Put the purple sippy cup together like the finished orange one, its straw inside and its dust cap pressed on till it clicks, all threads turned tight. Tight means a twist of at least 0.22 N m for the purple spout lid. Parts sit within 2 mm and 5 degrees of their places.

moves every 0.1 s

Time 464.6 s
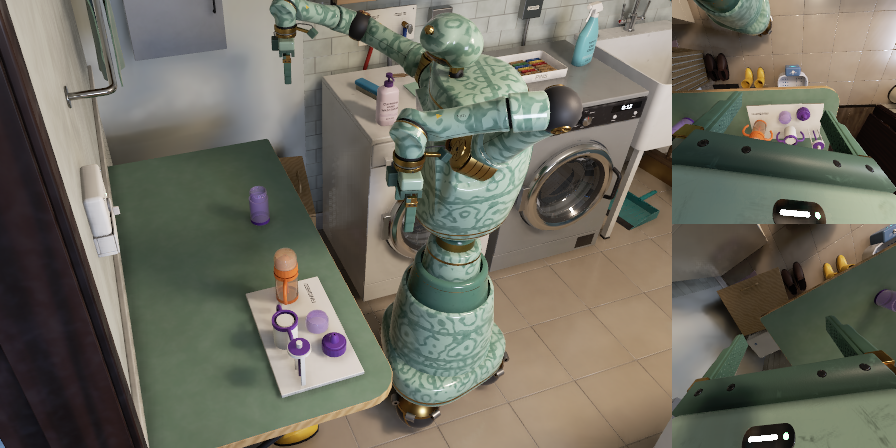C539 R461720712500600500509500400110e518692747 L538720531501600500509500400110e609648526

hold
B502500497
B508502490
B514503482
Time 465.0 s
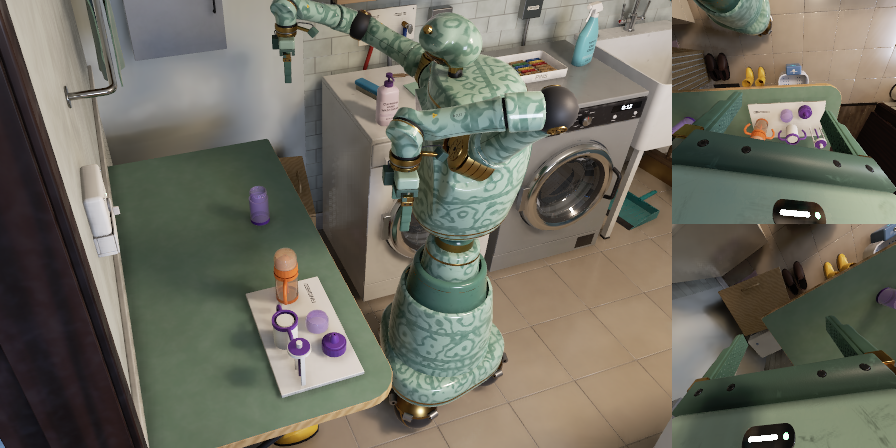C539 R461719714499600500507500400110e518692747 L535719532500600500507500400110e606648525

B519504476
B521504473
B520504474
B516503479
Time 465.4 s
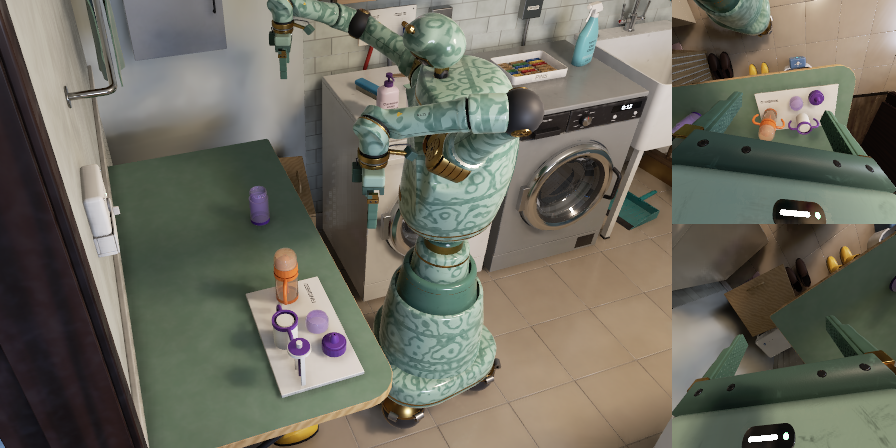C539 R458720722500600500499500400110e518692750 L518720535501600500499500400110e589648523

B510502487
R502499500 L502499500
hold
hold
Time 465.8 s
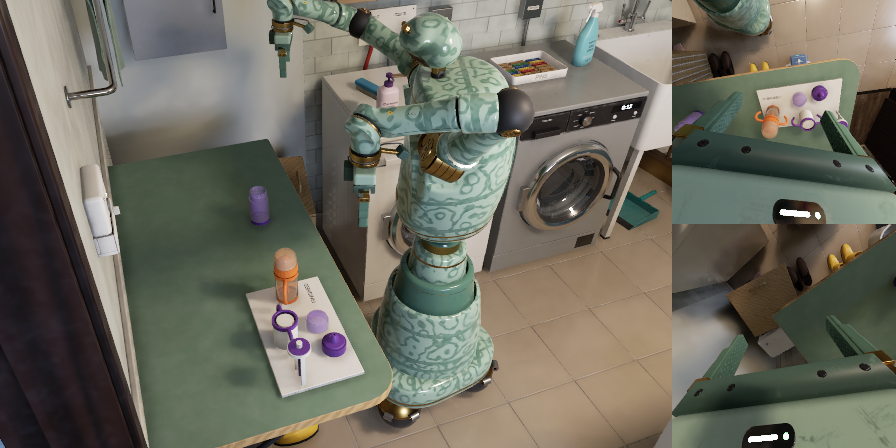C539 R458720724500600500498500400110e519692751 L515720535501600500498500400110e584648522

hold
hold
R500500497499496501480 L499500499500501500472
R500499493497489502500 L497499497500503500500e496508490
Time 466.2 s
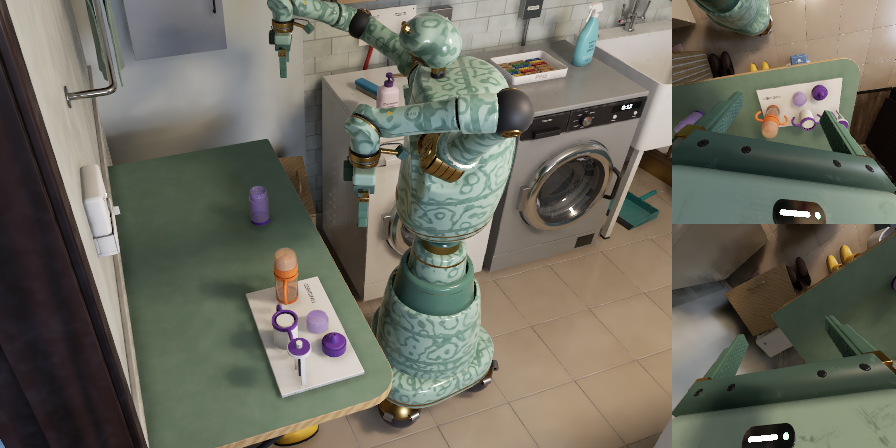C539 R458720723499600498503498400093e519693752 L515720535501600500497500400092e584648522

R498499484494476503500 L491499493500508500500e491516480
R496500475491464506500 L485500488500512500500e486521475
R496502467490457509500 L481503485500515500500e481523474
R496504464490454512500 L479505484500516500500e479522478
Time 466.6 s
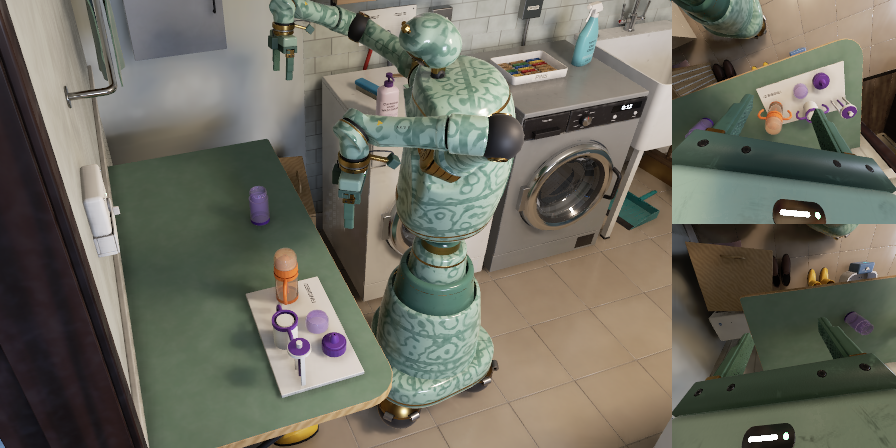C539 R457720711493598484555490417090e518696751 L508720530501600500478501402082e578657512

R496511463490452515500 L479511483499516500500e479521481
R495519464490452518500 L479517484499516500500
R495525464491454520500 L478522484500516501500
R496528463493455522500 L478524483500516501500
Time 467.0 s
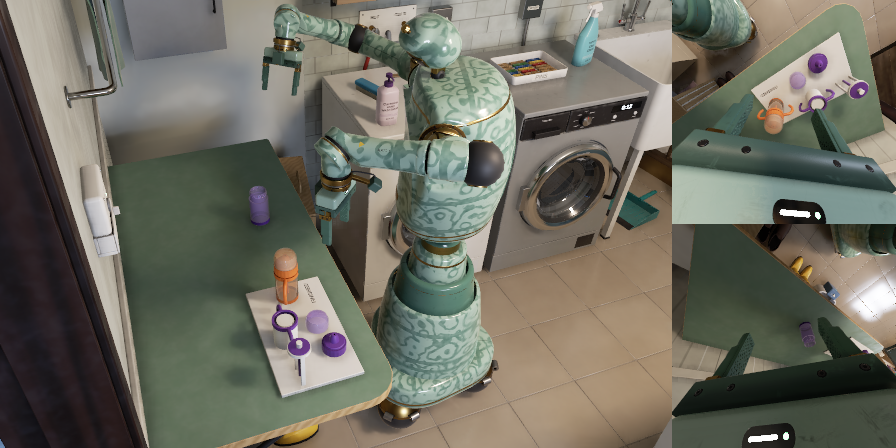C539 R455729696486592464596504473090e517706752 L499728523501600500455501411082e569667504

R496529463494456525500 L479525483499516501500
R496530463494456527500 L479524483499516501500
R496530464495458529500 L478524484500516500500
R496529463496460531500 L477524484500516500500
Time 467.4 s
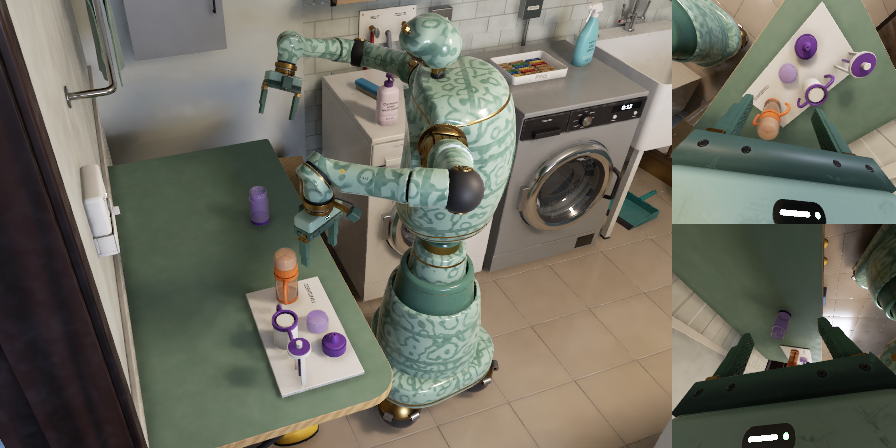C539 R453741680479582446584543533090e518718752 L489739515501600501435501424082e560678499

R496529463497461534500 L478525483499516501500
R496529464498463536500 L479525483499516501500
R496529464499465538500 L478525484499516501500
R496528464499467539500 L478524484500516501500
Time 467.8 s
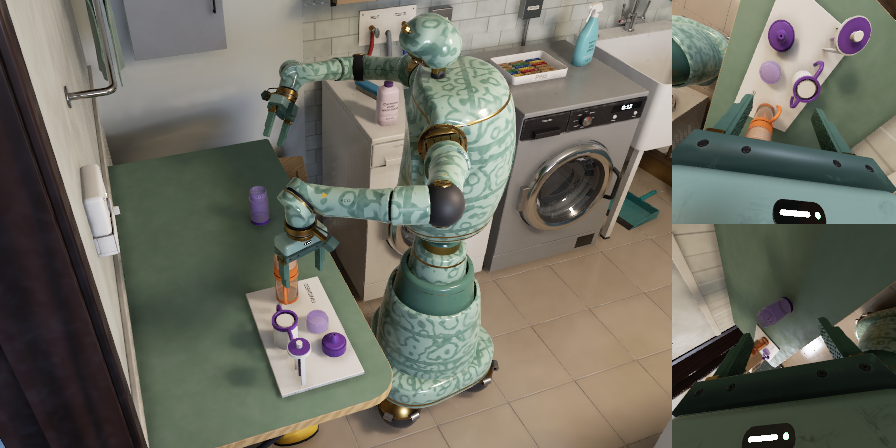C539 R451754664473567431524574563090e519730749 L480750508501600500419501441082e552686497

R496529464500469540500 L477523484500517501500
R496529464501471542500 L478524485500516502500
R497529464502473544500 L481524487499514502500
R497529465502475546500 L485524490499512501500
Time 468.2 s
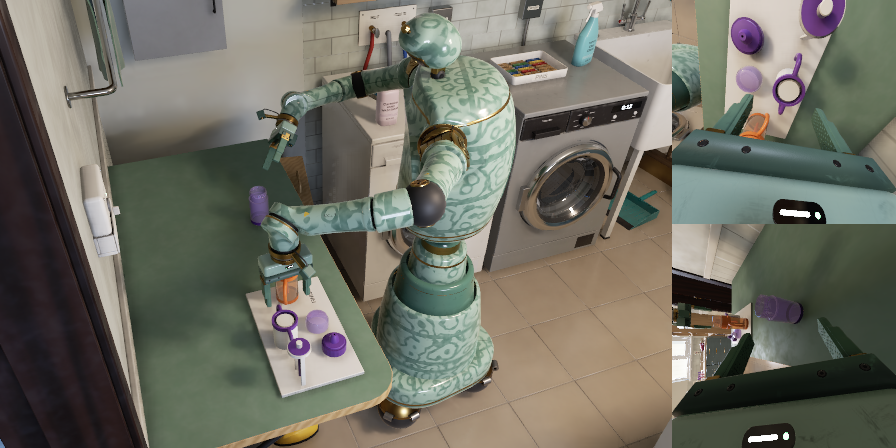C539 R449764651469552420459568560090e520742742 L473759502501600500409501458082e543687499

R497529465503478547500 L491524494500508501500
R497528466503481546500 L496523498
R498524470503484542500 L498521500
R499520476503488537500 L499518501
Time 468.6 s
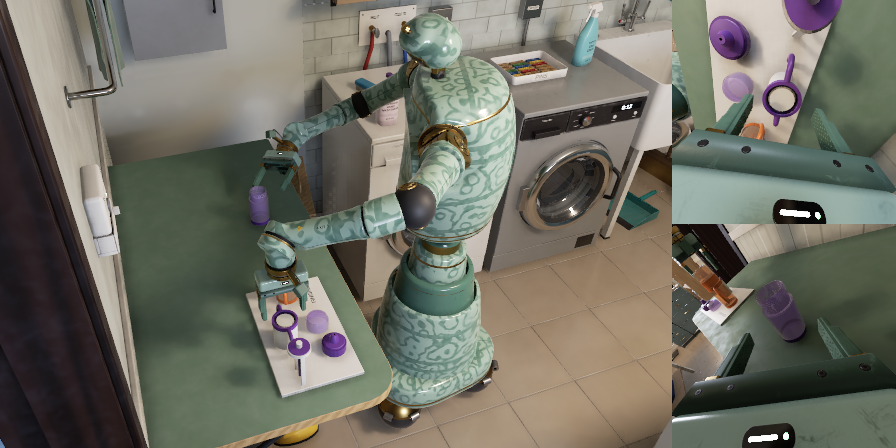C539 R448776635465531411410515540090e521756732 L470770500501600500406501465082e538690500

R499513486502493524500 L500510501
R500506494501497511500 L501504500
hold
hold
hold
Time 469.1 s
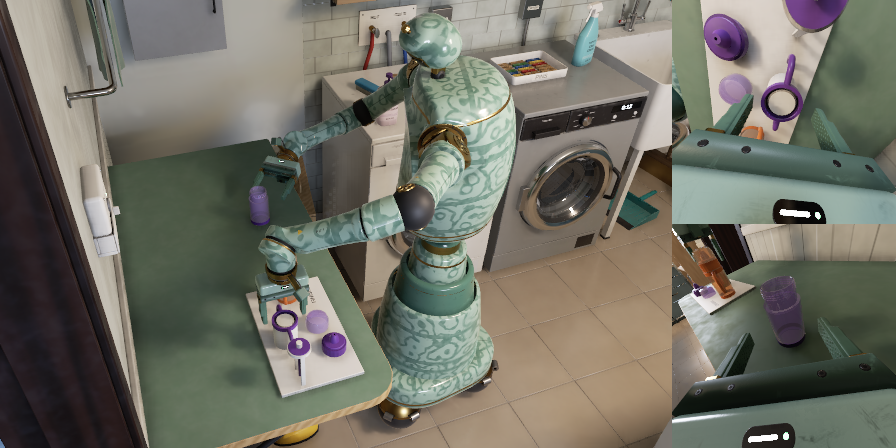C539 R447779633465526410407500537090e523761727 L470772500500600500406500465082e538690500

hold
L500499501
hold
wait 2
R497501496 L501506502
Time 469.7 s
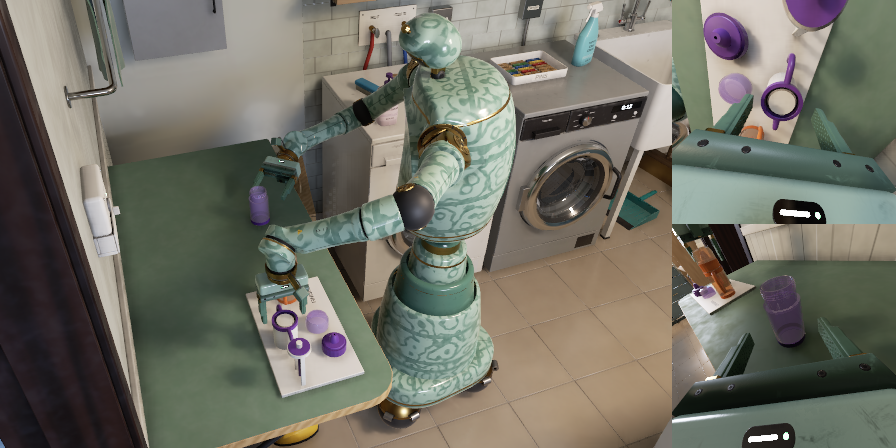C539 R447779633465526410407500537090e523761727 L470772501500600500406500465082e537690500

R494504491 L501513504500501500500
R491508482 L501515503
R490511475 L501511501
R489512470 L501506500
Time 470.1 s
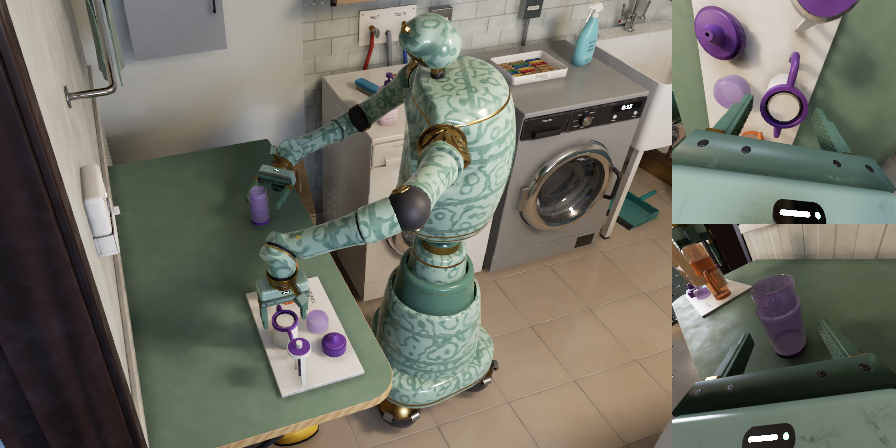C539 R443783624465526410407500536090e520762719 L470778502500600500406500466082e536692501

R489511471
R492508478
R496506487
hold
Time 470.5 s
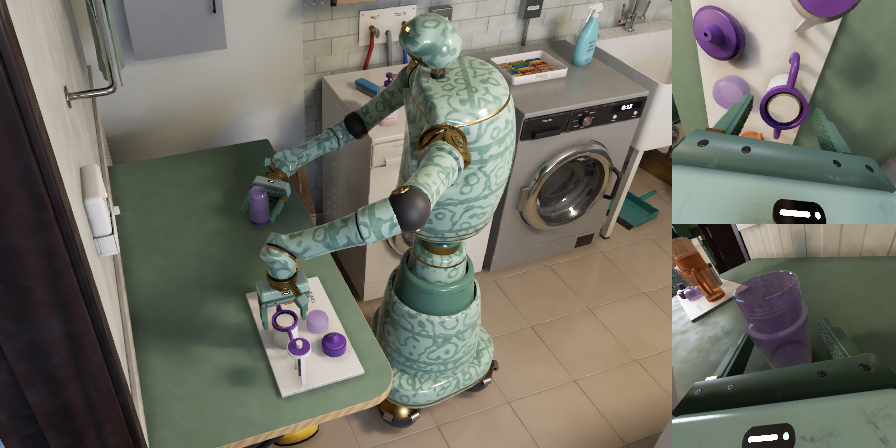C539 R440786616465526410407500536090e517763709 L470778502500600500406500466082e536692501

R500500499
hold
R500500500500500500460 L500500500500500500460
R500500500500500500460 L500500500500500500460
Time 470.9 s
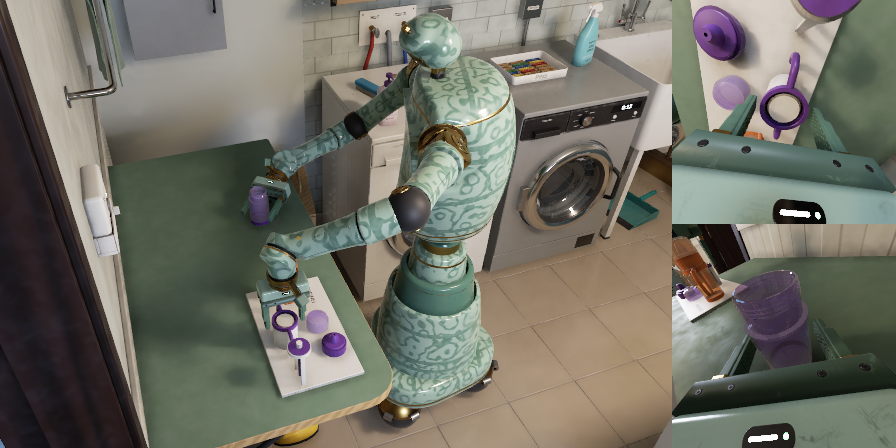C539 R440786616465526410407500537078e516763708 L470778502500600500406500465073e536692501

R500499500500500500460 L500499500500500500460
R501499500500500500490 L501499500500500500490
R501499500500500500490 L501498501500500500490
R500496501500500500490 L501490501500500500490
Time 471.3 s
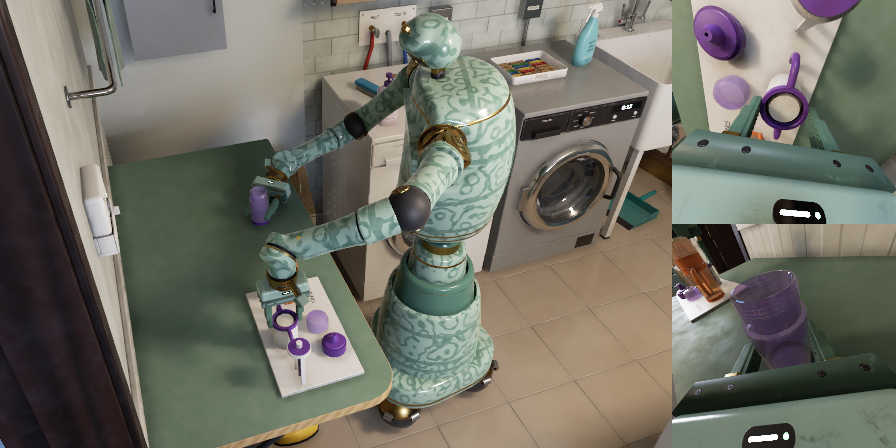C539 R440786616465526410407500537057e516763708 L470778502500600500406500466061e536692501

R501492500 L500479500
R504492495 L501463500
R509493488 L501449501
R516495478499500501500 L502443506500498500500
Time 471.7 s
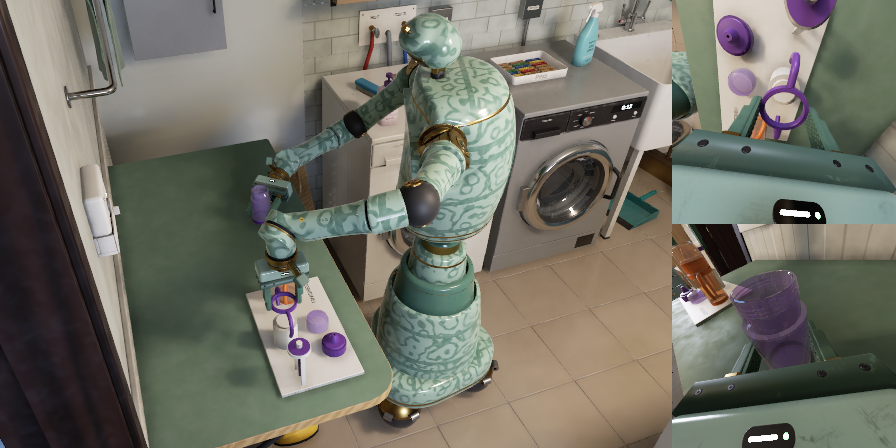C539 R441783613465526410407500537057e516762709 L470763502500600500406500466061e540688500

R522498470 L503444513500495499500e509482502
R525499467 L505450524500491499500e506478505
R525498467 L507457535500487499500e504474508
R526499466 L508471545500484499500
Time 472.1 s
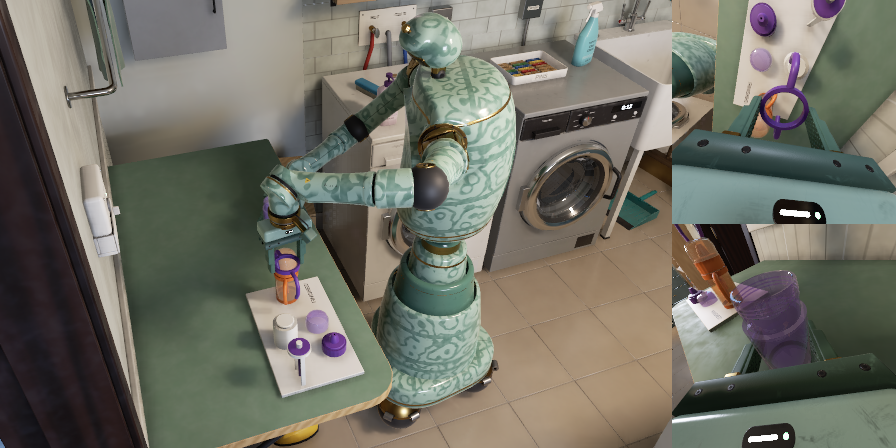C539 R453783598465526410407500537057e517764705 L472740514500600499413499451061e543679502

R527499464 L509484552500482499500
R529499463 L510494555501480500500
R528499463 L510498555501480500500
R528499462 L510500555501480500500
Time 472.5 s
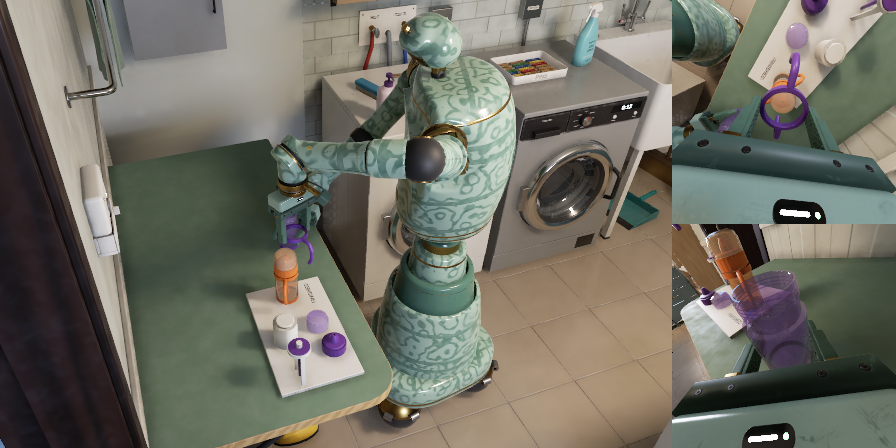C539 R465783582465525410407500536057e522769694 L476738536500600499430499428061e541667508

R528499462 L509501556501480500500
R528499463 L510500556502480500500e485480523
R527499465 L510500555502480500500e483490518
R521500472 L509500548501482500500e482498513
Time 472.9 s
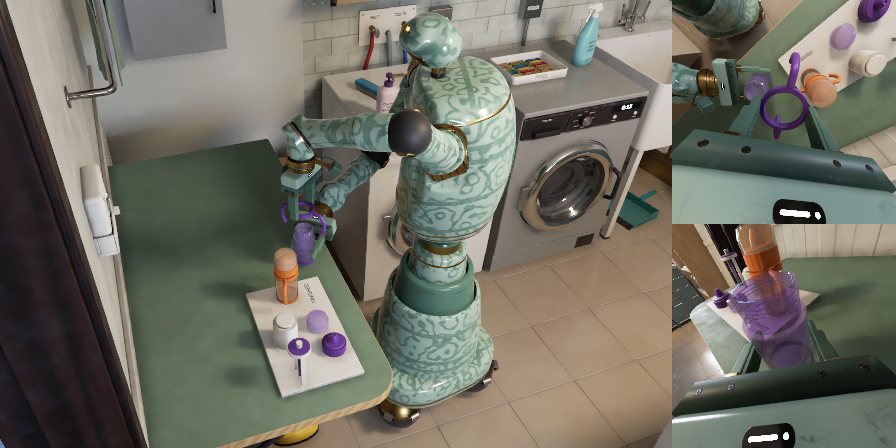C539 R476783566465525410407500536057e531774679 L479738559500600499454499411061e535658518

R515502481 L507501538501486500500e484501509
R508504491 L504505523501492500500e488505503
R503506498 L502511511e490511497
R501507500 L500526503501499500500e487519493
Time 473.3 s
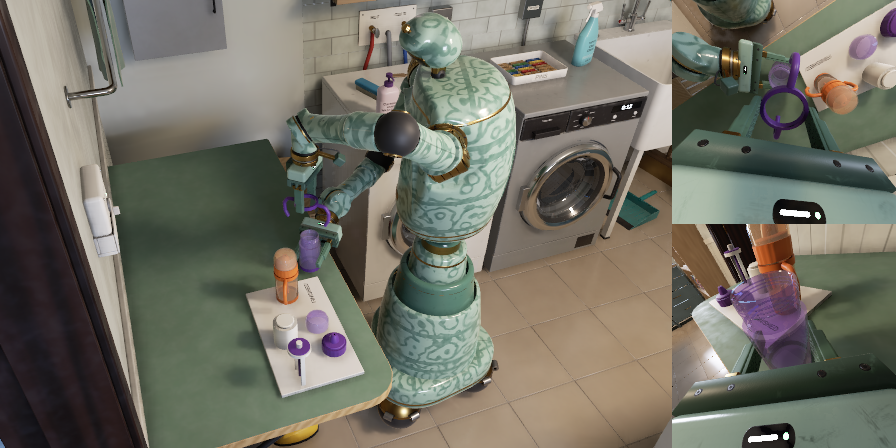C539 R479785563465525410407500536057e535775675 L481742567500600499463499407061e529660520

R500505500 L499541500e483522494
L500550500e480522498
L501549500e480521501
L501537500e485517501
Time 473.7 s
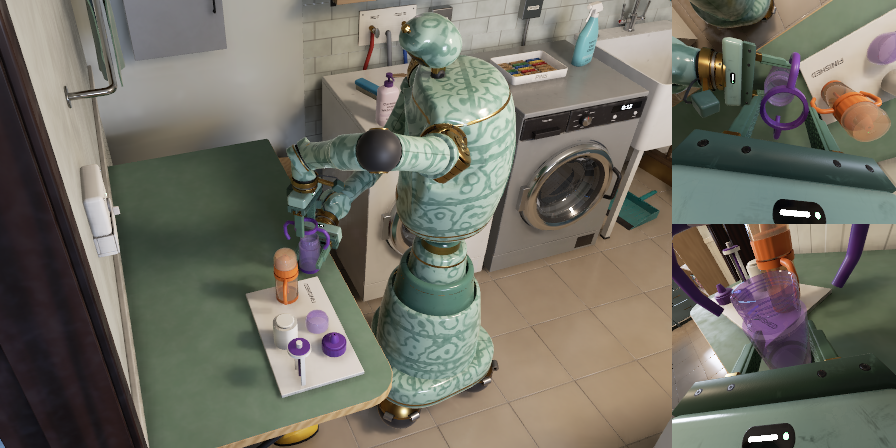C539 R479786563465525410407500536057e534775675 L481762567501600499463500407061e521669519

L501523501
L501510500
L501503500
hold
hold
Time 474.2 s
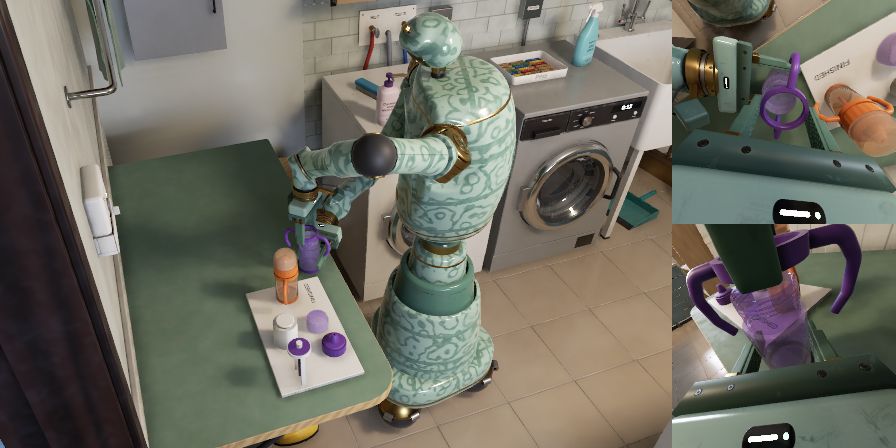C539 R479786563465525410407500536057e534774675 L481766567500600500463500407061e518672519

hold
L502499502
L505500504
L505505504
L504509503
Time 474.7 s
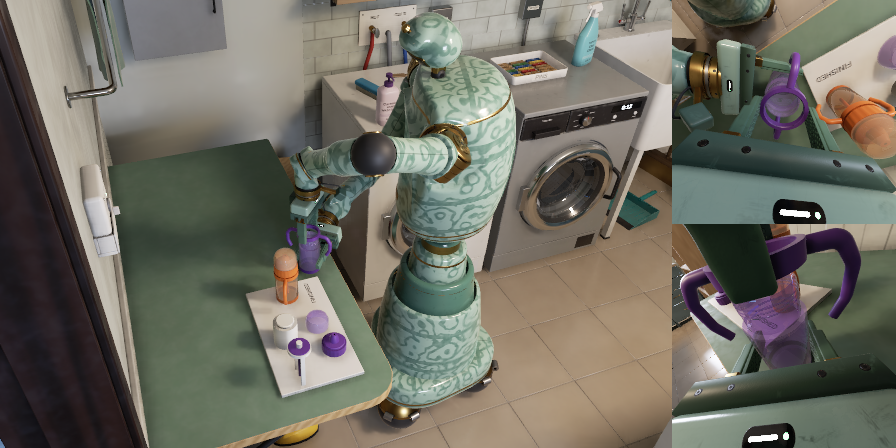C539 R479786563465525410407500536057e534774675 L482767568500600500463500407061e518672520

L502513501
L501514500
L500515500
L500513500
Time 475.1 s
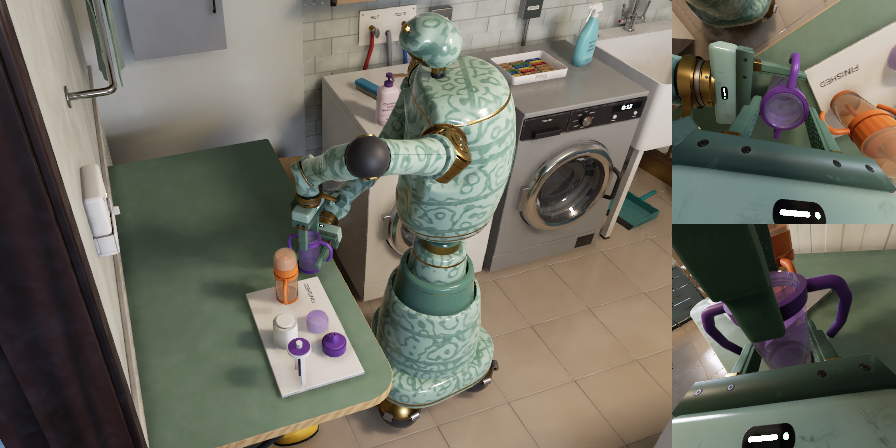C539 R479786563465526410407500536057e534774675 L483773569500600500463500407061e515674521

L500509500
L501504500
hold
L501500501
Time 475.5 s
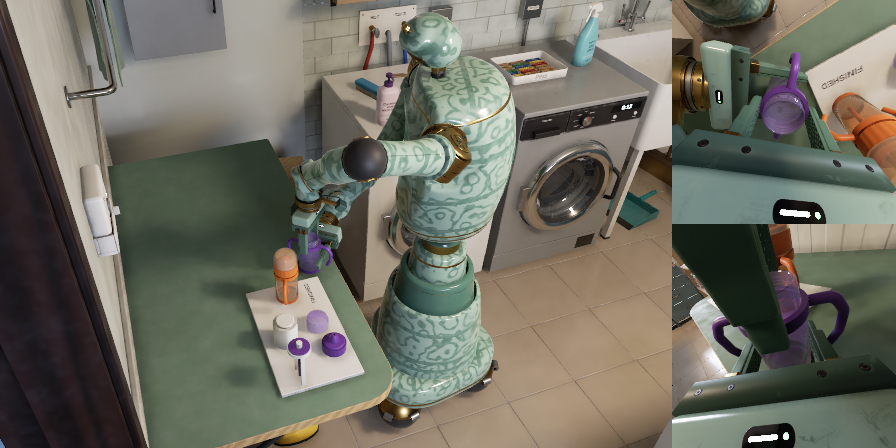C539 R479786563465526410407500536057e534774675 L483776568500600500463500407061e514676521

hold
hold
L501500500500500500511
hold
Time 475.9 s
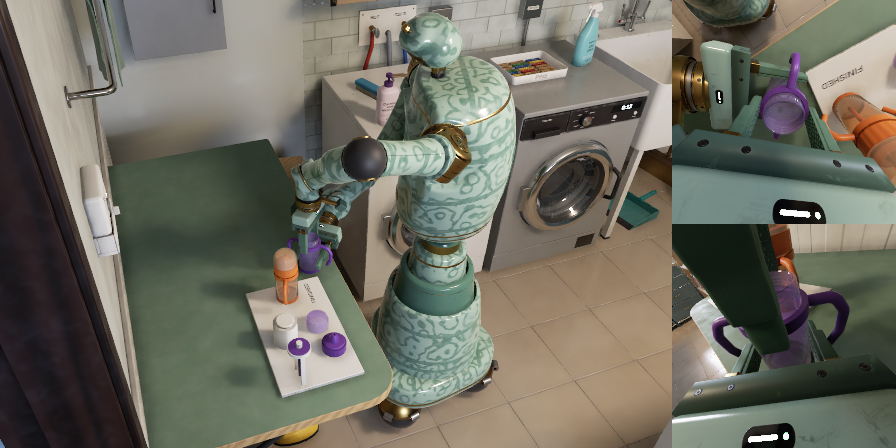C539 R479786563465526410407500536057e534774675 L483776569500600499463499407069e514676521

hold
hold
L500499500
L500493500
L500483500
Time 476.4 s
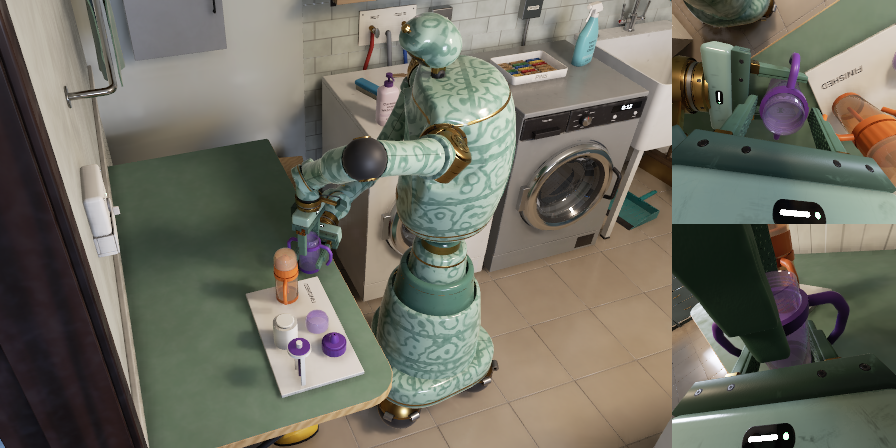C539 R479786563465525410407500536057e534774675 L483775568500600500463500407072e514675521

R501500500 L501467496
L501456490500499500473
R501500500 L500460475500496500500e533491479
L499471460500494499500
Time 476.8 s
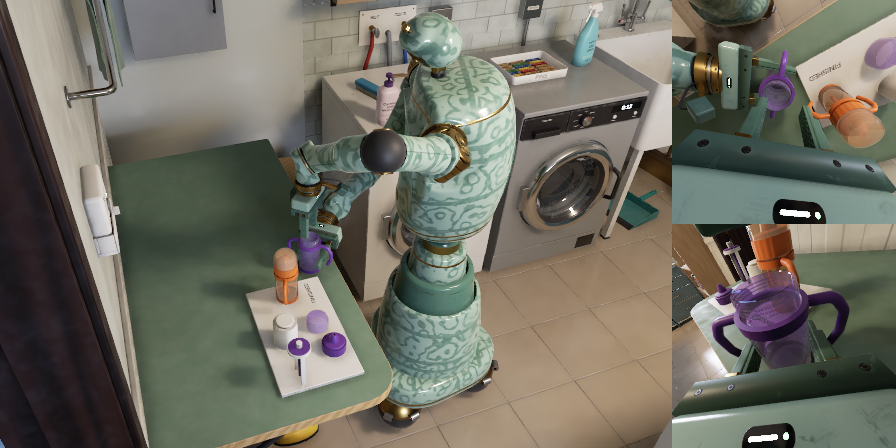C539 R479786563465525410407500536057e534774675 L483761565499600500464499407045e525669516

L498486448500493499500
L499495443500493499500
L499499442499493500500e532524474
L499500442499493500500
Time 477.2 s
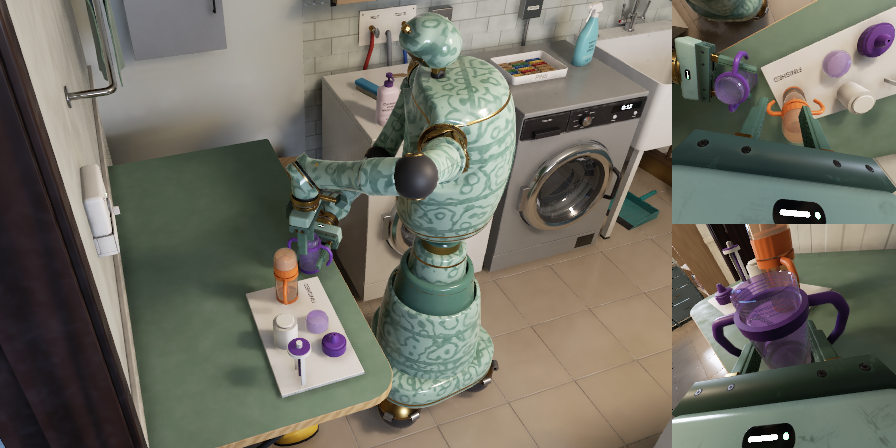C539 R479786563465525410407500536057e534775675 L482755541500600501475501403045e540676504

L499501441499492500500
L499500441499492499500
L499500441499492499500
L499500442498492500500e515522491
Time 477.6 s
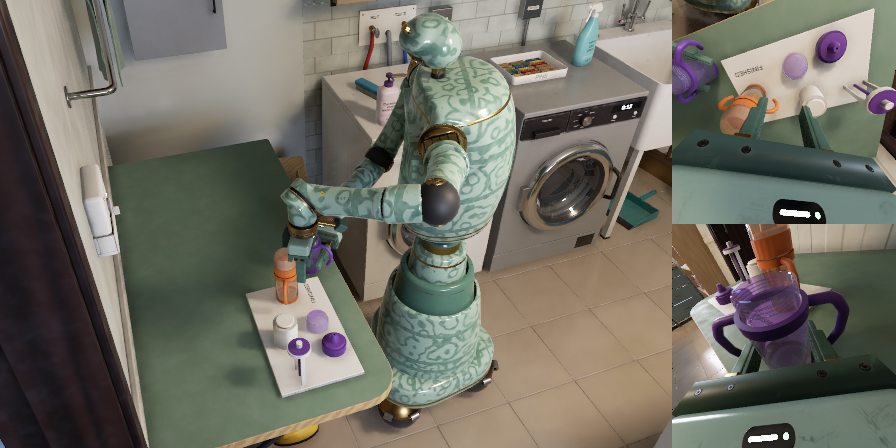C539 R479786563465526410407500536057e534775675 L481755519500600501484501401045e550686497

L499500442498493500500e510521493
L499501441499493499500
L500501441499492499500
L499501443499492500500
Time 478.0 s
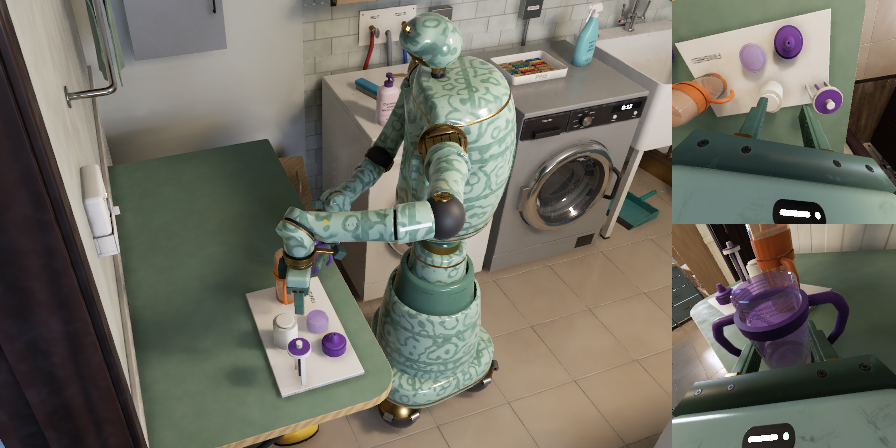C539 R479786563465525410407500536057e534774675 L481755495500600501495501400045e552692496

L499506451499494500500
L499512461498495500500
L500513476498497500500
L500509490
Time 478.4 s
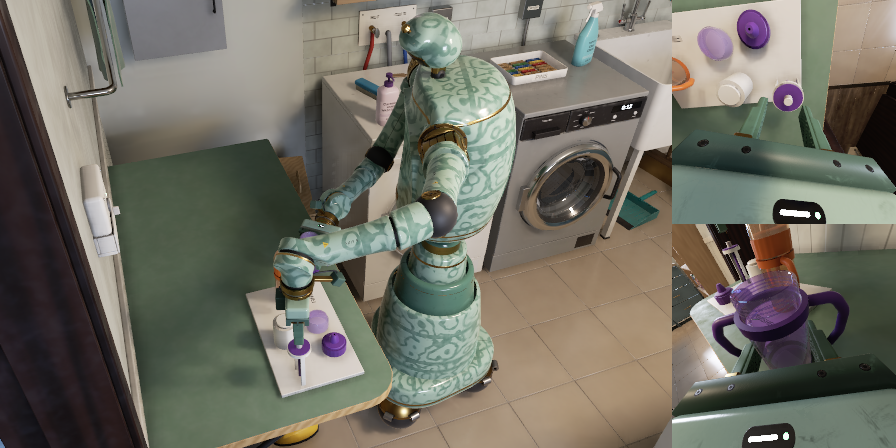C539 R479787563465526410407500536057e535775675 L480760475500600501504501400045e548692497

L500504497
hold
hold
L500505499
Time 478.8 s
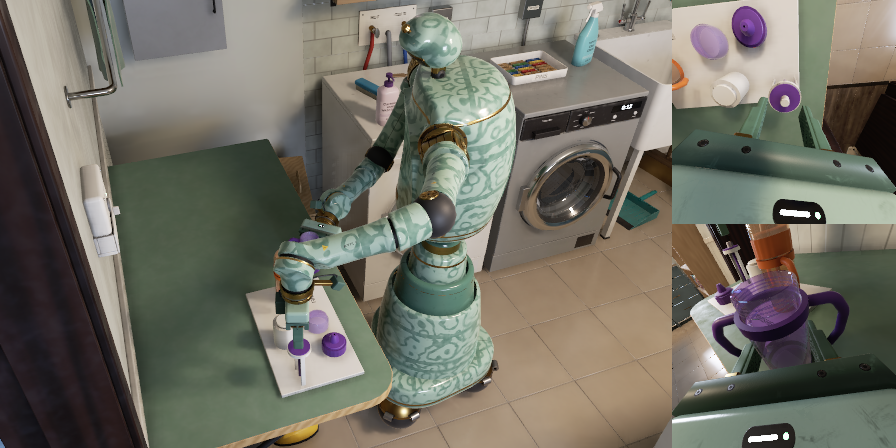C539 R479786563465525410407500536057e534774675 L480761475500600500504500400045e548692497

L500512498
L500516498
L500515500
L500509501
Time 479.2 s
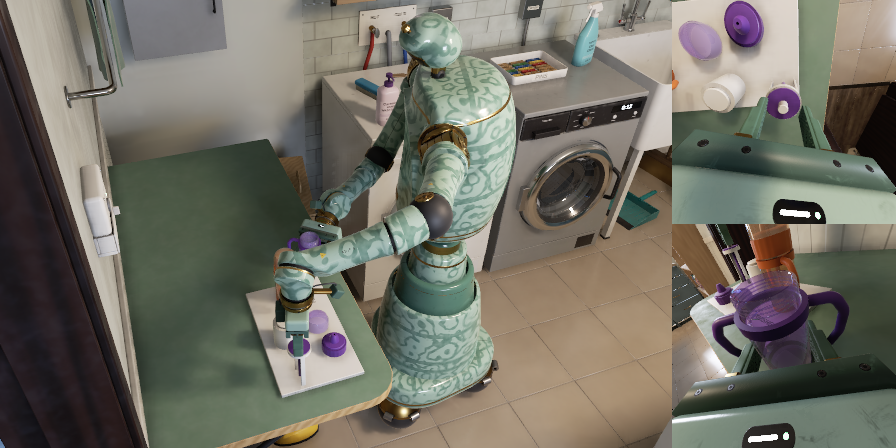C539 R479787563465526410407500536057e534775675 L480767474500600500504500400045e546693497

L500503501
L501500500
L501500500500499500460
L501500500500500500460
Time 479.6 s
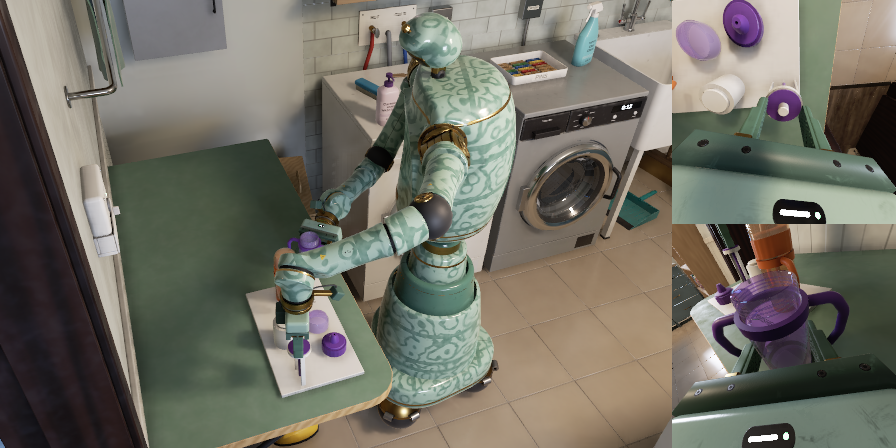C539 R479786563465525410407500536057e534774675 L480768474500600500504500400043e546693497

L500500500500500500460
L500500500500500500487
L500499500
L500492500
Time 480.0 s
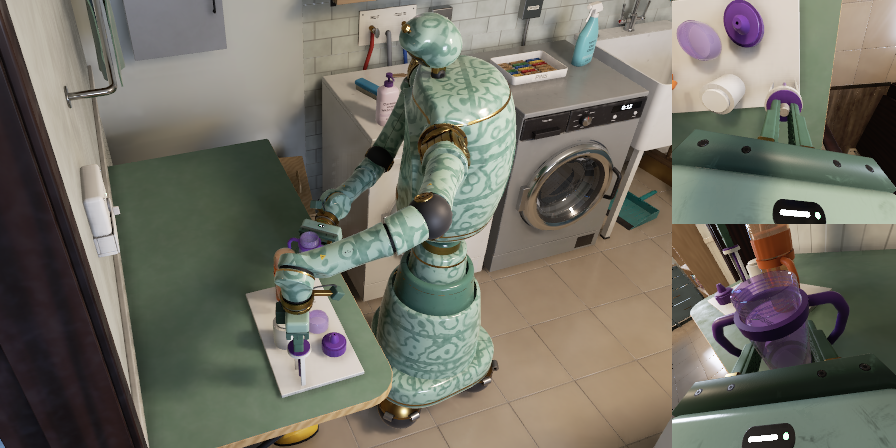C539 R479786563465525410407500536057e534775675 L480767474500600500504500400012e546693497

L500481500
L501463500
L501450501
L501445504500499500500
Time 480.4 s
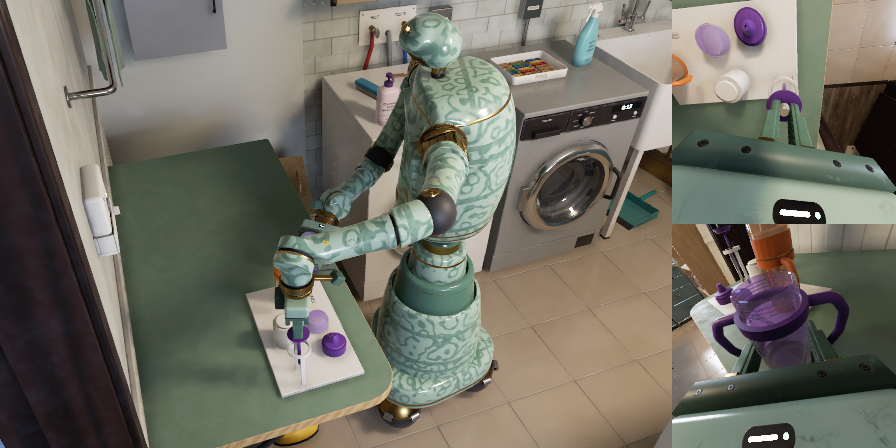C539 R479786563465525410407500536057e534774675 L480754474500600500504500400012e548690497

L502449508500498500500
L502466522500495500500e506487502
L502484538500491499500e509492501
L502495549500488499500
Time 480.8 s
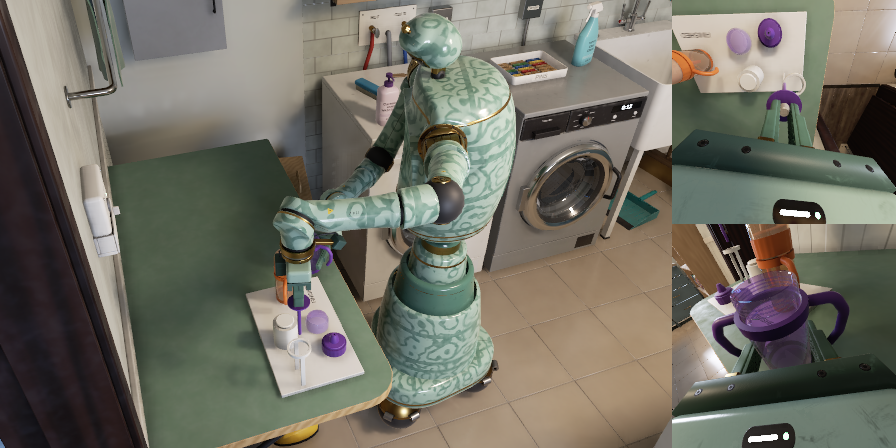C539 R479787563465526410407500536057e534775675 L480739481499600499510499400012e552684498

L503498556501487499500
L503499559501486500500
L503499560501486500500
L503500560502486500500e495479510
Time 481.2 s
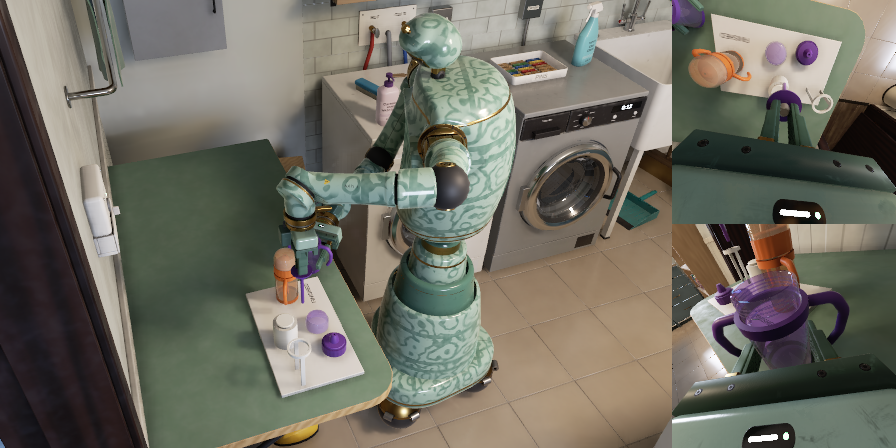C539 R479786563465525410407500536057e535775675 L481738507500600498531498405012e553676501

L502501560502486500500e491478512
L502500559501486500500e487475516
L503500560501486500500
L503500560501486500500
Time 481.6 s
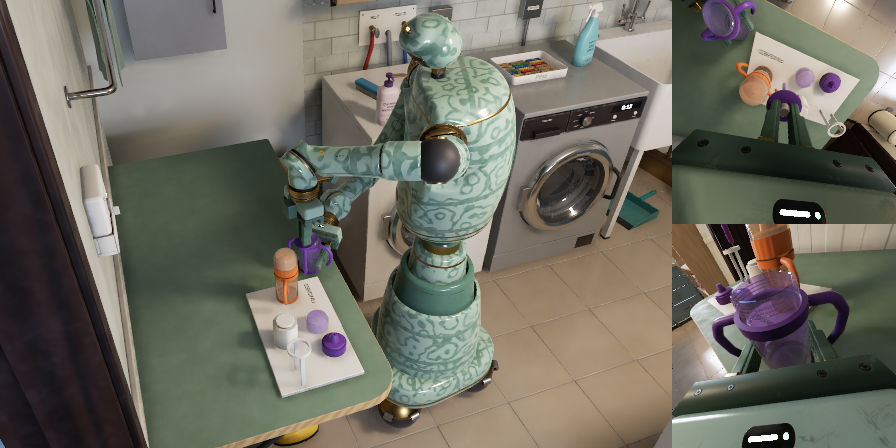C539 R479787563465525410407500536057e535775675 L482738532500600499550499414012e547665508

L503500560502486500500e479475526
L503500560502486500500e477485521
L503501559501486501500e475494517
L502504552501487501500e474500515
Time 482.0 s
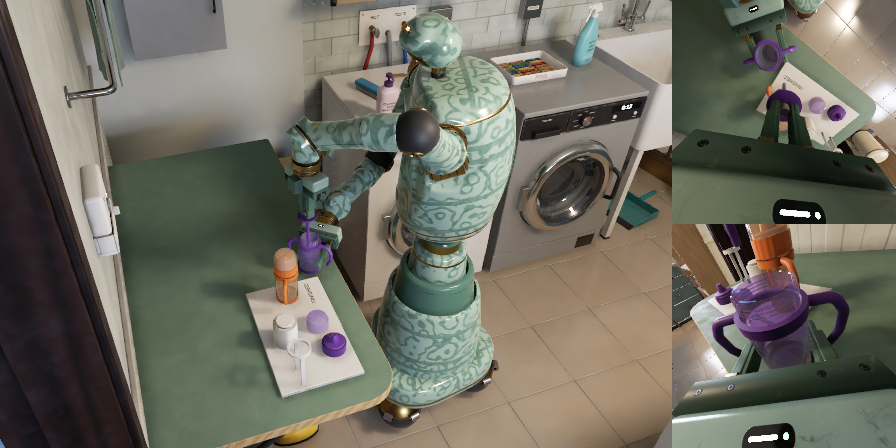C539 R479786563465525410407500536057e535775675 L482738553500600499565499424012e537657518

L502510543502490500500e474505511
L502525527502494500500e474520499
L501539512e476529492
L500547503501499500500e478529494
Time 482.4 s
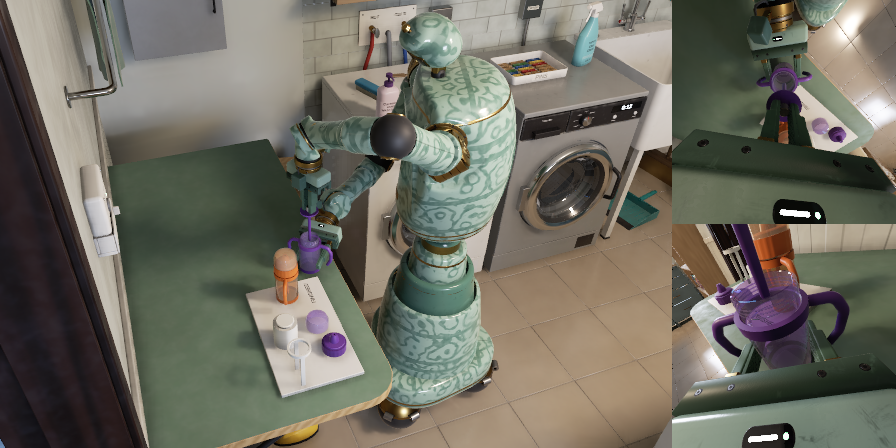C539 R479786563465525410407500536057e535775675 L483746568500600499574499433012e526663519

L500546501e480523499
L501534501
L501520501
L501509501
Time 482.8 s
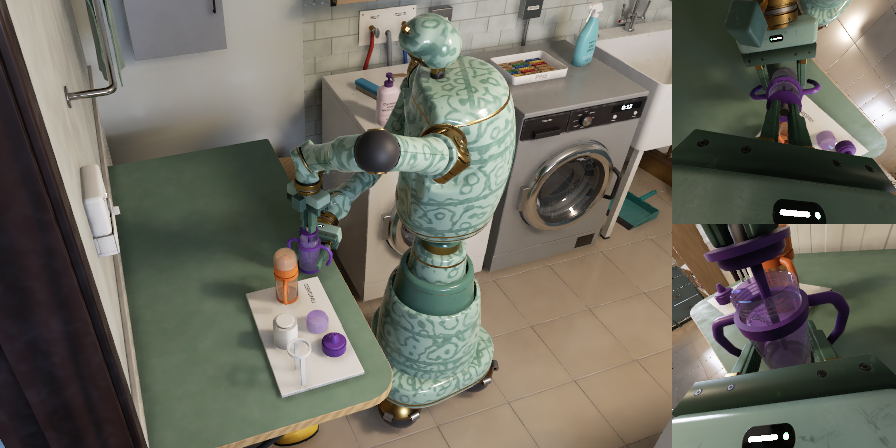C539 R479786563465525410407500536057e535775675 L483763568500600499574499433012e520670519

L501503500
hold
hold
L501500501
L501502501
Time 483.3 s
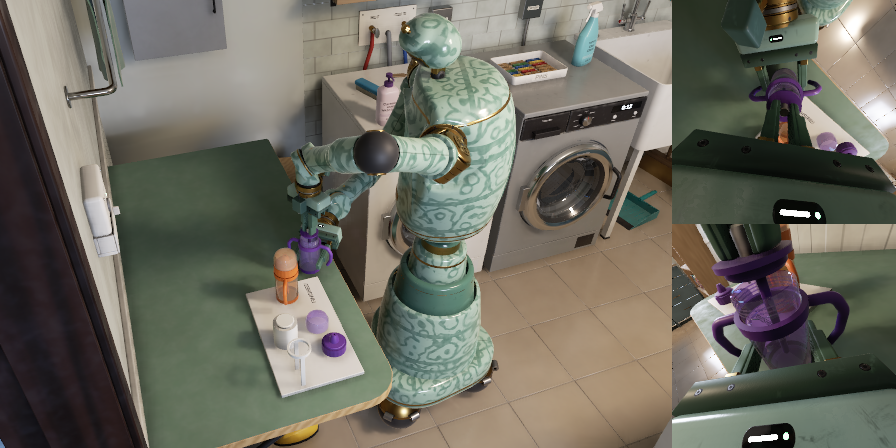C539 R479786563465525410407500536057e535775675 L483764569500600500574500433012e519670519

L501504501
L501506500
L501508500
L500507500
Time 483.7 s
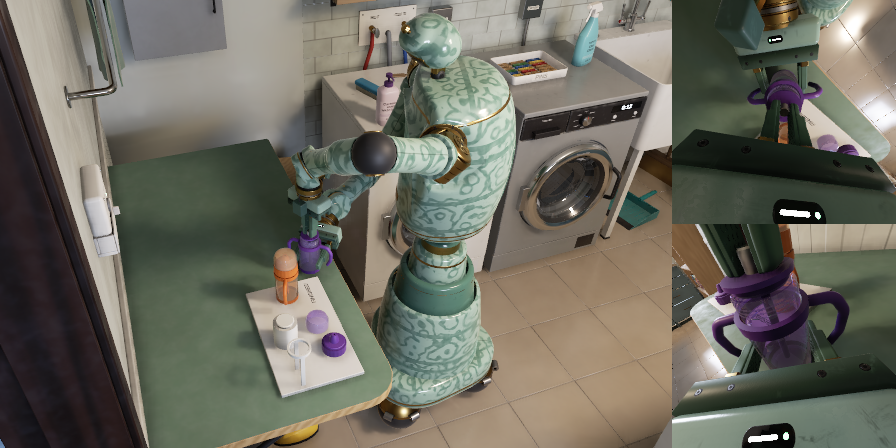C539 R479786563465525410407500536057e535775675 L483766569500600500574500433012e518671520

L500504500
hold
L501500500
hold
hold
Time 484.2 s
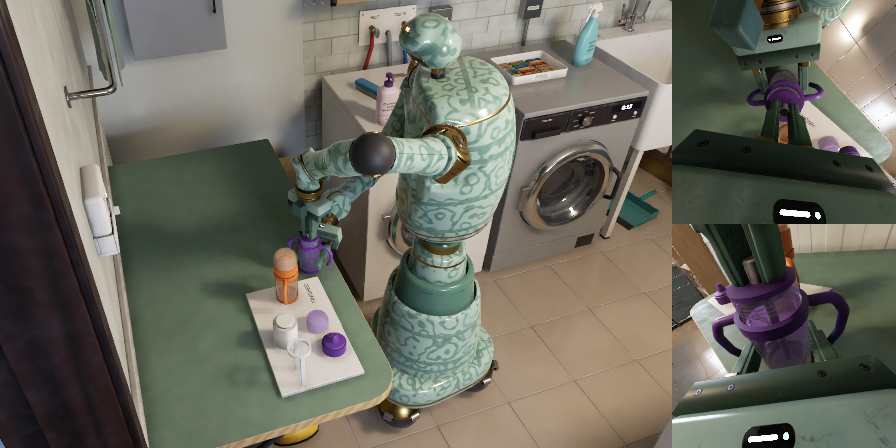C539 R479787563465526410407500536057e535775675 L483768569500600500574500433012e518672520

L500500500500500500517
hold
hold
hold
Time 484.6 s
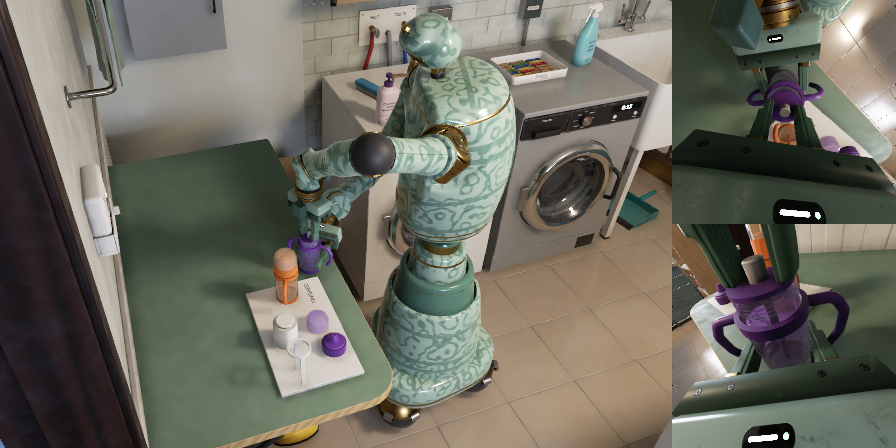C539 R479787563465526410407500536057e535775675 L483768569500600499574500433029e518672520

L501495500
R500500500 L501487499
L503474492500498500500
R501501501 L506462480500495500500
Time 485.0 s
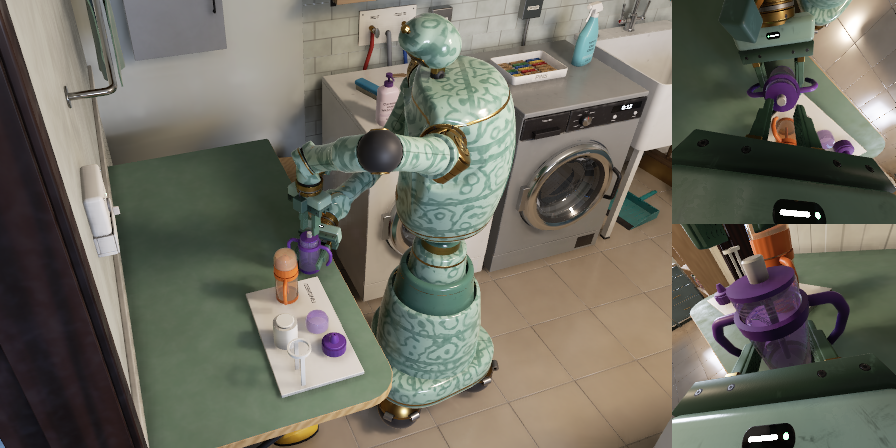C539 R479787563465525410407500536057e534775675 L483762567500600499575500434029e521669519

L508465465500493500540e541497472
R501501500 L511480452500491500540e544512466
L512493445500489499540e545522466
L512499443500488499512e544529470
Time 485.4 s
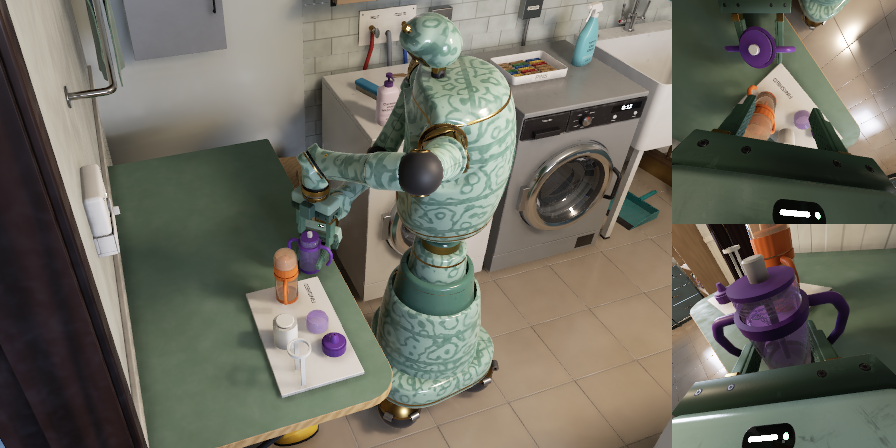C539 R479787563465526410407500536057e534774675 L488752546500600501584501446077e540673505

L512503444499489500500e543535473
R500501500500501500500 L513508447499490500500
L512516451499490499500e530527487
R500501500500500500500 L511526453498490499500e522510495
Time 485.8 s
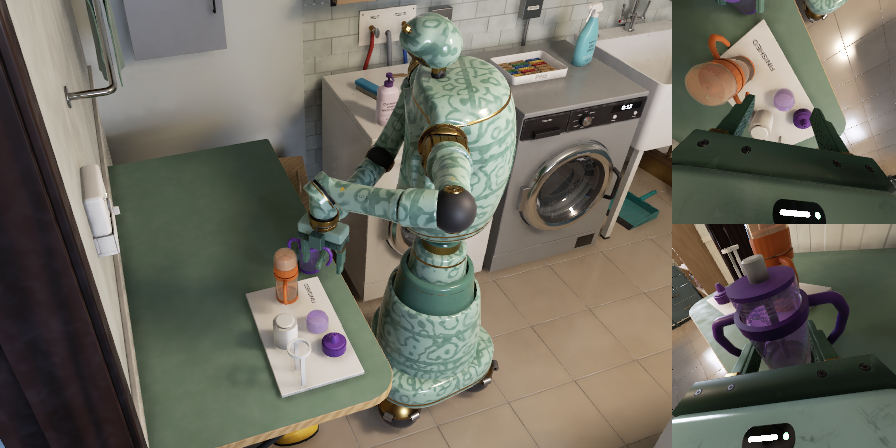C539 R479787563465526410407500537057e535775675 L493757524499600502591501459077e557688496

L510533454498491499500
L511536455499491499500
L511538456499491500500
L510539456499491500500
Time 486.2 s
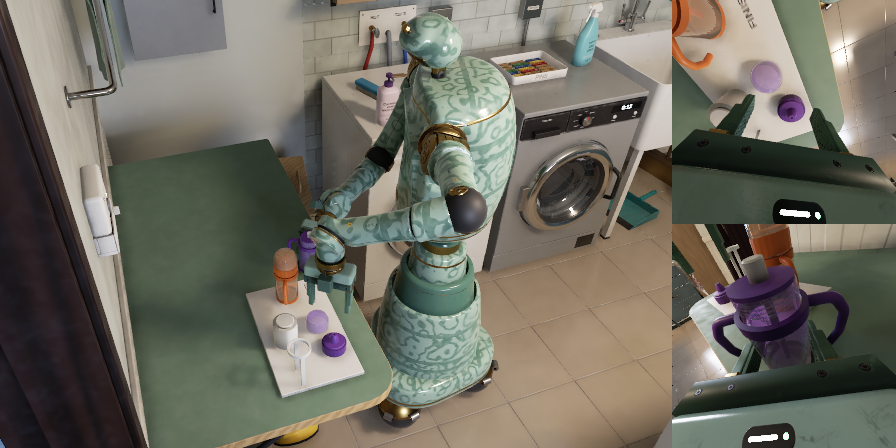C539 R479787563465526410407500537057e535775675 L497773506500600501596500471077e563688495

L508535461499493500500
L506524474499495500500
L504514486
hold
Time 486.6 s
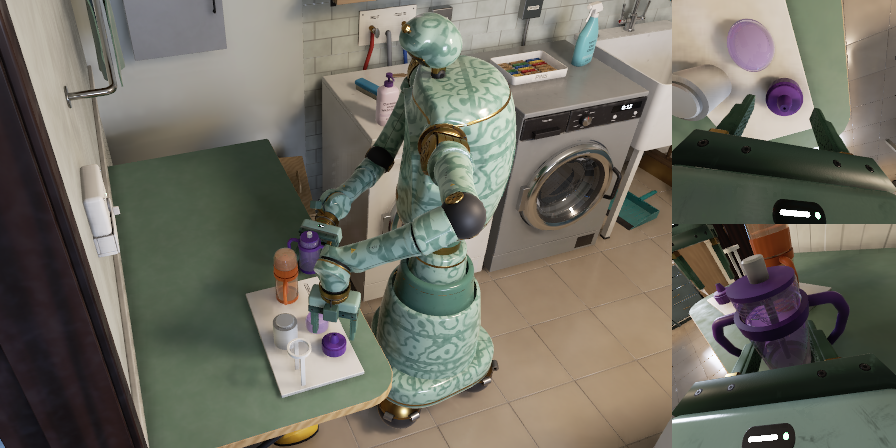C539 R479787563465526410407500537057e535775675 L500782496500600501597500477077e562691495

L500501498
hold
hold
L501504501
L501511501
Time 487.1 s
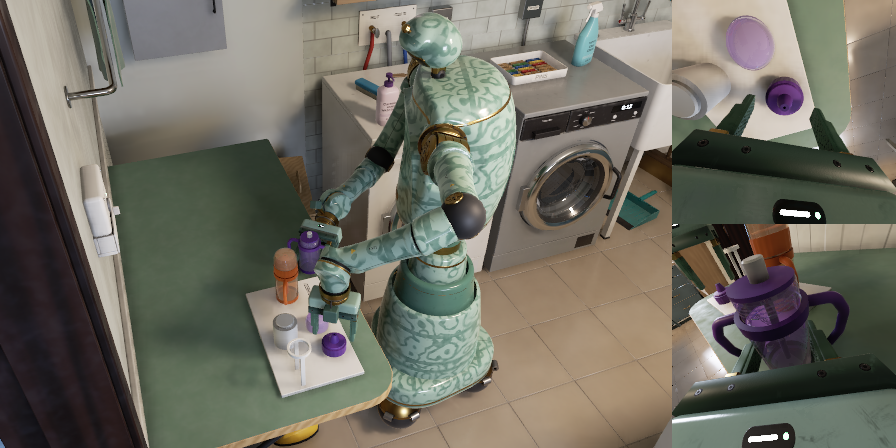C539 R479787563465526410407500537057e535775675 L500783496500600500597500477077e562692495

L500519501
L500524500
L500519500
L500511500
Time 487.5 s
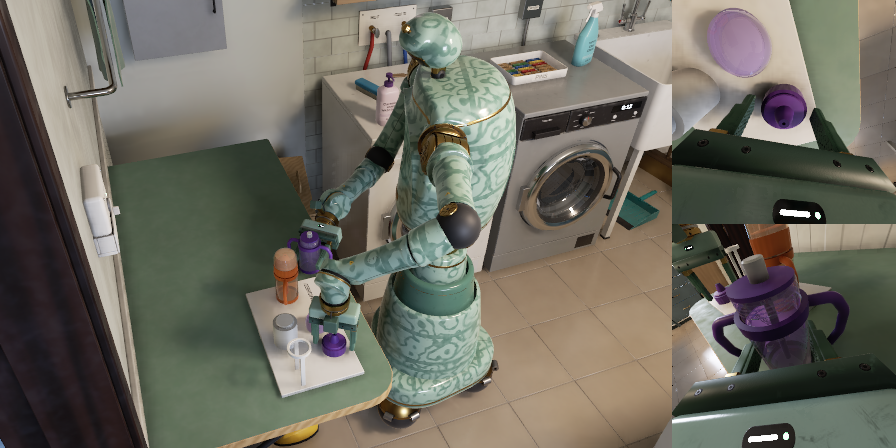C539 R479787563465526410407500537057e535775675 L500792496500600500597500477077e560698494

L500504500
hold
hold
L500500500500499500460
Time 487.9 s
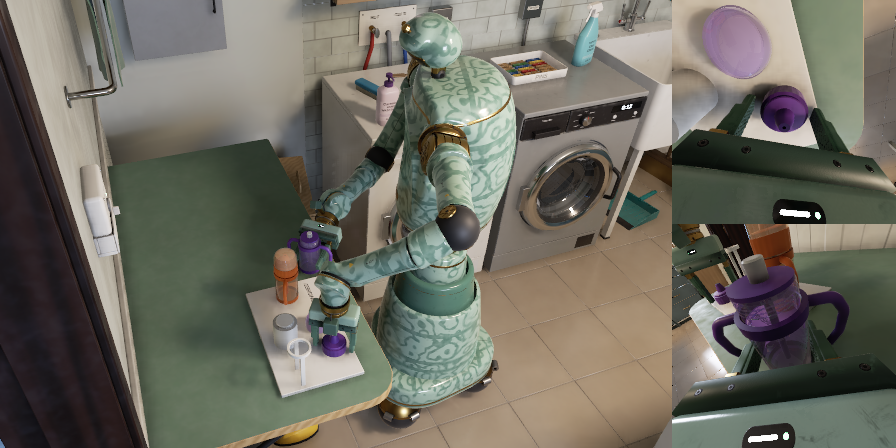C539 R479787563465526410407500537057e535775675 L500793496500600500597500477076e560698494

L500500500500499500460
L501500501500500500460
L501499500500500500490
L500495501500500500490
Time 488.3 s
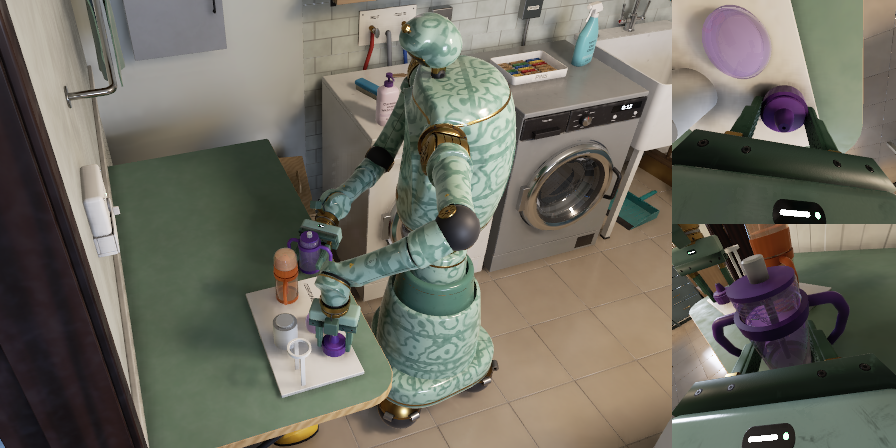C539 R479787563465526410407500537057e535775675 L500793496500600500597500478057e560698494

L499487502500500500490
L498475509
L496462519
L494455529500500500500
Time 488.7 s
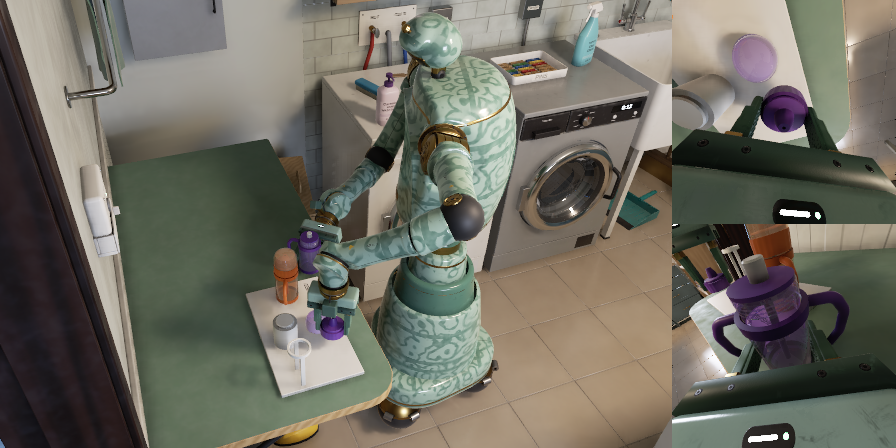C539 R479787563465526410407500537057e535775675 L498780502500600500597500478057e562692495

L493456536
L492459539e499496501
L491459540e495502500
L491463541e490507499
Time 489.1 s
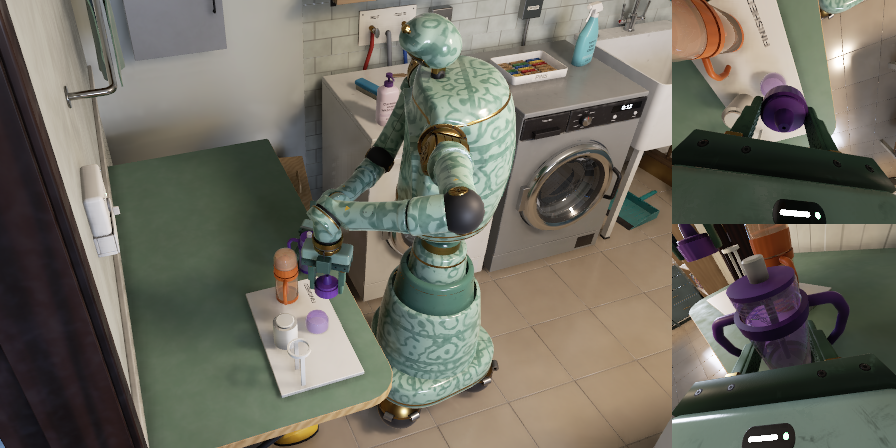C539 R479787563465526410407500537057e535775675 L494762518500600499597500477057e561689495

L492468542e483507500
L491474543e477485506
L489485549
L486494556
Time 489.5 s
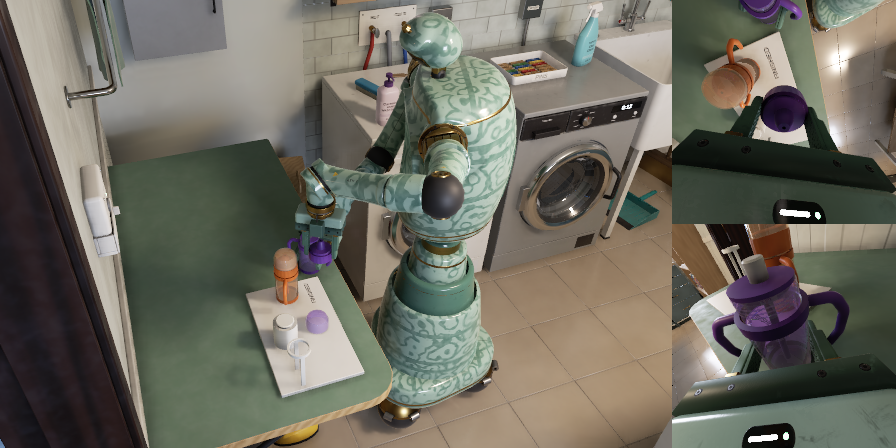C539 R479787563465526410407500537057e535775675 L491754534501600499597499478057e551682499

L486499559
L487502558e456473531
L488509556e455483533
L489518550e457493531
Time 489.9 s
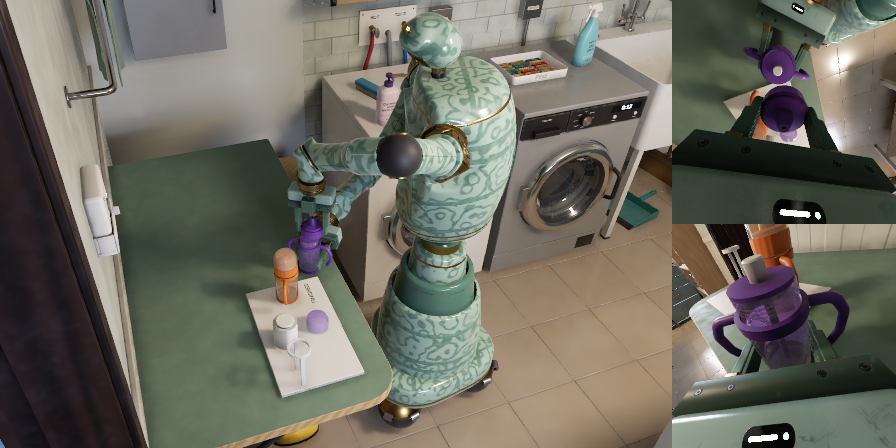C539 R479787563465526410407500537057e535775674 L485756561501600498597499478057e530668513

L492526535502501501500e465506521
L496527519e476513511
L499517507
hold
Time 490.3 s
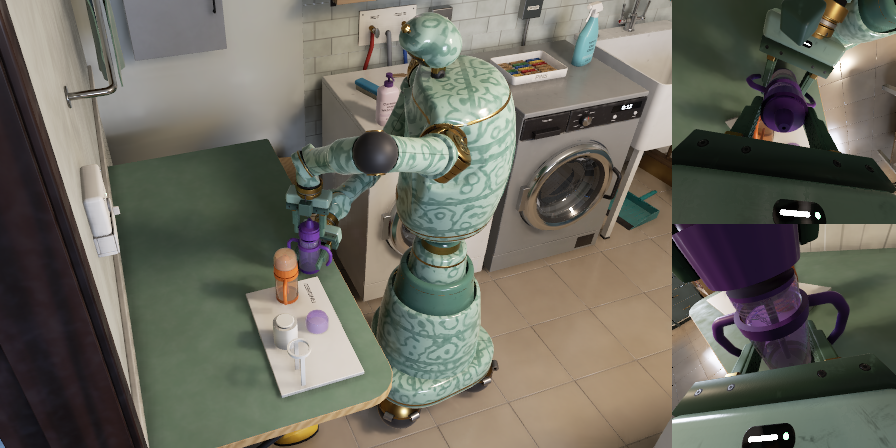C539 R479787563465526410407500537057e535775675 L483765568500600500597500477057e519671519

L500500500
hold
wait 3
L500500499
hold
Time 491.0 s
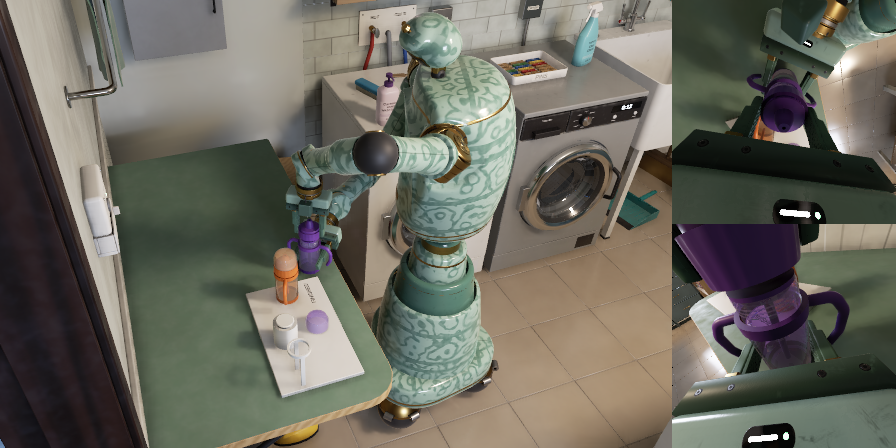C539 R479787563465526410407500537057e535774675 L483765568500600500597500477057e519671519

hold
hold
L500501500
L499504498
L499507498
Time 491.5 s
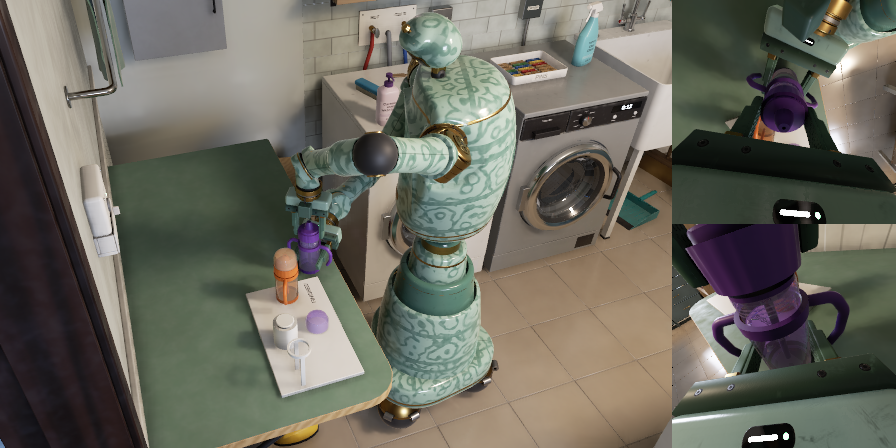C539 R479787563465526410407500537057e535774675 L483766568500600500597500477057e519671519

L500510499
L501510500
L500512500
L499510499
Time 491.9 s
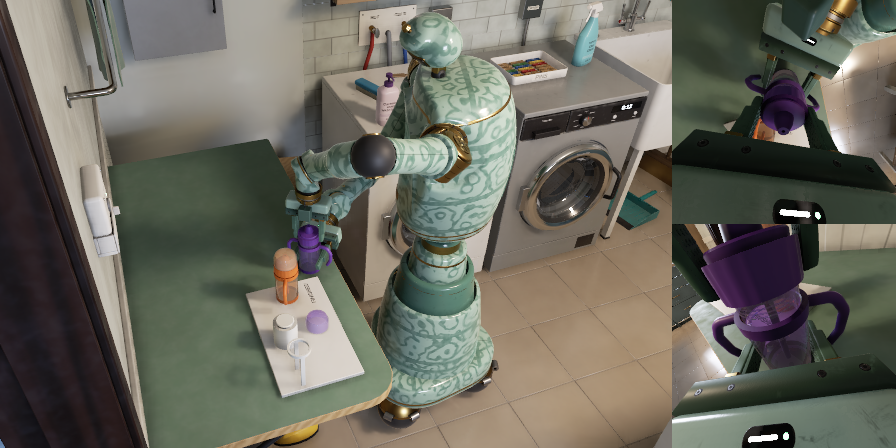C539 R479787563465526410407500536057e534774675 L483768568500600500597500477057e518673519

hold
hold
L500506499
L501503499498499500500
L501499500495499500500
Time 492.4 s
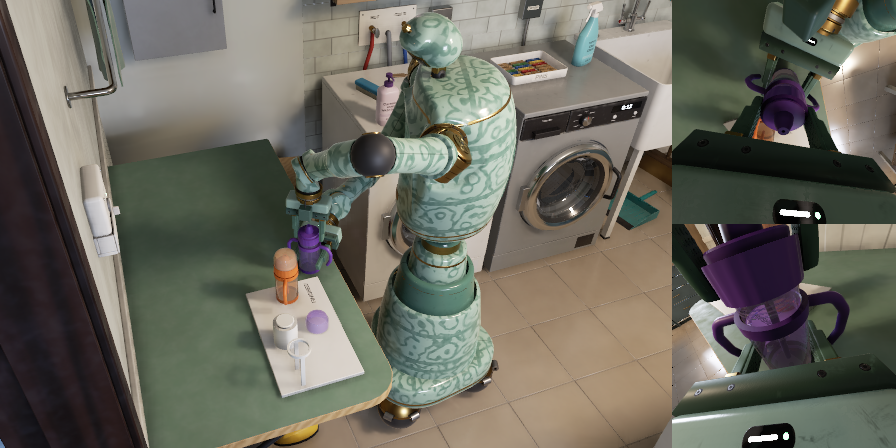C539 R479787563465526410407500536057e535774675 L483768568499600499597500477057e518672520

L500496500492500501500
L500494501492501502500
L501493501494501501500
L501496501497500501500
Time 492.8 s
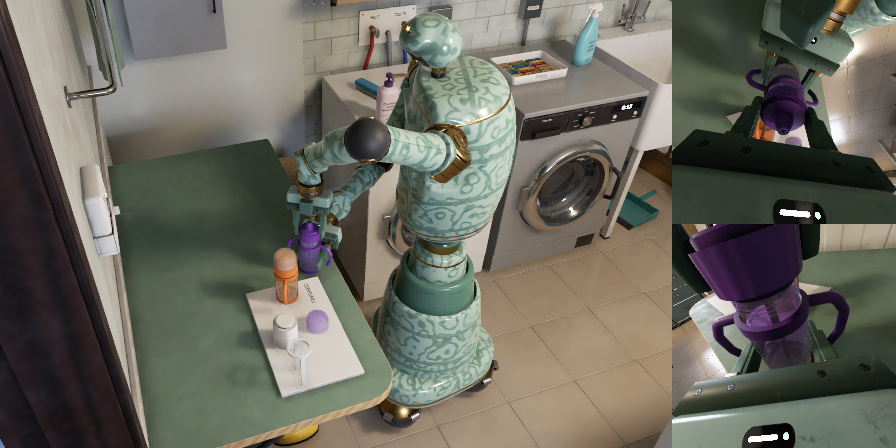C539 R479787563465526410407500537057e535775675 L483766568498599489597499476057e515667526

hold
hold
hold
L500500500
L499502499
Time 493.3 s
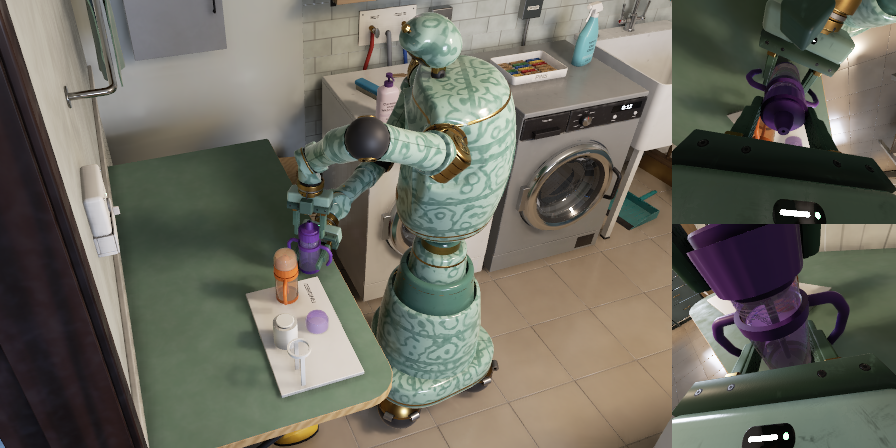C539 R479787563465526410407500537057e535775675 L483766568497599489597500477057e515667527

L499505499
L500508500
L501508500
L500507500
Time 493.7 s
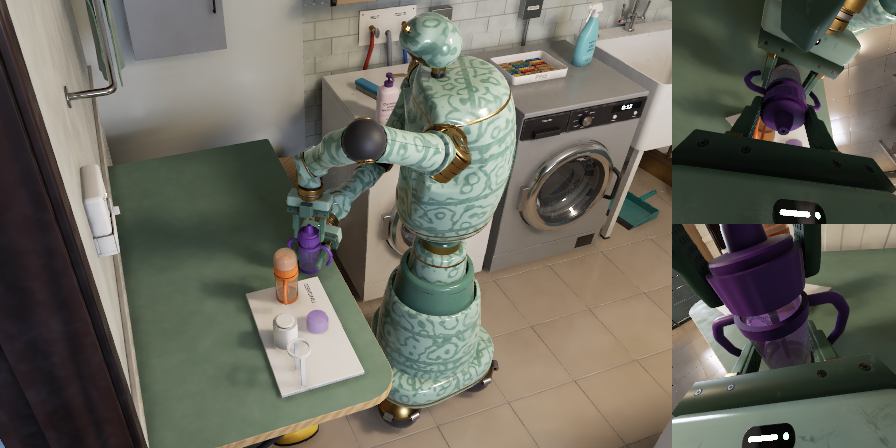C539 R479787563465526410407500537057e535775675 L483770568497599489597500477057e514668527

L500504500
hold
L500501499500500500500
hold
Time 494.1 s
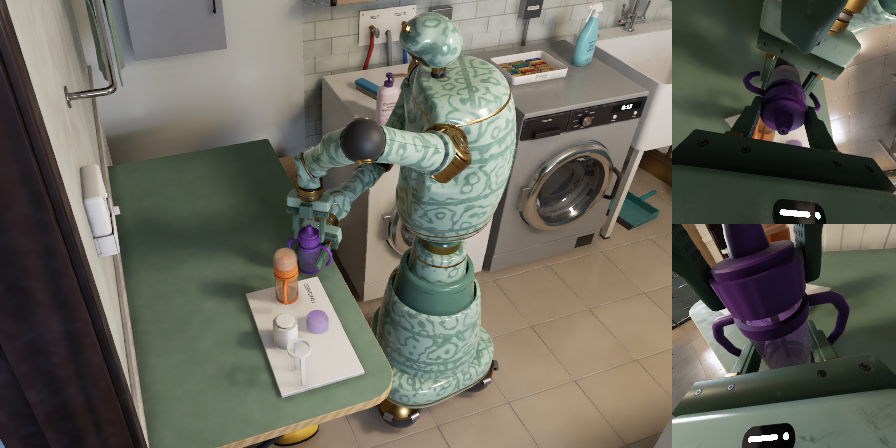C539 R479787563465526410407500537057e535774675 L483770568498599488597499477057e513668527

hold
hold
Le500504497
L500500500500500501517
hold
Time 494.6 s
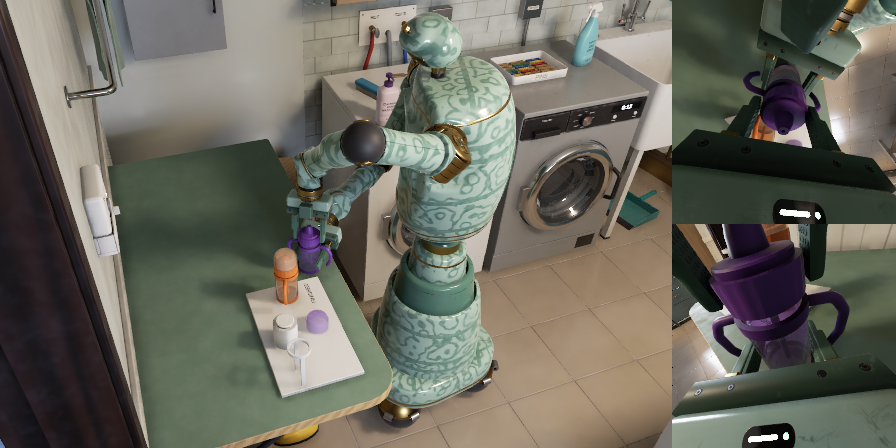C539 R479787563465526410407500537057e535775675 L483770568498599488597499477074e513669527

hold
hold
hold
L501499500504500499500e505508488
L501500500509500498500
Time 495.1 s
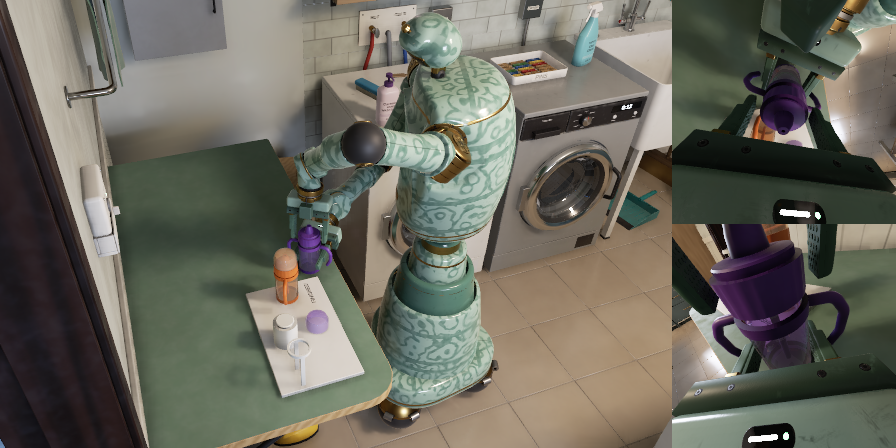C539 R479787563465526410407500537057e535775675 L483770568498600490597500477074e514670525

L500500500509500498500
L500500501506500499500
hold
hold
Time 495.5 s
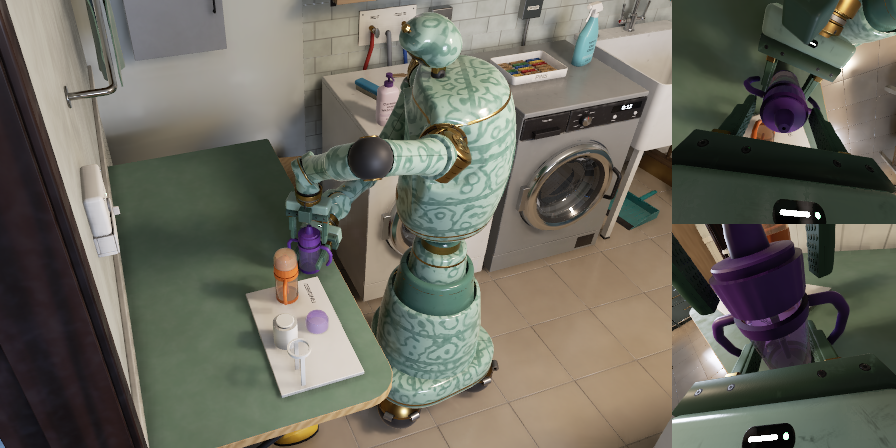C539 R479787563465526410407500537057e535774675 L483770568500600500597500477074e517674519

hold
L500500500500500500460
L500500500500500500460
L500499500500500500460
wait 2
L500500500500500500460
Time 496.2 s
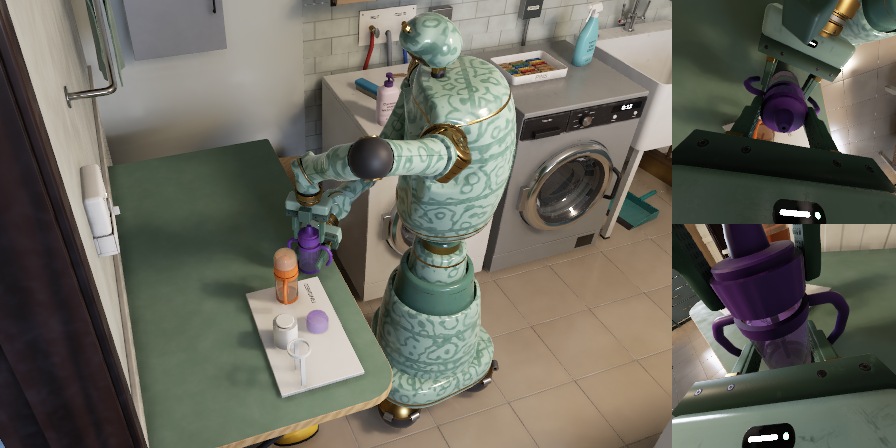C539 R479787563465526410407500537057e535774675 L483770568500600500597500477057e517674519

L500500500500500500490
L500500500500500500490
L500500500500500500490
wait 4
L500500500500515500500
L500500500500532500500
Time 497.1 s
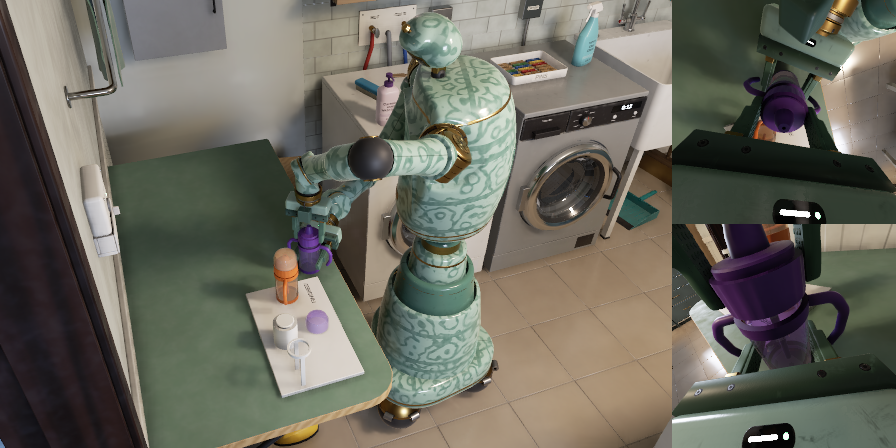C539 R479787563465526410407500537057e535774675 L483770568500600500595500469057e517674519

L500500500500543500500e501512493
L501500500499549500500
L501500499499551500500e502514491
L500500499499552500500
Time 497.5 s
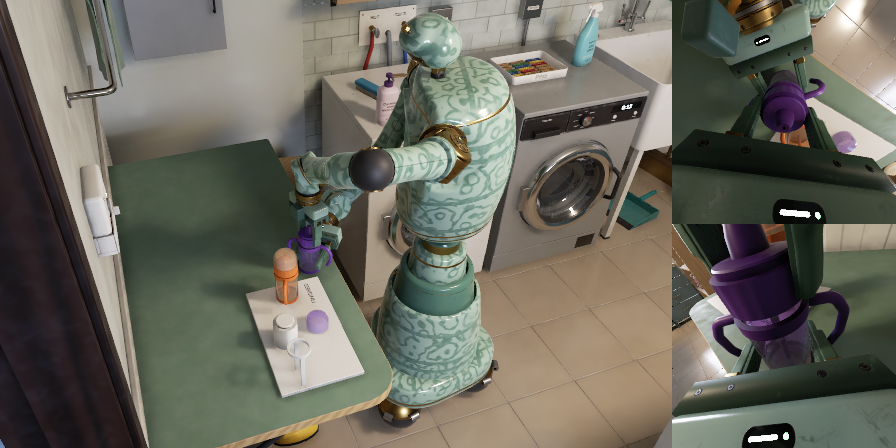C539 R479787563465525410407500537057e535775675 L483770568500600500553500415057e518680516

L500500499499553500500
L500500500499552500500e500512495
L500500500499553500500e500507497
L500500499499553500500
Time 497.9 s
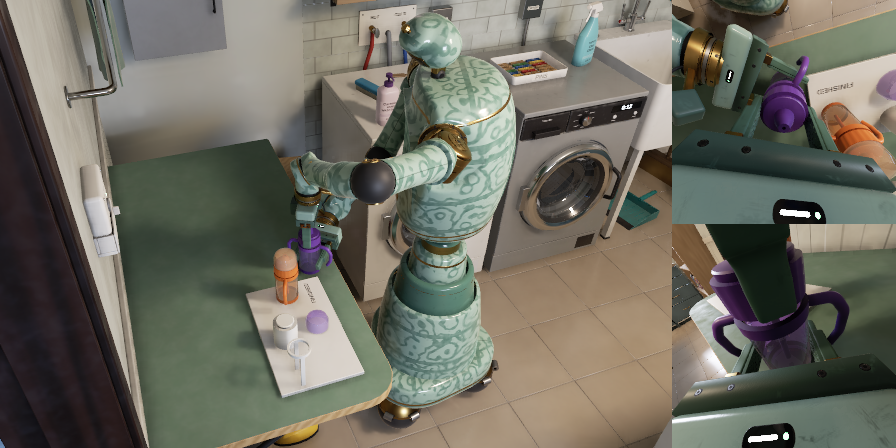C539 R479787563465526410407500537057e535775674 L483770568501600501477501403057e518684513

L500500499499552501500
L500500499499552501500e499498502
L500500499499553501500
L500500499499553501500e500497501
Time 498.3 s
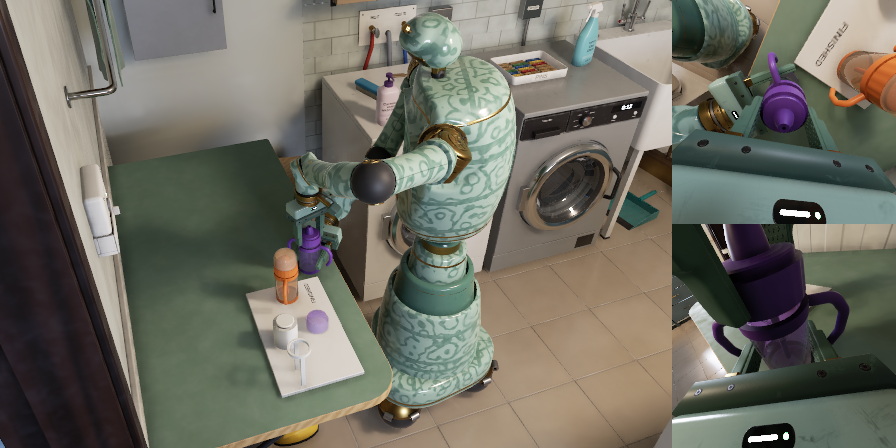C539 R479787563465526410407500537057e535775674 L483770568501600501421501439057e518684513

L500500499499553501500
L500500499499553501500e499498502
L500500499499553501500
L500500499499552501500e499498502
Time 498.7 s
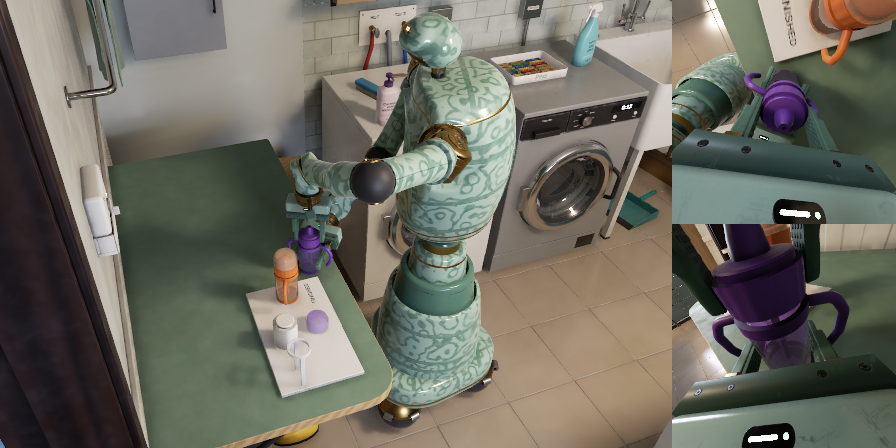C539 R479787563465526410407500536057e535775674 L483770568501600500403501522057e518684513

L499500499499552501500
L499500499499552501500e499501501
L499500499500553501500e501497500
L499500499500553501500
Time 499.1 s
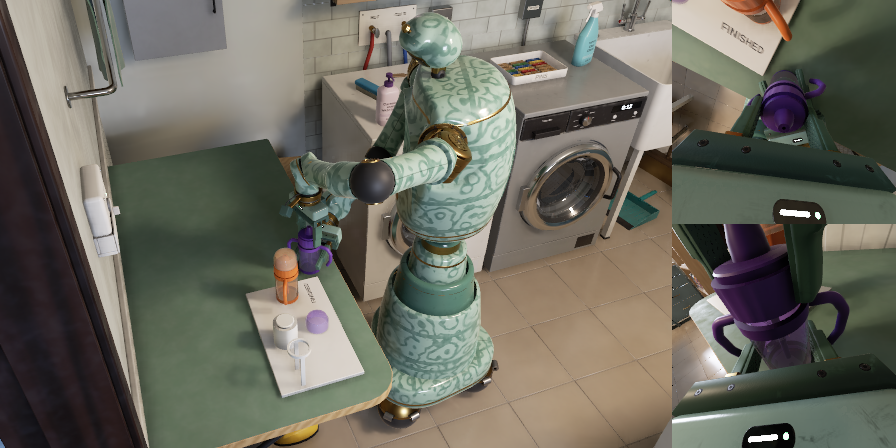C539 R479787563465526410407500536057e535774674 L483770568501600500447501585057e518684514

L499500500500552501500e500500500
L499500500500552501500
L499500500500553501500e501500499
L500500500500553501500
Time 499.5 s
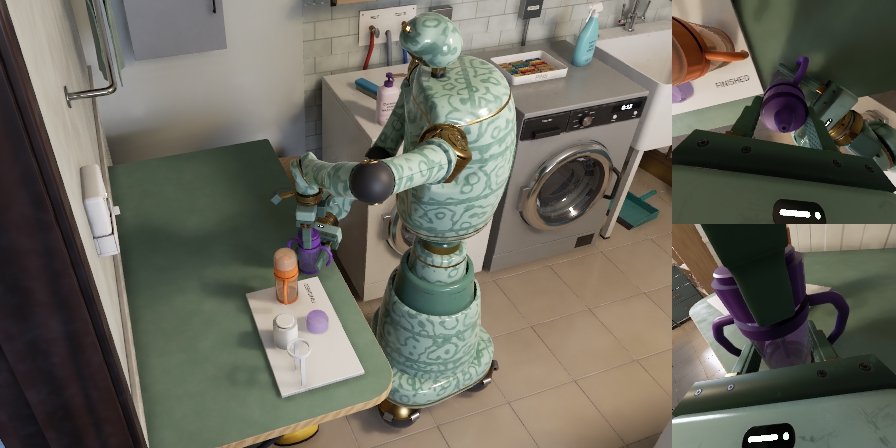C539 R479787563465526410407500537057e535775674 L483770568501600500522500598057e518684514

L500500500500552501500
L500500500500551501500
L500500500500543500500
L500500500500532500513
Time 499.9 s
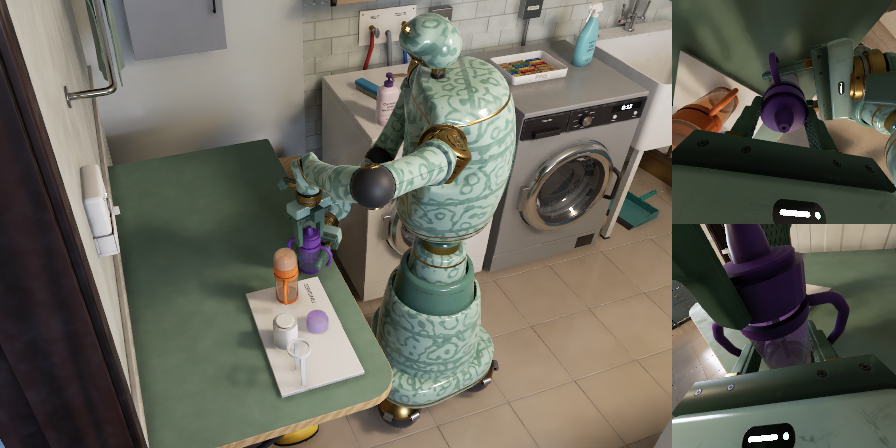C539 R479787563465526410407500537057e535775674 L483771568500600499581500558057e518687512

L500500500500518500500
hold
hold
L500499500500497500500
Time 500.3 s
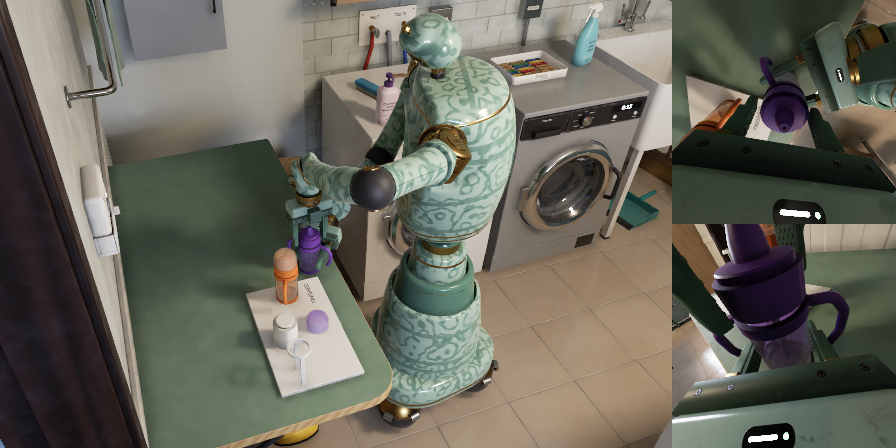C539 R479787563465526410407500537057e535775675 L483771568500600499589500545070e518687512

L500499500501484500500
L500500501501469500500
L500500500500457500500e498494504
L500499500500450500500
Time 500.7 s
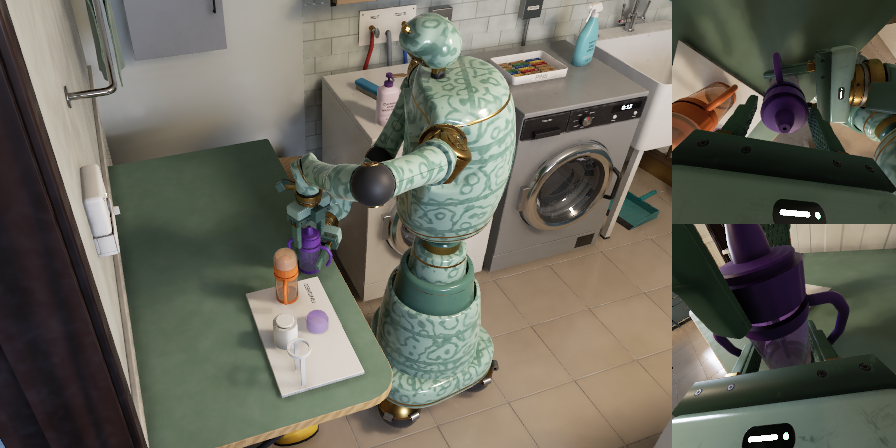C539 R479787563465526410407500537057e535775675 L483771568500600500564500577070e518685513

L501500500500447500500
L501500501500447500500
L500499501500447500500e499489505
L500499500500447500500
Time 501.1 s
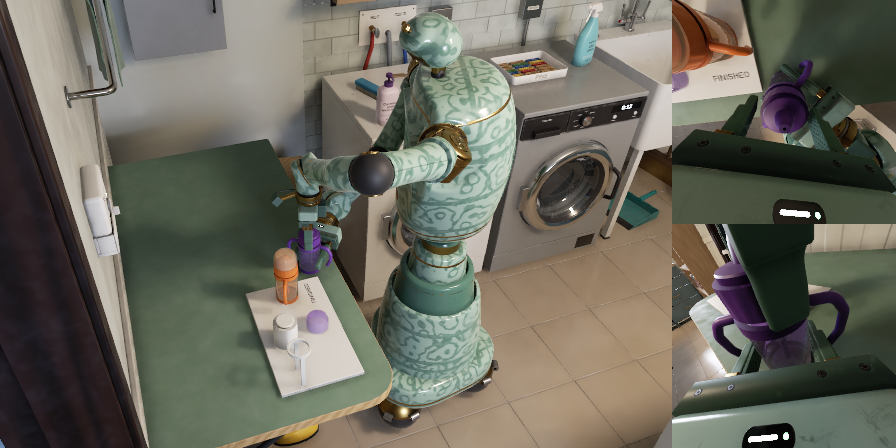C539 R479787563465526410407500537057e535774675 L483771568500600500491500600070e517680515

L500500500500446500500
L500500500500446500500
L500499500500446500500e499487508
L500499500500447500500
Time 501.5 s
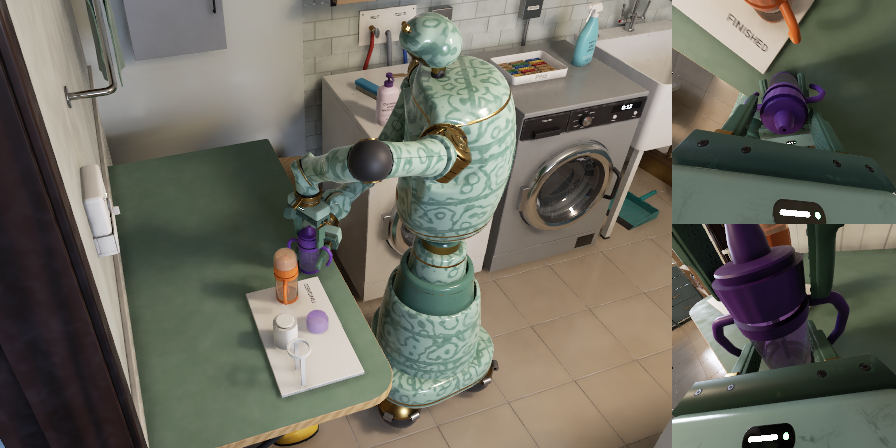C539 R479787563465526410407500537057e535775675 L483771568500600500421500562070e517675519

L501499500500447500500e500493504
L500499501500447500500e500498501
L500500500501447500500e501501498
L500500500500446500500e500501499
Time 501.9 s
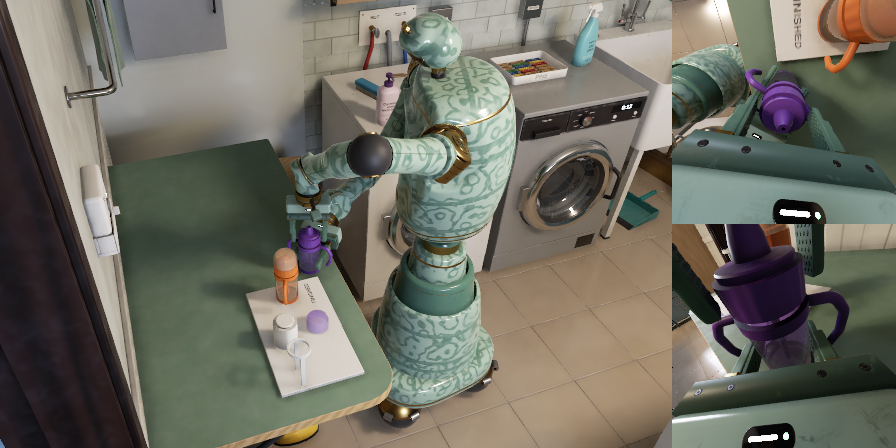C539 R479787563465526410407500537057e535775675 L483771568500600500401500488070e516673520

L501500500500446500500e500499500
L501500500500447500500e499501501
L500499500501446500500e501500499
L500500500501446500500e500501500
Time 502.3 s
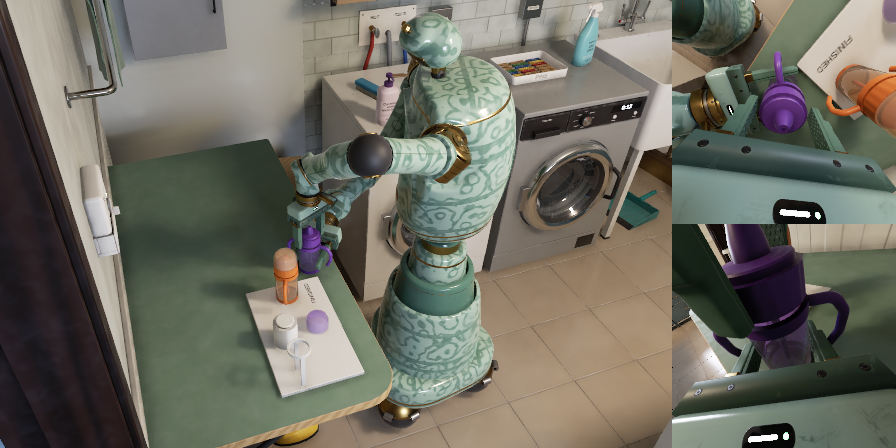C539 R479787563465526410407500537057e535775675 L483771568500600500440500420070e516673520

L500500500500447500500e500501499
L501500500500447500500e499500501
L500499500500446500500e500501499
L500499501501446500500e500500500
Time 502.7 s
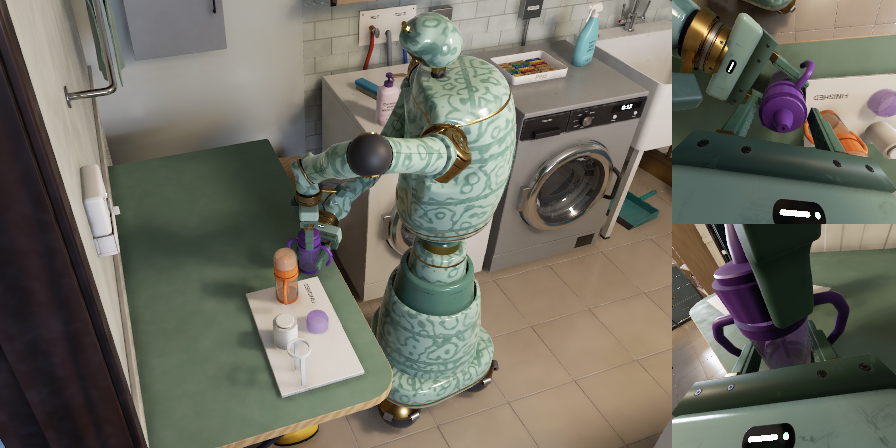C539 R479787563465526410407500537057e535774675 L483771568500600499515499401070e516673520

L500500500501446500500e501501499
L501500500500446500500e501501498
L501500500500446500500e500499500
L500499501500448500500
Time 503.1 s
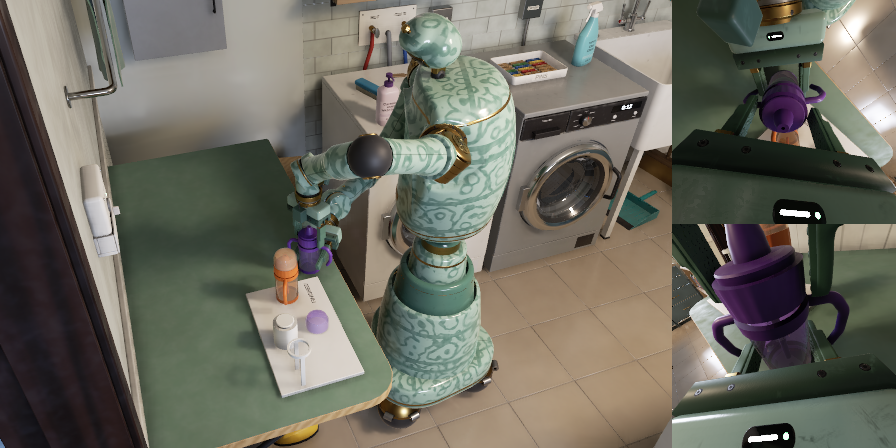C539 R479787563465526410407500537057e535775675 L483771568500600500582499442070e516673520

L500499501500457500500e499489508
L500500500500468500500
L500500500500482501500
L500499500500494501500
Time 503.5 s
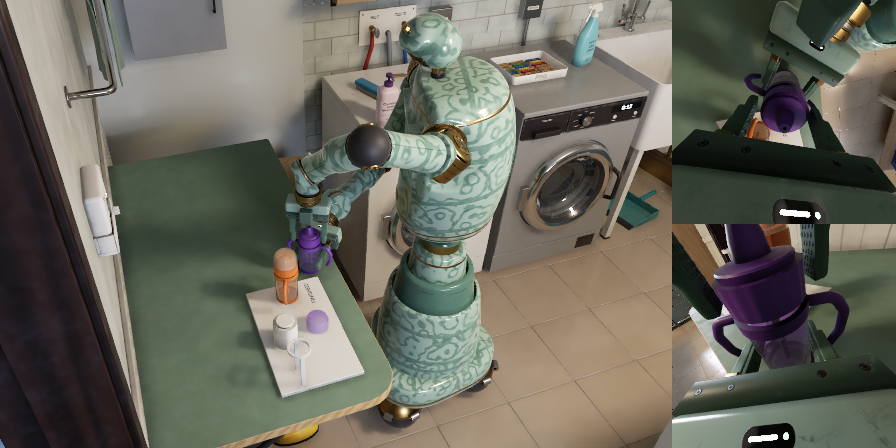C539 R479787563465526410407500537057e535775675 L483771568500600500599500488070e516669524

hold
L501500500500500500460
L500500500500500500460
L500500500500500500490
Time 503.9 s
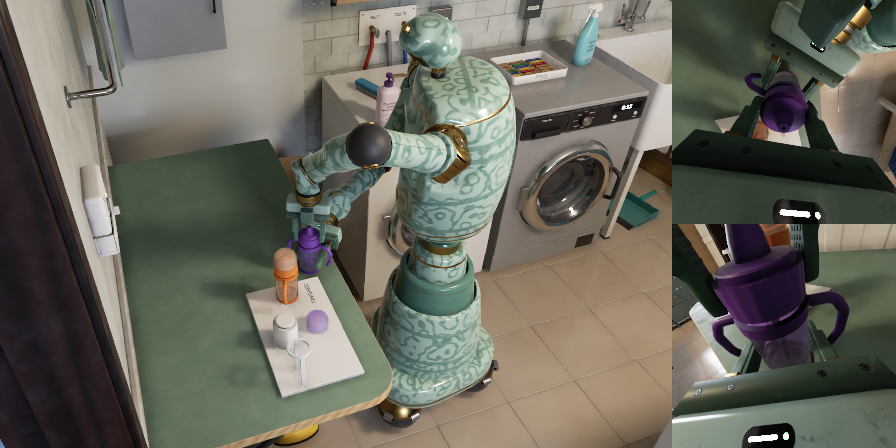C539 R479787563465526410407500537057e535775675 L483771568500600500599500489058e516669524

L500500500500500500490
L500500500500500500490
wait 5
L500500500500516500500
L500500500500532500500
L500500500500543500500e502514488
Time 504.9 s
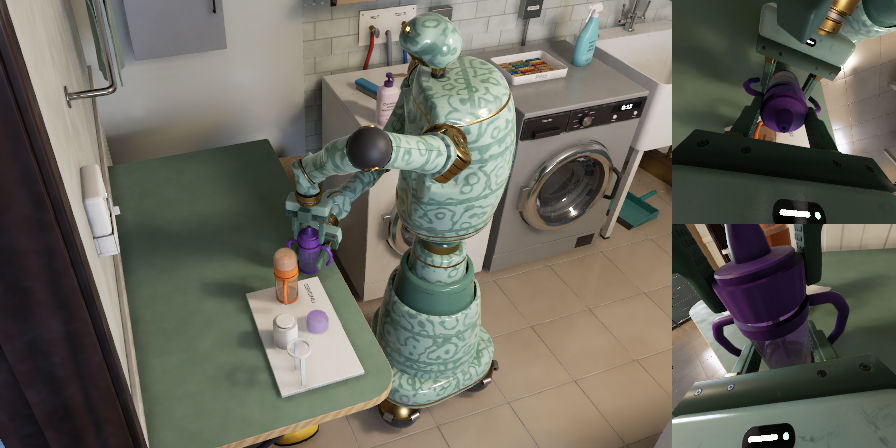C539 R479787563465526410407500537057e535775675 L483771568500600500594500466058e516671522

L500500500500550500500
L500500500499552500500e501517489
L501500500499553500500
L501500499499553500500
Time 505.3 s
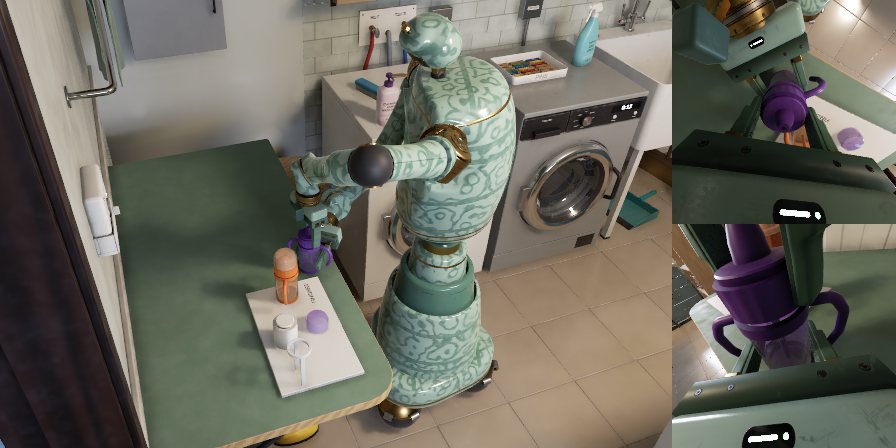C539 R479787563465526410407500537057e535775675 L483771568500600500545500411058e517678517

L501500499499554500500
L500500499499553500500e500512495
L500500499499553500500
L500500499499553500500e500513495
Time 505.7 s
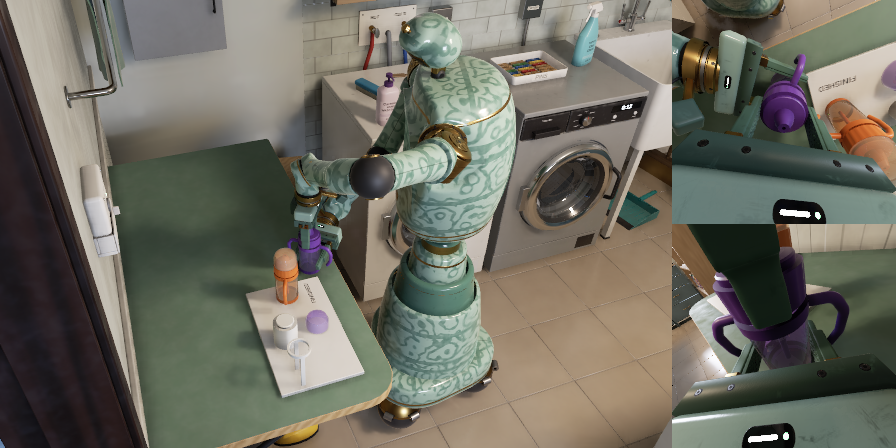C539 R479787563465526410407500537057e535775674 L483771568500600501478501403058e518682514

L500500499498553501500e500504498
L500500499499553501500
L500500499499553501500e499499502
L500500499498554501500
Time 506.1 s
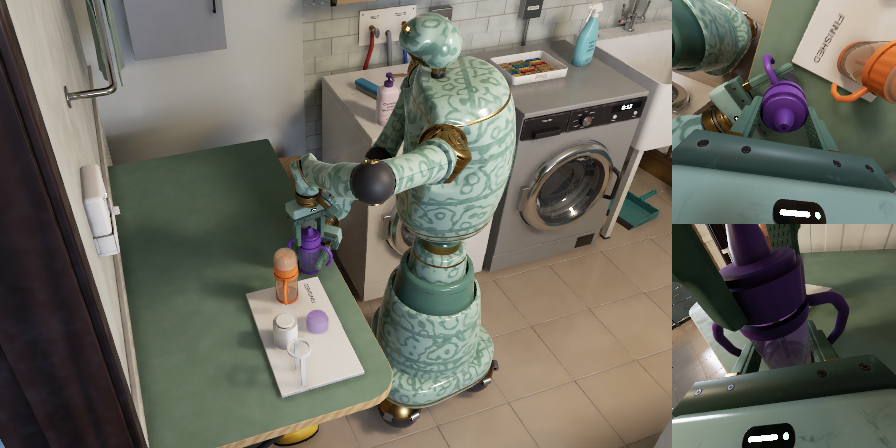C539 R479787563465526410407500536057e535775674 L483771568501600501415501447058e518684513

L500500499499553501500
L500500499499553501500e499498502
L500500499499553501500
L499500499499554501500e499497502
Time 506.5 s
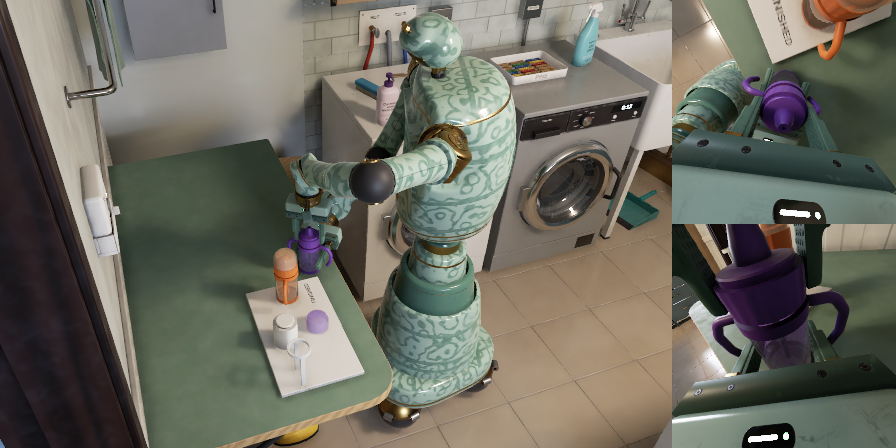C539 R479787563465526410407500537057e535775674 L483771568501600500406501533058e518684513

L499500499499554501500
L499500499500553502500e500497502
L499500500500553502500
L499500500500553501500
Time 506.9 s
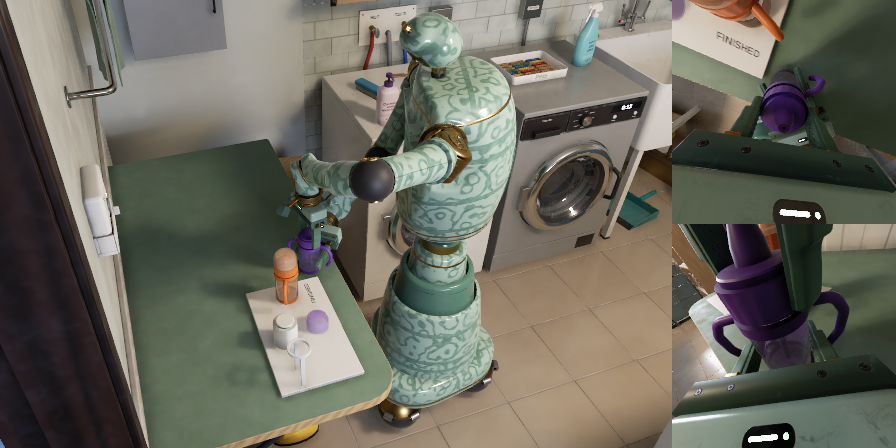C539 R479787563465526410407500537057e535774674 L483771568501600500457501590058e517684514

L499500500500554501500e501503498
L499500500500553501500
L500500500500553501500e501497500
L499500500501553501500
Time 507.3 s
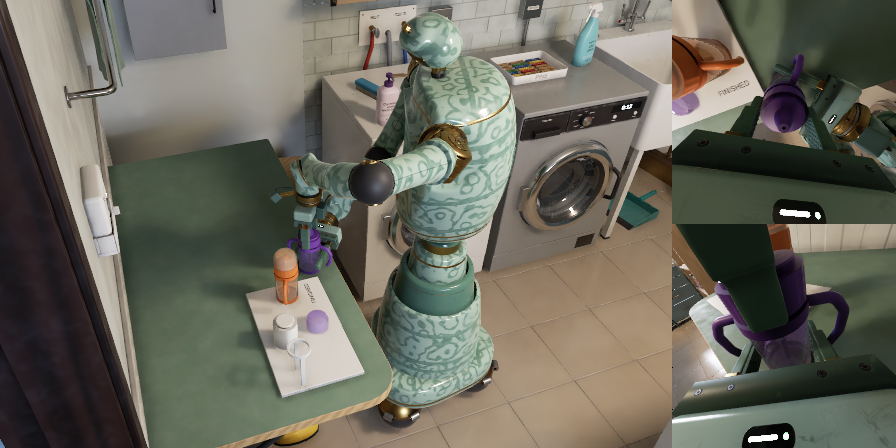C539 R479787563465526410407500537057e535775674 L483771568501600499525500597058e517684514

L499500500500552501500
L500500500500544501500
L500500500500533500512
L500500500501518500500
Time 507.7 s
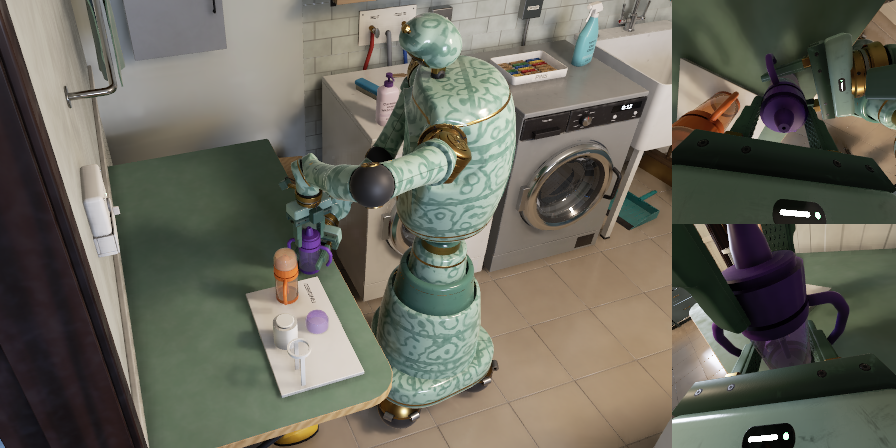C539 R479787563465526410407500537057e535775674 L483771568500600499584500554069e518686513

hold
hold
L500500501500497500500
L500500501500485500500
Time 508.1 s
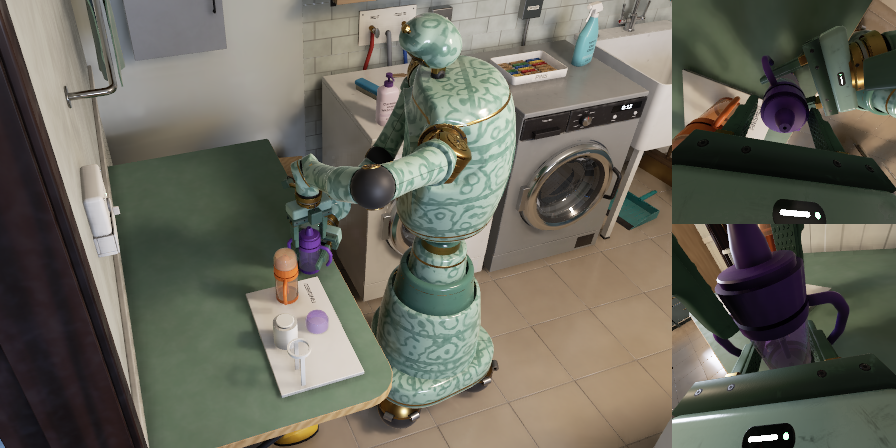C539 R479787563465526410407500537057e535775675 L483771568500600500586500551070e518687512

L500499500500470500500e500496501
L501499500500458500500
L500500500500451500500
L500500501500449500500e498491505
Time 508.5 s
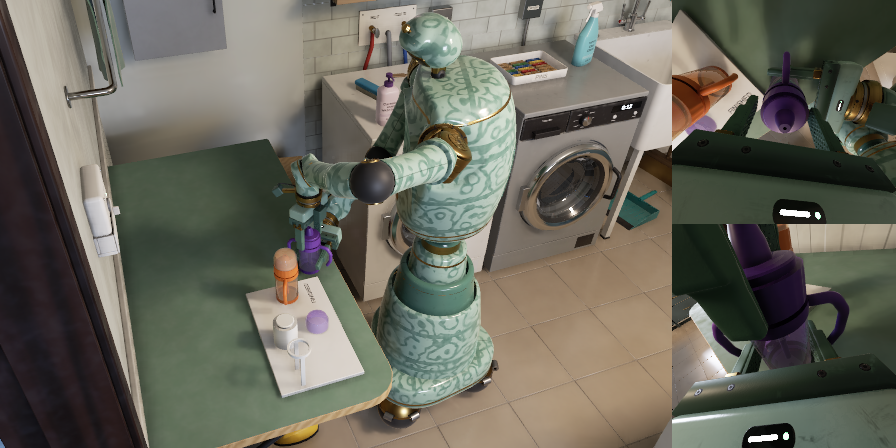C539 R479787563465526410407500537057e535775675 L483771568500600500545500589070e518684514

L500499500500448500500
L501499500500448500500
L500499500500448500500
L500500500500448500500e498488508
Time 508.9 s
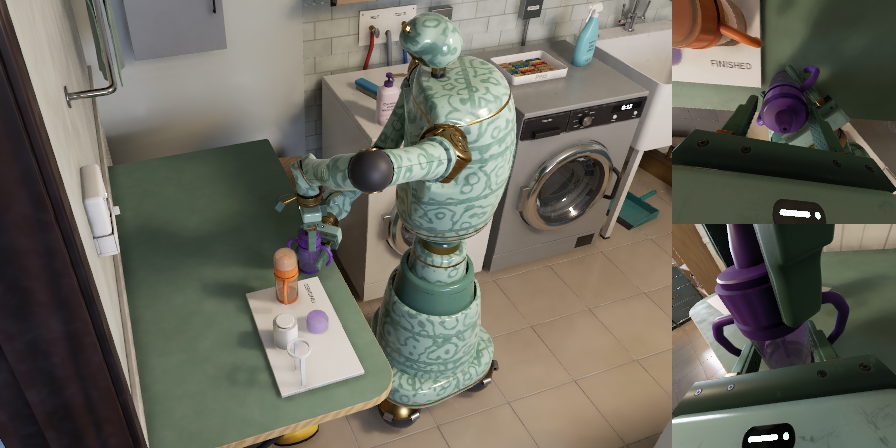C539 R479787563465526410407500537057e535774675 L483771568500600500470500596070e517679517

L500500500500449500500
L500499500500457500500
L500499501500469500500
L501500501500483500500
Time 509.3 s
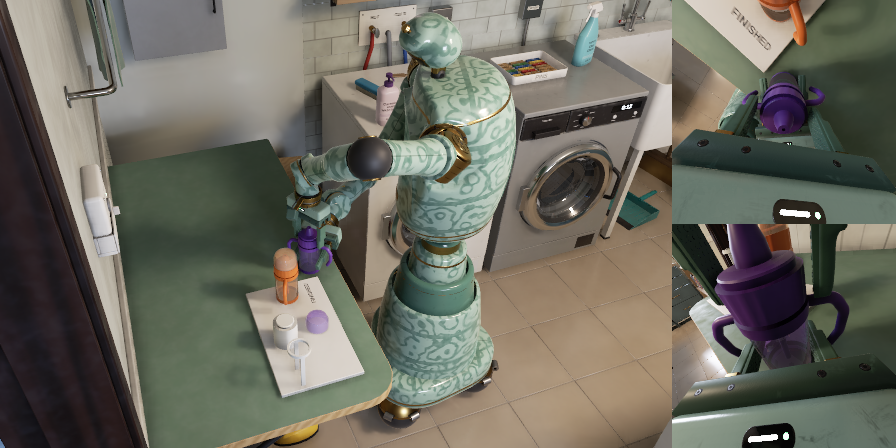C539 R479787563465526410407500537057e535775675 L483771568500600500419500559070e516674520

L501500500
hold
L500499500500500500460
L500499500500500500460
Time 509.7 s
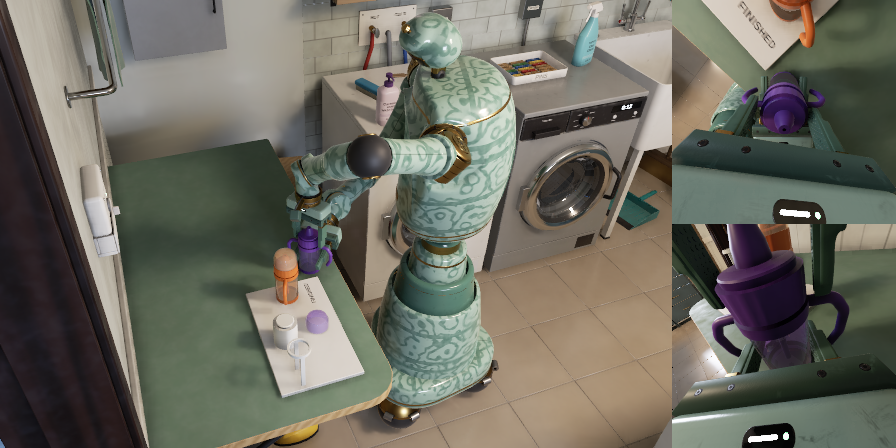C539 R479787563465526410407500537057e535775675 L483771568500600500417500555070e516673520

L500500500500500500460
L500500500500500500490
L500500500500502500490
L500500500500514500490e501507495
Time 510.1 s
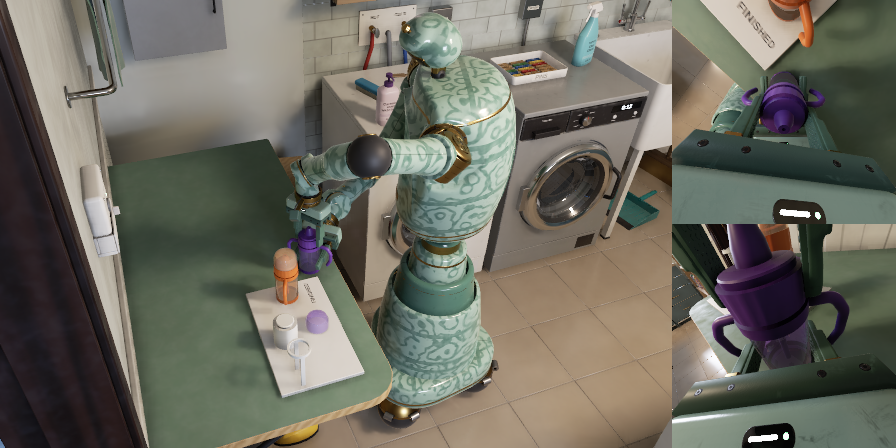C539 R479787563465526410407500537057e535775675 L483771568500600500419500558057e516674520

L500500500500528500500
L501500500500539500500
L501500500500545500500
L501500500500548500500
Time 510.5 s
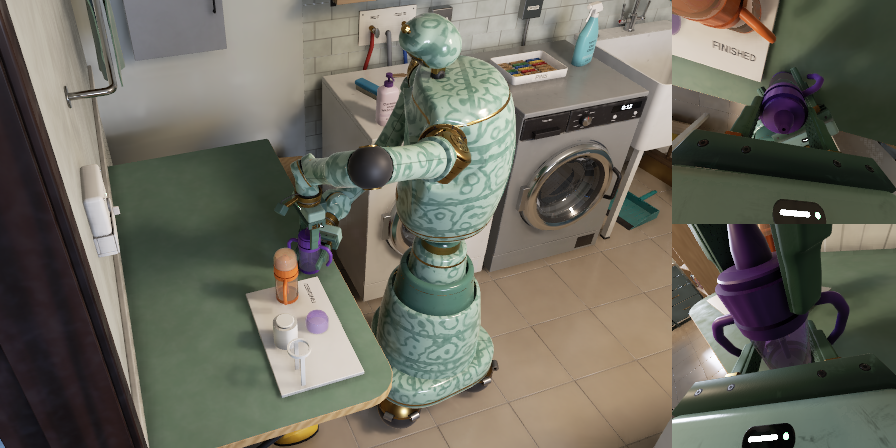C539 R479787563465526410407500537057e535775674 L483771568500600500466500594057e517678517

L501500500499548500500
L501500499499548500500e501513493
L500500499499547500500
L500500499500539500500
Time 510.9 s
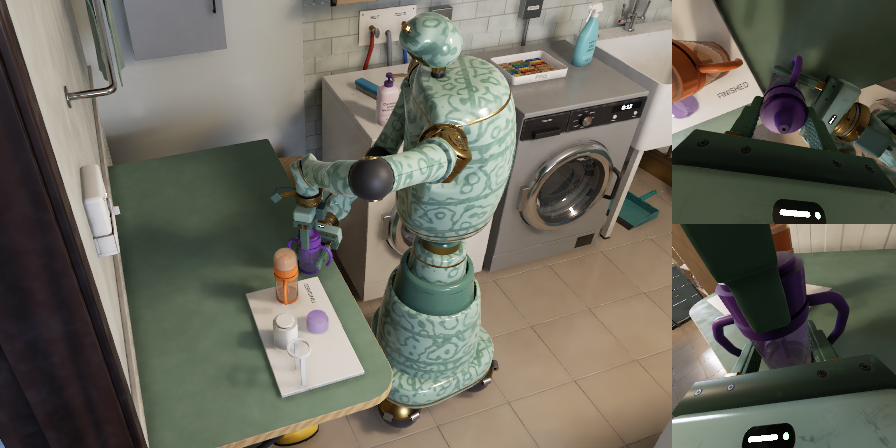C539 R479787563465526410407500537057e535774674 L483771568500600500534499594057e517683514

L500500499499530500500
L500500499499522500500
L500500499499516501500
L501500499499511501500
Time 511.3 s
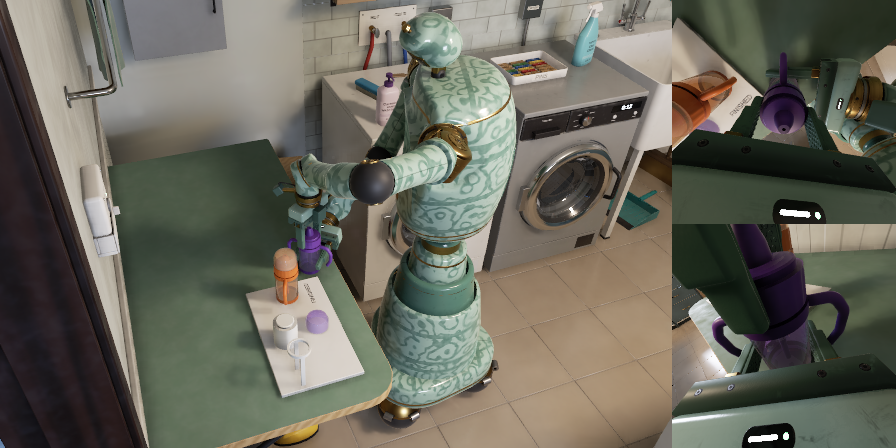C539 R479787563464526410407500537057e535775674 L483771568500600501558499581057e518685513

L500500499499508500500
L500500499499505500500
hold
hold
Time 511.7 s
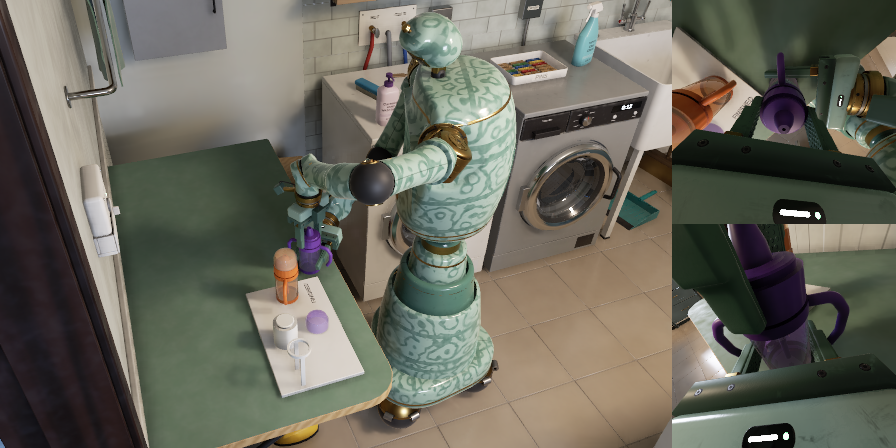C539 R479787563464526410407500538057e536775674 L483771568501600501564499577057e518685513

L500500499499504501500
L500500499499506500500
L500500499499506500500
L500500499499505501500
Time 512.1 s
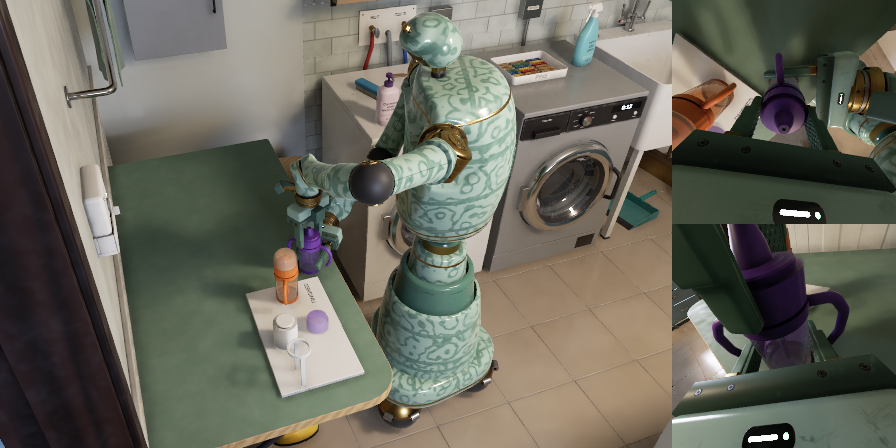C539 R479787563463526411408500538057e536775674 L483771568501600500567499574057e518685513

hold
hold
L500500499499502500516
hold
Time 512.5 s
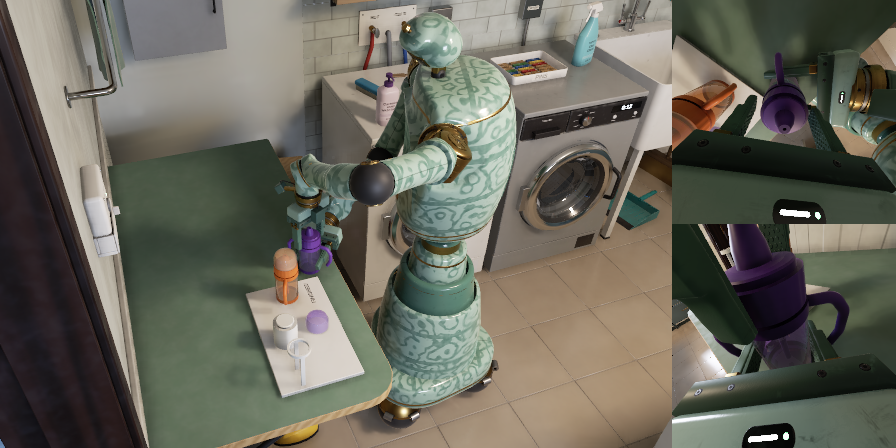C539 R479787563463526411407500538057e536775674 L483772568501600500568499573072e518685513

hold
hold
L501498500
L500489500
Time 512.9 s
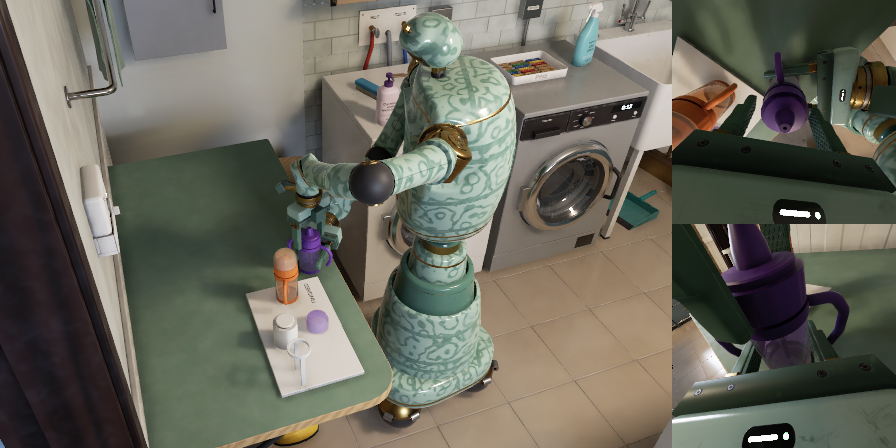C539 R479787563465526410407500537057e535774674 L483771568501600500569500572073e518685513

L500479500e508494495
L501466497500499500500
L502459491500497500504
L503470476500491500500
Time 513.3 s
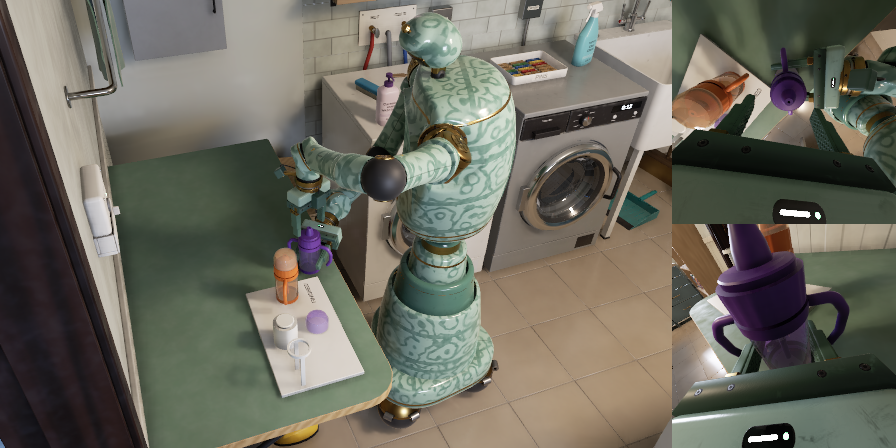C539 R479787563465526410407500537057e535775675 L483756565500600500567500574077e523680511

L504487460500485500500
L505499450500482500500
L506505447500481499500
L506515448499481499500
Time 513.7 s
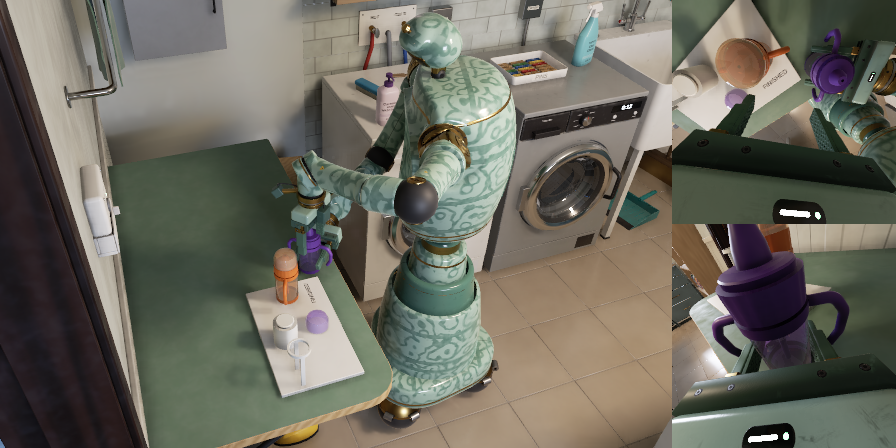C539 R479787563465526410407500537057e535775675 L485757545500600501545499589077e539686501

L506526451499481499500
L505534454499482500500
L505538456499484500500
L505541457499485500500
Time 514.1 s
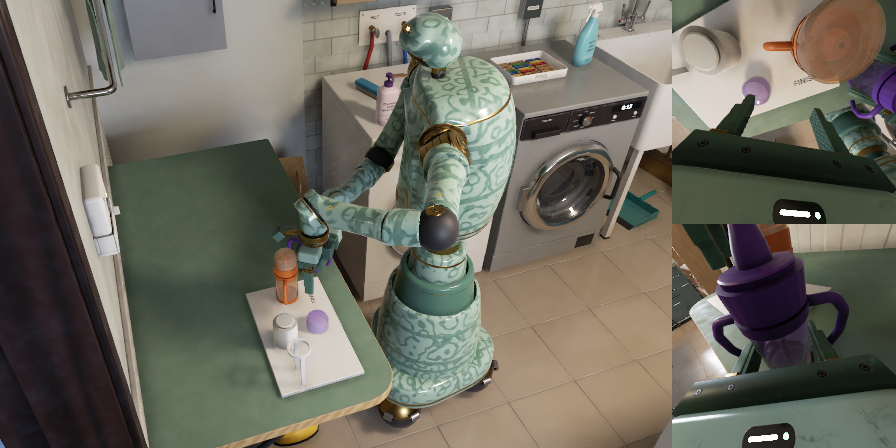C539 R479787563465526410407500537057e535775675 L487771526500600501522499598077e550700495

L505541459499485500500
L505533469499488500500
L503523480499493500500
L501512490
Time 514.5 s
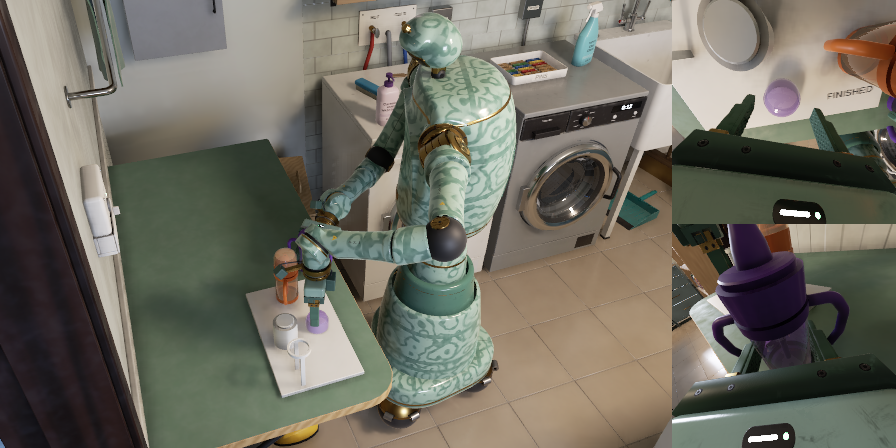C539 R479787563465526410407500537057e535775675 L489783514500600500507500600077e555706494

L501504497499499500500
hold
hold
L500504500
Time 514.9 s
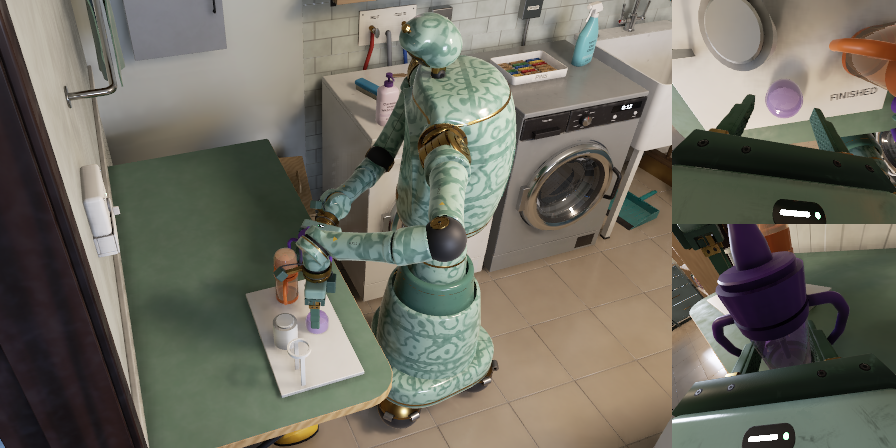C539 R479787563465526410407500537057e535775675 L489784514500600500507500600077e555706494

L501510501
L501518500
L500523500e490496503
L500518500
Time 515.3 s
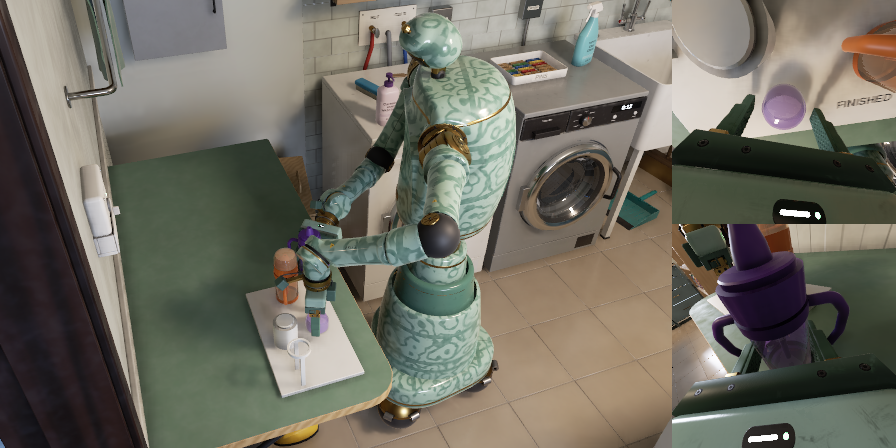C539 R479787563465526410407500537057e535775675 L489792514501600500507500600077e551704495

L500510500
hold
hold
hold
L500500500500500500460
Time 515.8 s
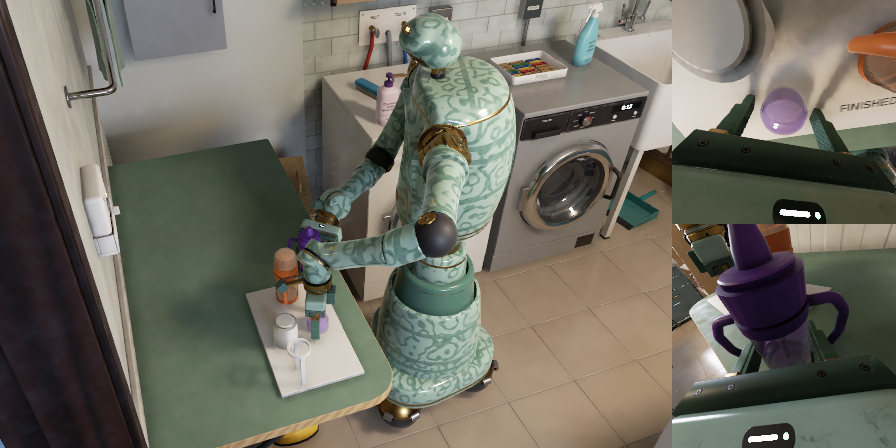C539 R479787563465526410407500537057e535775675 L489794514500600500507500600077e550704495

L500500500500500500460
L500500500500500500460
L500500500500500500490
L501495500500500500490
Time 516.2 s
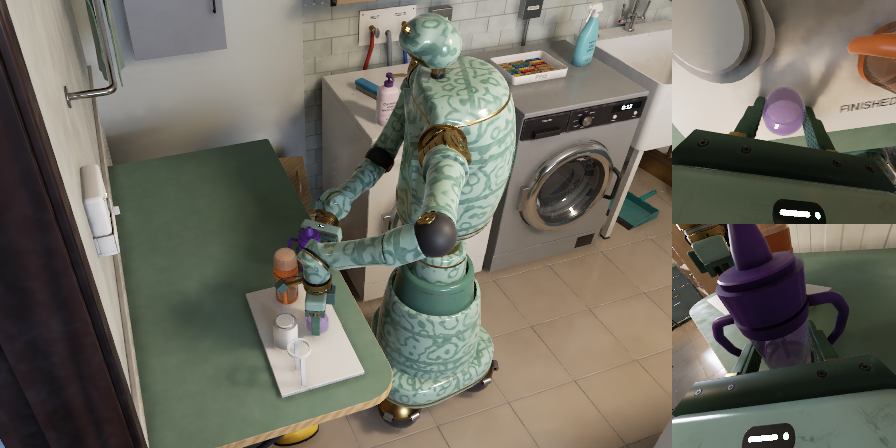C539 R479787563465526410407500537057e535775675 L489794514500600500507500600052e550704495

L501488500500500500490
L500474503500500500490
L499458508
L499450517500500500500
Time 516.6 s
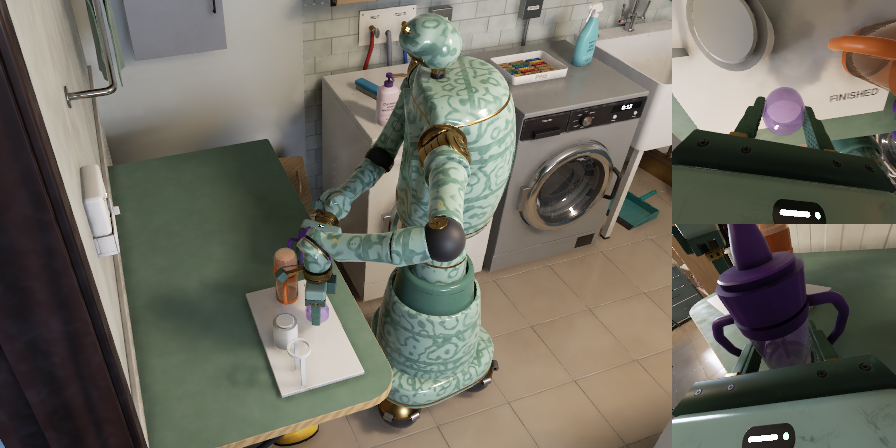C539 R479787563465526410407500537057e535775675 L489783516500600500507500600051e555707494

L498452527
L496456535
L495458540e479471504
L495463545
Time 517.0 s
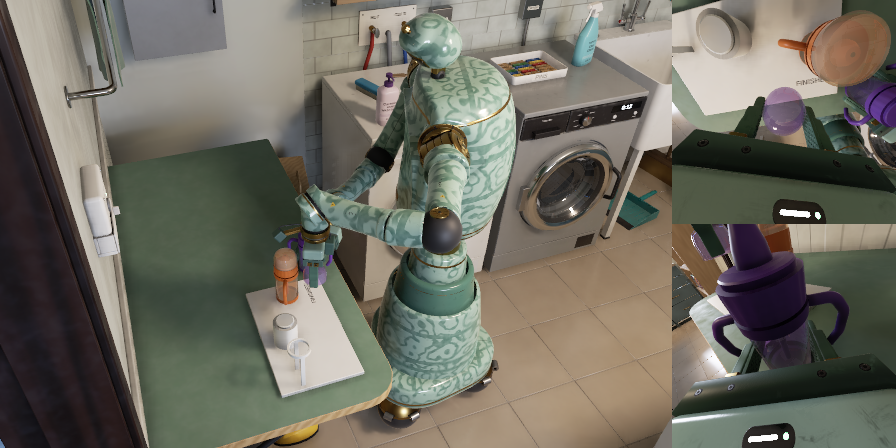C539 R479787563465526410407500537057e535775675 L488766527499600499507501600052e551700495

L495472551
L494482555
L494492558
L494499557e459473528
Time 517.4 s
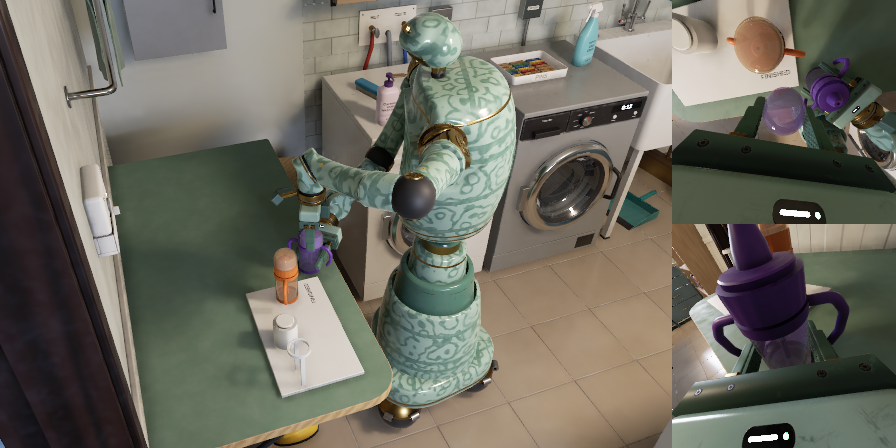C539 R479787563465526410407500537057e535775675 L485755551500600498507502600052e535683503

L495502552
L496510539
L498522523
L499523511
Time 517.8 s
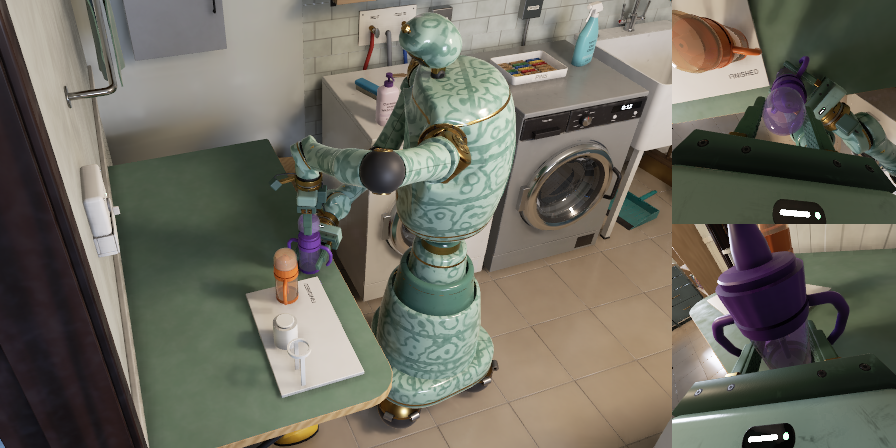C539 R479787563465526410407500537057e535775674 L483760567500600499507501600052e522678513

L500512504
L501503501
hold
hold
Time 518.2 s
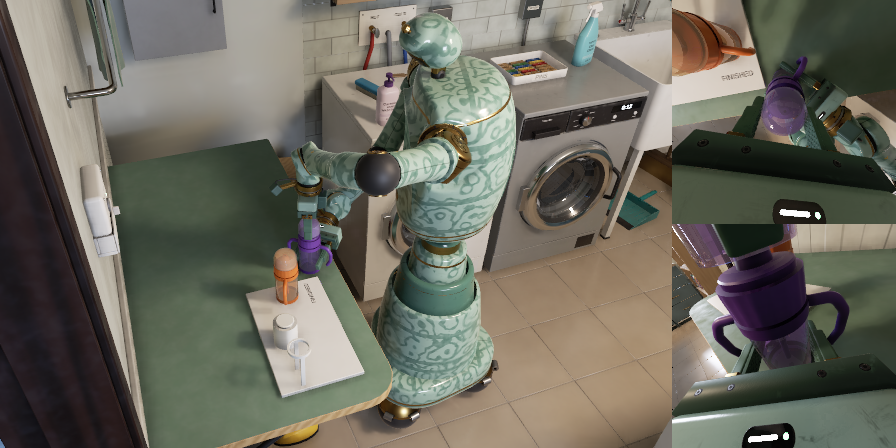C539 R479787563465526410407500537057e535775675 L483763568500600500507500600055e520679514

L500501501
L500503501
L500505501
L500508501
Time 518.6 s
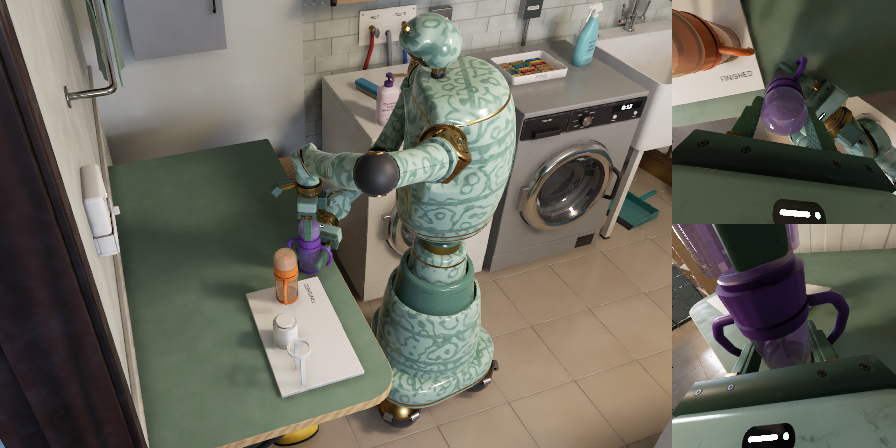C539 R479787563465526410407500537057e535775675 L483764568500600499507501600056e520680514

L500509500
L500510500
L501510500
L500512500
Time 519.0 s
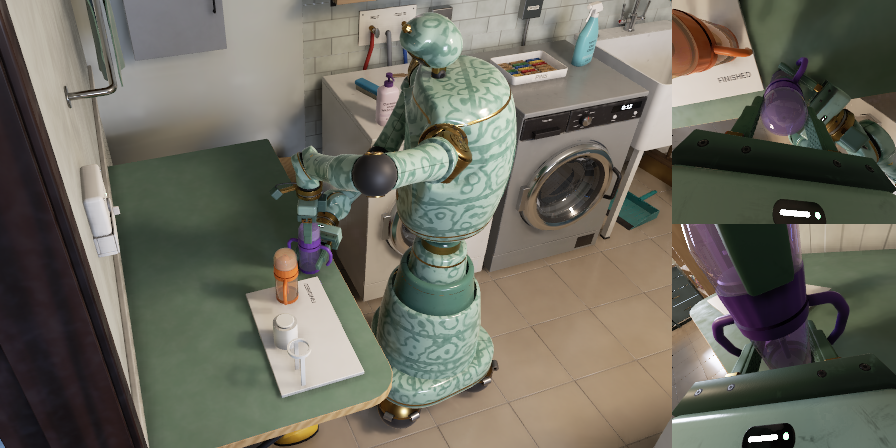C539 R479787563465525410407500537057e535775675 L483766569500600499507501600056e519680514

L501510499
L501505498
L501502498
L501501498
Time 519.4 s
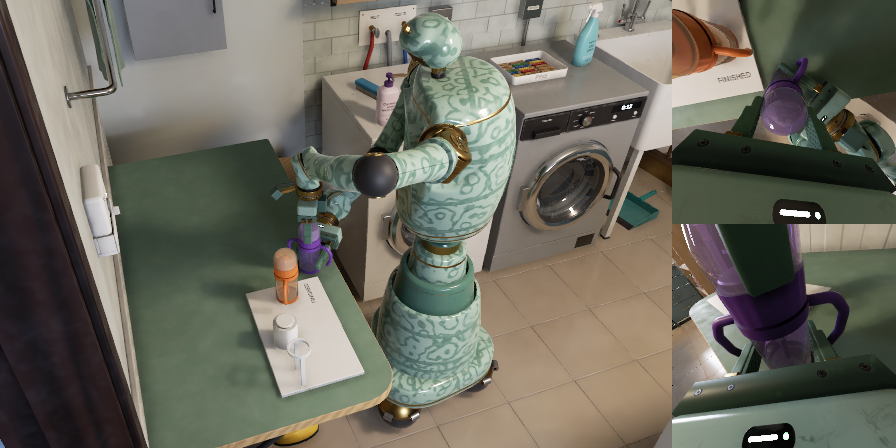C539 R479787563465526410407500537057e535775675 L483766568500600500507500600056e519681514

hold
hold
R500500500 L500500500500500500500
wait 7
R500500500500500500510 L500500500500500500519
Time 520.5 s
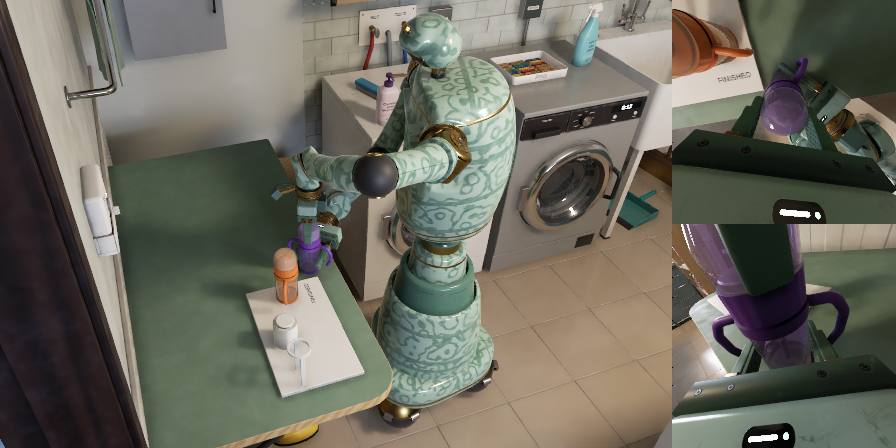C539 R479787563465526410407500537057e535775675 L483766568500600500507500600056e519681514

R500500500500500500507
hold
hold
R501499501 L501498500
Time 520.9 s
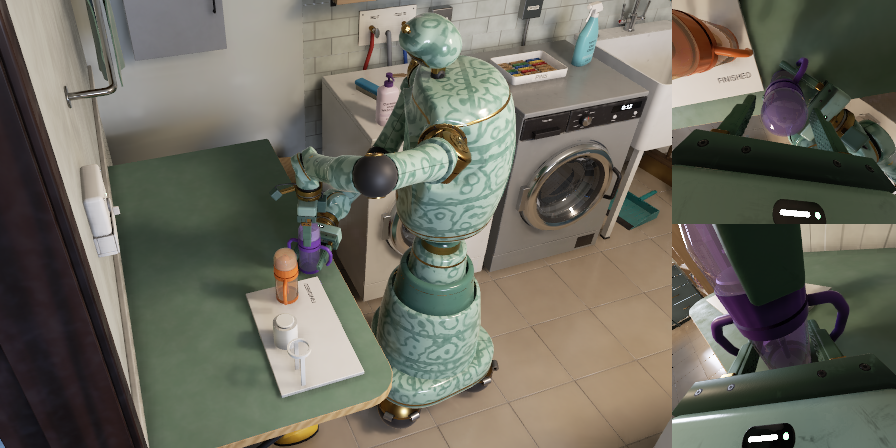C539 R479787563465526410407500537064e535775675 L483767568500600500507500600075e519681514

R503499505 L501493500
R505500511 L502486499500500500514
R508500521 L502473500
R511500529 L501461500
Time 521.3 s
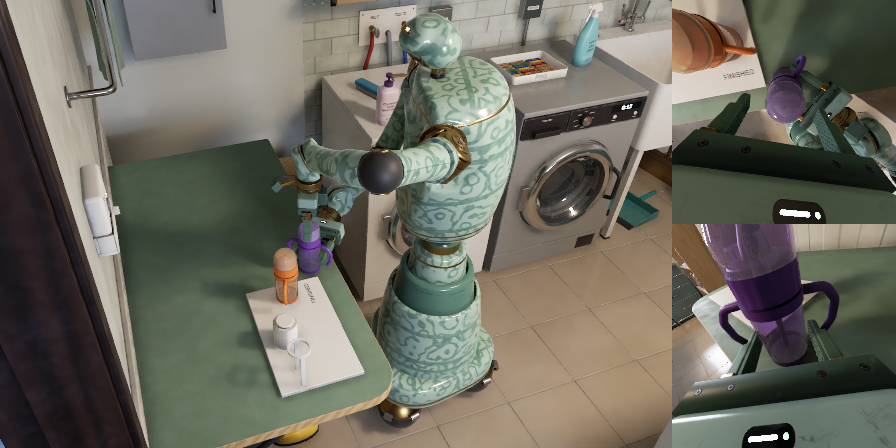C539 R481787568465526410407500537064e537777679 L483760568500600500507500600089e522678513

R514500534 L501455501
R514500534500500500527 L501457501
R513500532 L501469500
R511500527 L500482500
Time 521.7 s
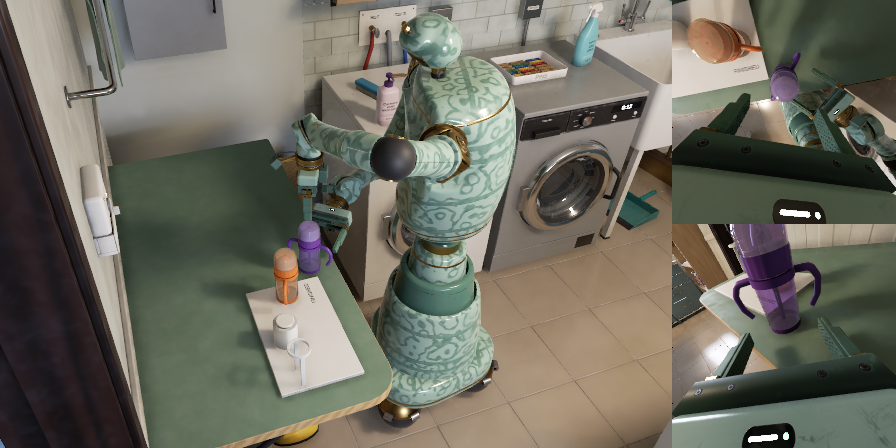C539 R487787583465526410407500537091e543780693 L483743568500600500507500600089e527670513

R507500517 L500492500
R503500508
hold
L500500500
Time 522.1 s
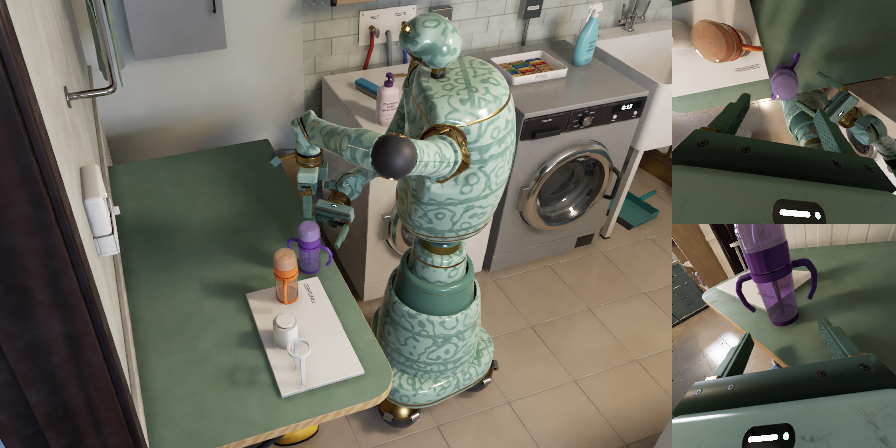C539 R488787587465526410407500536091e545781698 L483742568500600500507500600089e528669514

hold
hold
hold
hold
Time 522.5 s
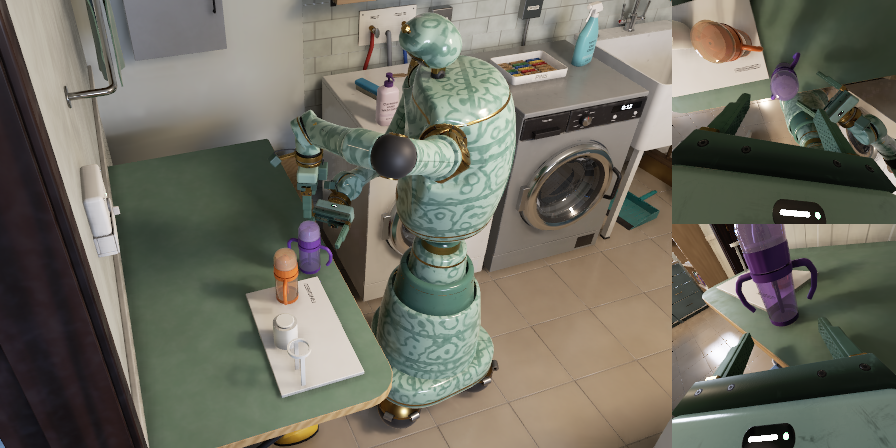C539 R488787587465526410407500536091e545781698 L483742568500600500507500600089e528669514

hold
hold
hold
hold
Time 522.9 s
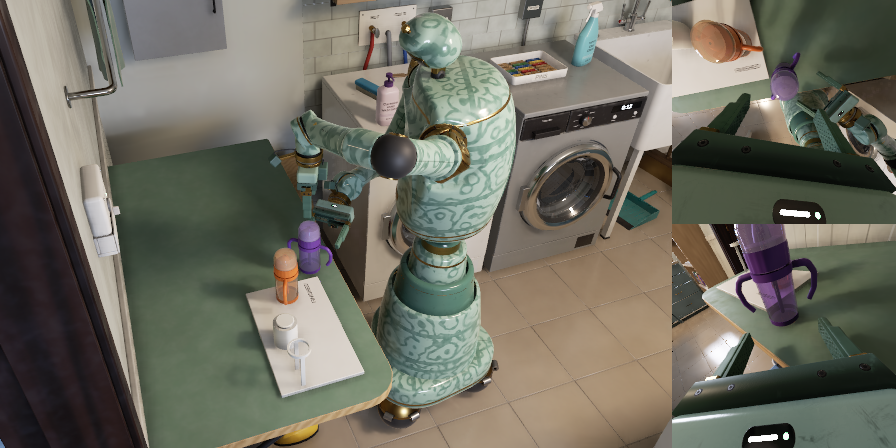C539 R488787587465526410407500536091e545781698 L483742568500600500507500600089e528669514

done
